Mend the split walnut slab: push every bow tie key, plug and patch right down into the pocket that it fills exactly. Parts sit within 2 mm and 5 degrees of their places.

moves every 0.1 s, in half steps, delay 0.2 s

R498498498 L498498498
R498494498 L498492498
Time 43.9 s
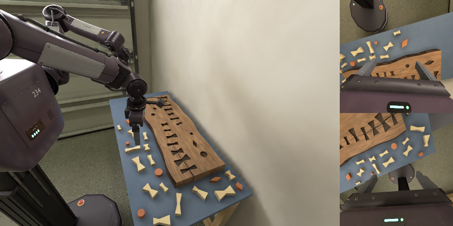C536 R475614369500600500505500400110e429509310 L441615461500600500495500600110e368524464

R498480498e502484504 L496480498e504482500
R498464496e502466502 L496464498e504466502
R496452496e502458502 L496452496e504458500
R496448498e500460502 L498448496e504456498
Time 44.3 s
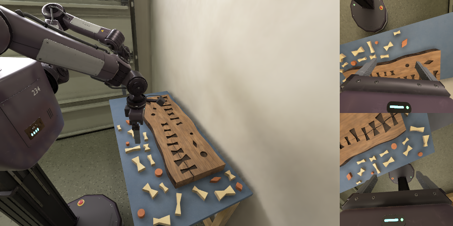C536 R475608369500600500505500400110e429505310 L441609461500600500495500600110e368520464

R498454498e500462504 L498454498e506458500
R498460498e502464504 L498460498e506462502
R498468498e506466506 L498466498e506464504
R498480498e508476507 L498478498e508472507
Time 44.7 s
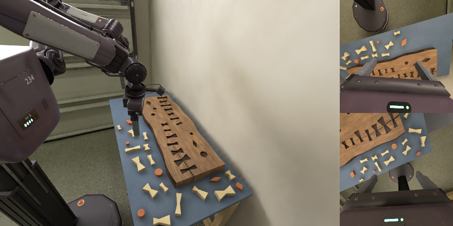C536 R475598369500600500505500400110e429496310 L441599461500600500495500600110e368511463

hold
hold
hold
hold
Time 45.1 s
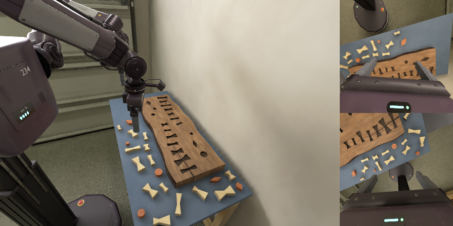C536 R475597369500600500505500400110e430492310 L441598461500600499495501600110e369507464

L496498498
hold
L496500500
L496502502498498498500
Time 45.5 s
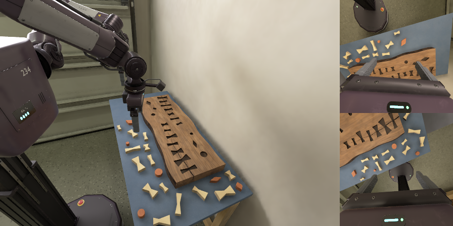C536 R475597369500600500505500400110e429492310 L441598461500600500495500600110e368507464

L496506504496498496500e493518512
L494510506496498496500e491524515
L491514507494498496500e489528515
L493518508492498495500e487534517
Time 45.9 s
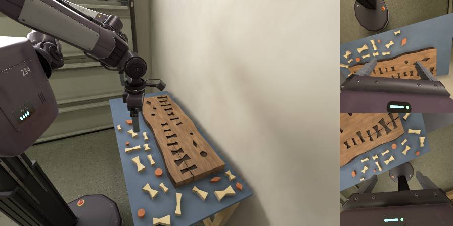C536 R475597369500600500505500400110e430492310 L440600462502600497493503600110e366510466

L494522506492500493500e487542519
L494528502492502493500e486546521
L496532496490502495500e492554523
L501538490490504495500e496558524
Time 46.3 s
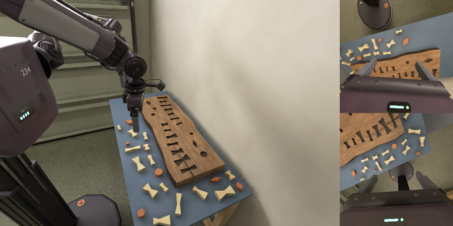C536 R475597369500600500505500400110e430492310 L440605464506599491494510599110e362519469

L505542486490506495500e500558522
L507542480490510495500e508558521
L510544473490512495500e510564521
L514544467492516495500e519562519
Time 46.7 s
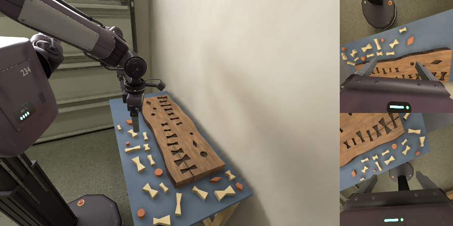C536 R475597369500600500505500400110e429492310 L441615461509598482499518598110e361531474

L519542463494520498500e531558518
L523538462494522498500e541554515
L525536460498524498500e545546513
L525532462502526498500e549536512
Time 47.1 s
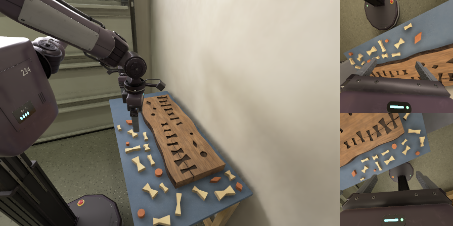C536 R475597369500600500505500400110e429492310 L445625454508597475514524596110e367544478

L523526464504528498500e552528508
L522520470506528498500e552520504
L522516476508526499500
L521512482510526499500
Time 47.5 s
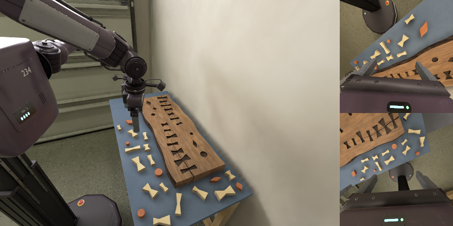C536 R475597369500600500505500400110e429492310 L451631447504597477534521592110e378551479

Re506504506 L521508488512526499500e548500500
L518504495514524499500e546492499
L522500502518526497500e548486496
Re506502506 L518498505516524499500e544482495
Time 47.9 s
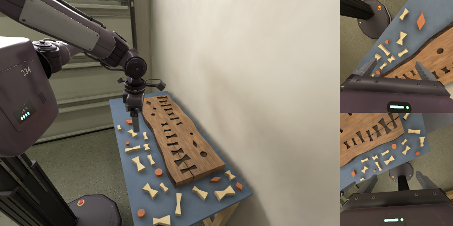C536 R475597369500600500505500400110e430492310 L457634444501599486553512584110e387552479

Re504506504 L514498505514518499500e534484495
L511494509512514499500e527486494
L507494509510512501500e522486496
L506494506508508501500
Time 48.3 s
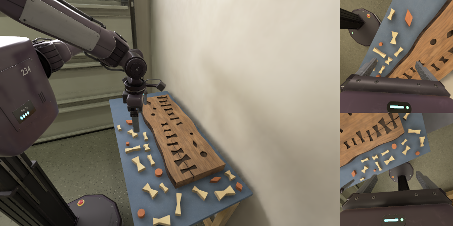C536 R475597369500600500505500400110e430492310 L460633446500600496564503577110e394548478

L502494504506506498500
L500496502504504498500
hold
hold
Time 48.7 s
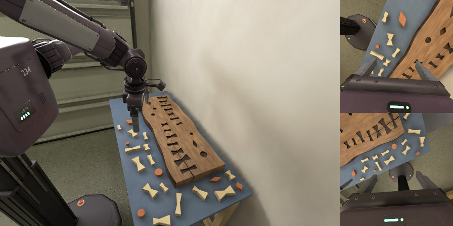C536 R475597369500600500505500400110e430492310 L461633448500600500567500574110e396547478

hold
hold
hold
L496496494
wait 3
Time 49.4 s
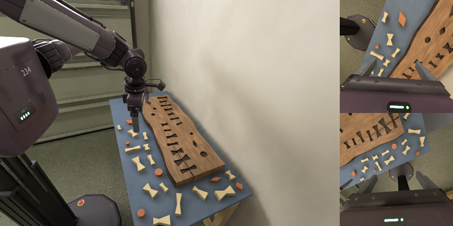C536 R475597369500600500505500400110e430492310 L461632447500600500567500574110e396547478

B501502501
B503508505
B505515509
B507523514
B509530518
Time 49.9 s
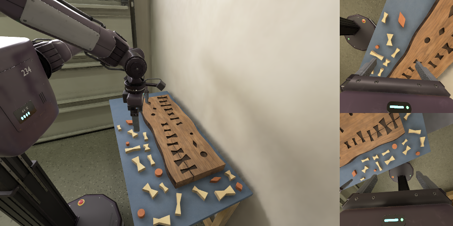C536 R475597373500600500506500400110e431493315 L460632451500600500566500575110e395547481

B512536521
B513541524
B514545528
B515549530
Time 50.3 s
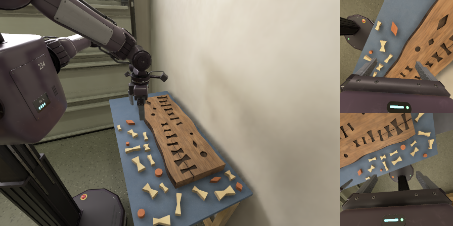C536 R477597393500600500512500401110e437493335 L458632470500600500562500579110e390547499

B516551531
B516553531
B516553532
B516553532
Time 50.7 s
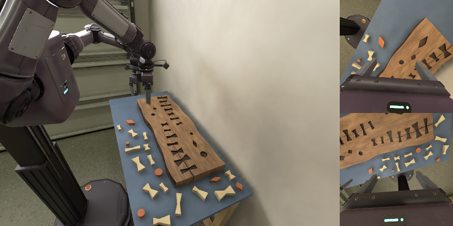C536 R478597426500600500521500402110e443492364 L451632501500600500554500584110e381547523

B516550530
B515547528
B514543526
B512538523
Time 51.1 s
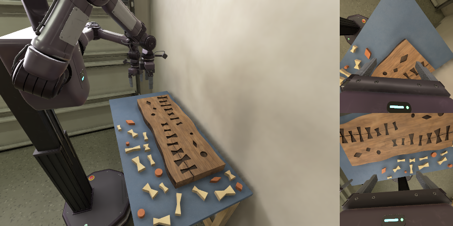C536 R475597461500600499530499405110e447492394 L442633532500600500546500589110e370547547

B510532519
B508525515
B506518511
B504511507
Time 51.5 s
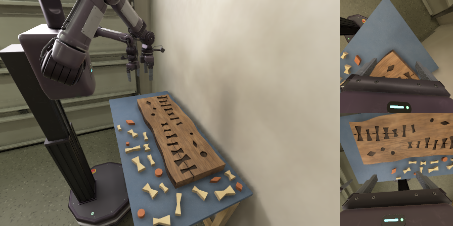C536 R471597484500600499537499407110e447492414 L433633553500600500540500592110e361547562

hold
hold
hold
hold
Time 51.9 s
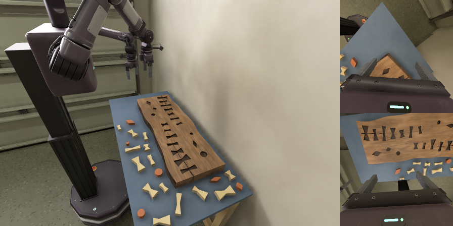C536 R470597490500600500538500408110e448492418 L431632558500600500538500592110e360547565

R496500502 L496500502
hold
hold
hold
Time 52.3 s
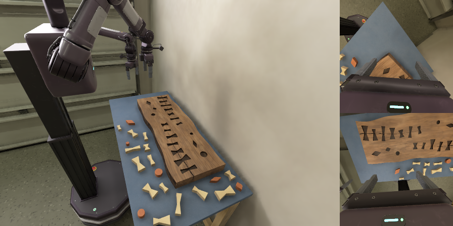C536 R470597489500600500538500408110e447492418 L431632558500600500538500592110e359547565

hold
R499504482500504500474 L499500490500500500460
R502514468500512500500 L499504484500500500460
R506526442500522500500 L500508474500500500460
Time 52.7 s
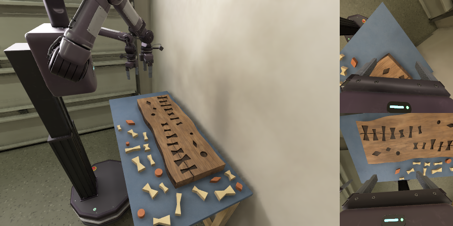C536 R470597489500600500538500408110e448492418 L431632558500600500538500592110e360547565

R510538419500532500500 L501514462
R512548399502544500500 L504518448
R512554387502554500500 L505522436500500500460
R513556383500558500500e566530423 L503528426500500500467
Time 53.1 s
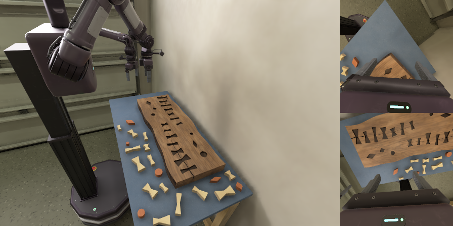C536 R472604475500600500519500402084e455492407 L431635552500600500538500592095e362547565

R511556384500560500500e585558406 L504532422
R513556385500562500500e584578392 L504532422500498500500
R515556385498562500500e571592383 L504530422
R513556385498562500500e551604377 L504530422
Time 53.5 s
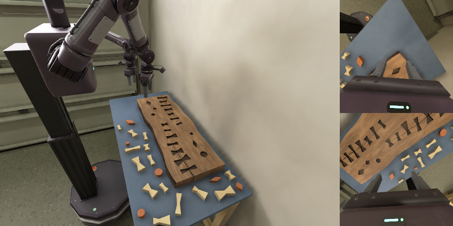C536 R475619447500600501467501406084e471503385 L432643533500600500538500593054e372548565

R511556384500562500500e528610370 L504532422
R513556383500562500500e504618368 L502532422
R513556383498562500500e479612374 L504530422
R513556385498562500500e455600382 L506530422
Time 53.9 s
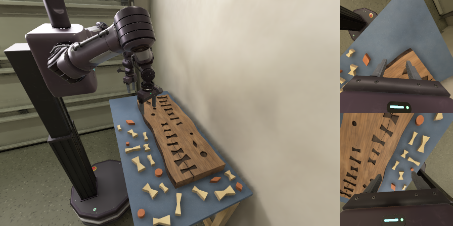C536 R478631421499600501427500432084e477528355 L433651516500600500537500593054e386550564

R512556387500562498500e434584395 L506532422
R513556385500562498500e419568404 L504532424e581524464
R512556387500562500500e416556420 L502532424
R512556387500562500500 L501532426
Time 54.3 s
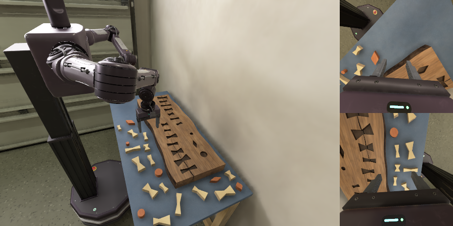C536 R480643399500600501405500468084e462547329 L434657501500600500537500593054e404555557

R512556389498562500500 L503532430
R512556387498562500500 L504528440500498498500
R512554391500560498500e446506474 L502528452
R511550403500554498500e467496484 L501526464500500500500
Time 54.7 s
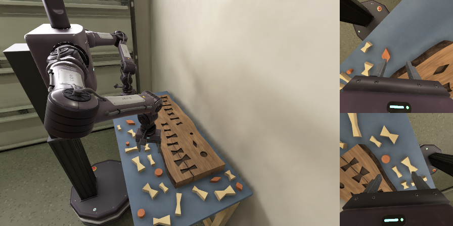C536 R483656373499600501401499516084e443555318 L435664485500600500537500593054e418563547

R508548416498546500500e488494495 L498524472
R507544438498534500500 L497524480
R505536460500524498500 L499524486
R502532478500514498500 L499520492
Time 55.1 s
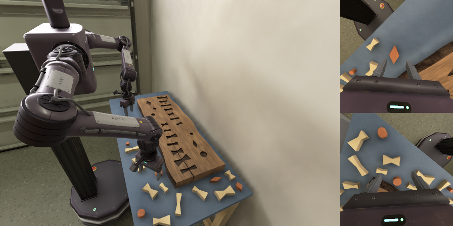C536 R486668352499600500415499552084e438554316 L436670476500600501537499593054e423568541

R499526492500506498500 L498514498
R498514498 L498508502
R496502500
hold
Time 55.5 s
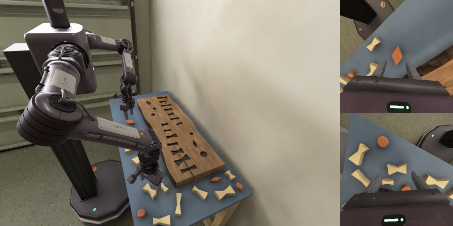C536 R487675347500600501420500560084e441554317 L436674475500600500537500593054e423571539

hold
hold
hold
hold
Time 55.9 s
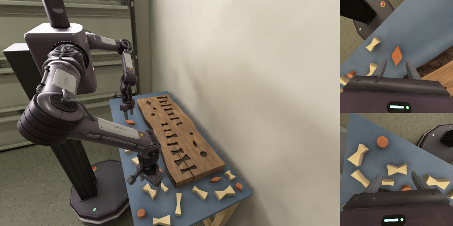C536 R486675347501600501420500560084e440554317 L436674475500600500537500593054e423571539

hold
R496496502 L496500506
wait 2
R498498502
hold
R498500502 L498500500
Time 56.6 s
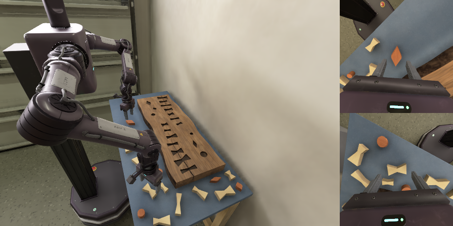C536 R486675347501600500420500560084e440554317 L436675476500600500537500593054e423570540

R498506502 L498506502
R496516502 L498516502
R496528502 L498530502
R498536504 L500540502e503518490
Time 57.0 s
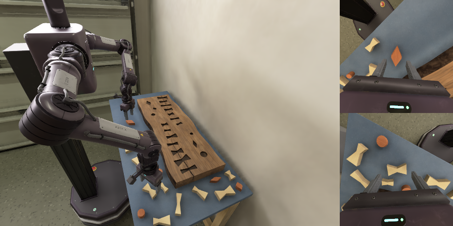C536 R486677347500600500420500560084e442554317 L436676476500600500537500593054e423571540

R498538504 L500542502e503518488
R500534502500500500491e531514516 L500536502500500500491e501518490
R496524500e519514511 L498526500e500514494
R494514502 L496516500e500508496
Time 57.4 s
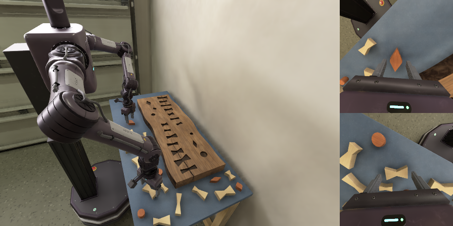C536 R486685348500600500420500560084e449556321 L436685476500600500537500593054e423576537

R500504502
hold
hold
hold
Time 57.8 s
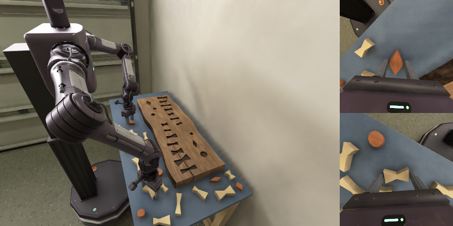C536 R486687348500600500420500560075e450557321 L436688476500600500537500593045e423577537

hold
R498498502498500500460 L498500502500500498460
R496498502498500500460 L498500502500500498460
R498498502500500500460 L496500502500500500460
R498498500500500500460
R498498500500500500490 L498498500500500500460
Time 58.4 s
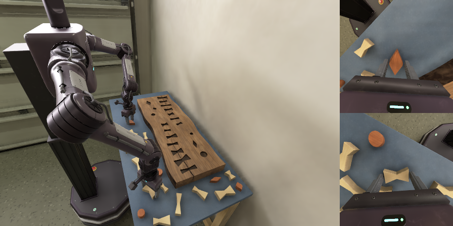C536 R486687348500600500420500560067e450557322 L436688476501600501537499593045e423577537

R498498502500500500490
R498498502500500500490
hold
hold
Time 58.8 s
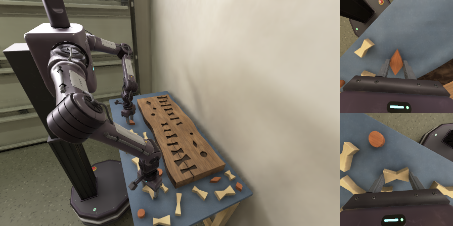C536 R486687348500600500420500560067e450557322 L436688476500600501537499593037e423577537

R498496500 L498498502
R498490500 L498492502
R498478502 L498484500
R498462504 L498472500
R499438508500502500500 L500450504
R507420517500510500500 L503430512498502500500
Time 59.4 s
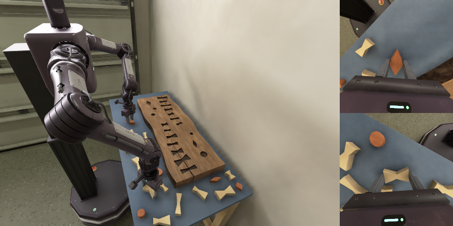C536 R486684348500600500420500560067e447555320 L436685476500600500537499593037e423575538

R520420534500530500500 L512420531500508500500e492444529
R530430552500552500500 L524422552500514500500e483434535
R541448569500572500500 L537438573500522502500e471434542
R548464578500584502500 L544458587500528502500
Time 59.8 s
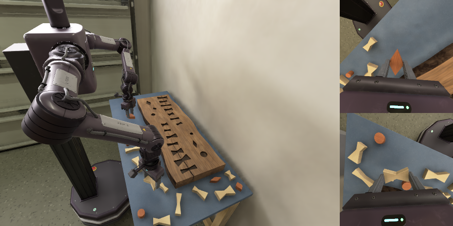C536 R490668353501600500431500573067e443553318 L438670480501600500541499591037e420564545

R550478582500588502500 L547476594500530500500
R548488582500590500500 L549488596500530500500
R548494582500590498500 L549494596502530498500
R548496582500590498500 L545498594502530498500
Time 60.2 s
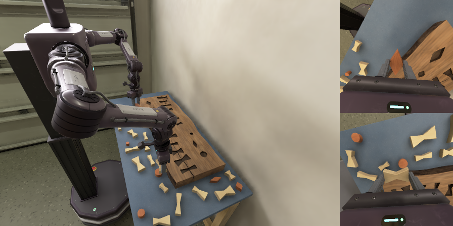C536 R501661371500600500488500599067e458555326 L449661500500600500559500581037e411554553

R550498582500590500500 L540502585500530500500e494482504
R548502578500590500500 L535506573500530500500
R539506567500590500500e549516566 L528508554502530498500
R530512554500582498500e538514557 L517512539500528498500
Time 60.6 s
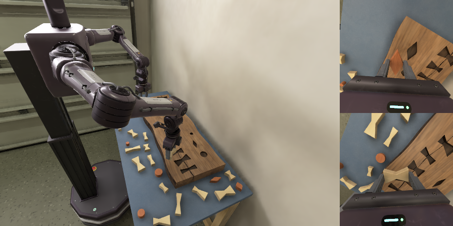C536 R514661391500600500562500579067e471559340 L461662521500600500578500563037e409551555

R523518538500564498500 L512518527500522500500
R514522525500546500500 L507522519502514500500
R505524512500524500500 L501524508
R500522504 L500520502
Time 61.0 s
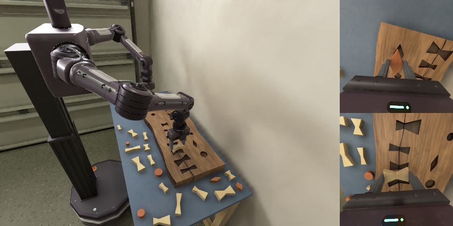C536 R520666400500600500592500539067e477562349 L464666528500600500587500548037e410552554

R498512500 L498510500e500514498
hold
hold
hold
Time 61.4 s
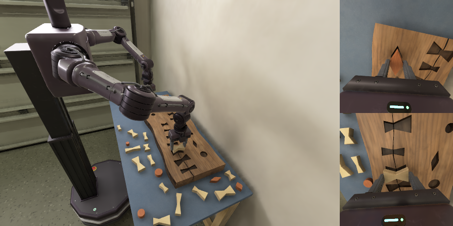C536 R521669400500600500593500536067e478564351 L465669528500600501588500548037e410554554

hold
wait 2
R498498498 L498498498
hold
R498498500500502500500 L498498500
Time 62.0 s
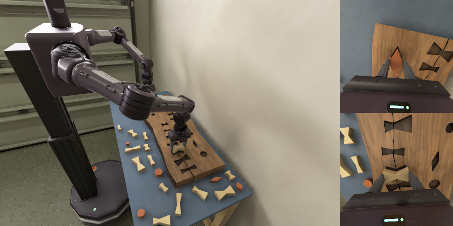C536 R521669400500600500593500536067e478564351 L465669528500600501588500548037e410554553

hold
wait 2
R496498500
hold
hold
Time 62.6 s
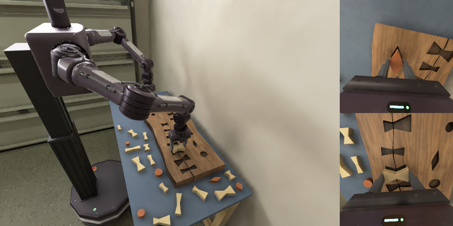C536 R520669400500600500594500535067e478564351 L465669528500600501588500548037e411554553

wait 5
L496500502
R498500502 L496502504
R498504502 L496506504
R498508502500498500500 L496508504
R498510500 L496512502
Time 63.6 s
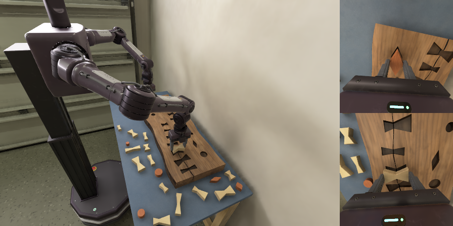C536 R521670400500600500594500535067e478564351 L464670529500600501588500548037e410555554

R496512500 L498514502
R496514500 L498514500
R498514500 L498514500
R498514500 L498516500
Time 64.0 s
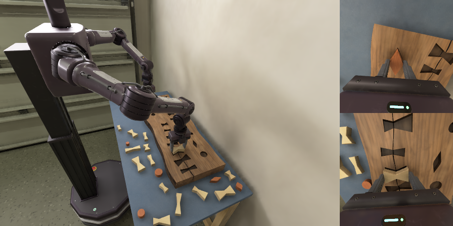C536 R520672401500600500593500536067e478566352 L464672529500600501588500548037e411557553

R498514500 L498516500e502518496
R498514498500500498500 L498514500e498522498
R498510498 L498510500e498520498
R498506498 Le500510498
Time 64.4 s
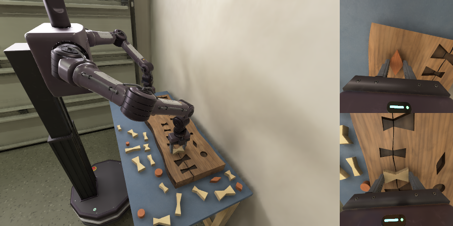C536 R520676401500600500593501536067e478567353 L464676529500600501588500548037e411560553

L496504500498500500500
hold
hold
R498502500500500498510 L498502500500500500510
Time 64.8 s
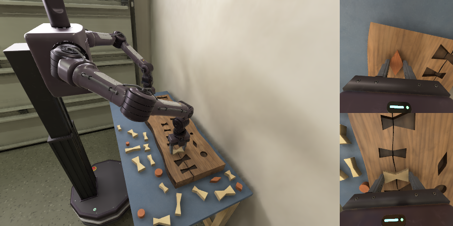C536 R520676401500600500593500536067e478568354 L464677529501600500588499548037e410561553

R498500500500500498513 L498498500500500500513
hold
hold
L496498500
R496494498500500500526 L496496500
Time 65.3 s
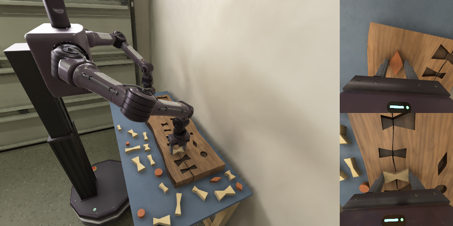C536 R521677401500600500593500536079e478568353 L464677529500600500588500548050e410561553

R496484498 L496486500
R498472494500498500500 L494474500500502500534
R498464468500490500500 L486456499500504500500
R497460438500478500500 L470442496500510500500
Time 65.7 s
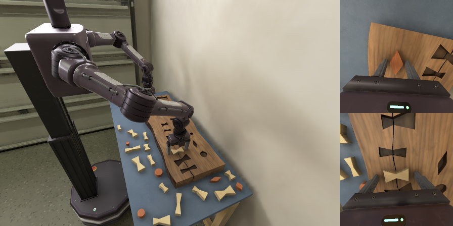C536 R521674400500600500593500536106e478566352 L464674529500600500588500548064e409559554

R497472408500464500500 L438444491500530500500
R496486385500452500500 L411454487500550500500e442462530
R495496375500448500500 L395472486500562500500
R499498378500448498500 L391486486500566500500e416500526
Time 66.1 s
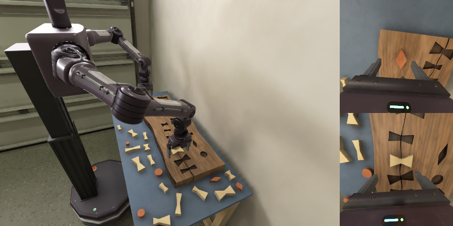C536 R520668381500600500580500559106e471561339 L452662527501600500596499527084e398552560

R499498380500446500500 L387496488500568502500e408518521
R499498380500446500500 L387500488500570502500e404518517
R498502388500446500500 L387502488500570500500e397518506
R497506400498446498500 L389502486500570500500e394512502
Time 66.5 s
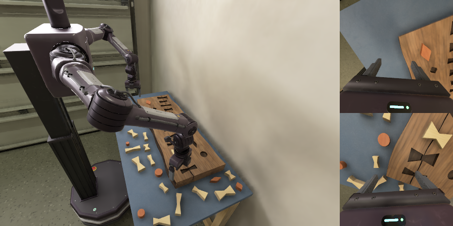C536 R520668356500600500554500584106e462558330 L430660525500600500598500481084e377553565

R498512422498452498500 L401500487500570500500e402508493
R498518446500460500500 L421500490500566500500e415506488
R500522472500474500500 L444502496500550500500
R499522488 L466502499500532500500
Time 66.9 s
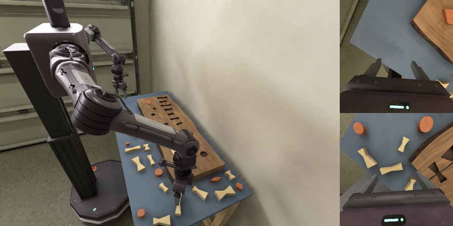C536 R519671335500600500515500599106e459558328 L405661522501600500571499429084e354556564

R498514496500498500500 L484500499500516502500
hold
R498498502
hold
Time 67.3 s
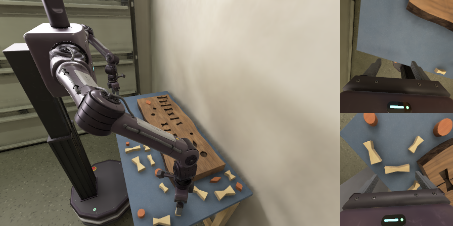C536 R520674333500600501511500599106e460559329 L401661521500600500559500419084e350555563

hold
hold
hold
R498498502
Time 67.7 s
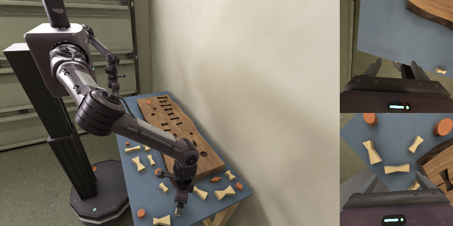C536 R520674333500600500511500599106e460559329 L401661521500600500559500420084e350555563

hold
R498498502
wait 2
R498504502
R498514502
R498526502
R498536502498500500500
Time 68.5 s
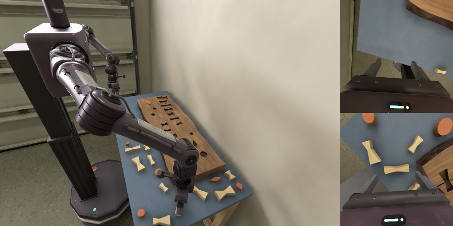C536 R520676334500600501511499599106e461559329 L401661521500600500559500420084e350555563

R498540502
R498538500500500498491
R498528500
R498516502
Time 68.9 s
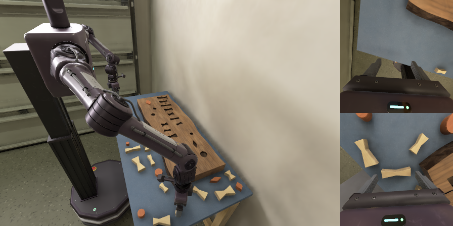C536 R520686334500600500511500599106e464564333 L401661521500600500559500420084e350555563

R498506502
hold
R498498500
hold
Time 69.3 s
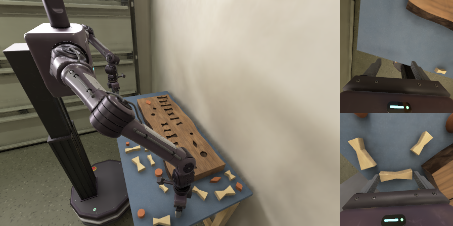C536 R520687334500600500511500599097e465565334 L401661521500600500559500420084e350555563

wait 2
R498498500500500500460
R498498500500500500460
R496498500500500500460
hold
R498498500500500500460
R498498500500500500490
R498498502500500500490
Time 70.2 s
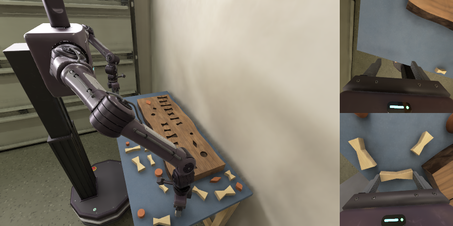C536 R520687334500600500511500599089e465565334 L401661521500600500559500420084e350555563

R498498502500500500490
hold
R498496500
R498488500
R498476500
R498456502
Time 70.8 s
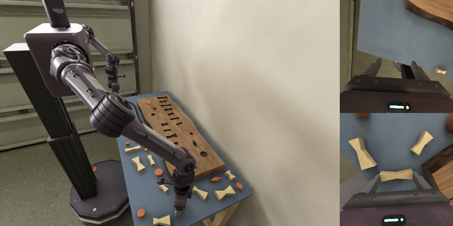C536 R520687334500600500511500599089e465565334 L401661521500600500559500420084e350555563

R500434506
R505416520500512500500
R511410541500530500500
R521422566500544500500e512478505
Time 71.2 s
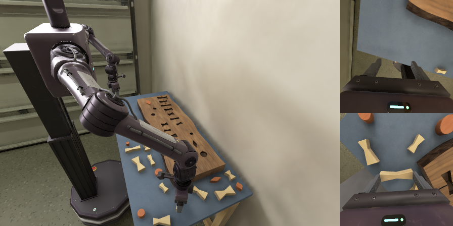C536 R521673336501600500514500599089e460559329 L401661521500600500559500420084e350555563

R529448590500556502500
R537472603500560502500
R535492603500562500500
R528504588500562500500
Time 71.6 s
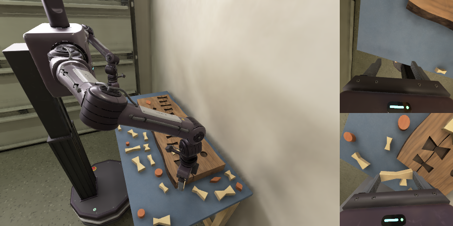C536 R527661354500600500552500585089e465556333 L401661521500600500559500420084e350555563

R519510566500562500500
R513514545500556498500
R510520533500546498500
R506524523502532500500
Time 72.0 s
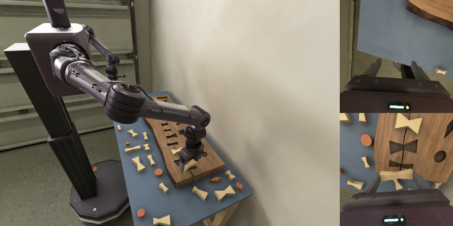C536 R533663369500600499585500553089e473560342 L401661522500600500559500420084e350555563

R503524510
R500518502500504498500
hold
hold
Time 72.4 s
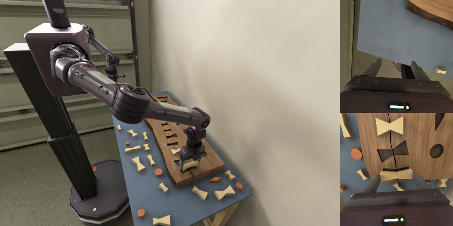C536 R534669373500600500592500540089e475563345 L401661521500600500559500420084e350555563

hold
R498498500
hold
hold
hold
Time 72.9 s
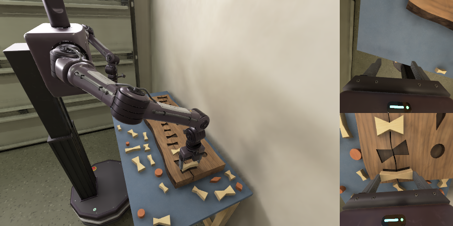C536 R534669372501600500592499540089e475563345 L401661521500600500559500420084e350555563

R498500498
hold
R498498500
hold
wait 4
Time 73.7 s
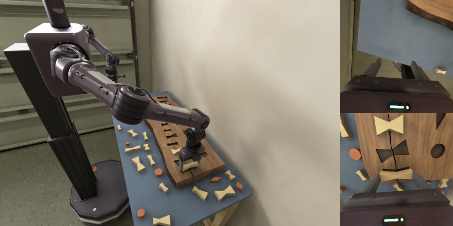C536 R534669372501600500592499540089e475563345 L401661521500600500559500420084e350555563

R498502500
R498506500
R496512500
R496516498
R496516498
R498514500500502500500
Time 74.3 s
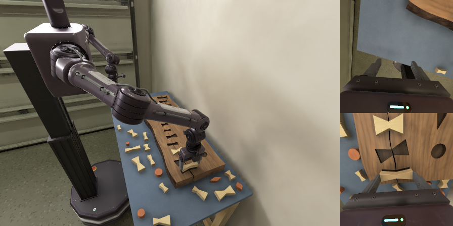C536 R534671372501600500592499540089e475565346 L401661521500600500559500420084e350555563

R498514502
R498516502500500500500
R498514500
R498510500
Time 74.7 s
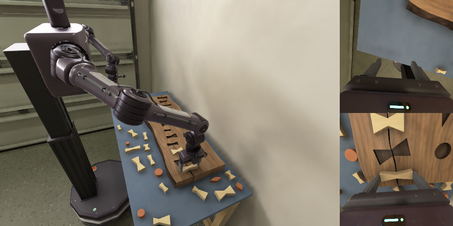C536 R534675372501600500592500539089e476566348 L401661521500600500559500420084e350555563

hold
L498500500
hold
hold
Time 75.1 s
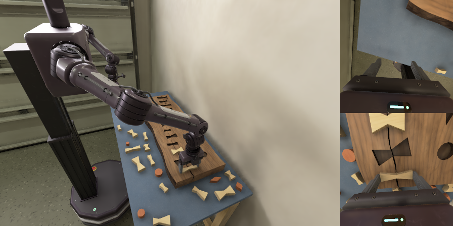C536 R534676372500600500592500539089e476567349 L401661522500600500559500420084e350555563

R498502500500500500510
R498500500500500500513
hold
hold
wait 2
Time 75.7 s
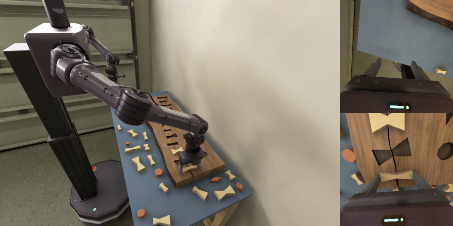C536 R534676372500600500592500539089e476567349 L401661522500600500559500420084e350555563

hold
R498496500500500500484
R496484498
R492472493
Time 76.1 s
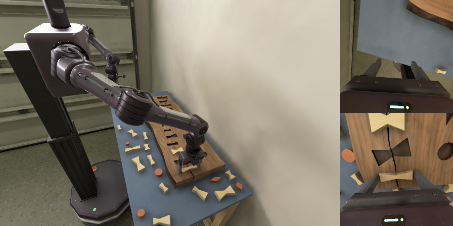C536 R534677372500600500592500539102e476567349 L401661522500600500559500420084e350555563

R482464473500502500500
R468462447500506500500
R454472422500510500500
R443486404502514500500
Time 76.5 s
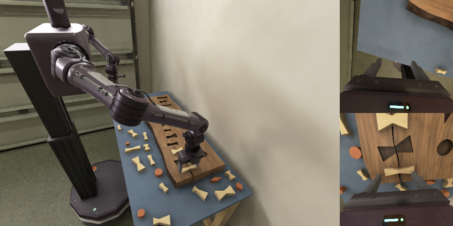C536 R529669364500600499593500536086e471563341 L401661522500600500559500420084e350555563

R438496395502516500500
R438500393500516500500
R440500395500516500500
R439498397500514500500
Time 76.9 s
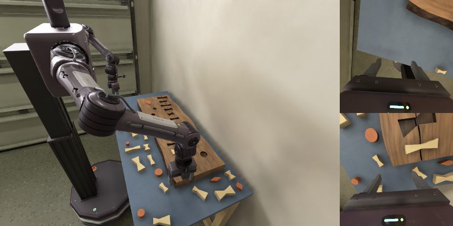C536 R516668341500600500597500525086e457558326 L401661521500600500559500420084e350555563

R443500406500514500500
R448506418500516500500
R461512435500514500500
R473518456500510500500
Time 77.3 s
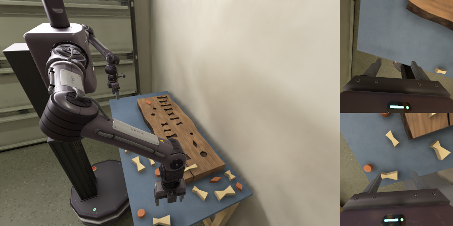C536 R504669321500600500599500513086e446554319 L401661521500600500559500420084e350555563

R484522477500506500500
R491522489498504500500
R496512498
R498502500
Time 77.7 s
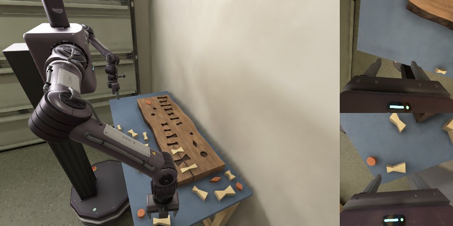C536 R501674316500600500600500509086e445554319 L401661521500600500559500420084e350555563

hold
hold
hold
hold
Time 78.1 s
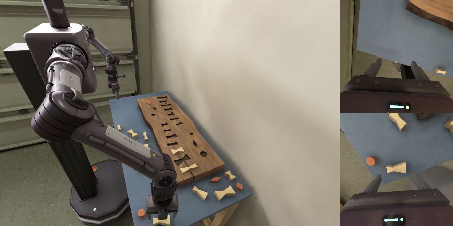C536 R501674316500600500600500509086e445554319 L401661521500600500559500420084e350555563

R498504502
R498514502
R498526502
R498536502
R498540502
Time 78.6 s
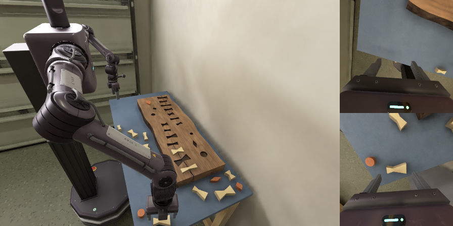C536 R501678316500600500600500509086e447556320 L401661521500600500559500420084e350555563

R498538500500500500491
R498528500
R498516502e515506509
R496506502
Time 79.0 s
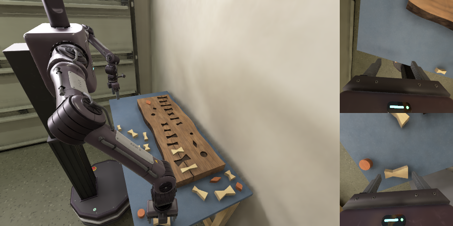C536 R501686316500600500600500509086e451560323 L401661521500600500559500420084e350555563

hold
hold
R498498500
hold
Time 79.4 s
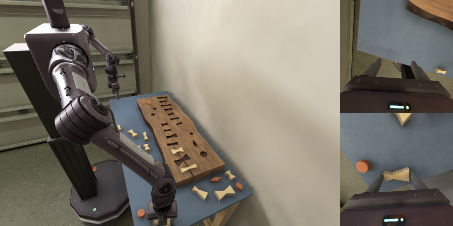C536 R501687316500600500600500509077e452560323 L401661521500600500559500420084e350555563

hold
R498498500500500500460
R498498500500500500460
R498498502500500500460
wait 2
R498498500500500498460
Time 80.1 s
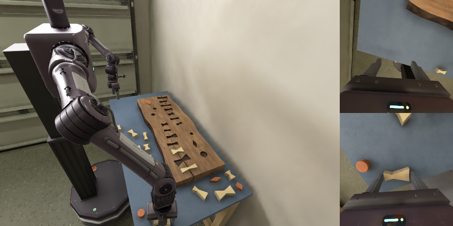C536 R501688316500600500600500509070e453560323 L401661521500600500559500420084e350555563

R498498500500500498490
R498498500500500500490
R498498502500500500490
R498496502
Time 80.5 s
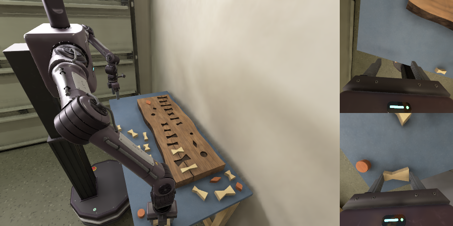C536 R501688316500600500600500509069e452560323 L401661521500600500559500420084e350555563

R498492500
R498482500
R498468502
R499444510
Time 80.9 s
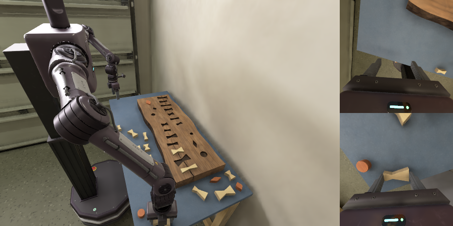C536 R501686316500600500600500509069e451559322 L401661521500600500559500420084e350555563

R500422522
R500416550
R502424580500496502500
R506442603500494502500
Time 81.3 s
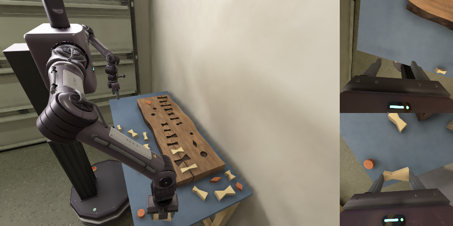C536 R502673320501600500600499509069e443554318 L401661521500600500559500420084e350555563

R508460615500494500500
R509478621500492500500
R507488623500490500500
R507494623502492500500
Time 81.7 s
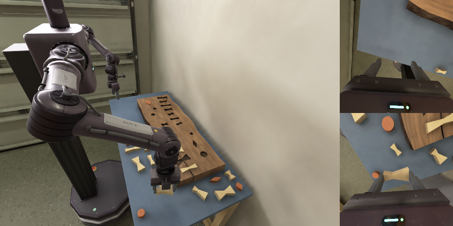C536 R504662346500600500599500514069e446554319 L401661522500600500559500420084e350555563

R507496623502492500500
R507498623500492500500e570512551
R509500623500492500500e574510562
R509498623500490500500e569520569
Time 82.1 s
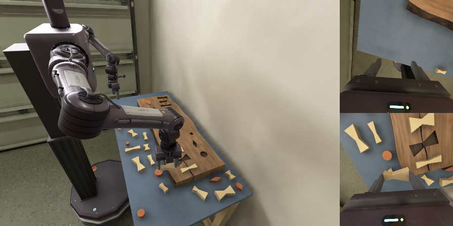C536 R506661373500600500598500521069e459557328 L401661521500600500559500420084e350555563

R507498621500490500500e565522575
R507498621500492500500e562518583
R507498619502492500500e556516586
R505500617502492500500
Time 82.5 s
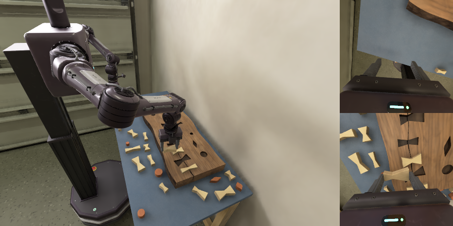C536 R509661401500600500596500527069e474561344 L401661522500600500559500420084e350555563

R506502607500492498500
R506506585500492498500
R503512562500492500500
R501518542
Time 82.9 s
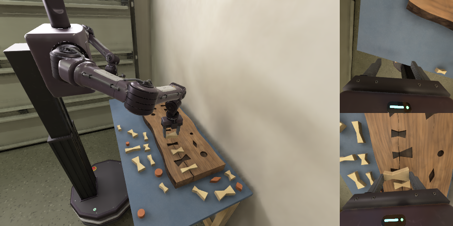C536 R511662423500600500594500533069e483564362 L401661522500600500559500420084e350555563

R500522528
R501524514502498498500
R500524504
R498516498
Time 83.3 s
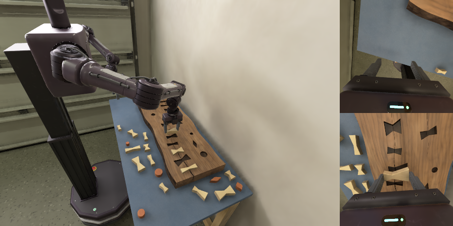C536 R512667432500600500593500536069e484568370 L401661522500600500559500420084e349555563

R498504498500500500500
hold
hold
hold
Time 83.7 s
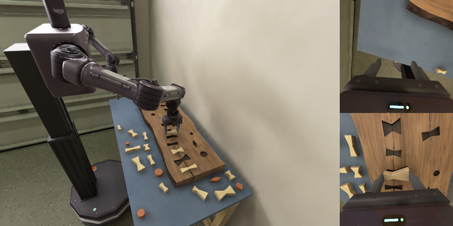C536 R512669432500600500593500536069e484569370 L401661522500600500559500420084e349555563

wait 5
R498498498
hold
hold
R502498496
R504500496
R502504496
R500508496
R500512496500502500500
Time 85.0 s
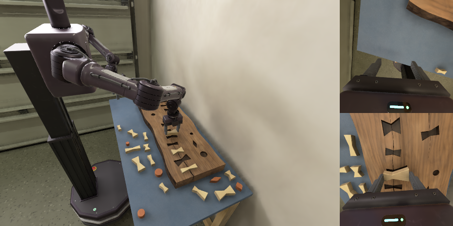C536 R512669432500600500593500536069e484569370 L401661522500600500559500420084e349555563

R500514496
R498516498
R498516498
R498514498
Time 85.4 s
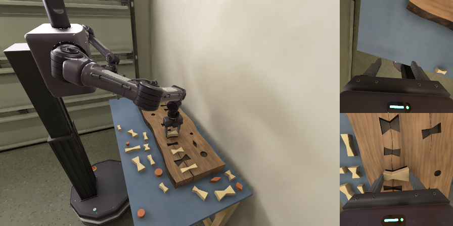C536 R513672431500600500594500535069e484570371 L401661522500600500559500420084e349555563

R498514498
R498514498
R498512498
hold
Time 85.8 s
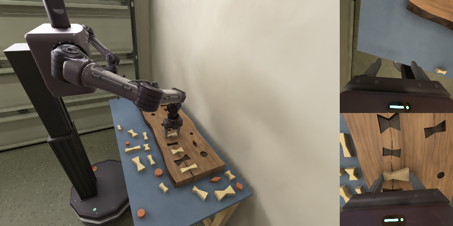C536 R513676431500600500594500535069e484572372 L401661522500600500559500420084e349555563

hold
hold
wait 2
R498502498500500500510
R498500498500500500513
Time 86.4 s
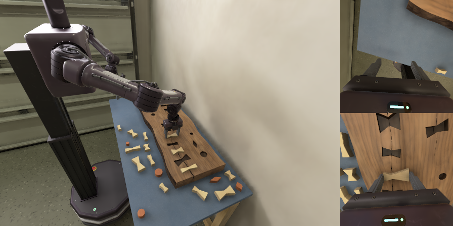C536 R513677431500600500594500535069e484572373 L401661522500600500559500420084e350555563

hold
hold
hold
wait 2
R498494498500500500466
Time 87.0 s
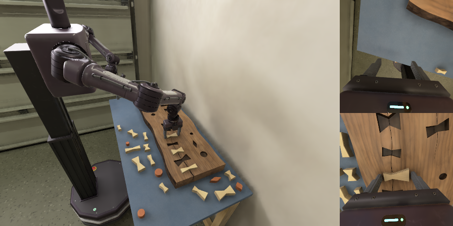C536 R513677431500600500594500535082e484572373 L401661522500600500559500420084e349555563

R498484496
R497472490e503480490
R489464465
R479462434
R471474404502504500500
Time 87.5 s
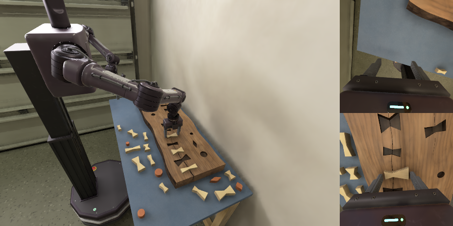C536 R512673430500600500594500535062e484568368 L401661522500600500559500420084e350555563

R465488383502506500500
R461498375500504500500
R463500375500504500500
R463500377500506500500
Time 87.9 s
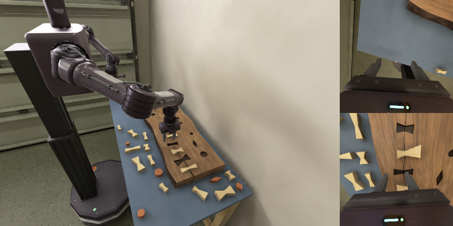C536 R505668408500600500595500533048e474564345 L401661522500600500559500420084e350555563

R463500379500506500500
R461500379500506500500
R461498377500506500500
R461498377500506502500
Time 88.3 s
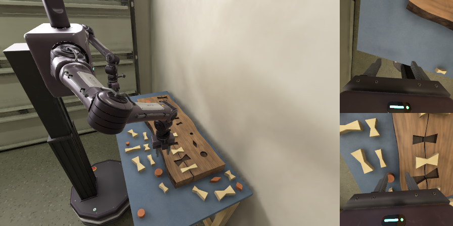C536 R497668380501600500596499529048e458559327 L401661522500600500559500420084e350555563

R461500379500506502500
R463500379500506500500
R463500381498506500500e430474471
R464502387498506500500e438480477
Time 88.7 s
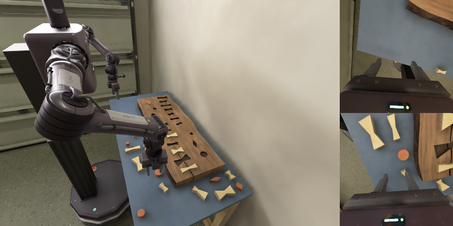C536 R488668353500600500597500524048e440551316 L401661521500600500559500420084e350555563

R469504399500506498500
R474512422
R480518444500504500500
R490522467
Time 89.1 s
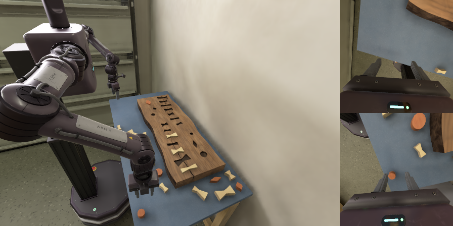C536 R481669329501600500598499520048e429548313 L401661521500600500559500420084e350555563

R495524486
R496514496
hold
hold
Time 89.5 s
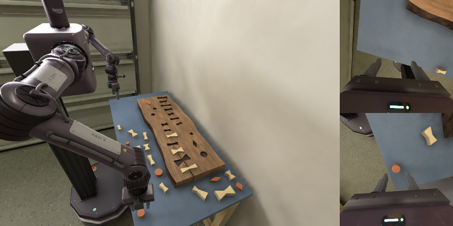C536 R479674323500600500598500519048e430548313 L401661521500600500559500420084e350555563

hold
hold
R498498504
hold
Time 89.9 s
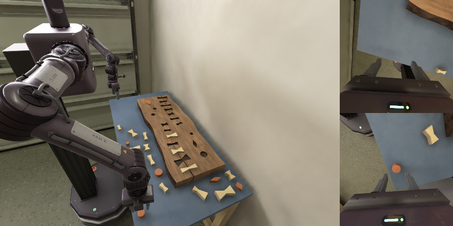C536 R479674323500600500598500518048e430548313 L401661521500600500559500420084e350555563

hold
hold
R498506502
R498516502
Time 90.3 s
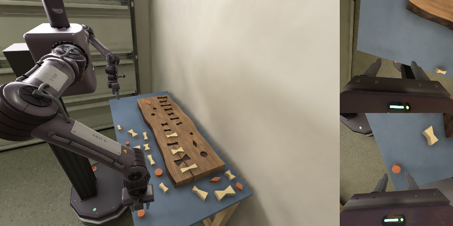C536 R479674323501600500598499518048e430548313 L401661521500600500559500420084e350555563

R500528504
R500536504
R498540502
R498538502500498500491
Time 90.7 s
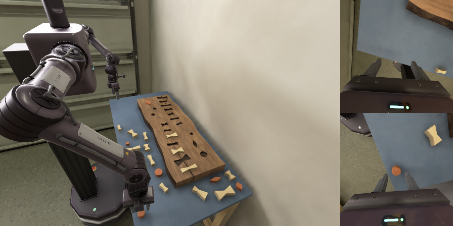C536 R479680324500600500598500519048e435550315 L401661521500600500559500420084e350555563

R498528502
R498518500
hold
hold
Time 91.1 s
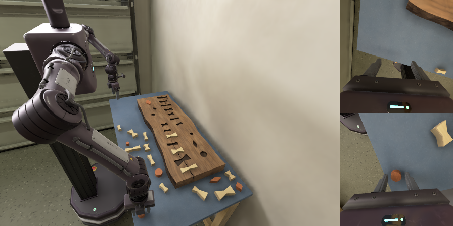C536 R479687324500600500598500519048e441553317 L401661521500600500559500420084e350555563

R498498502
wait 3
R498498500500500500461
hold
hold
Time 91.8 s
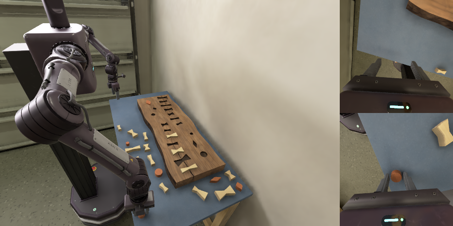C536 R479688324500600500598500519039e441553317 L401661521500600500559500420084e350555563

hold
hold
hold
hold
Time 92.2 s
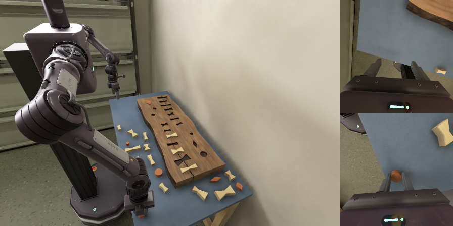C536 R479688324500600500598500519030e441553317 L401661521500600500559500420084e350555563

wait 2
R498496500
R498488500
R498476502
R498454506
R497428516
R497416540
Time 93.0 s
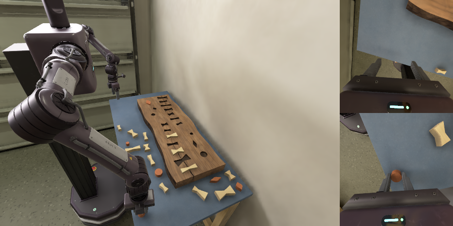C536 R479682324500600500598500519030e436551315 L401661521500600500559500420084e350555563

R497418572e463488491
R495434600e486500497
R495454616e516512503
R497472624e543520509
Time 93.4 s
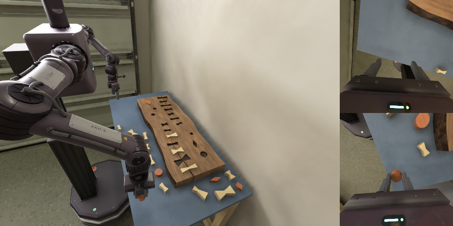C536 R479665339501600500598499519030e428547313 L401661521500600500559500420084e350555563

R497486626
R495494626
R495498628
R495498628
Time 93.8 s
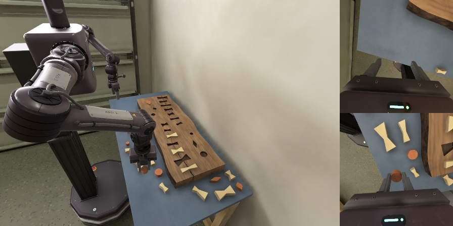C536 R479661367500600500598500519030e441552317 L401661522500600500559500420084e350555563

R495498628
R495500626e600532582
R495500626
R497498624500498500500
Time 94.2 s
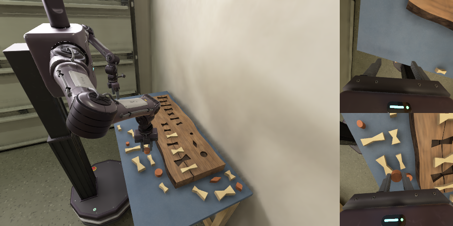C536 R478661395500600500598500519030e462560331 L401661522500600500559500420084e350555563

R495498626
R495498626
R495500626e555510630
R495500624e544494634
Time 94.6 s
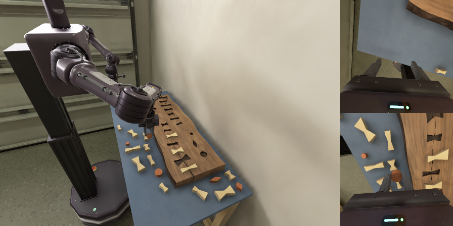C536 R478661424500600500598500520030e479566355 L401661522500600500559500420084e350555563

R495498624e530490633
R495498626e516490634
R497496626e500498632
R495498622e487506623
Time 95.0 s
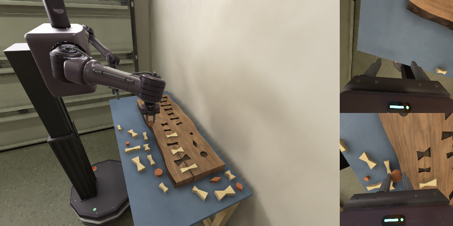C536 R478661452500600499598500520030e487565385 L401661522500600500559500420084e350555563

R495502616e477508615
R496504602
R496506578
R496514554
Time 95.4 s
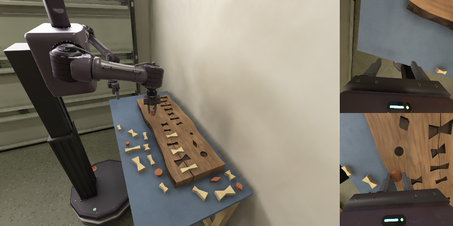C536 R477662478500600499598500520030e483566410 L401661522500600500559500420084e350555563

R499520538
R500524524
R499526510
R498520500
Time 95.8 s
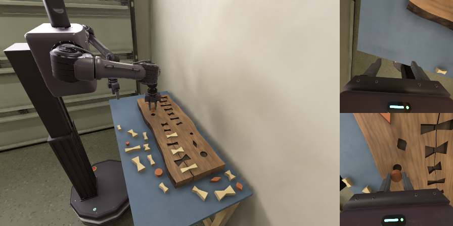C536 R477667489500600500598500520030e478569420 L401661522500600500559500420084e350555563

hold
hold
hold
hold
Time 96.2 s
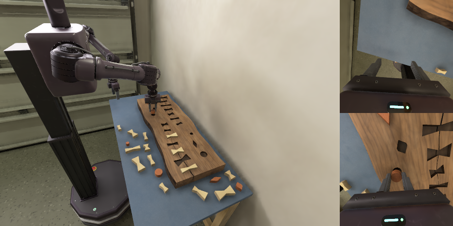C536 R477669489500600500598500520030e477570421 L401661522500600500559500420084e350555563

hold
R498500494
hold
hold
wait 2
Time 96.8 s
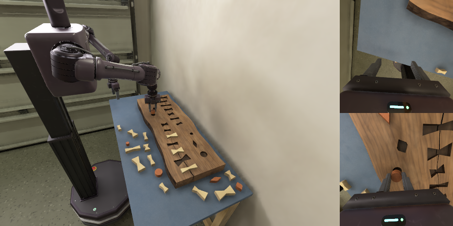C536 R477669488500600500598500520030e477571421 L401661522500600500559500420084e350555563

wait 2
R502502498
R504506500
R500510500
R498516498
R500516496
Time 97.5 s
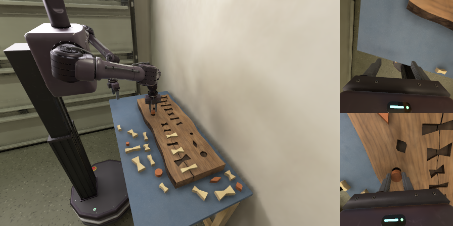C536 R478670489500600500598500520030e476571421 L401661522500600500559500420084e350555563

R500514496
R500514498
R498516498
R498514498
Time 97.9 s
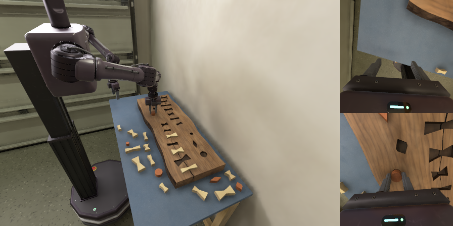C536 R478674489500600500598500520030e475573422 L401661522500600500559500420084e350555563

R498510498
hold
hold
R498506496
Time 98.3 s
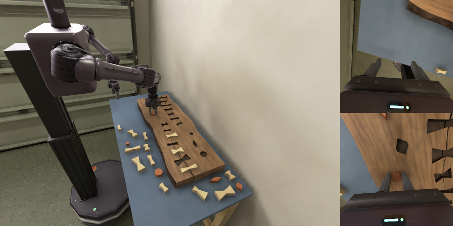C536 R478677489500600500598500520030e475574423 L401661522500600500559500420084e350555563

hold
R498504496500500500510
R498502496500500500508
R498500496500500500514
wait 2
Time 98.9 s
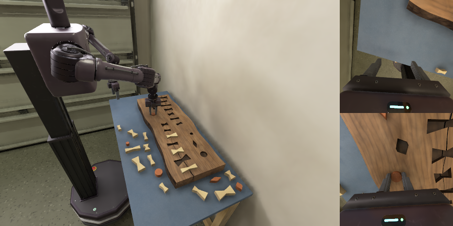C536 R478677489500600500598500520030e475574423 L401661522500600500559500420084e350555563

hold
R498498498
hold
R498496498500500500494
R498486496
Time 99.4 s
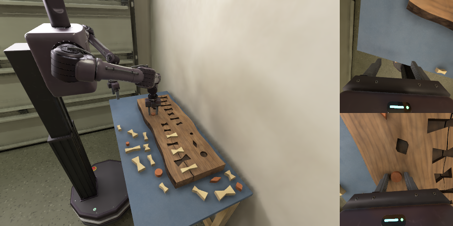C536 R478677489500600500598500520044e475575423 L401661522500600500559500420084e350555563

R497474492
R488464473
R474462450502502500500e532480452
R460474421500506500500e533488432
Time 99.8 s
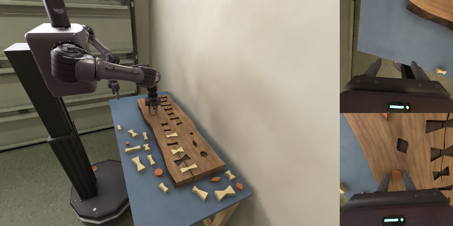C536 R477672487500600500598500520038e477572419 L401661522500600500559500420084e350555563

R449486402500506500500e530498420
R444494394500506500500e524502416
R444498394500508502500
R444500394500508502500
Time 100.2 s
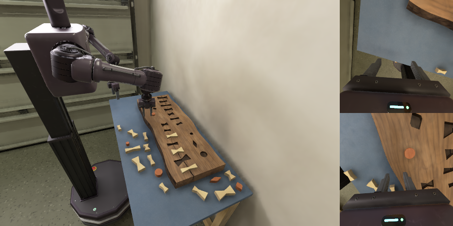C536 R466668467501600500599499516038e484571401 L401661522500600500559500420084e350555563

R444502394498508500500
R444500394498508500500
R446500396500506502500e496500423
R451504404500506500500e493498429
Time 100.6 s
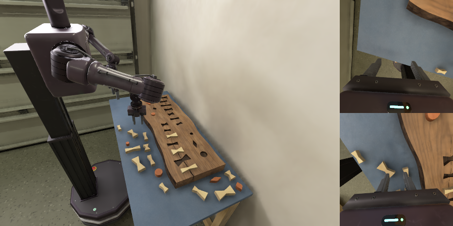C536 R454668444501600500600499509038e485572383 L401661522500600500559500420084e350555563

R458508419500508500500
R467514437500508502500
R475520454
R486522473500502500500
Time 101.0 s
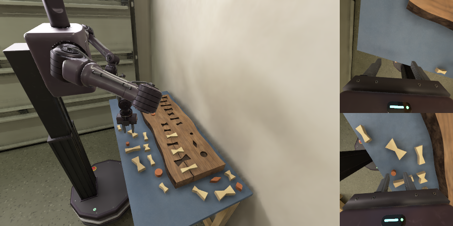C536 R444670426500600500600500504038e482573368 L401661522500600500559500420084e350555563

R493522485
R498514494
hold
hold
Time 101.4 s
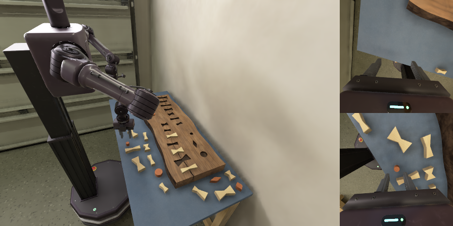C536 R442674422500600500600500503038e481575365 L401661522500600500559500420084e350555563

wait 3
R500500500
hold
R498500500
hold
hold
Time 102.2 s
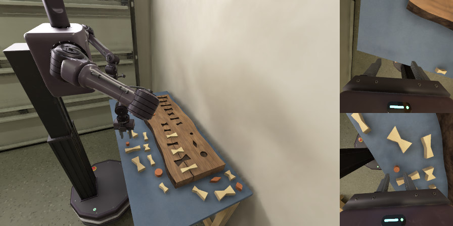C536 R442674422500600500600500503038e481575365 L401661522500600500559500420084e350555563

R500506498
R500516498500502500500
R500528498
R500538498
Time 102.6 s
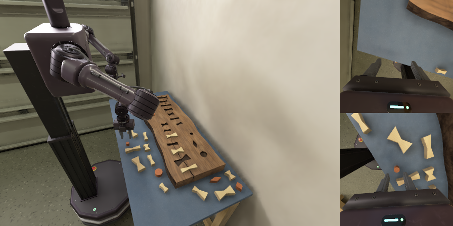C536 R442676423500600500600500503038e480576365 L401661522500600500559500420084e350555563

R498540498e497514512
R500538500500500498491e499514512
R500530500
R498518498
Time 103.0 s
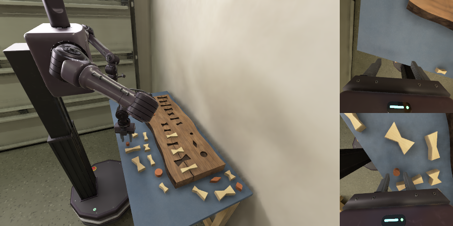C536 R443684423500600500600500502038e480580367 L401661522500600500559500420084e350555563

R498508498
hold
hold
hold
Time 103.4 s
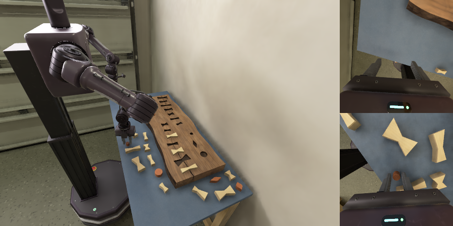C536 R443688423501600500600499502029e479581368 L401661522500600500559500420084e350555563

hold
hold
R500498498500500500471
hold
hold
R498500498
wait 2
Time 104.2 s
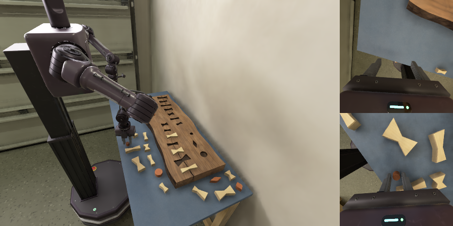C536 R443688423501600500600499502021e479581368 L401661522500600500559500420084e350555563

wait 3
R498498498
R498490498
R500478498
R504460496
R509438493500502500500
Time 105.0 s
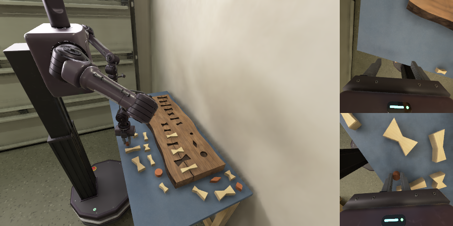C536 R443685423501600500600499502020e479580367 L401661522500600500559500420084e350555563

R523424484500506500500
R548422471500510500500e502436448
R571432459500516500500
R588450450500522502500
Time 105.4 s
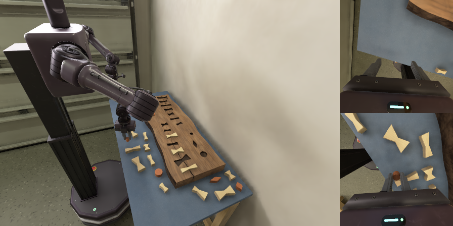C536 R449670419501600500600499498020e480570359 L401661522500600500559500420084e350555563

R598468445500526502500
R602480443500526500500
R600490443500524498500
R602494445498526498500
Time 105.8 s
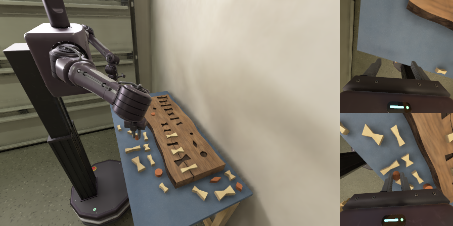C536 R470662408500600500598500480020e472560341 L401661522500600500559500420084e350555563

R594498449498526500500
R581498456500524500500
R563498465500520498500
R540498477500516498500
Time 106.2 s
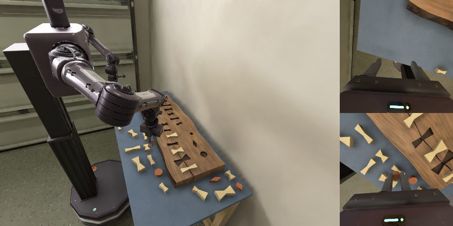C536 R489661398500600500593500463020e468558335 L401661522500600500559500420084e350555563

R519500487500510500500e504494502
hold
R500498500500500498500
hold
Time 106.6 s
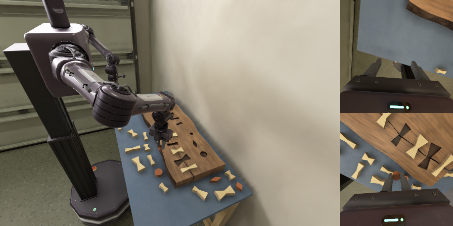C536 R497661393500600500589500454020e467557335 L401661521500600500559500420084e350555563

R498498500
B501498504
B504492514
B509484527
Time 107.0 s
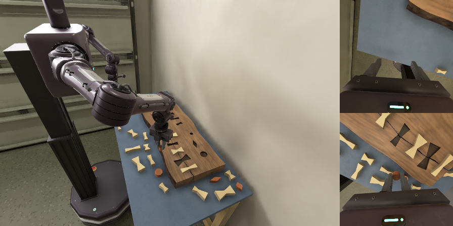C536 R497661394501600500589499454020e468557335 L401661522500600500560500420084e349555562

B514476541
B519470552
B522465561
B524461568
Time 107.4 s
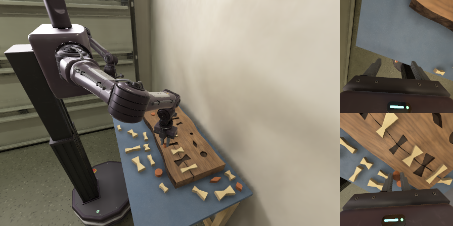C536 R507661400501600500593499463020e488557340 L399661518500600500567500426084e344555552

B525460571
B526461571
B524462567
B522465561
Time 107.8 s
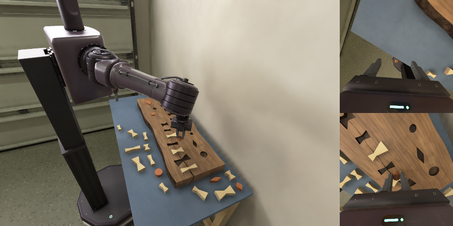C536 R531661420500600500599500486020e523557356 L398661509500600500583500444084e336555531

B519470553
B514477542
B509484529
B505492515
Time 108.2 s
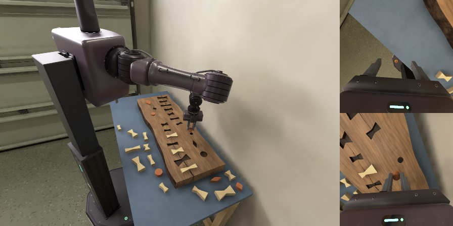C536 R543661436500600500600500501020e546557372 L399661503500600500590500457084e333555514

hold
hold
hold
hold
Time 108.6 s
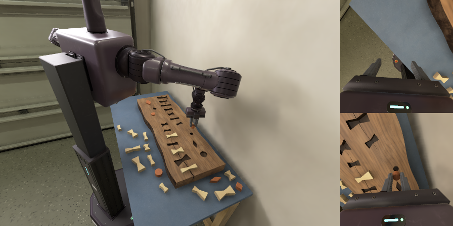C536 R545661440501600500600499505020e550557375 L398661502500600500592500461084e332555511

hold
hold
hold
hold
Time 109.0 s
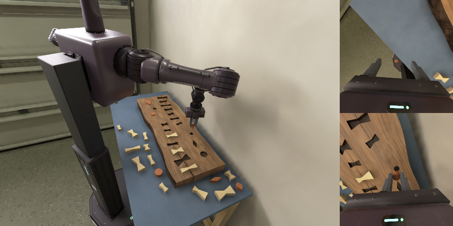C536 R545661440500600500600500505020e550557375 L398661502500600500592500461084e333555512

R498500498
R498506496
R498514494
R498524494
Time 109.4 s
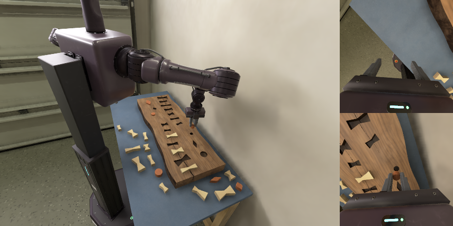C536 R545662440500600500600500505020e550557375 L398661502500600500592500461084e333555512

R498530496
R500526498
R500520498
R498510498
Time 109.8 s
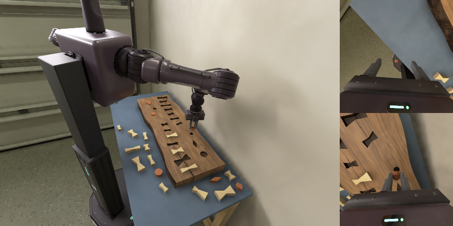C536 R545668439500600500600500505020e550559377 L398661502500600500592500461084e333555512

hold
hold
hold
hold
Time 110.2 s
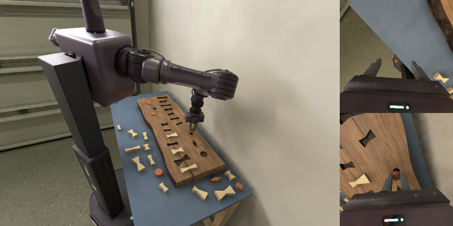C536 R545669439500600500600500505020e550559377 L398661502500600500592500461084e333555512

hold
R498500500500490500500
R498502500500480500500
R500504500500480500500
R500508500500484500500
R498512500500490500500
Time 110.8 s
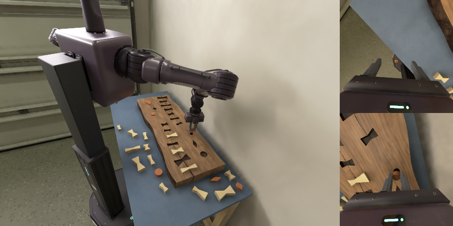C536 R545669440500600500599500515020e550559377 L398661502500600500592500461084e333555512

R498512500500494500500
R498514498
R500516498
R500516498
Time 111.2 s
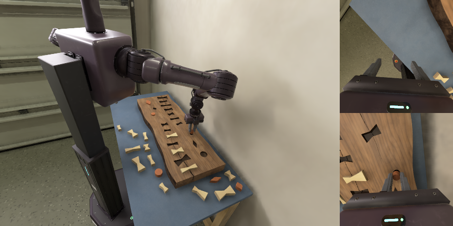C536 R545672440500600500598500522020e550561379 L398661502500600500592500461084e333555512

R498514498
R498512498
R498510498
R498506498
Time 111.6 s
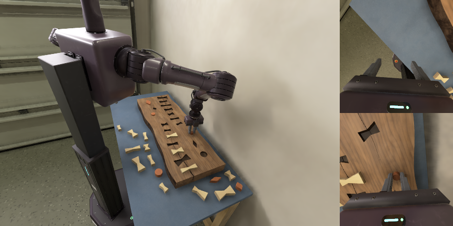C536 R545676440500600500598500522020e550562380 L398661502500600500592500461084e333555512

hold
hold
hold
R498502498500500500510
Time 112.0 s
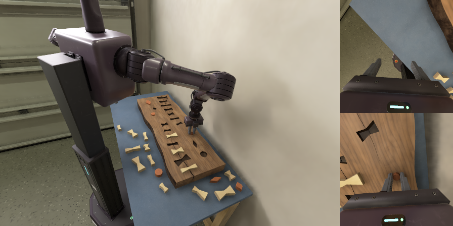C536 R545677440501600500598500522020e550562380 L398661502500600500592500461084e333555512

R498500498500500500514
hold
hold
hold
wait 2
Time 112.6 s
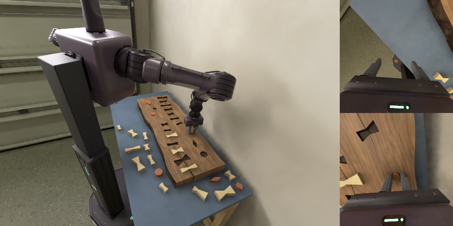C536 R545677440500600500598500522034e550562380 L398661502500600500592500461084e333555512

R500496498500500500512
R500484498
R503472492
R518464469
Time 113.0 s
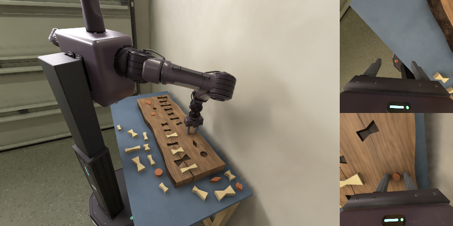C536 R545675440500600500598500522046e550562380 L398661502500600500592500461084e333555512

R536462441
R551474413
R562488396500502500500
R568496391
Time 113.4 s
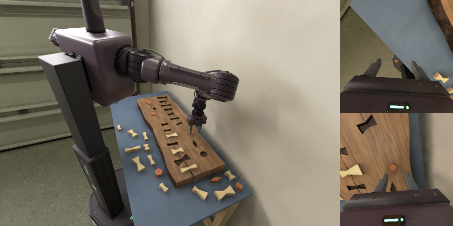C536 R551669431500600500598500522046e547557366 L398661502500600500592500461084e333555512

R568500391
R566500393500502500500
R566498393
R566498391
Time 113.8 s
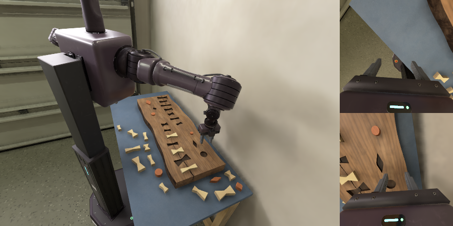C536 R566668406500600500598500521046e539554351 L398661502500600500592500461084e333555512

R566498391
R566498391
R564500392500502500500e494504494
R560502400
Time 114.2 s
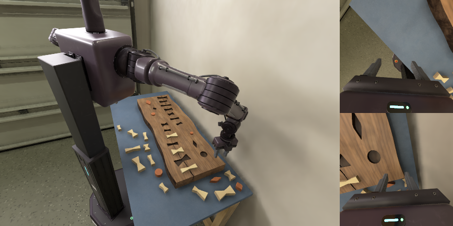C536 R581668382500600500598500520046e535552345 L398661502500600500592500461084e333555512

R555504410
R541510429498502498500
R530516452
R516522473
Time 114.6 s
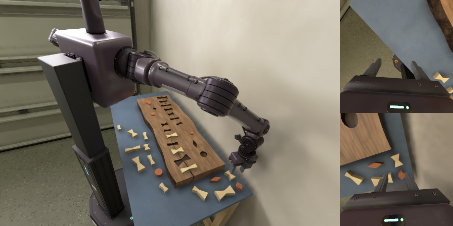C536 R594669360500600500598500519046e537554347 L398661502500600500592500461084e333556512

R505522486
R498512494
R498502498
hold
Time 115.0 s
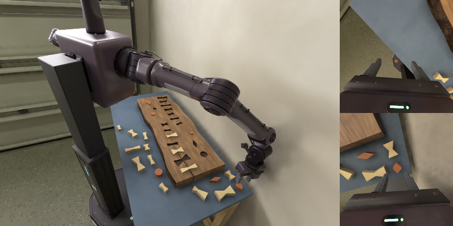C536 R597674355500600500598500519046e539556350 L398661502500600500592500461084e333556511

hold
hold
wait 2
R496498502
hold
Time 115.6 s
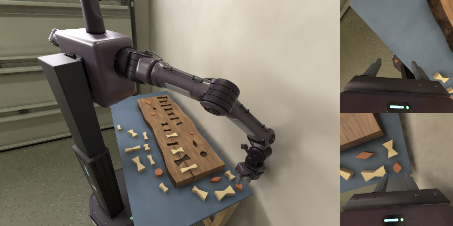C536 R598674355500600500598500518046e539556350 L398661502500600500592500461084e333556512

hold
hold
R498504502
R498512504
R498526504
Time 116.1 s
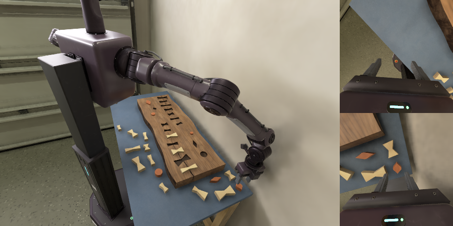C536 R597675355500600500598500518046e539556350 L398661502500600500592500461084e333556512

R500536504500502500500
R498540504
R498538502500500500491
R498528500
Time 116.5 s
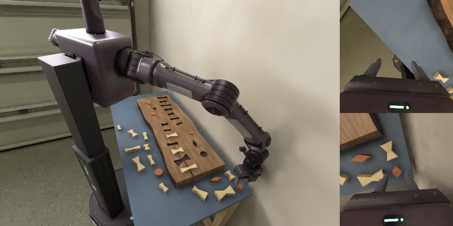C536 R598684356500600500598500518046e542560355 L398661502500600500592500461084e333556512

R498516500
R498506500
hold
hold
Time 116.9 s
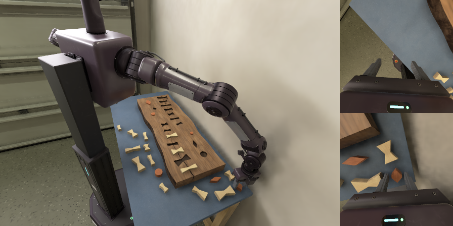C536 R598687356500600500598500518037e543563358 L398661502500600500592500461084e333556511

hold
hold
R496498500500500500463
hold
R498498500
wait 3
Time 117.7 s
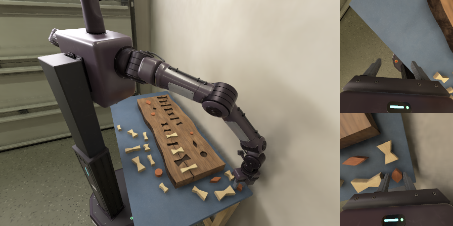C536 R598687356500600500598500518030e543563358 L398661502500600500592500461084e333556511

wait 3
R498494500
R498486500
R496476500
R494454504
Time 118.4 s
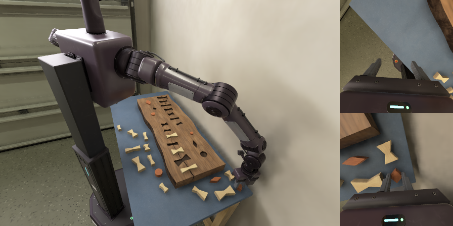C536 R598686356500600500598500518029e543562358 L398661502500600500592500461084e333556511

R487426511
R472414530
R452418555502498500500
R436434578500496500500
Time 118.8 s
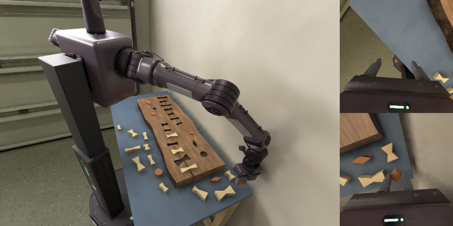C536 R595672360500600500598500518029e538555348 L398661502500600500592500461084e333556511

R425454591500496502500
R421472598500494502500
R418486600500492500500
R419494598500492500500
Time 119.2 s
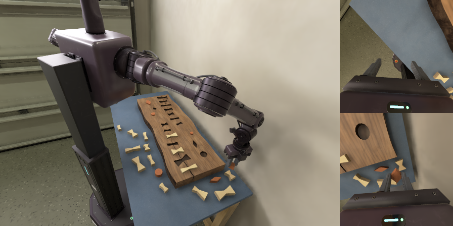C536 R582662376500600500598500521029e532550341 L398661502500600500592500461084e333556512

R419498598502490502500
R417500598502490502500
R419498598500492500500
R419498598500490500500
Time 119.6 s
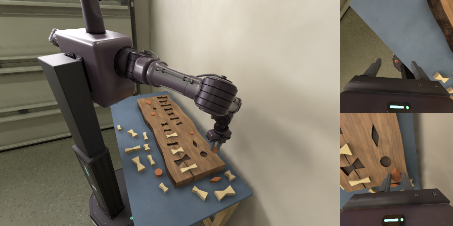C536 R562661402500600500596500528029e535552345 L398661502500600500592500461084e333556512

R419500598500490500500
R419500598500490500500e544522579
R419498598500490500500e543518595
R423496599502490500500
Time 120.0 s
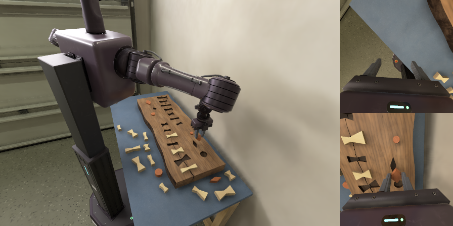C536 R544661424500600500594500535029e544557359 L398661502500600500592500461084e333556512

R419500596500490502500
R417500598500492500500
R419498598500492500500
R421498596500490500500
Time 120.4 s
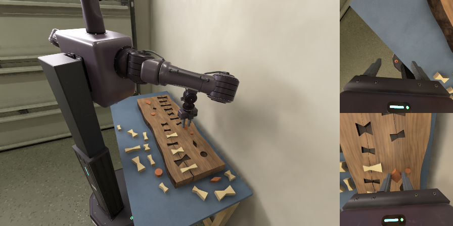C536 R527661447500600500591500542029e551563383 L398661502500600500592500461084e333556511

R419500596502490500500e482520629
R417500596502490500500e472502634
R421498596500490500500e460496631
R421496598500490500500e449488627
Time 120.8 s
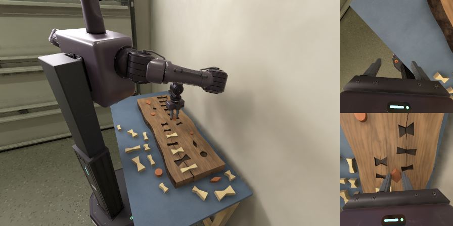C536 R509661469500600500587500549029e548566412 L398661502500600500592500461084e332556511

R419498596502490500500e437484620
R423500595502490500500e430494603
R425500593502492502500e423506591
R434504579502492502500
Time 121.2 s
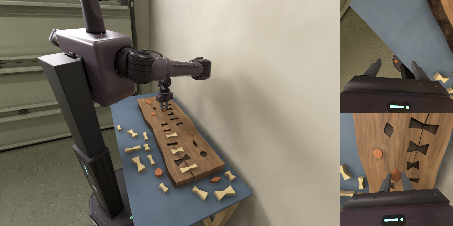C536 R494661489501600500584500554029e534564439 L398661503500600500592500461084e332556511

R447508560502494500500
R463512541502496500500
R474520530502496500500
R485524519
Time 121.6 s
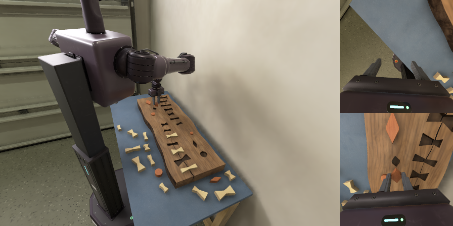C536 R481663506500600500581500558029e521566451 L398661503500600500592500461084e333556511

R494526506
R500520500
R500508498500500500500
hold
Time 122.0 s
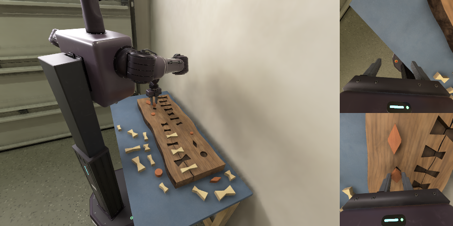C536 R478669510500600500580500560029e516570454 L398661502500600500592500461084e333556512

hold
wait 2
R502498494
hold
R502500496
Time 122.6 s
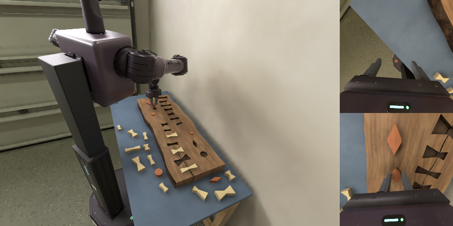C536 R478669509500600500580500560029e516570454 L398661502500600500592500461084e333556511

hold
R500498496
hold
hold
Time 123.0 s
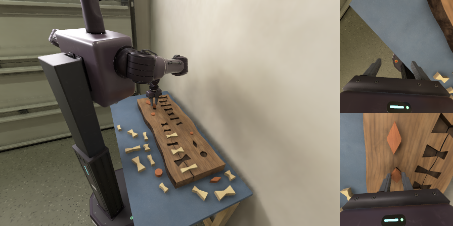C536 R478669509500600500580500560029e516570453 L398661502500600500592500461084e333556511

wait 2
R502500496
R504502494
R504504494
R504506496
R502510496
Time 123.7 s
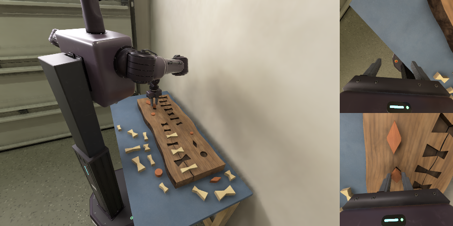C536 R479670509500600500580500560029e517570453 L398661502500600500592500461084e333556511

R500514496
R500514496
R500514498
R500516498
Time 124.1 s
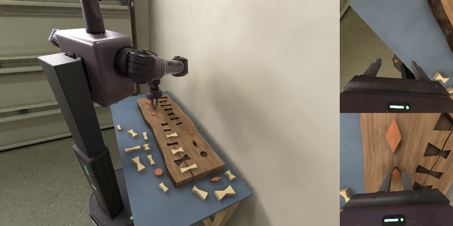C536 R479672508500600500580500560029e516572453 L398661502500600500592500461084e333556511

R500514496
R500512496
R500510498
R500506498
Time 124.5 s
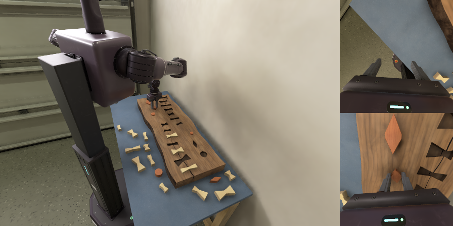C536 R479676508500600500580500560029e515574453 L398661502500600500592500461084e333556511

hold
hold
R500502498500500500510
R500500498500500500513
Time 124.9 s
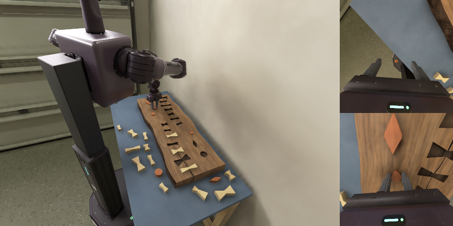C536 R479676509500600500580500560029e515574453 L398661502500600500592500461084e333556512

hold
hold
R500498496
R500494496500500500540 L500498496
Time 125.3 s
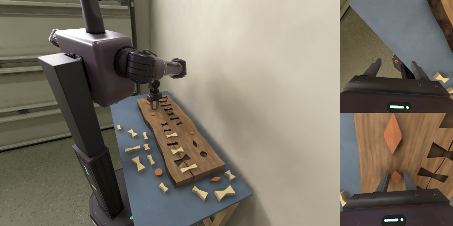C536 R479677509500600500580500560042e515574453 L398661503500600500592500461084e333556511

R500484494500500500540 L504500494
R501472488502496500528 L511502489
R503464464502480500500e531470490 L519504483
R501464432500460500500 L530506474
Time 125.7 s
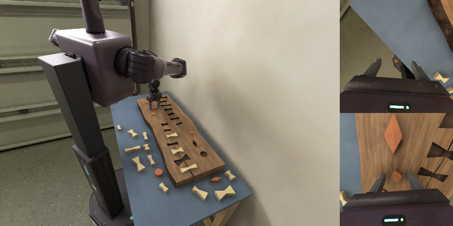C536 R479674508500600500579500561082e517572452 L399661502500600500592500461084e334556513

R503476400498436500500 L543508465
R503488380498418500500 L551510460
R501496374500410500500 L557512456
R501500372500408500500e543472461 L560514452
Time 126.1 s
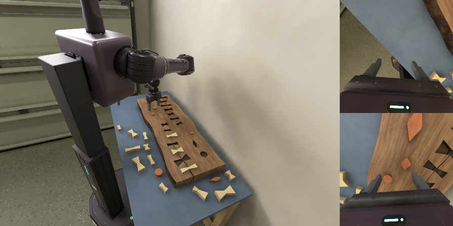C536 R479668491500600500552500586084e529565445 L406663496500600500592500461084e347560523

R501500372498408500500e537472465 L558514454
R501498374498410500500e531476466 L551514458
R498498386500410500500e526478472 L543510465
R499500402500414500500e520496469 L534506472
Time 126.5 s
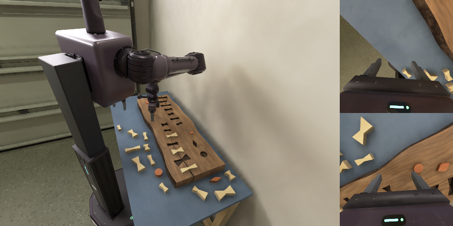C536 R479668463501600500483500599084e537559436 L419666486500600500592500461084e369568531

R501500430498434500500e520508469 L521504484
R499500458498456500500e514510479 L511502489
R499500480500476500500e505502490 L504502494
hold
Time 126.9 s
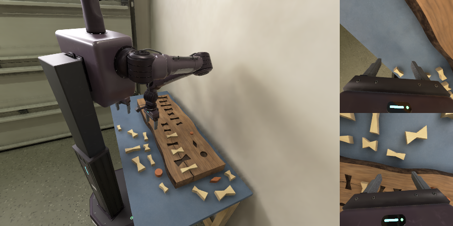C536 R479668444500600500430500571084e541560431 L425668481500600500592500461084e378571532

hold
R498500498
hold
hold
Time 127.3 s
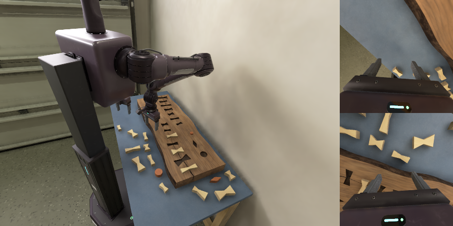C536 R479668443500600500428500569084e541559430 L426668481500600500592500461084e379571532

L502498496
R498500500
hold
hold
hold
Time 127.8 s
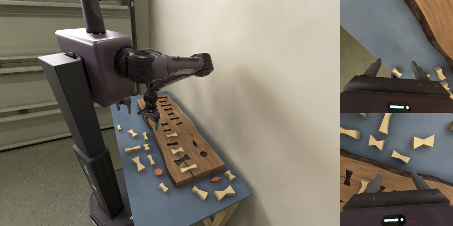C536 R479668444500600500428500569084e541559431 L426668481500600500592500461084e379571532

B498499496
B493494484
B485488467
R503498490500500500500 B477482452
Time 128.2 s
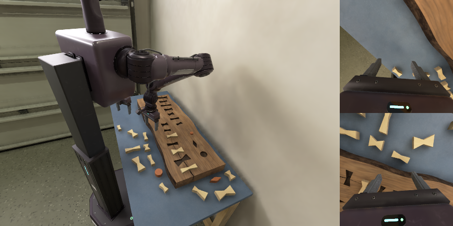C536 R480668440500600500430500572084e541559427 L428668479500600499591499458084e381571531

B472479442
B469477437
B469477437
R496500504 B472479442
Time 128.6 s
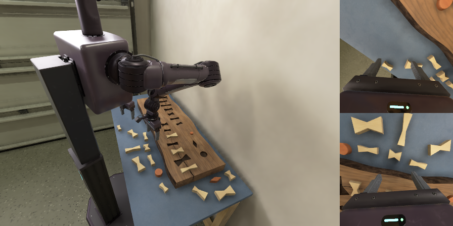C536 R484668411500600500444500583084e542559391 L440668459500600500581500442084e402572521

B478483452
B484488465
B492494482
hold
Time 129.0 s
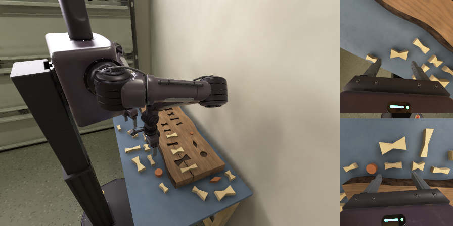C536 R483668392500600500455500589084e537559361 L446668446500600500573500432084e418571510

hold
hold
hold
hold
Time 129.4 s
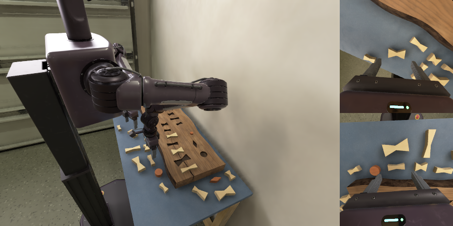C536 R483668393500600499456501590084e536559359 L446668446500600500573500432084e419571510

hold
hold
hold
R500502500 L500502500
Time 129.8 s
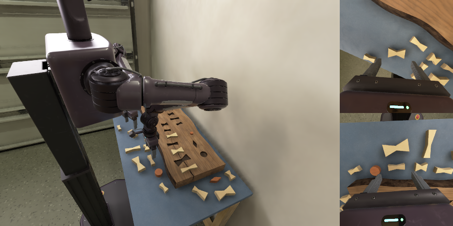C536 R483668392500600500456500590084e536559359 L446668445500600500573500432084e419572509

R498512500e503518488 L498512500
R498522500e499536482 L498522500
R500526500e497534486 L500526500
R500524498e501518492 L500526500
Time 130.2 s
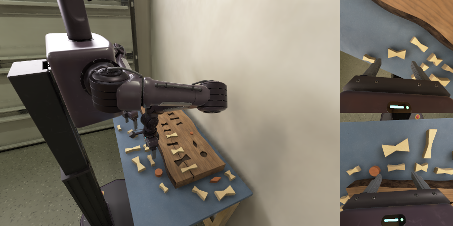C536 R483672392500600500456500590084e536564357 L446672446500600500573500432084e419573509

R500514498 L498516500
R498504500
hold
hold
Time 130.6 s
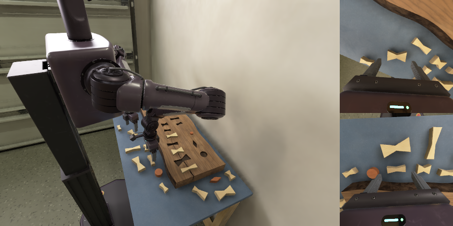C536 R483675392500600500456500590084e536566357 L446675446500600500573500432084e419574509

hold
R500506498 L500506498
R500514498 L500514498
R500528500e497526490 L500526498
R498538500e493540481 L500538500
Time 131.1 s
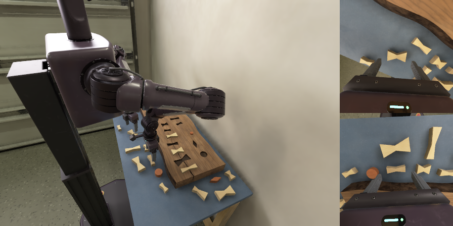C536 R483676392500600500456501590084e536567357 L446676446500600500573500432084e419575508

R498542498e493536487 L500542498
R500538498502500500491 L500538496500502498491
R498528500 L500528498
R498518500e495518492 L498518500500500500500
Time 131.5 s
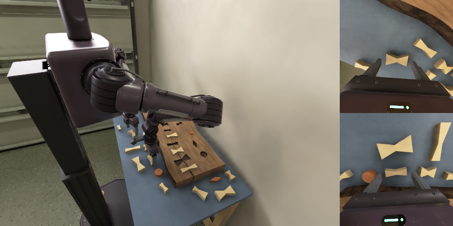C536 R483685393500600500456500590084e534575354 L446685446500600500573500431084e419579507

R498508498e497512490
Re498504496
hold
hold
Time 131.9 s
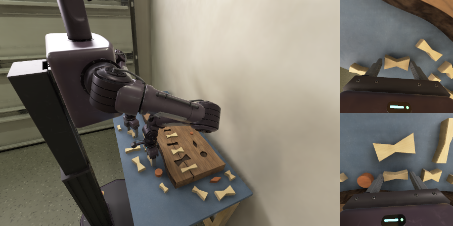C536 R483688393500600500456500590075e533577353 L446688446500600500572500431075e419580506

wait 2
R500500500500500500460 L500500498500500500460
R500500500500500500460 L500500498500500500460
R498500498500500500460 L498500498500500500460
hold
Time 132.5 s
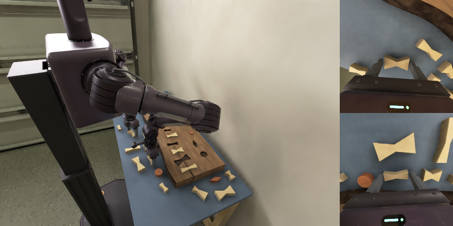C536 R483688393500600500456500590075e533577353 L446688446500600500573500431075e419580506

R498498498500500500460 L498498500500500500460
R498498498500500500490 L498498500500500500490
R500498500500500500490 L498500498500500500490
R500500500500500500490 L500500498500500500490
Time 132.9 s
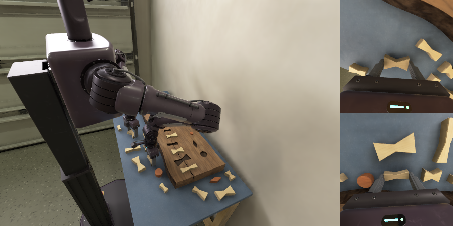C536 R483688392500600500456500590067e533577353 L446688446500600500573500431067e419580507

L500498498
R498496498 L500496498
R498490498 L498488498
R498484498 L498478500
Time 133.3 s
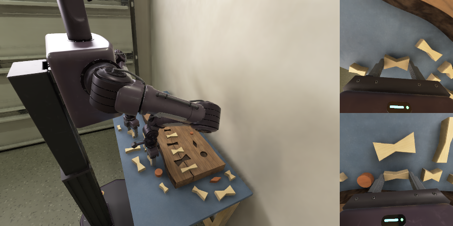C536 R483688393500600500456500590067e533577353 L446688446500600500573500431067e419580506

R498472500 L502460502
R500454500 L508434507
R504442500500504500500 L520420522502494500500
R508440505500512500500 L541420543502486500500e497446516
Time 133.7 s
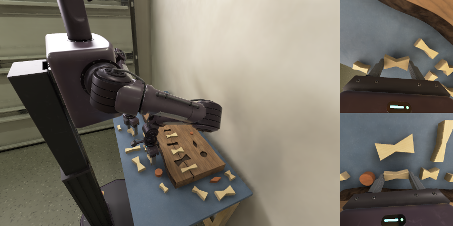C536 R483683393500600500456500590067e534574352 L447680446500600499573499431067e418576508

R513442509498528500500 L560434563500478500500e491444515
R521444516498548500500 L573452576500468502500
R528452522500560498500 L580468582500462502500
R536462527500566498500 L582482584500460500500
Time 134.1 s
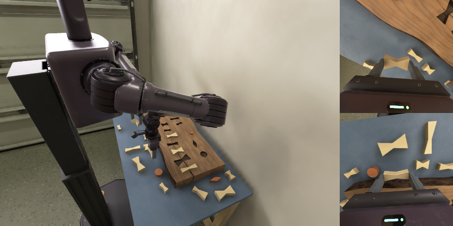C536 R486669395500600500471500596067e536568350 L458665458501600500581499442067e416565512

R542472531500570500500 L582490584500460498500
R546482533500570500500e504488494 L584494584502460498500
R550492536500570500500e502494500 L584498584502460500500
R550498536500570500500e500500502 L582498584500460500500e549496488
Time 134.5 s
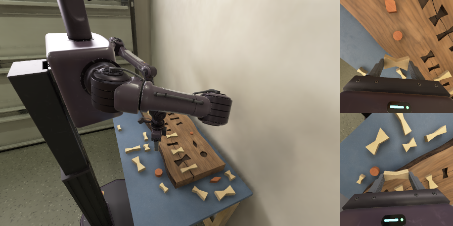C536 R494662401500600500523500597067e537565348 L476661477500600500595500469067e419563511

R548502534502572500500e498506504 L580498582500460498500
R546504533502570498500 L578500578502460498500
R540508529500568500500 L565504567502460498500
R530510522500566500500 L546508550502462498500
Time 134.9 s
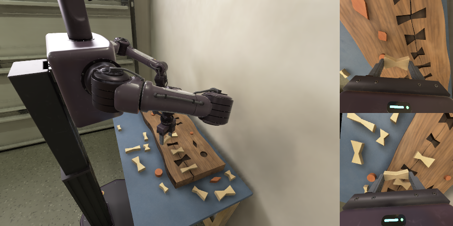C536 R506662409500600500570500571067e537566349 L495661496500600499600500500067e430563508

R521516516500554500500 L532514534502468500500
R515520511502538498500 L524518524502476500500
R512522507502522498500 L515524515500486500500
R504522502 L506524506
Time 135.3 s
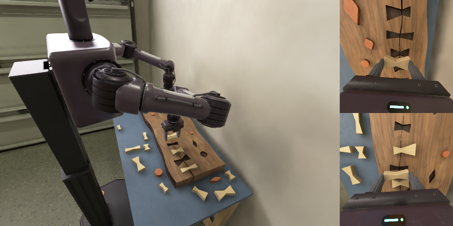C536 R513666415500600500595500530067e536570350 L506665507500600500596500529067e438566503

R500516500 L500518500
R498504498500500500500 L496508498
hold
R498498498
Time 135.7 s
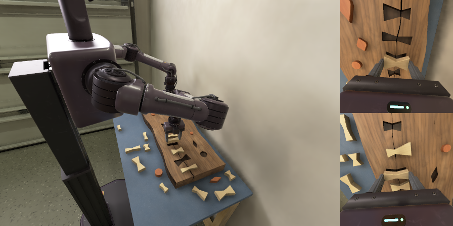C536 R514669415501600500596499527067e535571351 L508669508500600500595500531067e440569502

hold
hold
hold
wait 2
R498502498 L498500498
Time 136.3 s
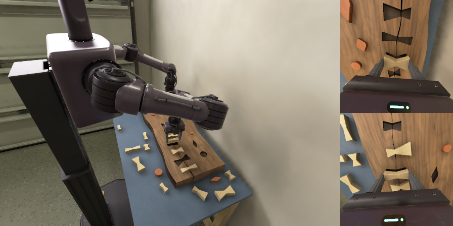C536 R514669415500600500596500527067e535571351 L507669508500600500595500530067e440569502

R498508496500502500500 L496506500
R498514496 L496512498500498500500
R498516496 L498516498
R498516498 L498516498
R500516500 L496516498
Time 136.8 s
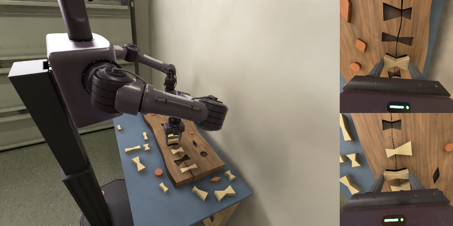C536 R514672415500600500597500526067e535573351 L507672508500600500595500531067e441570501

R500516500e497502510 L496514498
R498514498 L498514498
R498512498 L498514498
R498512498 L498510498
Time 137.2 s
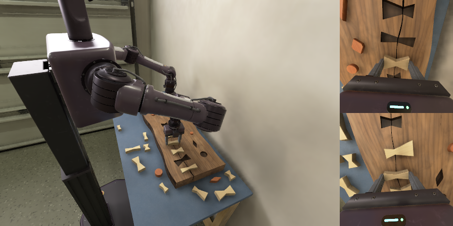C536 R514675415500600500597500526067e534574352 L507675508500600500595500531067e441572500

L498504498
R498504498
L498504500500500500500
hold
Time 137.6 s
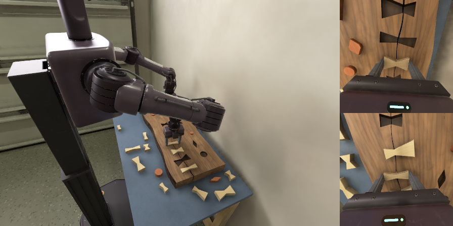C536 R514677415500600500597500526067e534574352 L507677508500600500595500531067e442572499

R498504498500500500510 L498502500500500500510
R498502498500500500507 L498500498500500500507
R498500498500500500513 L498498498500500500513
hold
hold
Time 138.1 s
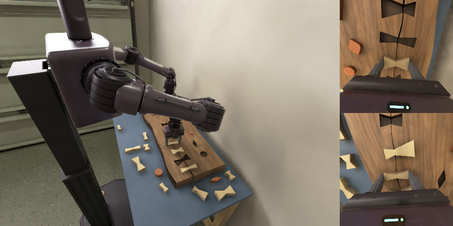C536 R514677415500600500597500526074e534574352 L507677508500600500595500531071e441572499

hold
L498496498
hold
R500496498500500500460 L498496498500500500504
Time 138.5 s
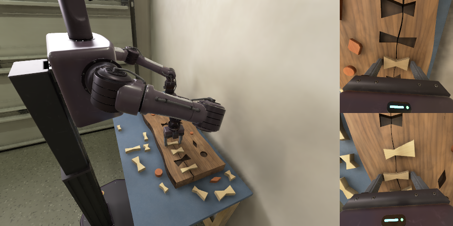C536 R514677415500600500597500526080e534575352 L507677508500600500595500531080e441572499

R500486498500500500460 L496486498
R504474494500498500460 L495472492500502500500
R520466479500490500500 L482464471500510500500
R537464463500478500465 L468464445500522500500
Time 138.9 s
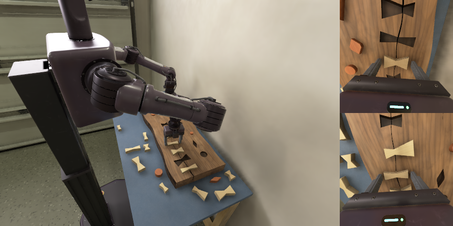C536 R515674414500600500596500526073e535573351 L507674507500600500595500531084e440571501

R560472442500458500500 L454472420502542500500e470480522
R578486428500442500500 L445486400500558500500e473482518
R586494420500434500500 L442496391500564500500
R590498420500432500500e497464438 L440498391500566500500
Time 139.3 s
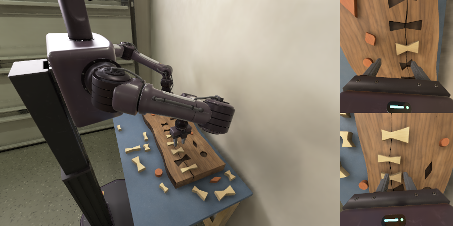C536 R529668401500600500581500559038e537566337 L496668488501600500600499495084e432566506

R590498422500430500500 L440500393500568502500
R588498422500430500500 L440500395500568502500
R586500422500430500500 L440500393498568500500
R584500424500430498500 L440500395500568500500
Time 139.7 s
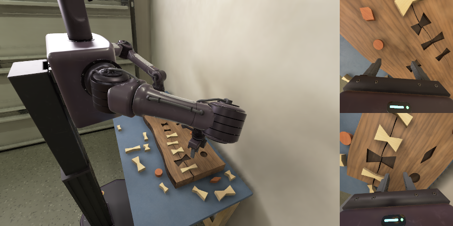C536 R547668385500600500545500589038e535559323 L484668467500600501587500451084e431566507

R577502432500428498500e495482484 L445504404500568500500e538504481
R567506441500430498500 L452508416500564502500
R551510456500442498500 L463514437500556500500
R534516468498454500500 L471520456498544500500
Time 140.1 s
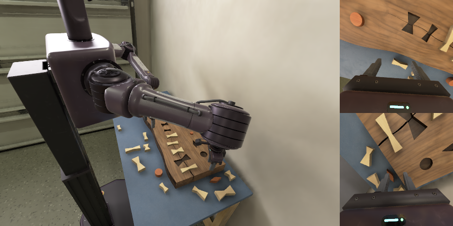C536 R566670368500600501488499599038e533555318 L471669444500600501546500411084e438568503

R517520483498472500500 L482522475498526500500
R505522492500488498500 L491522489500510500500
R498512498 L496514496
L496504500500500500500
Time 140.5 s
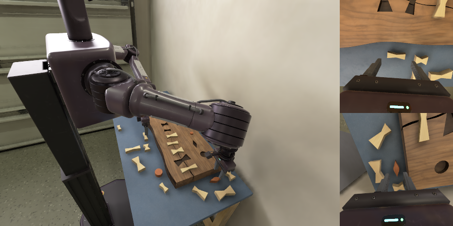C536 R570674364500600500470500595038e534557319 L469674439500600500530500405084e441571500

hold
hold
hold
hold
hold
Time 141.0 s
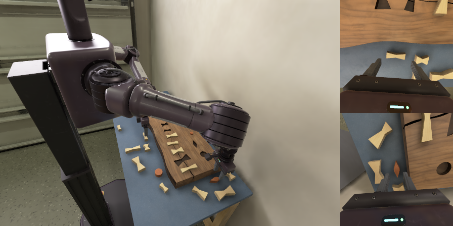C536 R570674364500600500470500595038e533557319 L468674439500600500530500405084e441571500

R498496502 L498500502
hold
L498498502
R496498502
hold
L496500500
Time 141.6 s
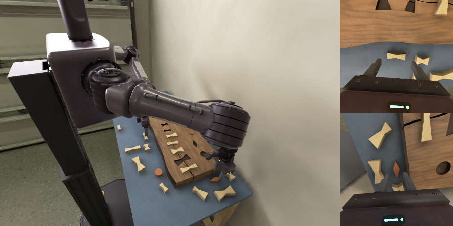C536 R570674365500600500470500595038e534557319 L469674440500600500530500405084e441571500

R498504500 L498506500
R496514500 L498516502
R496528502 L500528502
R496538502 L502538502
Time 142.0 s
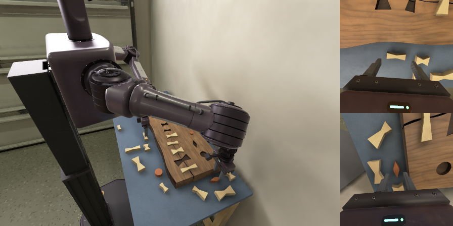C536 R570676365500600500470500595038e534558320 L469676440500600500530500405084e441572500

R498540502500502500500 L500540502
R496538500500502500491 L498538502500500500491
R496528500 L498530500
R496516500 L498518500
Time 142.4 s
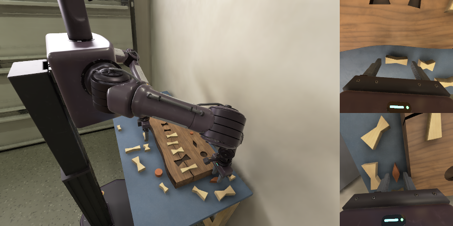C536 R570685365500600500471500596038e534563324 L469685440500600500530500405084e441577498

R498506500
L498502502
L498500502
hold
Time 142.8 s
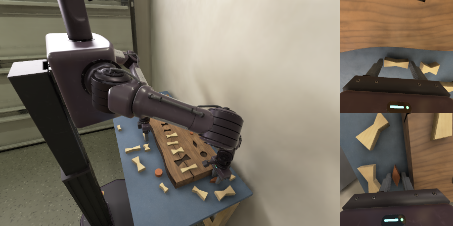C536 R570688365500600500471500596029e534564325 L469688440500600500530500405075e441578497

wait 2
R498496500500500500471 L498498500500502500460
L498498500500502500460
L498500500500500500460
hold
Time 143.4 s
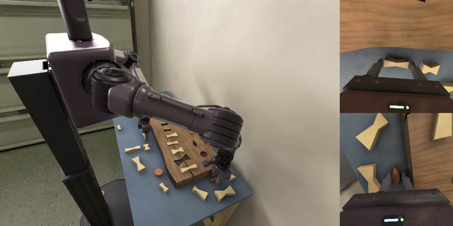C536 R570687365500600500471500596029e534564325 L469688440500600500529500404075e441578497

L498498502500500498460
L498498502500500498490
L498500500500500500490
L498500500500500500490
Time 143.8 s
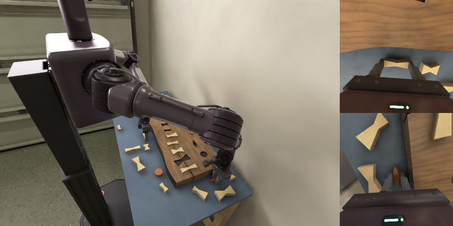C536 R570687365500600500471500596021e534564325 L469688440500600500529500404067e441578497

L496498500
R496496500 L496496500
R496488500 L498488502
R498476502 L498474502
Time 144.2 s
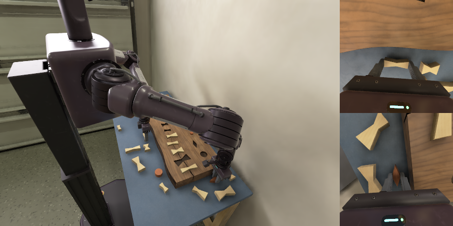C536 R570687365500600500471500596021e534564325 L469687440500600500529500404067e441578497

R498456504 L498452500
R495432508 L498426500
R486418523498514500500 L511414511500494500500e501450516
R474414548498534500500 L534418529500482502500e501446516
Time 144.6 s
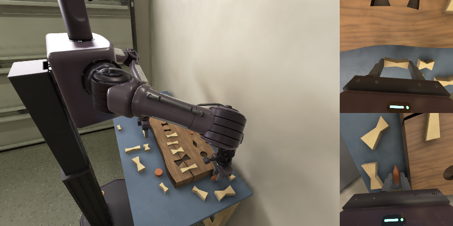C536 R570678366500600500471500596021e534559321 L469677440501600500529500404067e440573500

R464426576500554500500 L559434548498462502500e495456514
R459448595500570502500 L581456568500440500500
R454472607500578502500 L596476579500426500500
R450488611500580500500 L600490582500420500500
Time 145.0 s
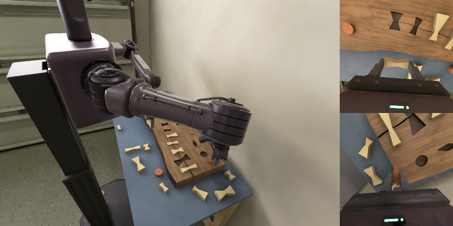C536 R563662381500600500510500600021e535555323 L482662450500600500556500417067e440564503

R450496607500580500500e512520583 L601498578500418498500
R453502599500580500500 L597500575500418498500
R460504585500580500500 L583502568500420498500
R467508564500582500500 L566506553502420498500
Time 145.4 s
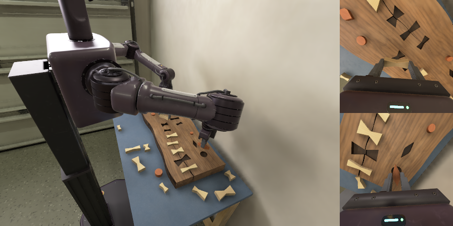C536 R553661405500600500565500576021e538560340 L505661468500600499594500466067e444565500

R477514544500572500500 L547512538502426500500
R484522531502556500500 L532520526500440500500
R489524519502538500500 L521524516500460498500
R493524510 L508526507502480498500
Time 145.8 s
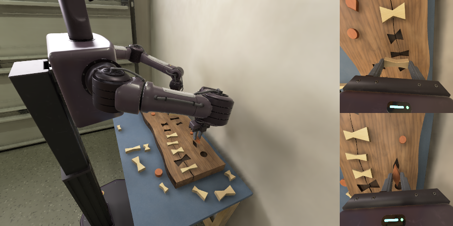C536 R548665417500600500595500531021e537567350 L517665477500600499598500521067e450569494

R496518502500504498500 L500520502
L498510500
R498500498
hold
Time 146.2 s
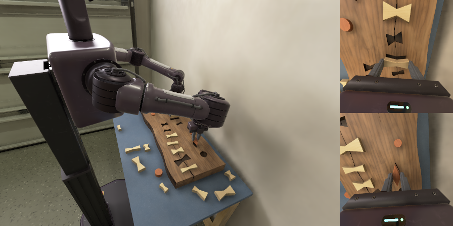C536 R548669418500600500597500524021e536569351 L519669478500600500596500530067e451572492

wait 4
L496496498
hold
L496498500
hold
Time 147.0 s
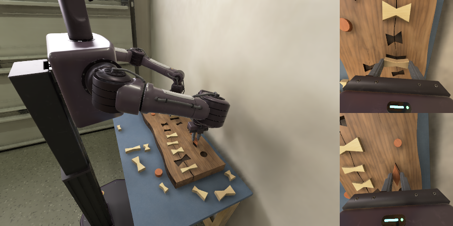C536 R548669418500600500597500524021e536569351 L519669478500600500596500529067e451572492

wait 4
R498502496 L496502500
R498506494 L496506502
R498512496 L496512502
R498516498 L496516500
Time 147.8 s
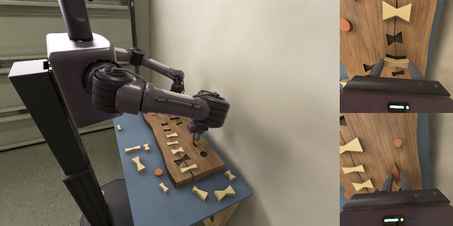C536 R548670417500600500597500524021e536570351 L518670479500600500596500529067e451572492

R498516500 L496518498
R498514500500500500500 L498516498
R496514500e497504516 L498514500
R496516500e497504514 L496514500
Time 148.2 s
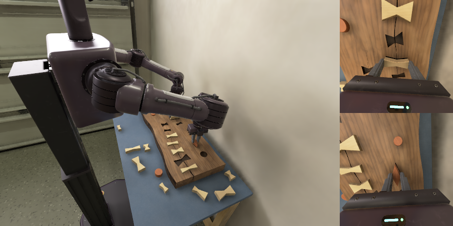C536 R548673417500600500597500524021e535571352 L518673479500600500596500529067e451574491

R498514500 L496514498
R498510498 L498510500
R498504498 L498504500
hold
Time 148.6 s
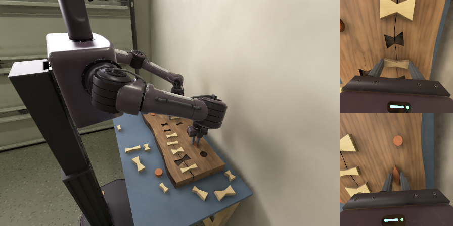C536 R548676417500600500597500524021e535572353 L518677479500600500596500529067e452576490

hold
R498502500500500500510 L498500500500500500510
R498500500500500500513 L498498500500500500513
hold
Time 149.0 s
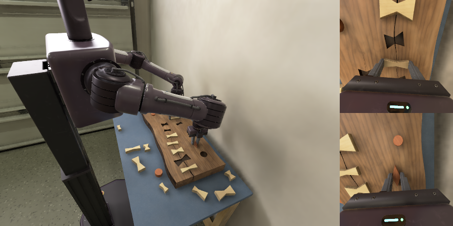C536 R548676417500600500597500524021e535572353 L518677479500600500596500529067e452576489

hold
hold
R496494498500500500540 L496494498500500498482
R496484496500500500540 L496484498
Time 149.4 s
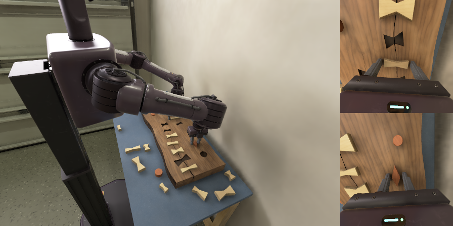C536 R548677417500600500597500524034e535572353 L519677479500600500596500529080e452576490

R501474492500500500540 L492474493e506482504
R510466473500500500540 L480466474500510500500e495478514
R520464449500498500532 L465462453500522500500
R532472422 L447472428500538502500
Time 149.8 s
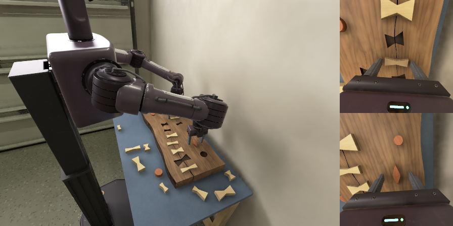C536 R548673416500600500597500524074e536570349 L518673477501600500596499528072e450572493

R539486401500496500500 L437484409500554500500
R544494391 L429494401500564500500
R544498391500496500500e491484429 L429500401500566502500
R544498393500496500500e489480435 L431502401500564502500
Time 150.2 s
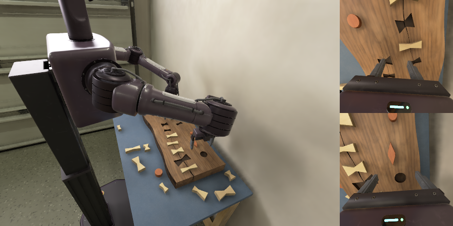C536 R557668394500600500596500526106e536566331 L504668458501600500599499488062e446571496

R546498393500496500500 L431500403500564500500
R544498393500496500500 L429498404500566500500
R542498395498496500500 L431500403500566500500e532502470
R537502404498496500500 L436504411500564500500
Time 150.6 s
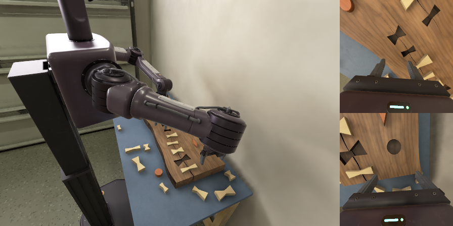C536 R568668370500600500596500530106e532562316 L488668436501600500581500441062e450572493

R534506418500496500500 L443506424500562500500
R525514438500496500500 L454514442500554502500
R517516457 L469518462500542502500
R510520475 L482522479498526500500
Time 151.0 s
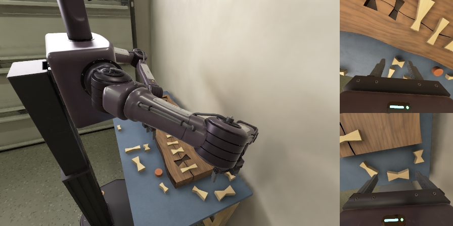C536 R575670353499600500595500532106e529561309 L477669420501600500549500413062e457574484

R501520490 L491522491498510500500
R498512500 L494514498
hold
hold
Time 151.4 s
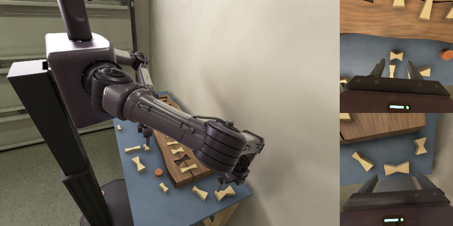C536 R577674348500600500594500533106e529563310 L474674416500600500534500406062e458576482

hold
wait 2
R496496502
hold
hold
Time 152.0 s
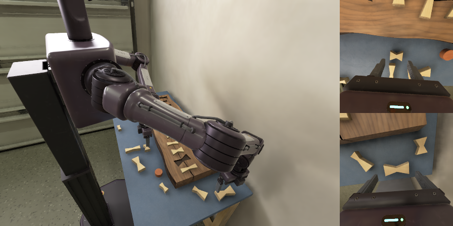C536 R577674348500600500594500533106e529563310 L474674415500600500534500406062e458576482

hold
R496506500 L498506500
R498514500500498500500 L498516500
R498526502 L498528500
R498536502500500498500 L498538502
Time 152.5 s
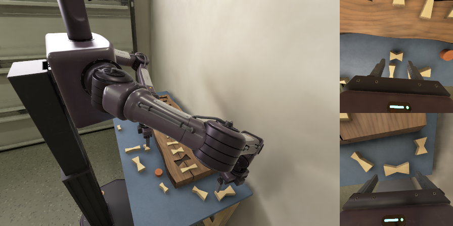C536 R577676348499600500594501533106e529563310 L474676415500600500534500406062e458577482

R496540500 L498540502
R498536500500500498491 L498538502500500498491
R498528502 L498528500
R498518500 L498518500
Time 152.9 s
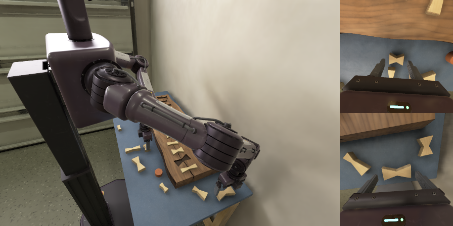C536 R577685348500600500594500534106e530568314 L474685416500600500534500406062e457582480

R498506500500500500500 L498508502
hold
hold
hold
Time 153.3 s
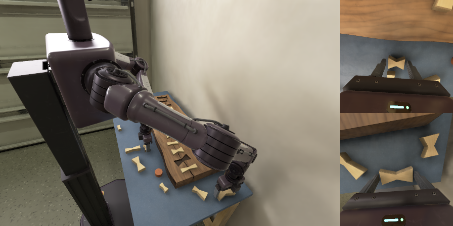C536 R577688348500600500594500534097e530569315 L474687416500600500534500406053e457583479

hold
L498500500
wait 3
R496498502500500500460 L498498500500500500460
R496498502500500500460 L498498500500500500460
R498498500500500500460 L498498502500500500460
hold
R496498500500500500460 L496500500500500500460
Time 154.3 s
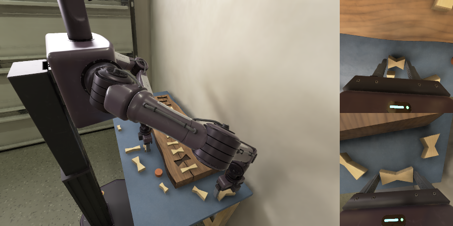C536 R577688348500600500594500534096e530569315 L474687415500600500534500406053e457583479

R496498500500500500490 L496500500500500500490
R496498500500500500490 L498500500500500500490
R498498500500500500490 L498500500500500500490
R498496500 L498498500
R498494502 L498496500
R498486502 L498490500
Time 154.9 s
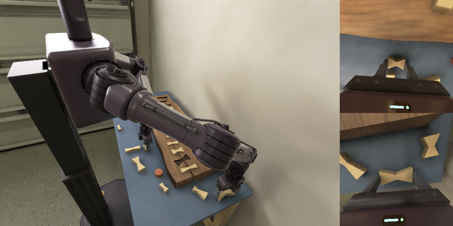C536 R577688348500600500594500534089e530569315 L474687416500600500534500406045e457583479

R496474500e504484498 L496480502
R492454503 L498462504
R487426509 L500438506e509464513
R470412520500498500500 L507422519500488500500e502454524
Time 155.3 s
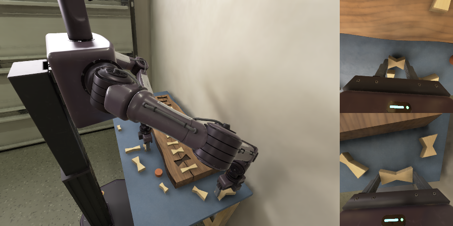C536 R577684348500600500594500534089e530565313 L474684416500600500534500406045e457581481

R445414538500494500500 L519416538500468500500e491448535
R424430555498490500500 L531424562500448500500e485436543
R409452567498488500500 L544446583500432500500e475444546
R400474575500486502500 L551468594500422500500e463470545
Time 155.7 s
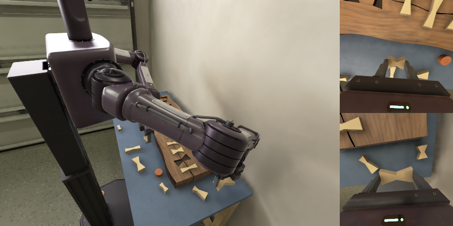C536 R569666354501600500593499536089e526558305 L478667422501600500550499413045e456569489

R398488577500486502500 L555484598500420500500e461488537
R398496573500486500500 L553496596500420500500e466500528
R401502571500486500500 L550504588500420500500e475506518
R413506560500488502500 L539508573500420500500e483510511
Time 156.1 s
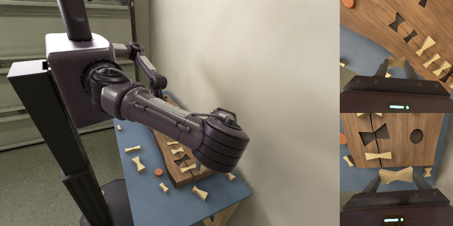C536 R545661373501600499588500547089e529559309 L491661445500600500593500464045e447564497

R432508547502488502500 L530508554500420500500e490512505
R451514535502488500500 L521514540500428498500
R464520523500490500500 L514520529500444498500
R475524514500494500500 L509524517500466500500
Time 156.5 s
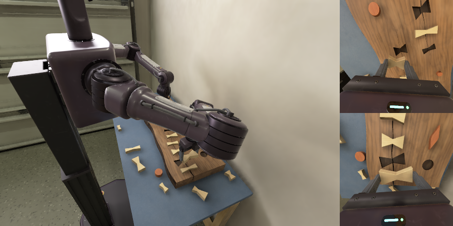C536 R531663383500600500584500554089e532562318 L499663457500600500599500517045e444567499

R487526507 L502524506500486500500
R496520502 L498518502
R498508500
hold
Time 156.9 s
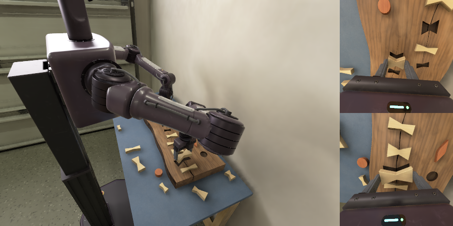C536 R526669386500600500582500557089e533565321 L501668461500600500592500538045e444571499

hold
hold
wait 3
R498502502 L498502500
R496506502 L496508500
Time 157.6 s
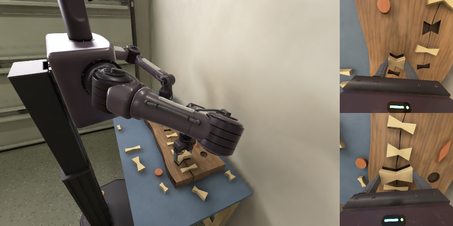C536 R527669386500600500582500558089e533565321 L501669461500600500593500538045e443571499

R496512502 L496512502
R498516500 L498516502
R498516500 L498516500500498500500
R498514500 L496516500
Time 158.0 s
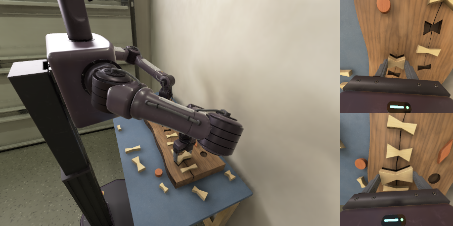C536 R526672387500600500582500558089e533566322 L500672461500600500593500538045e444572498

R498514500 L496516500
R498516500 L498514500
R498514500 L498512500
R498510500 L498512500
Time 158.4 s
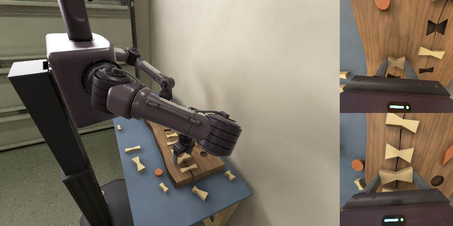C536 R526676387500600500582500558089e533568323 L500675461500600500592500539045e444574497

hold
hold
R496502500500500500510 L498502500500500500510
R496500500500500500513 L498498500500500500513
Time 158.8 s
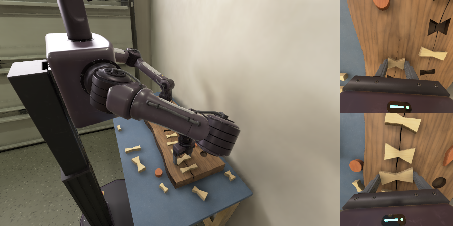C536 R527677387500600500582500558089e533569324 L500676461500600500592500539045e444575497

hold
hold
hold
R498496500 L496496500500500500540
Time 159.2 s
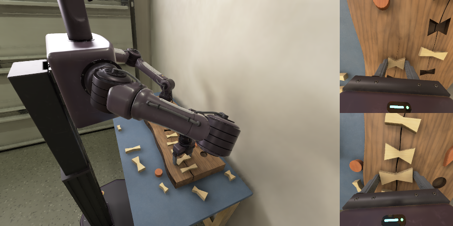C536 R527677387500600500582500558102e533569323 L501676461500600500592500539058e444575497

R498488500 L494484498500500500540
R496480498500502500460 L490472493500500500534
R489470487500510500500 L474466476
R478464472500520498500e494480471 L455464453e491486511
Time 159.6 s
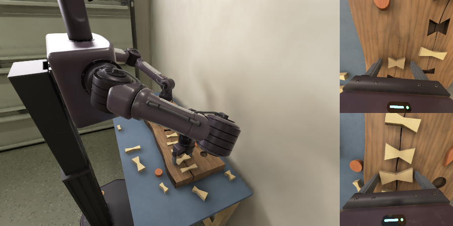C536 R526675387500600500582500557102e533568323 L500674460500600500592500539093e444573498

R465470453500540498500 L433474431500502500500
R456480439500560500500 L416488414
R453490432500570502500 L413498407500502500500e513506489
R453496432500572500500 L414500409e528500480
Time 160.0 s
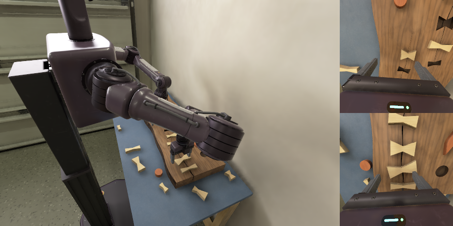C536 R521669379501600500593499536075e529565312 L489668449500600500593500538106e442573499

R453500432500572500500 L414500409500502500500e540498471
R453502434500572500500 L412502411e545506461
R456506441500574500500 L418502418e550506454
R462510451500572500500 L427506426e550508448
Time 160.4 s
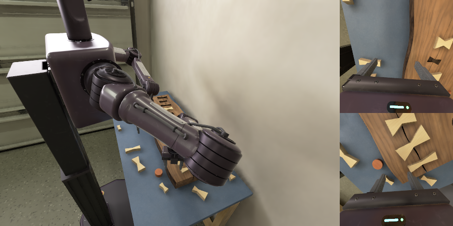C536 R509668362501600500597499474062e521563297 L467668426501600500593499537106e450574493

R471514462500562500500 L442512444500502500500e536518452
R478518472500548500500 L459518461
R485520485500528500500 L476524478
R492518495500512500500 L487526491
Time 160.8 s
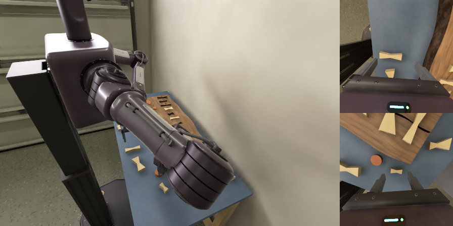C536 R503671353500600500576500436062e514561291 L455670413501600500593499536106e458578482

R498510500 L494514498
hold
hold
hold
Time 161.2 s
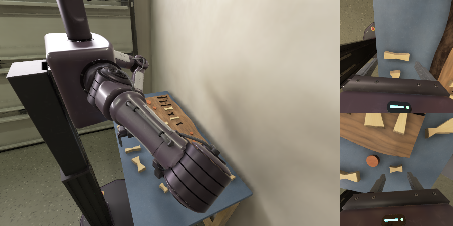C536 R502675352500600500570500429062e514562291 L453674411501600500593499536106e457580481

L498500500
hold
hold
hold
hold
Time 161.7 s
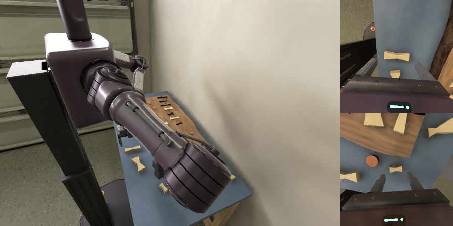C536 R502674352500600500570500429062e514562291 L453675411501600500593499536106e457580481

L498500502
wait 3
R498506502 L498506500
R498514502 L500514500500502500500
R496526502 L500528502
R498538502 L498538502
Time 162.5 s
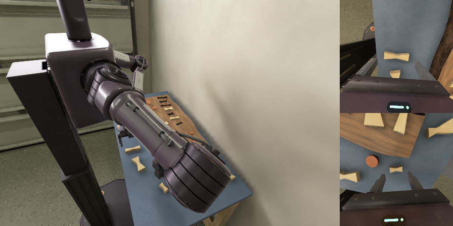C536 R502676352500600500570500429062e515563292 L453676411501600500594499535106e457581481

R498542500 L498542500
R498538500500500500491 L500538500500500500491
R496528500 L498528500
R498516500 L496518500
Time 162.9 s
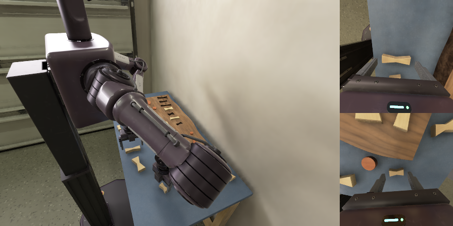C536 R502684352500600500570500429062e518567295 L453684412500600500594500535106e455585480

R498508500 L496508500
hold
hold
hold
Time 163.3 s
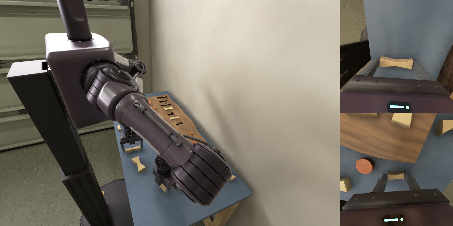C536 R502688352500600500570500429053e518568296 L453688411500600500594500535097e455587479

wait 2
R498498502500500500460 L498500500500500500460
R498498502500500500460 L498500500500500500460
R498498500500500500460 L498498500498500500460
hold
R498498500500500500460 L498500502500500500460
R498498502500500500490 L496500500500500500490
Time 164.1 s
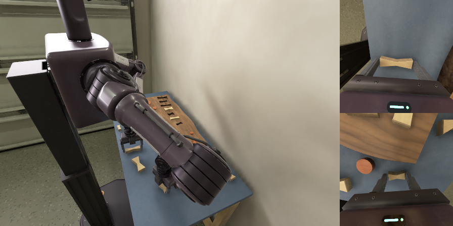C536 R502688352500600500570500429045e518568296 L453688412500600500594500535089e455586480

R498500500500500500490 L496500500500500500490
R498500500500500498490 L498500500500500500490
R496498500 L498498502
R496496500500500500500 L498496500
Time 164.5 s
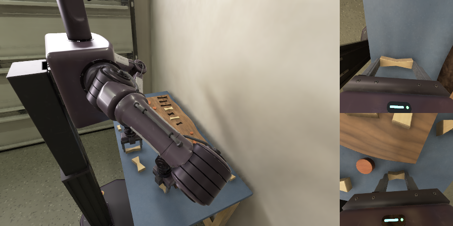C536 R502688352500600500570500429045e518568296 L453688411500600500594500535089e455586480

R498490502 L498488500e508490499
R498482502 L498478500
R498466502 L500456506
R498446506 L503430514
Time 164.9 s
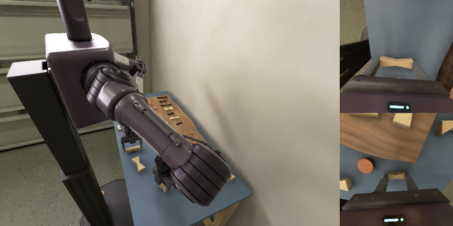C536 R502686352500600500570500429045e517567295 L453685411500600500594500535089e456585480

R499432520500498500500e502474494 L511418537
R499426542500494500500 L525420566
R499430566498488500500 L535434591500502500500
R500444586498480500500 L542456607
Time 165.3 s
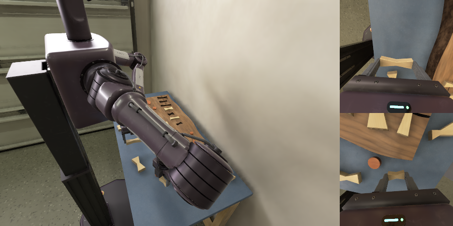C536 R502670359500600501572500431045e518563294 L458666422500600500594500535089e454573489

R501460600498476500500 L546474614500502500500e431438565
R498474604500472500500 L548486614500504500500
R498484604500470500500 L548492614500504500500
R498492604500470500500e539502625 L546496614502504498500
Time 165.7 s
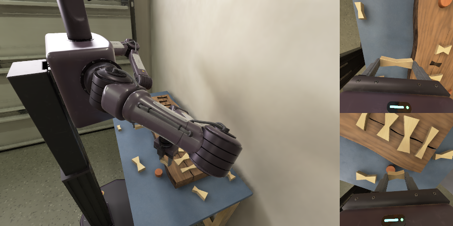C536 R503662378500600500583500444045e530567315 L468661444500600500595500533089e439560504

R500494606500468500500e529490628 L546498616502504498500
R500496606500468500500e517482622 L546500616
R500498606502470500500e505476617 L548498616500502500500
R500500606502470500500 L548498614500504500500
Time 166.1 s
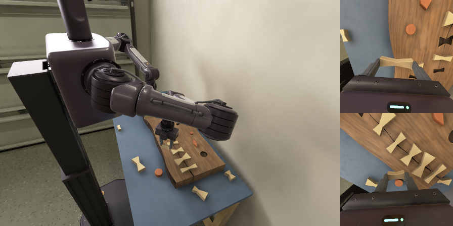C536 R504661405500600499595500469045e537566342 L480661473500600500595500530089e428555509

R500500604500470500500 L550498614502504498500
R500498602500470500500 L548498614502504498500
R501500596502468498500 L546498612e529496490
R500504586502468498500 L546500608500502500500e543500483
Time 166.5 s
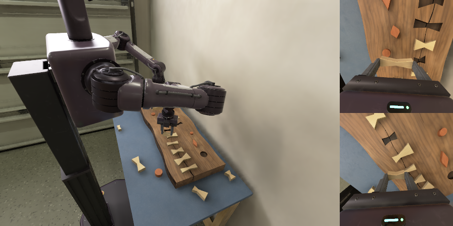C536 R504661426500600499599500489045e534564365 L490661496500600500596500527089e427554510

R501508566502472500500 L541502591502504500500
R501510546502474500500 L531506568
R500514532502478500500 L521512548502502498500
R500520522500486500500 L514518533
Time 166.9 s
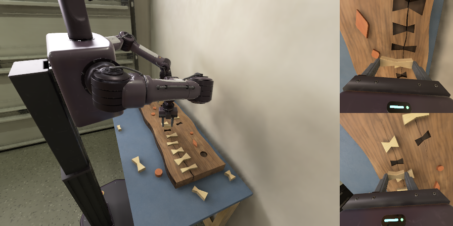C536 R505663442500600500599500512045e529564379 L499663517500600500597500525089e436554506

R499522514500492500500 L508522523
R500522506 L503526510
R500516498 L500520500
L498508496
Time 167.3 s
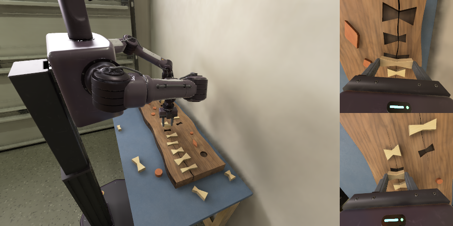C536 R505669446500600500598500519045e526567383 L502669523500600500597500525089e440559503

hold
hold
hold
hold
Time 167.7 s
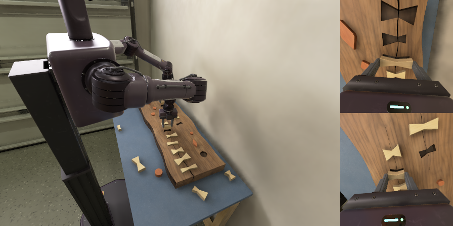C536 R505669446500600500598500519045e526567383 L502669523501600500597499525089e440560503

L498498496
R502500496 L500496494500502500500
R502500494 L501496492
L498496494
hold
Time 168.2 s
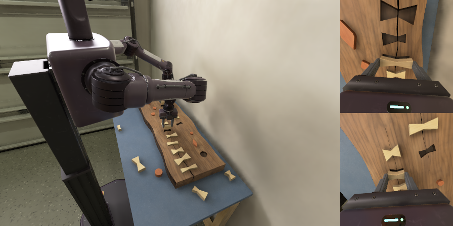C536 R505669446500600500598500519045e526567383 L502669522501600500597499524089e440560503

hold
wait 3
R498502496 L498502498500498500500
R498506496 L496506498
R500512498 L496510496
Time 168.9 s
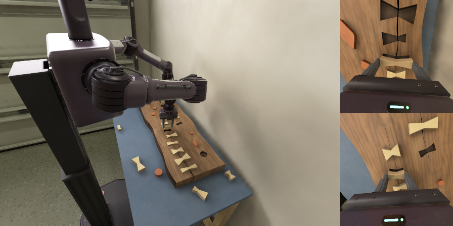C536 R505669446500600500598500519045e526568383 L502669523501600500597499524089e440560503

R500516498e493504510 L496514498
R500516498 L498516498
R500514498 L498516496
R500514496 L498514496
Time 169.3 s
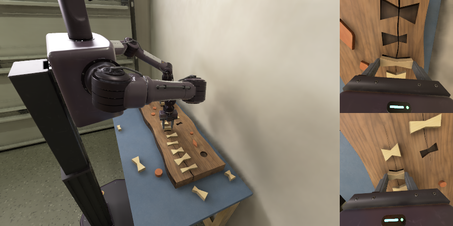C536 R505673446500600500598500519045e525569384 L502673523501600500597500525089e441562502

R498514498 L498514496
R498514498 L498512498
R498512498 L498508498
L498504496
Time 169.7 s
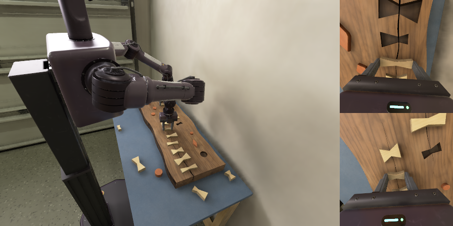C536 R506677446500600500598500519045e524571384 L502677523500600500597500525089e442565501

hold
hold
R498504496500500500510 L498500496500500500510
R498502496500500500513 L498498496500500500513
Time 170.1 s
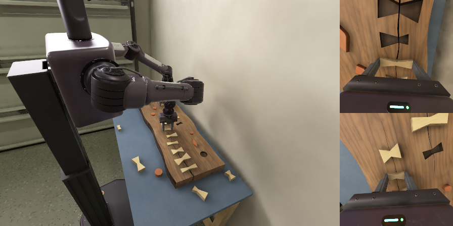C536 R506677446500600500598500519045e524571384 L502677523500600500597500524089e443565501

hold
hold
R498500498
hold
hold
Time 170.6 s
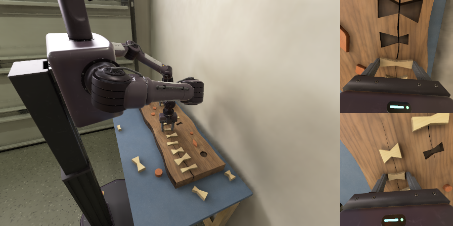C536 R505677446500600500598500519058e524571384 L502677523500600500597500524102e442565501

R500496496 L498494498500500500460
R500490496 L496484496
R498482494 L492472493
R497472484500504500500 L475464480500504500500
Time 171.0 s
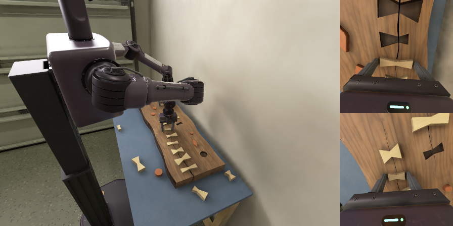C536 R506676446500600500598500519058e524570384 L502675522500600500597500524102e442564501

R494466469500508500500 L453462460500512500500e454462531
R492468445500514500500 L430472443500524500500e439464534
R489476425502522500500 L413486429500534500500e430470529
R489488411500530500500 L406494421500540500500
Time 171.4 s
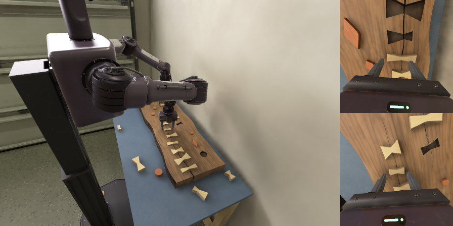C536 R504670439500600500599500513058e529568378 L492669515500600500599500515062e430556508

R487498405500534500500e525502430 L406498419500544500500e429500517
R487500403500536500500e521502427 L405500423500544502500e423518514
R487500405500536500500e516504425 L405500425500544502500e429518511
R487500405500536500500 L405500425498546500500
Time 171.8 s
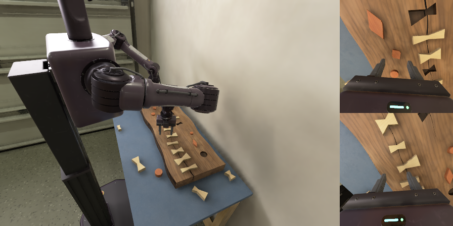C536 R502668421501600500600500491058e535568361 L474668500501600500599499486062e412555513

R487500403500536500500 L407498423498546500500e432512501
R485500401498536502500 L406498421500546502500e438516497
R487500403500536502500 L405500423500546500500e438516491
R489502409500536500500 L407500423500544500500e439518489
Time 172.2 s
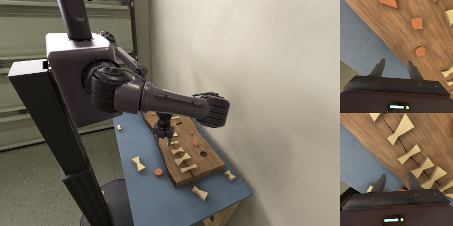C536 R499668400501600500593500463058e536568342 L453668484500600500588500453062e396557514

R488504415500536500500 L407500425500544500500e441516486
R489506431500534500500 L415504434500544500500e443512486
R492510445500532500500 L426508440500542500500e455514483
R495516458500526500500 L443514454500534502500e467514490
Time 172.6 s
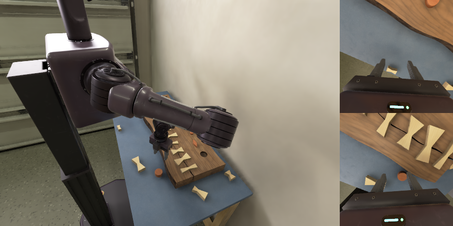C536 R496669381500600500579500439058e533568323 L432668468501600500566500425062e382561511

R496522468498518500500 L460518469500524500500e481510491
R497522482498510500500 L475522482500514500500e492508497
R498518494 L491522491e500512500
L496514496498502500500
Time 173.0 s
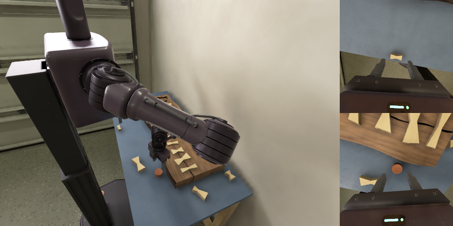C536 R495673373500600500567500426058e531569316 L420672459500600500547500412062e377563509

R498502498 L498504498
hold
hold
hold
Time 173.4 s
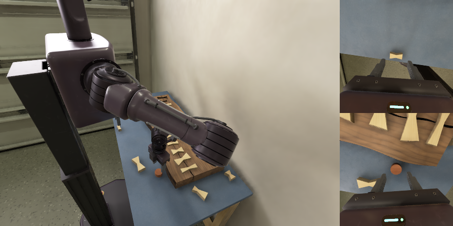C536 R495675372500600499567499425058e530570316 L420674459500600500546500411062e377564509

hold
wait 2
L498500500
R498500500
hold
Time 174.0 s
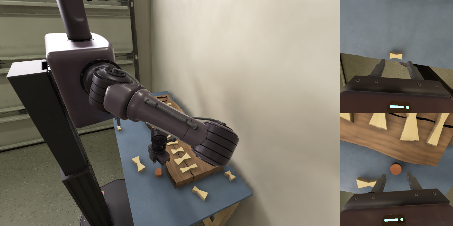C536 R495675372500600499567499425058e530570316 L420674459500600500546500411062e377564509

hold
R500498500
hold
R498502500 L500504498
R498510498 L500510500
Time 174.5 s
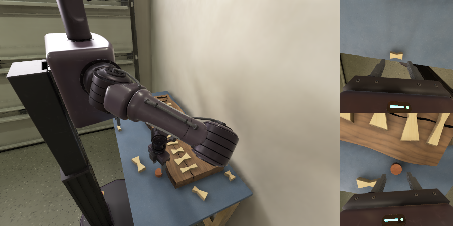C536 R495675373500600499567499425058e531570317 L420674459500600500546500411062e376564509

R500522498 L500522500
R500534500502502500500 L500534500
R498540500 L500540498
R500540500 L500540498
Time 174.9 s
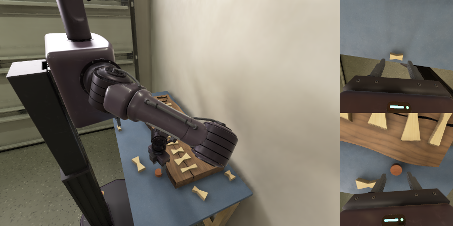C536 R495678373500600500566499425058e530572317 L420678459500600500546500411062e379566509

R500534498500500500491 L498534498502500500491
R498524498 L498524500
R498512500 L498512500
R498504498 L498504498
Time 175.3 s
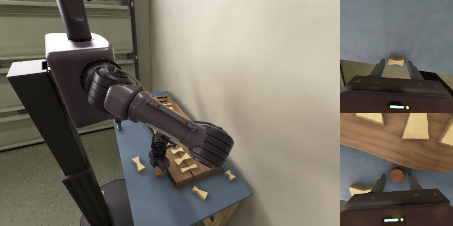C536 R495687373500600500566500425058e530576319 L420687459500600500546501411062e384571510

R498500498
hold
hold
hold
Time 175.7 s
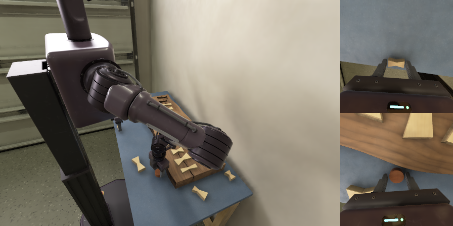C536 R495688373500600500566500425049e530576319 L420688459500600500546500411053e384571510

hold
R498500498500500500460 L498500500500500500460
R498500498500500500460 L498500498500500500460
R498500498500500500460 L500498498500500500460
Re504496506
hold
R500498500500500498490 L498500500500500498490
R500498500500500498490 L498500500500500498490
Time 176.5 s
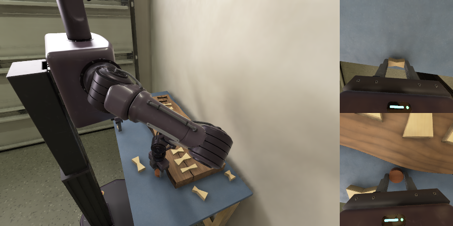C536 R495688373500600500566500425040e530576320 L420688459500600500546500411045e384571510

R498498500500500500490 L496500498500500500490
L498498498
R500496500
R500492498 L500490500
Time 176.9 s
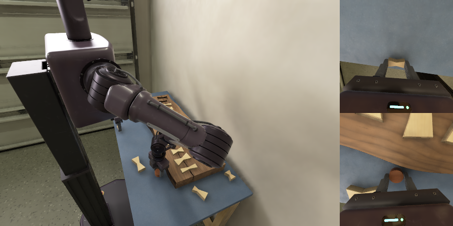C536 R495688373500600500566499425040e530576320 L420687459500600500546500411045e383571509

R500484498 L498476500
R498470498 L504456498
R498452498 L514430499500498500500
R502438498 L536418501500492500500
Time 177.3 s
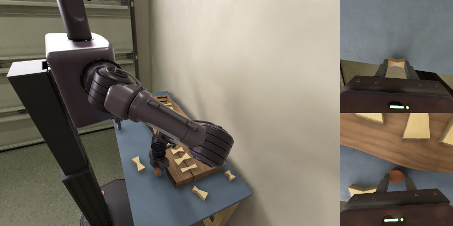C536 R495684373500600500566500425040e530574319 L421682459500600500546500411045e381568509

R510428501e507462486 L566420503500482500500
R525430508500498500500 L594436505500470502500
R549440520500496500500 L614454508502458502500
R568456527500494500500 L622472507502448502500
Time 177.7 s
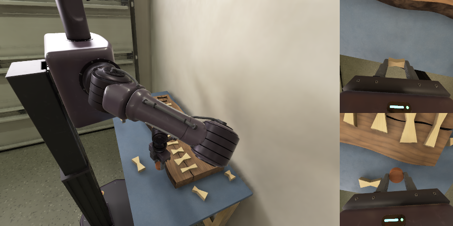C536 R499667375501600500567500426040e531566315 L438664460501600500561499421045e389566512

R584470532500492500500 L624484505500444502500e616508499
R590482535500490500500 L624492505500442500500e609502490
R590490537500490500500 L622496507500444498500e606490482
R590496537500490500500 L622496505500444498500e600486477
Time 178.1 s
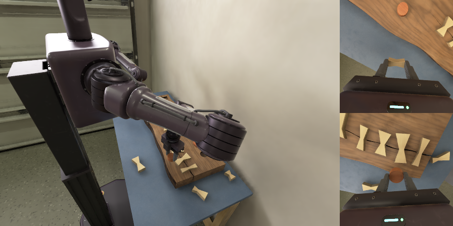C536 R516662381500600500571500429040e532561316 L462661461499600500586501449045e415568511

R592498537500490498500 L624496507500442498500e599482469
R594498537500490498500 L624498509500442498500e593490461
R592498535500490498500 L624498509500444498500e584506454
R582500532500490498500 L620500507500444498500
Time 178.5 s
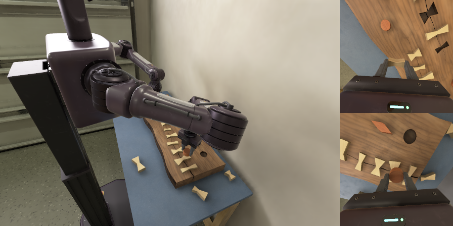C536 R540661390500600500577500436040e535559323 L494661463500600500600500496045e436565504

R568504529500492498500 L614502506500444498500
R553508522500492500500 L598504507500446498500
R537508517500490500500 L576506506502448498500
R525512512500492498500e504502528 L552512504502456498500
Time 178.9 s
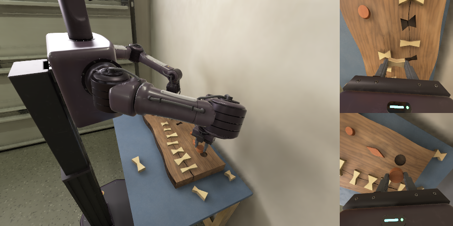C536 R553663395500600500580500441040e537559331 L516662464500600500594500533045e452568492

R520520507500496498500e504504530 L536520503500468500500
R512522507 L522524504500482500500
R504520502500498500500 L508526503500492498500
R498514500 L500522502
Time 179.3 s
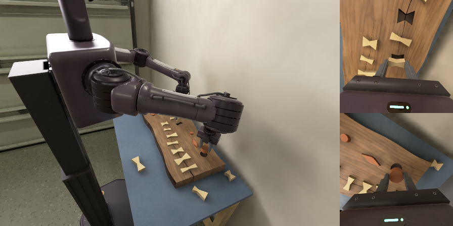C536 R559668397500600500583500444040e537560336 L526667464499600500582500557045e459571483

hold
hold
R496498500
hold
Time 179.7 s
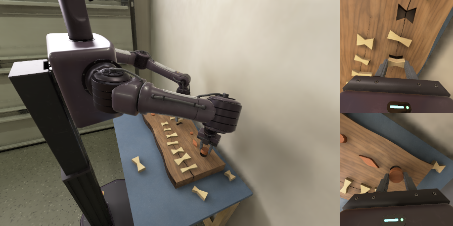C536 R559669397500600500583500445040e537561337 L527669465500600500582500557045e459573482

hold
hold
L494498502
R494496500
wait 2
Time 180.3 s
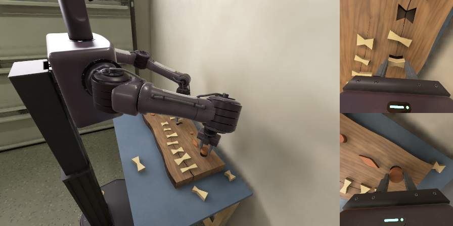C536 R558669397500600500583500444040e537561337 L526669465500600500582500557045e459573483

hold
hold
R498498502
hold
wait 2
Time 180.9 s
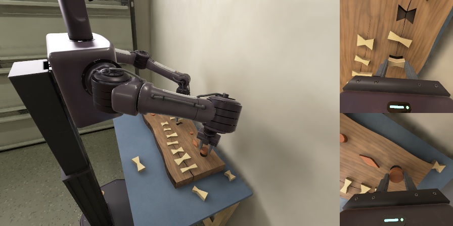C536 R558669397500600500583500444040e537561337 L526669465500600500582500557045e459573483

R496502500 L494502500
R496508500 L494506500
R496514500 L496512500
R496516500 L496516500
R498516500 L496516500
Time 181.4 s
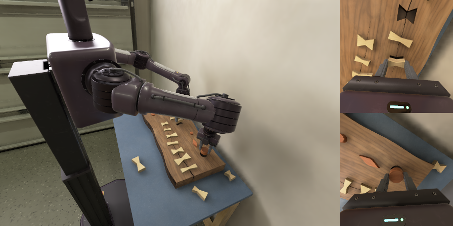C536 R558670397500600500583500445040e537563337 L526670465500600500582500557045e459574482

R498516500 L496514502
R496514500 L496514500
R496514500 L496516500
R498512500 L496514500
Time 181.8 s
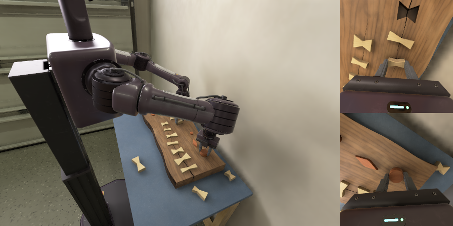C536 R558675397500600500583500444040e537565338 L526675465500600500582500557045e460575481

R498510500 L496510500500498500500
hold
L496504500
hold
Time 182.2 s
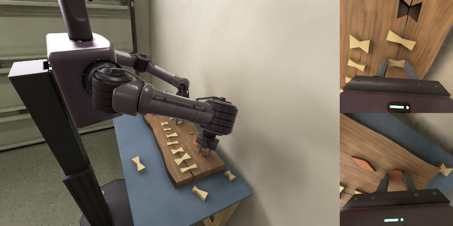C536 R558677397500600500583500444040e537566339 L526677465500600500582500558045e460577480

hold
R496502502500500500510 L496502500500500500510
R496498502500500500514 L496498500500500500513
hold
R498498500
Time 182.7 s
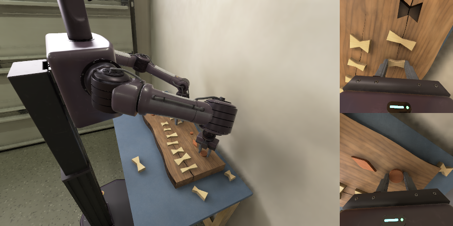C536 R558677397500600500583500444040e537566339 L526677465500600500582500558045e460577479

hold
L496494500500500498540
R496492500 L496484500500500498540
R496488500 L494474498500500500534
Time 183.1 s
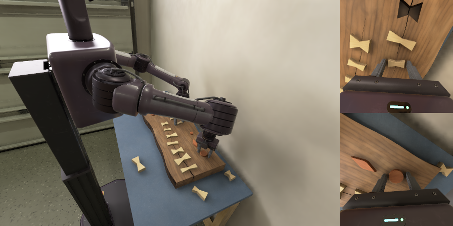C536 R558677397500600500583500445054e537566339 L526677465500600500582500558065e460576480

L494480498
R498496500 Le500508494
L496498500
R500488498 L481488481500508500500
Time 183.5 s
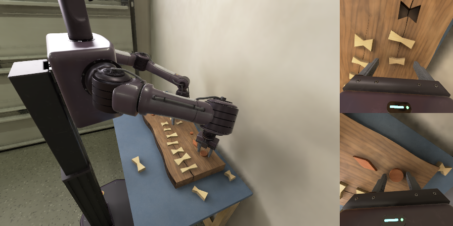C536 R558676397500600500583500444054e537565339 L526673464500600500582500558098e459576481

R502476494500502500500 L463470455500516500500
R513470487500506500500 L443470430500530500500
R526470478500510498500 L429484408500544500500e493488514
R538476469500516498500 L421496398500554500500e500496502
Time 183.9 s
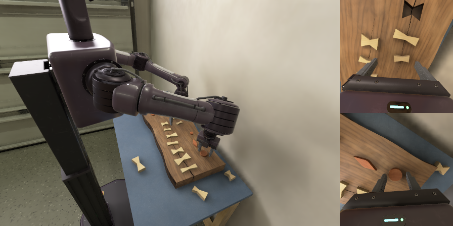C536 R559672396500600500583500443054e537563336 L521669458500600500587500550106e456575486

R549486460500520500500 L421500396500558500500e503512492
R555492456500520502500 L421502398500560502500
R557496456500520500500 L421500398500560502500
R555498456500520498500e502498504 L421498398500558500500
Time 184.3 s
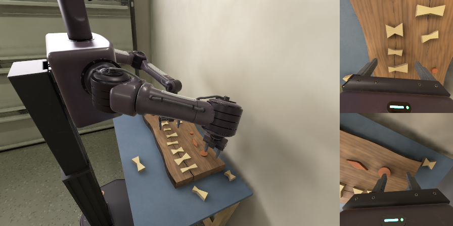C536 R569668388500600500575500433054e537562332 L504668435500600500600500510106e456576485

R553500456500522500500 L421498398500558500500
R549500462500522500500 L421500398500560500500
R539504467500520500500 L421500398500560502500
R530506474500520498500 L425500402500558502500
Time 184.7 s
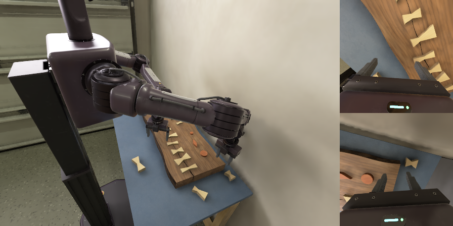C536 R582668379500600500563500422054e536562332 L486668412500600501593500464106e462579475

R524508480500520498500 L430504411500558500500
R517512485500516500500 L443510430498550500500
R511516491500512500500 L458516449498540500500
R506516494 L474522468500526500500
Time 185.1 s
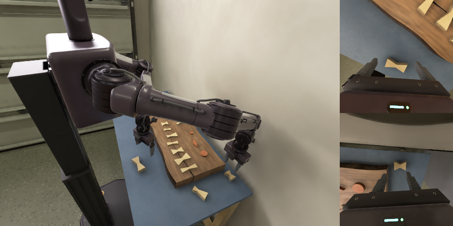C536 R590671373500600501549501413054e536565334 L470669390500600500565500424106e467582460

R502512498 L487526485500512500500e508496479
L492518495e507490490
R496500500 Le504492498
hold
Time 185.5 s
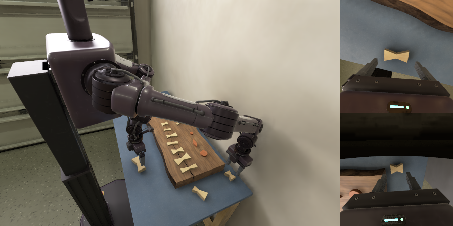C536 R591674372500600501547501412054e536567336 L466674385500600500555500417106e469582454

hold
hold
R496498500 L498500500
R496500500 L498502500
R496506500 L496508500
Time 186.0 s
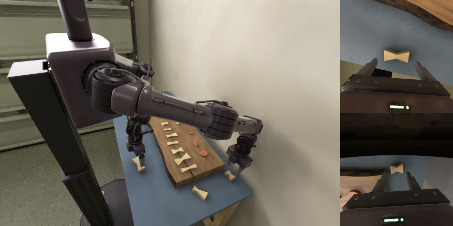C536 R591674372500600501547501412054e536567336 L466674385500600500555500417106e469582454

R496514500 L496516500
R496528500 L498528502
R496538500 L500538502
R498540500 L498542502
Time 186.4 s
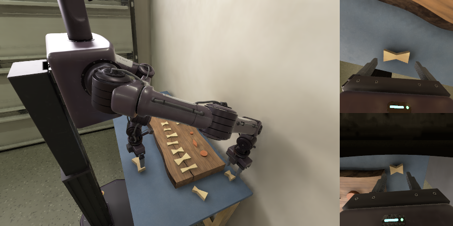C536 R591677372500600501547501412054e536569338 L466677385500600500555500417106e468584454

R498536500498500498500 L498538500500500500491e484528501
R496524500 L498526500e482530505
R496512500 L496516502e488520505
R494504500
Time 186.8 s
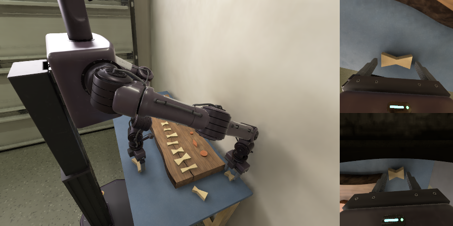C536 R591686372500600500547500412054e534575344 L466686385500600500555500417106e465590453

hold
hold
hold
hold
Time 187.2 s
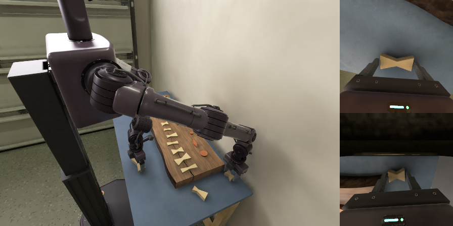C536 R591688372501600500547500412054e534576344 L466687385500600500555500417097e464591454

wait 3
L498500500
hold
hold
R494496500500500500460 L498498500500500500460
R494496500500500500460 L498498500500500500460
R496496500500500500460 L498498500500500500460
hold
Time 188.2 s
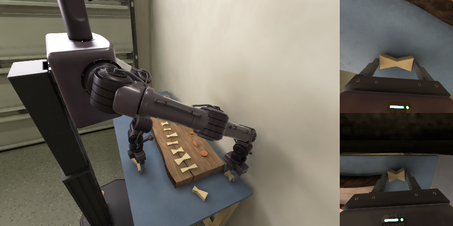C536 R591687372500600500547500412054e534575344 L466687385500600500555500417097e464591453

L498500502
R496498500500500500490 L498500502500500498490
R496498500500500500490 L496500502500500498490
R496498500500500500490 L496500502500500500490
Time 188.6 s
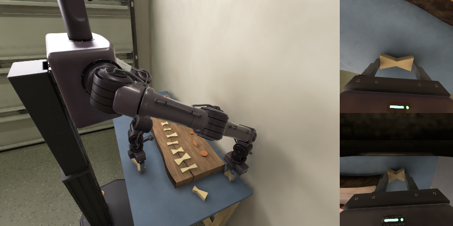C536 R591687372500600500547500412045e534576344 L466687385500600500555500417089e464591454

hold
R494496500 L498498500
R494494500 L498496500
R496486500 L498486500
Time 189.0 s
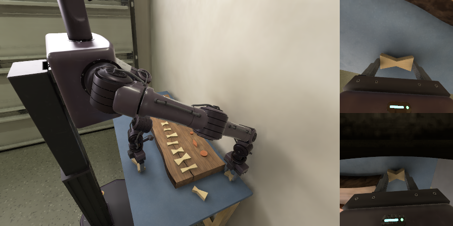C536 R591687372500600500547500412045e534576344 L466687385500600500555500417089e464591454

R496476500 L498472500
R494456502 L501448508500498500500
R494434502 L507422519e516458527
R481422511500496500500e509450465 L519414546500490500500e525418544
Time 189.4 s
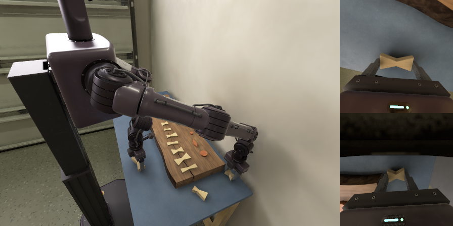C536 R591682372500600500547500412045e535572340 L466681386500600500556500417089e466588455

R462420523500486500500e507448464 L530420576500480500500e525382562
R441432538500470500500 L541440599500470500500e500398584
R422448552500454500500 L546460614500460500500e471436594
R411464562498442500500 L547476618500456500500
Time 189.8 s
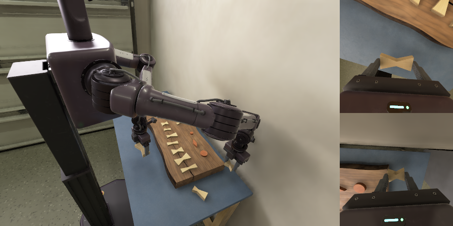C536 R584666377501600500557500418045e536561330 L473664401501600500567500426089e469568469

R407478563498438502500 L549488620500454500500
R405490565500436502500 L551496618500454500500
R407496563500434500500 L551498618500454500500
R407498561500434500500e507490543 L551498618502454500500
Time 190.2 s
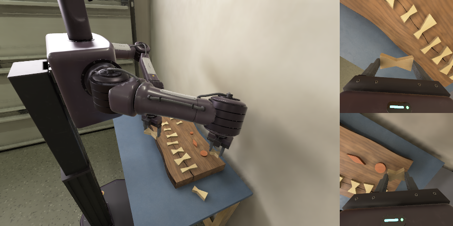C536 R564661391501600500588499453045e537557331 L485661427500600500589500454089e457562488

R405498563500436502500 L551500618500456500500
R405498565500436500500 L549500618500456498500
R405500563500436500500 L549498620500454498500e472490522
R416500556500438502500 L546498612500456500500
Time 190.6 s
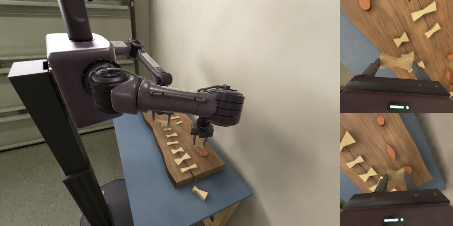C536 R541661407501600500600499508045e538556341 L499661457500600500600500492089e447560498

R430498549500442500500 L543498597502460500500
R449498534500454500500 L531498570502468498500
R466498520500470500500 L519498544502480498500
R481498507502484500500 L507498521500490500500
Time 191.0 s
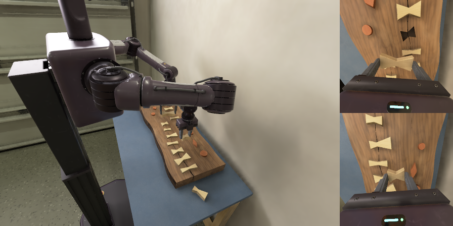C536 R528661417500600499589500546045e538556353 L508661477500600500598500520089e445559500

L502498504
hold
L498498498
hold
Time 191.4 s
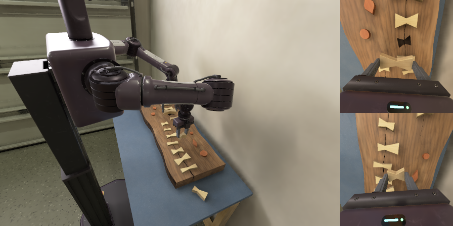C536 R527661418500600500586499550045e538556354 L509661478500600500598500522089e445559500

R498500500
B501501500
B503507500
B506517500
R498498504498500500500 B510528500
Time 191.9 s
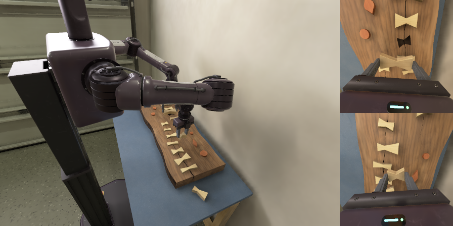C536 R527661418500600500586499550045e537556355 L509661479500600500598500522089e445559501

B514537501
B518546501
B520552501
B521556500
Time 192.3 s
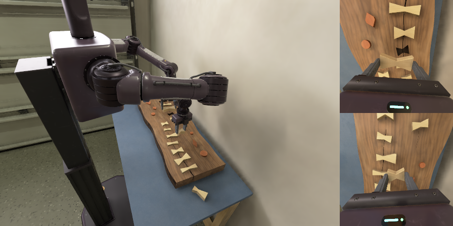C536 R524661432500600500586500550045e534556373 L505661493500600500597500522089e441559518

B522558500
B523559500
B522558501
B521555501
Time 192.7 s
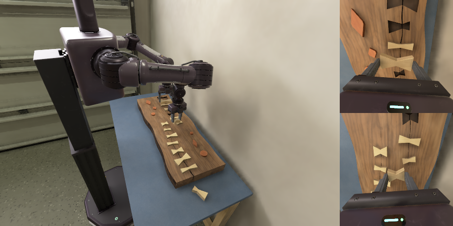C536 R518661459500600500586500550045e528556399 L500661520500600500597500522089e435559545

B519549501
B517543501
B513535500
B509525500
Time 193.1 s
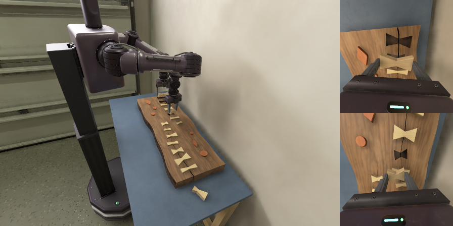C536 R512661485500600499586500551045e523556423 L494661545500600499597500523089e430559568

B505514500
L499496492502500500500
hold
L500498496
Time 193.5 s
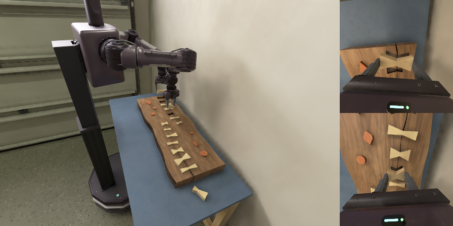C536 R510661495500600499586500551045e521556430 L491661555500600500597500523089e428559576

hold
hold
hold
hold
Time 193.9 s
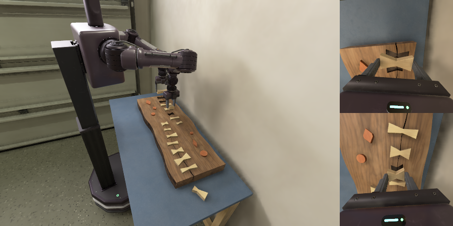C536 R510661493500600500586500551045e521556430 L492661554500600500597500523089e428559575

hold
hold
hold
R502506494 L502504494
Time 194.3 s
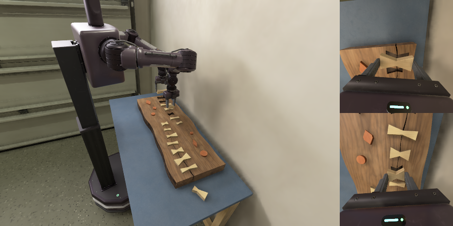C536 R510661494500600500586500551045e521556430 L492661554500600500597500523089e428559576

R507514490 L505512492
R505522490 L505522492
R502528494 L502528494
R500528498 L500528496
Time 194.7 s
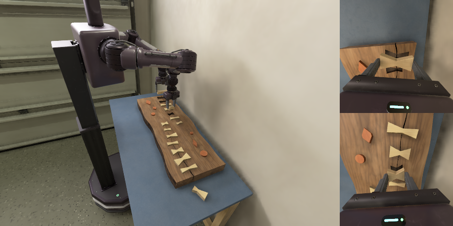C536 R511664493500600500586500551045e521557430 L493664553500600500597500523089e430561574

R498522498 L498520500
R498510500 L498508500
R498502500 L496502498
hold
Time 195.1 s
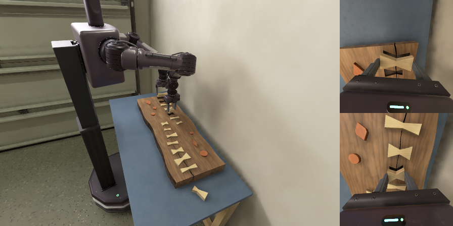C536 R512669492500600500586500551045e521560430 L493669553500600500597500523089e431564573

hold
hold
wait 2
R500500500
hold
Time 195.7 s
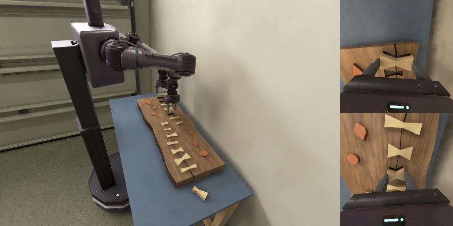C536 R511669492500600500586500551045e521560430 L493669553500600500597500523089e431564573

hold
hold
hold
R498498498
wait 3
R498502498 L498502500
R498506498 L498506500
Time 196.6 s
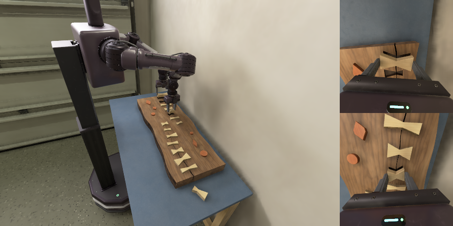C536 R512669492500600500586500551045e521560430 L493669553500600500597500523089e431564573

R498512498 L498512498500502500500
R498514498 L498514498
R498516498 L498516500
R498516498 L498516500
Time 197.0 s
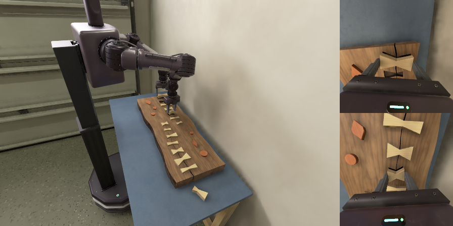C536 R512672492500600500586500551045e520562431 L493672553500600500598500522089e431565572

R498516498 L498514500
R498514498 L498514500
R500512498 L498514500
R500512498 L498510500
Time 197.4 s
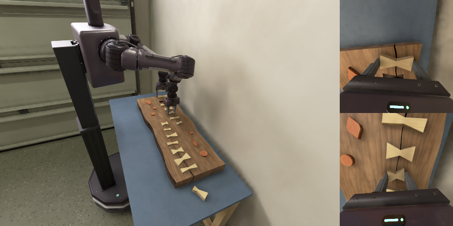C536 R512676492500600500586500551045e520564432 L493675553500600500598500522089e432568571

L498504500
hold
hold
R498504498500500500510 L498500498500500498510
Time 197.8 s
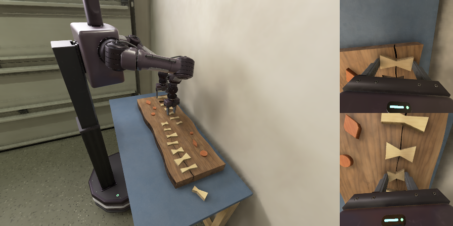C536 R512676492500600500586500551045e520564432 L493676553500600500598500522089e432568571

R498502498500500500513 L498498498500500498513
hold
hold
hold
R498494500500498500528 L498496500
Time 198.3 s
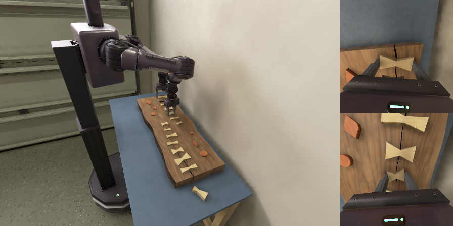C536 R512677492500600500586500551057e520565432 L493676553500600500598500522097e432568571

R498484498 L496492500
R499472492 L496488500500500500508
R504464468500496500500e508470471 L498480500
R514464441500490500500 L498470498
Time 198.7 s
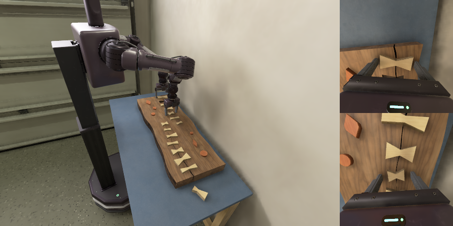C536 R512675492500600500586500551086e520563430 L493676553500600500598500522108e431568572

R523476409500480500500 L498458498
R526488388500470500500 L496450498
R527494380500460500500e488490387 L492440499
R527498380500454500500e478494386 L484434505
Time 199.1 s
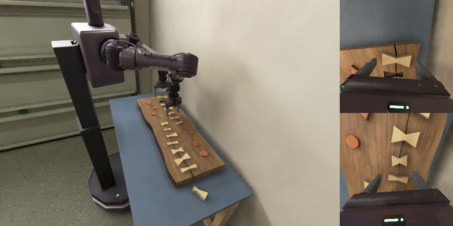C536 R517669473500600500577500564086e521556412 L493667553501600500598499522110e430563574

R525500380500452500500e466502391 L475434508e481462519
R527500382500448500500e458500395 L467438512
R527500382500448500500e449500402 L459442517e464462523
R527498382498448498500e444500412 L452448521e460456521
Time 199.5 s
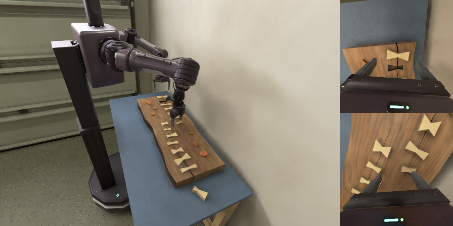C536 R522668449500600501553500585086e513555386 L489654554500600500598499522110e424555579

R527498382498448498500 L446456522e456460521
R527498382500448500500e439498431 L442462522e453464519
R529498382500448500500 L438468524e449464516
R527500380498448500500 L436472525e443476516
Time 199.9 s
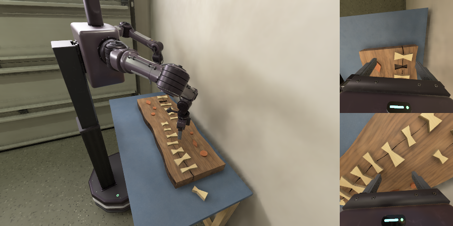C536 R528668423500600500516500599086e499554367 L479643559501600500598499522110e412546584

R529498384500448498500 L436476527e441486514
R527498384500448498500 L434482527
R527498382498448500500 L432486527
R527498382498448500500 L432490527
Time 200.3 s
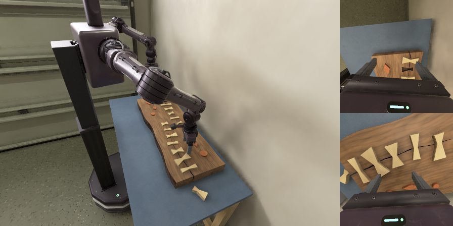C536 R535669396500600501476499597086e487554357 L465637564500600500598500522110e397542588

R527498384500448500500 L434492527
R527498384500450500500 L436492525
R524502393498452498500 L442494524
R523506405498458498500 L448498522
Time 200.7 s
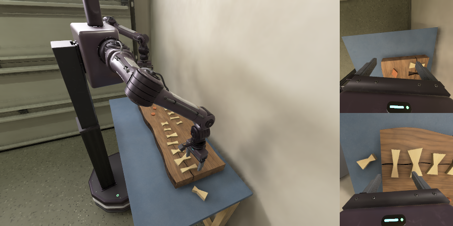C536 R541669366500600501437499578086e483553355 L449635571501600500598499522110e381543589

R517510427500468500500 L457500517
R512516449500478500500 L467500514
R506522472498488498500 L477500510
R501522488498494498500 L485500507
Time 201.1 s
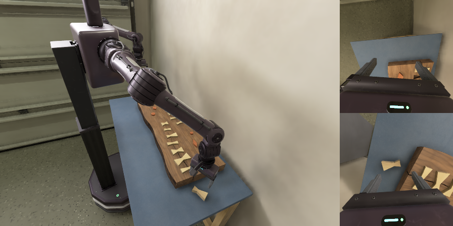C536 R546671349500600501419499559086e488554357 L440635575500600500598500522110e370545588

R496512496
R498502500
hold
hold
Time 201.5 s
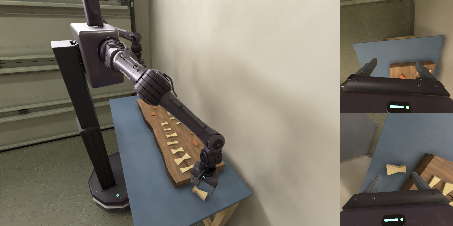C536 R546675347501600500418500557086e490555359 L438635576500600500598500522110e368546588

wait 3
R496496502
hold
R498498502
hold
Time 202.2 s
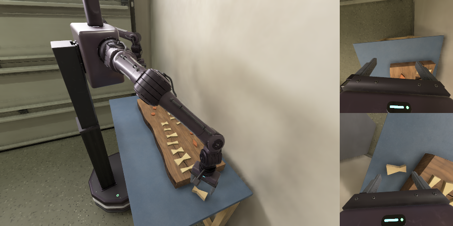C536 R546675347501600500418501557086e489555359 L438635576500600500598500522110e368546588

hold
R498504500
R498514500
R498526500
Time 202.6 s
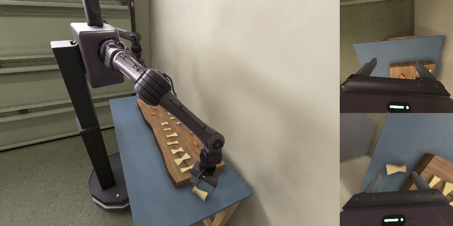C536 R546675348501600500418501557086e490555359 L438635576500600500598500522110e369546588

R498536502
R498540502500500500500
R498538502500500500491
R498526502
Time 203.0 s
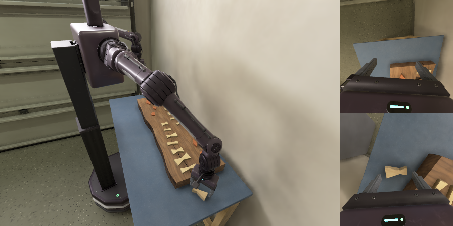C536 R546684348500600500418500557086e495558363 L438635576500600500598500522110e369546588

R496516500
hold
R498500500
hold
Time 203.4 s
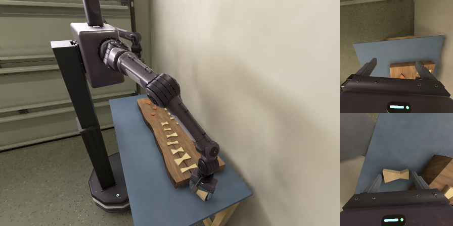C536 R546688348500600500418500557077e497561365 L438635576500600500598500522110e368546588

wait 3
R496498500500500500460
R496496500500500500460
R498496500500500500460
hold
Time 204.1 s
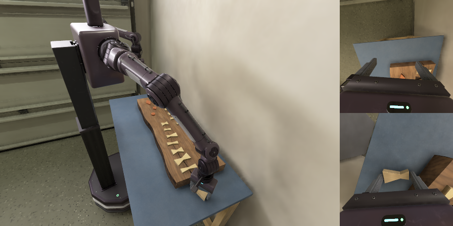C536 R546688348500600500418500557077e497561365 L438635576500600500598500522110e368546588

R498498502500500500460
R498498502500500500490
R498498502500500500490
R498498500500500500490
hold
R496496500
R496488500
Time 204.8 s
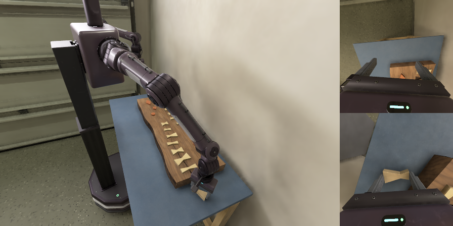C536 R546688348500600500418500557069e497561366 L438635576500600500598500522110e368546588

R498474500
R498450504
R495424510
R488412529500504500500
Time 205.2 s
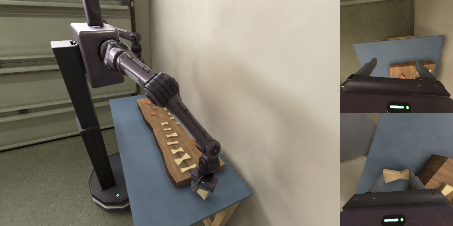C536 R546682348500600500418500557069e494558362 L439635576500600500598500522110e368546588

R479416561500508500500
R473432592500512500500
R468454614500520502500
R465476624500528502500
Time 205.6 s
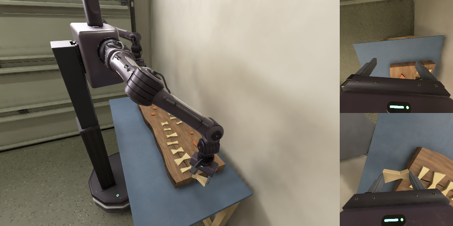C536 R543664360501600500421501562069e481552354 L438635576500600500598500522110e368546588

R465488626502534500500
R463496626502540500500
R463498626500544500500
R463498626500544500500
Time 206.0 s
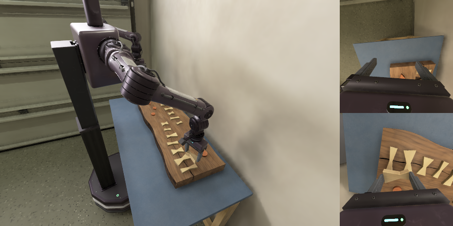C536 R536661388500600500440500580069e482552354 L438635576500600500598500522110e369546588

R463498626502544500500
R463498626502546500500
R463498624502546500500
R463500624500546500500e575512572
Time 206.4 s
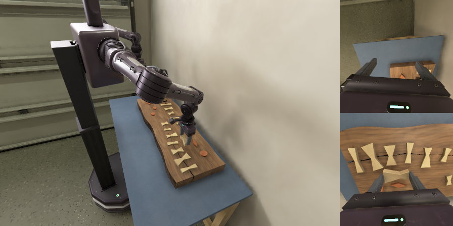C536 R528661416501600500470500595069e493555362 L438635576500600500598500522110e369546588

R463500624500546500500e576512586
R465496624500546500500e569518593
R461498623502546502500
R463498624502546500500
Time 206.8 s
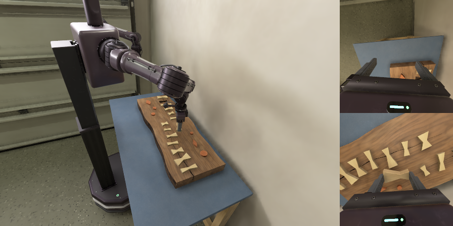C536 R521661444500600500505500600069e509558379 L438635576500600500598500522110e369546588

R463498624500546500500
R463498624500546500500
R465498624500546500500
R463500624500546500500e510514631
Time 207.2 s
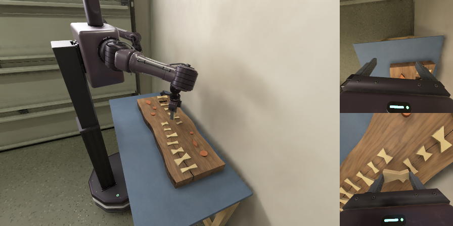C536 R513661472500600500539500592069e519564404 L438635576500600500598500522110e368546588

R463498624502546500500e500500634
R465498624502544498500e486504631
R463498622502544500500e475504626
R465498620502544500500e462500628
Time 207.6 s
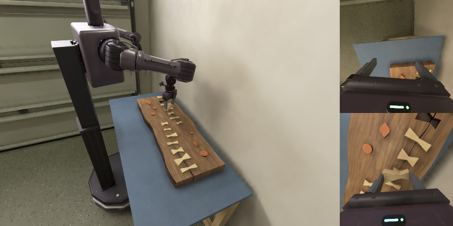C536 R505661500500600500568500573069e519566433 L438635576500600500598500522110e368546588

R467498618502542500500e451504621
R468502602502538500500
R474508580502530500500
R484514557502522498500
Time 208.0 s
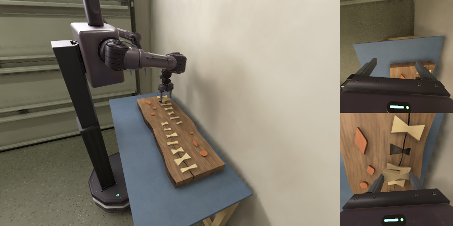C536 R498662527500600500588500547069e510568458 L438635576500600500598500522110e368546588

R489520539500516498500
R492524523500510500500
R495526510
R498520500
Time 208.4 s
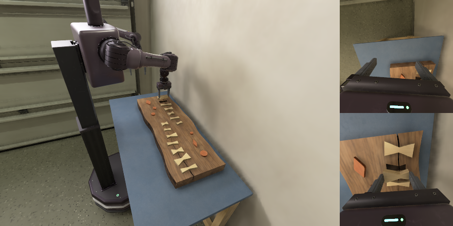C536 R495667538500600500594500535069e501571469 L438635576500600500598500522110e368546588

R500508496
hold
hold
hold
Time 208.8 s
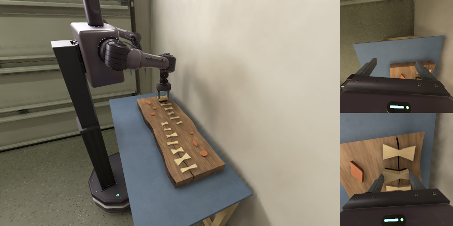C536 R495669538500600500594500535069e500572469 L438635576500600500598500522110e368546588

hold
hold
R500498494500502500500
R501498492
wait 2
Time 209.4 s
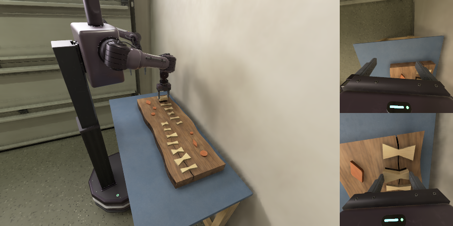C536 R496669537500600500594500535069e500573469 L438635576500600500598500522110e368546588

hold
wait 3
R498502496
R498506496500498500500
R500512496
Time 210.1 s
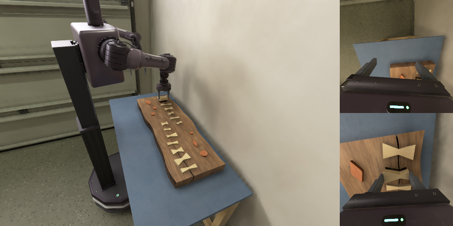C536 R496669537500600500594500534069e500573469 L438635576500600500598500522110e368546588

R500516496
R498516496
R498514496
R500514496
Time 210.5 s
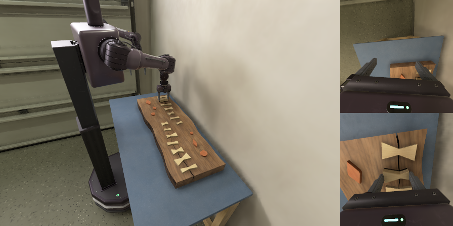C536 R496673537500600499594500535069e499574469 L438635576500600500598500522110e368546588

R500514496
R498514498
R498512498
R500504496
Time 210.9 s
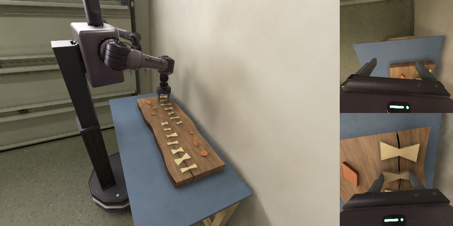C536 R496677537500600499594500535069e498576470 L438635576500600500598500522110e368546588

hold
hold
R500502496502500500510
R500500496502500500513
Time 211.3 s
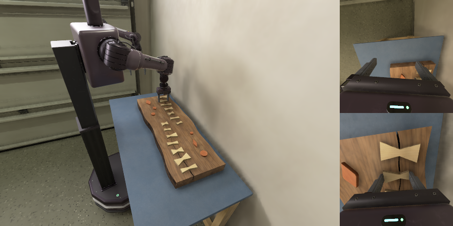C536 R496677537500600500594500535069e497576470 L438635576500600500598500522110e369546588

hold
hold
hold
R498496496500500498528
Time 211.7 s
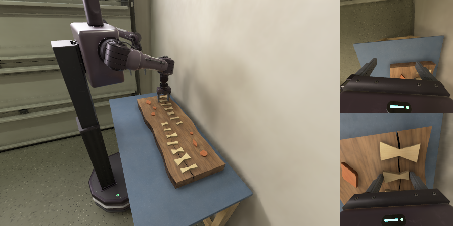C536 R496677537500600500594500535082e498577469 L438635576500600500598500522110e368546588

R498484496
R498470496
R500446496
R499422492e523460494
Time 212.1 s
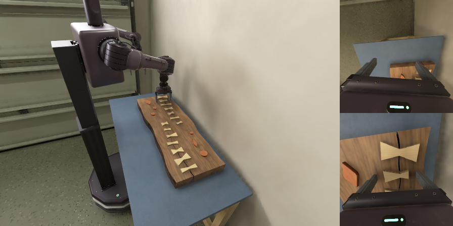C536 R496672537501600500594499535110e499575469 L438635576500600500598500522110e368546588

R502404478e535434483
R501394460e542408473
R503400436e545392459
R504416416e542390441
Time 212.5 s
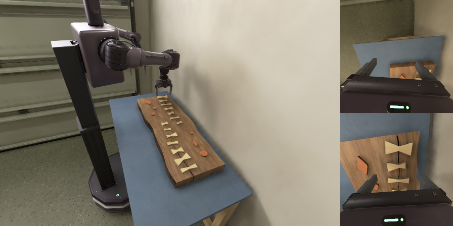C536 R496654533501600501594499535110e508561464 L438635576500600500598500522110e368545588

R504434398e538414425
R504448388e537444408
R505466382e529456406
R507478384e521460405
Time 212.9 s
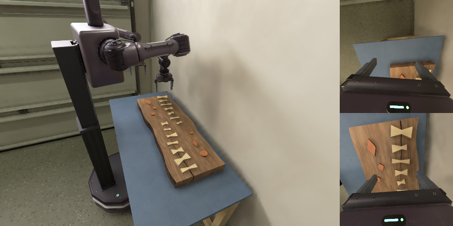C536 R497638512501600501594499535110e517542446 L438635576500600500598500522110e368546588

R504486394e515476411
R503492410e510492421
R503498436e504500446
R501500462
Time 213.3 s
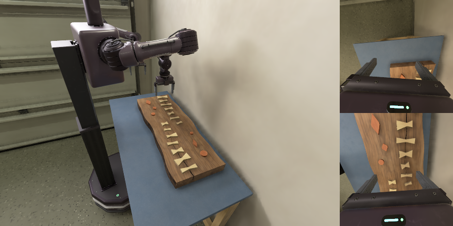C536 R498635488501600501594499535110e520536426 L438635576500600500598500522110e368546588

R499500482
hold
hold
hold
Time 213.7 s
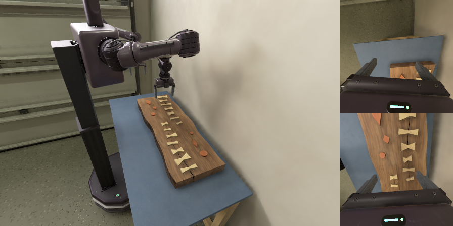C536 R498635485501600500594499535110e520536421 L438635576500600500598500522110e368546588

hold
hold
hold
hold
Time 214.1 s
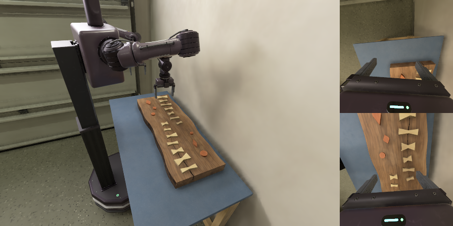C536 R498635485501600500594499535110e520536421 L438635576500600500598500522110e368546588

hold
hold
hold
hold
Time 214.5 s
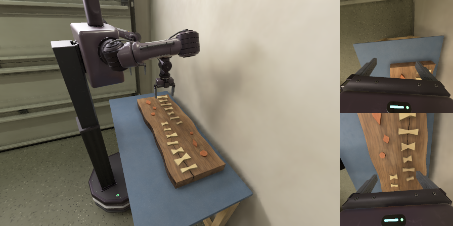C536 R498635485501600500594499535110e520536421 L438635576500600500598500522110e368546588

done
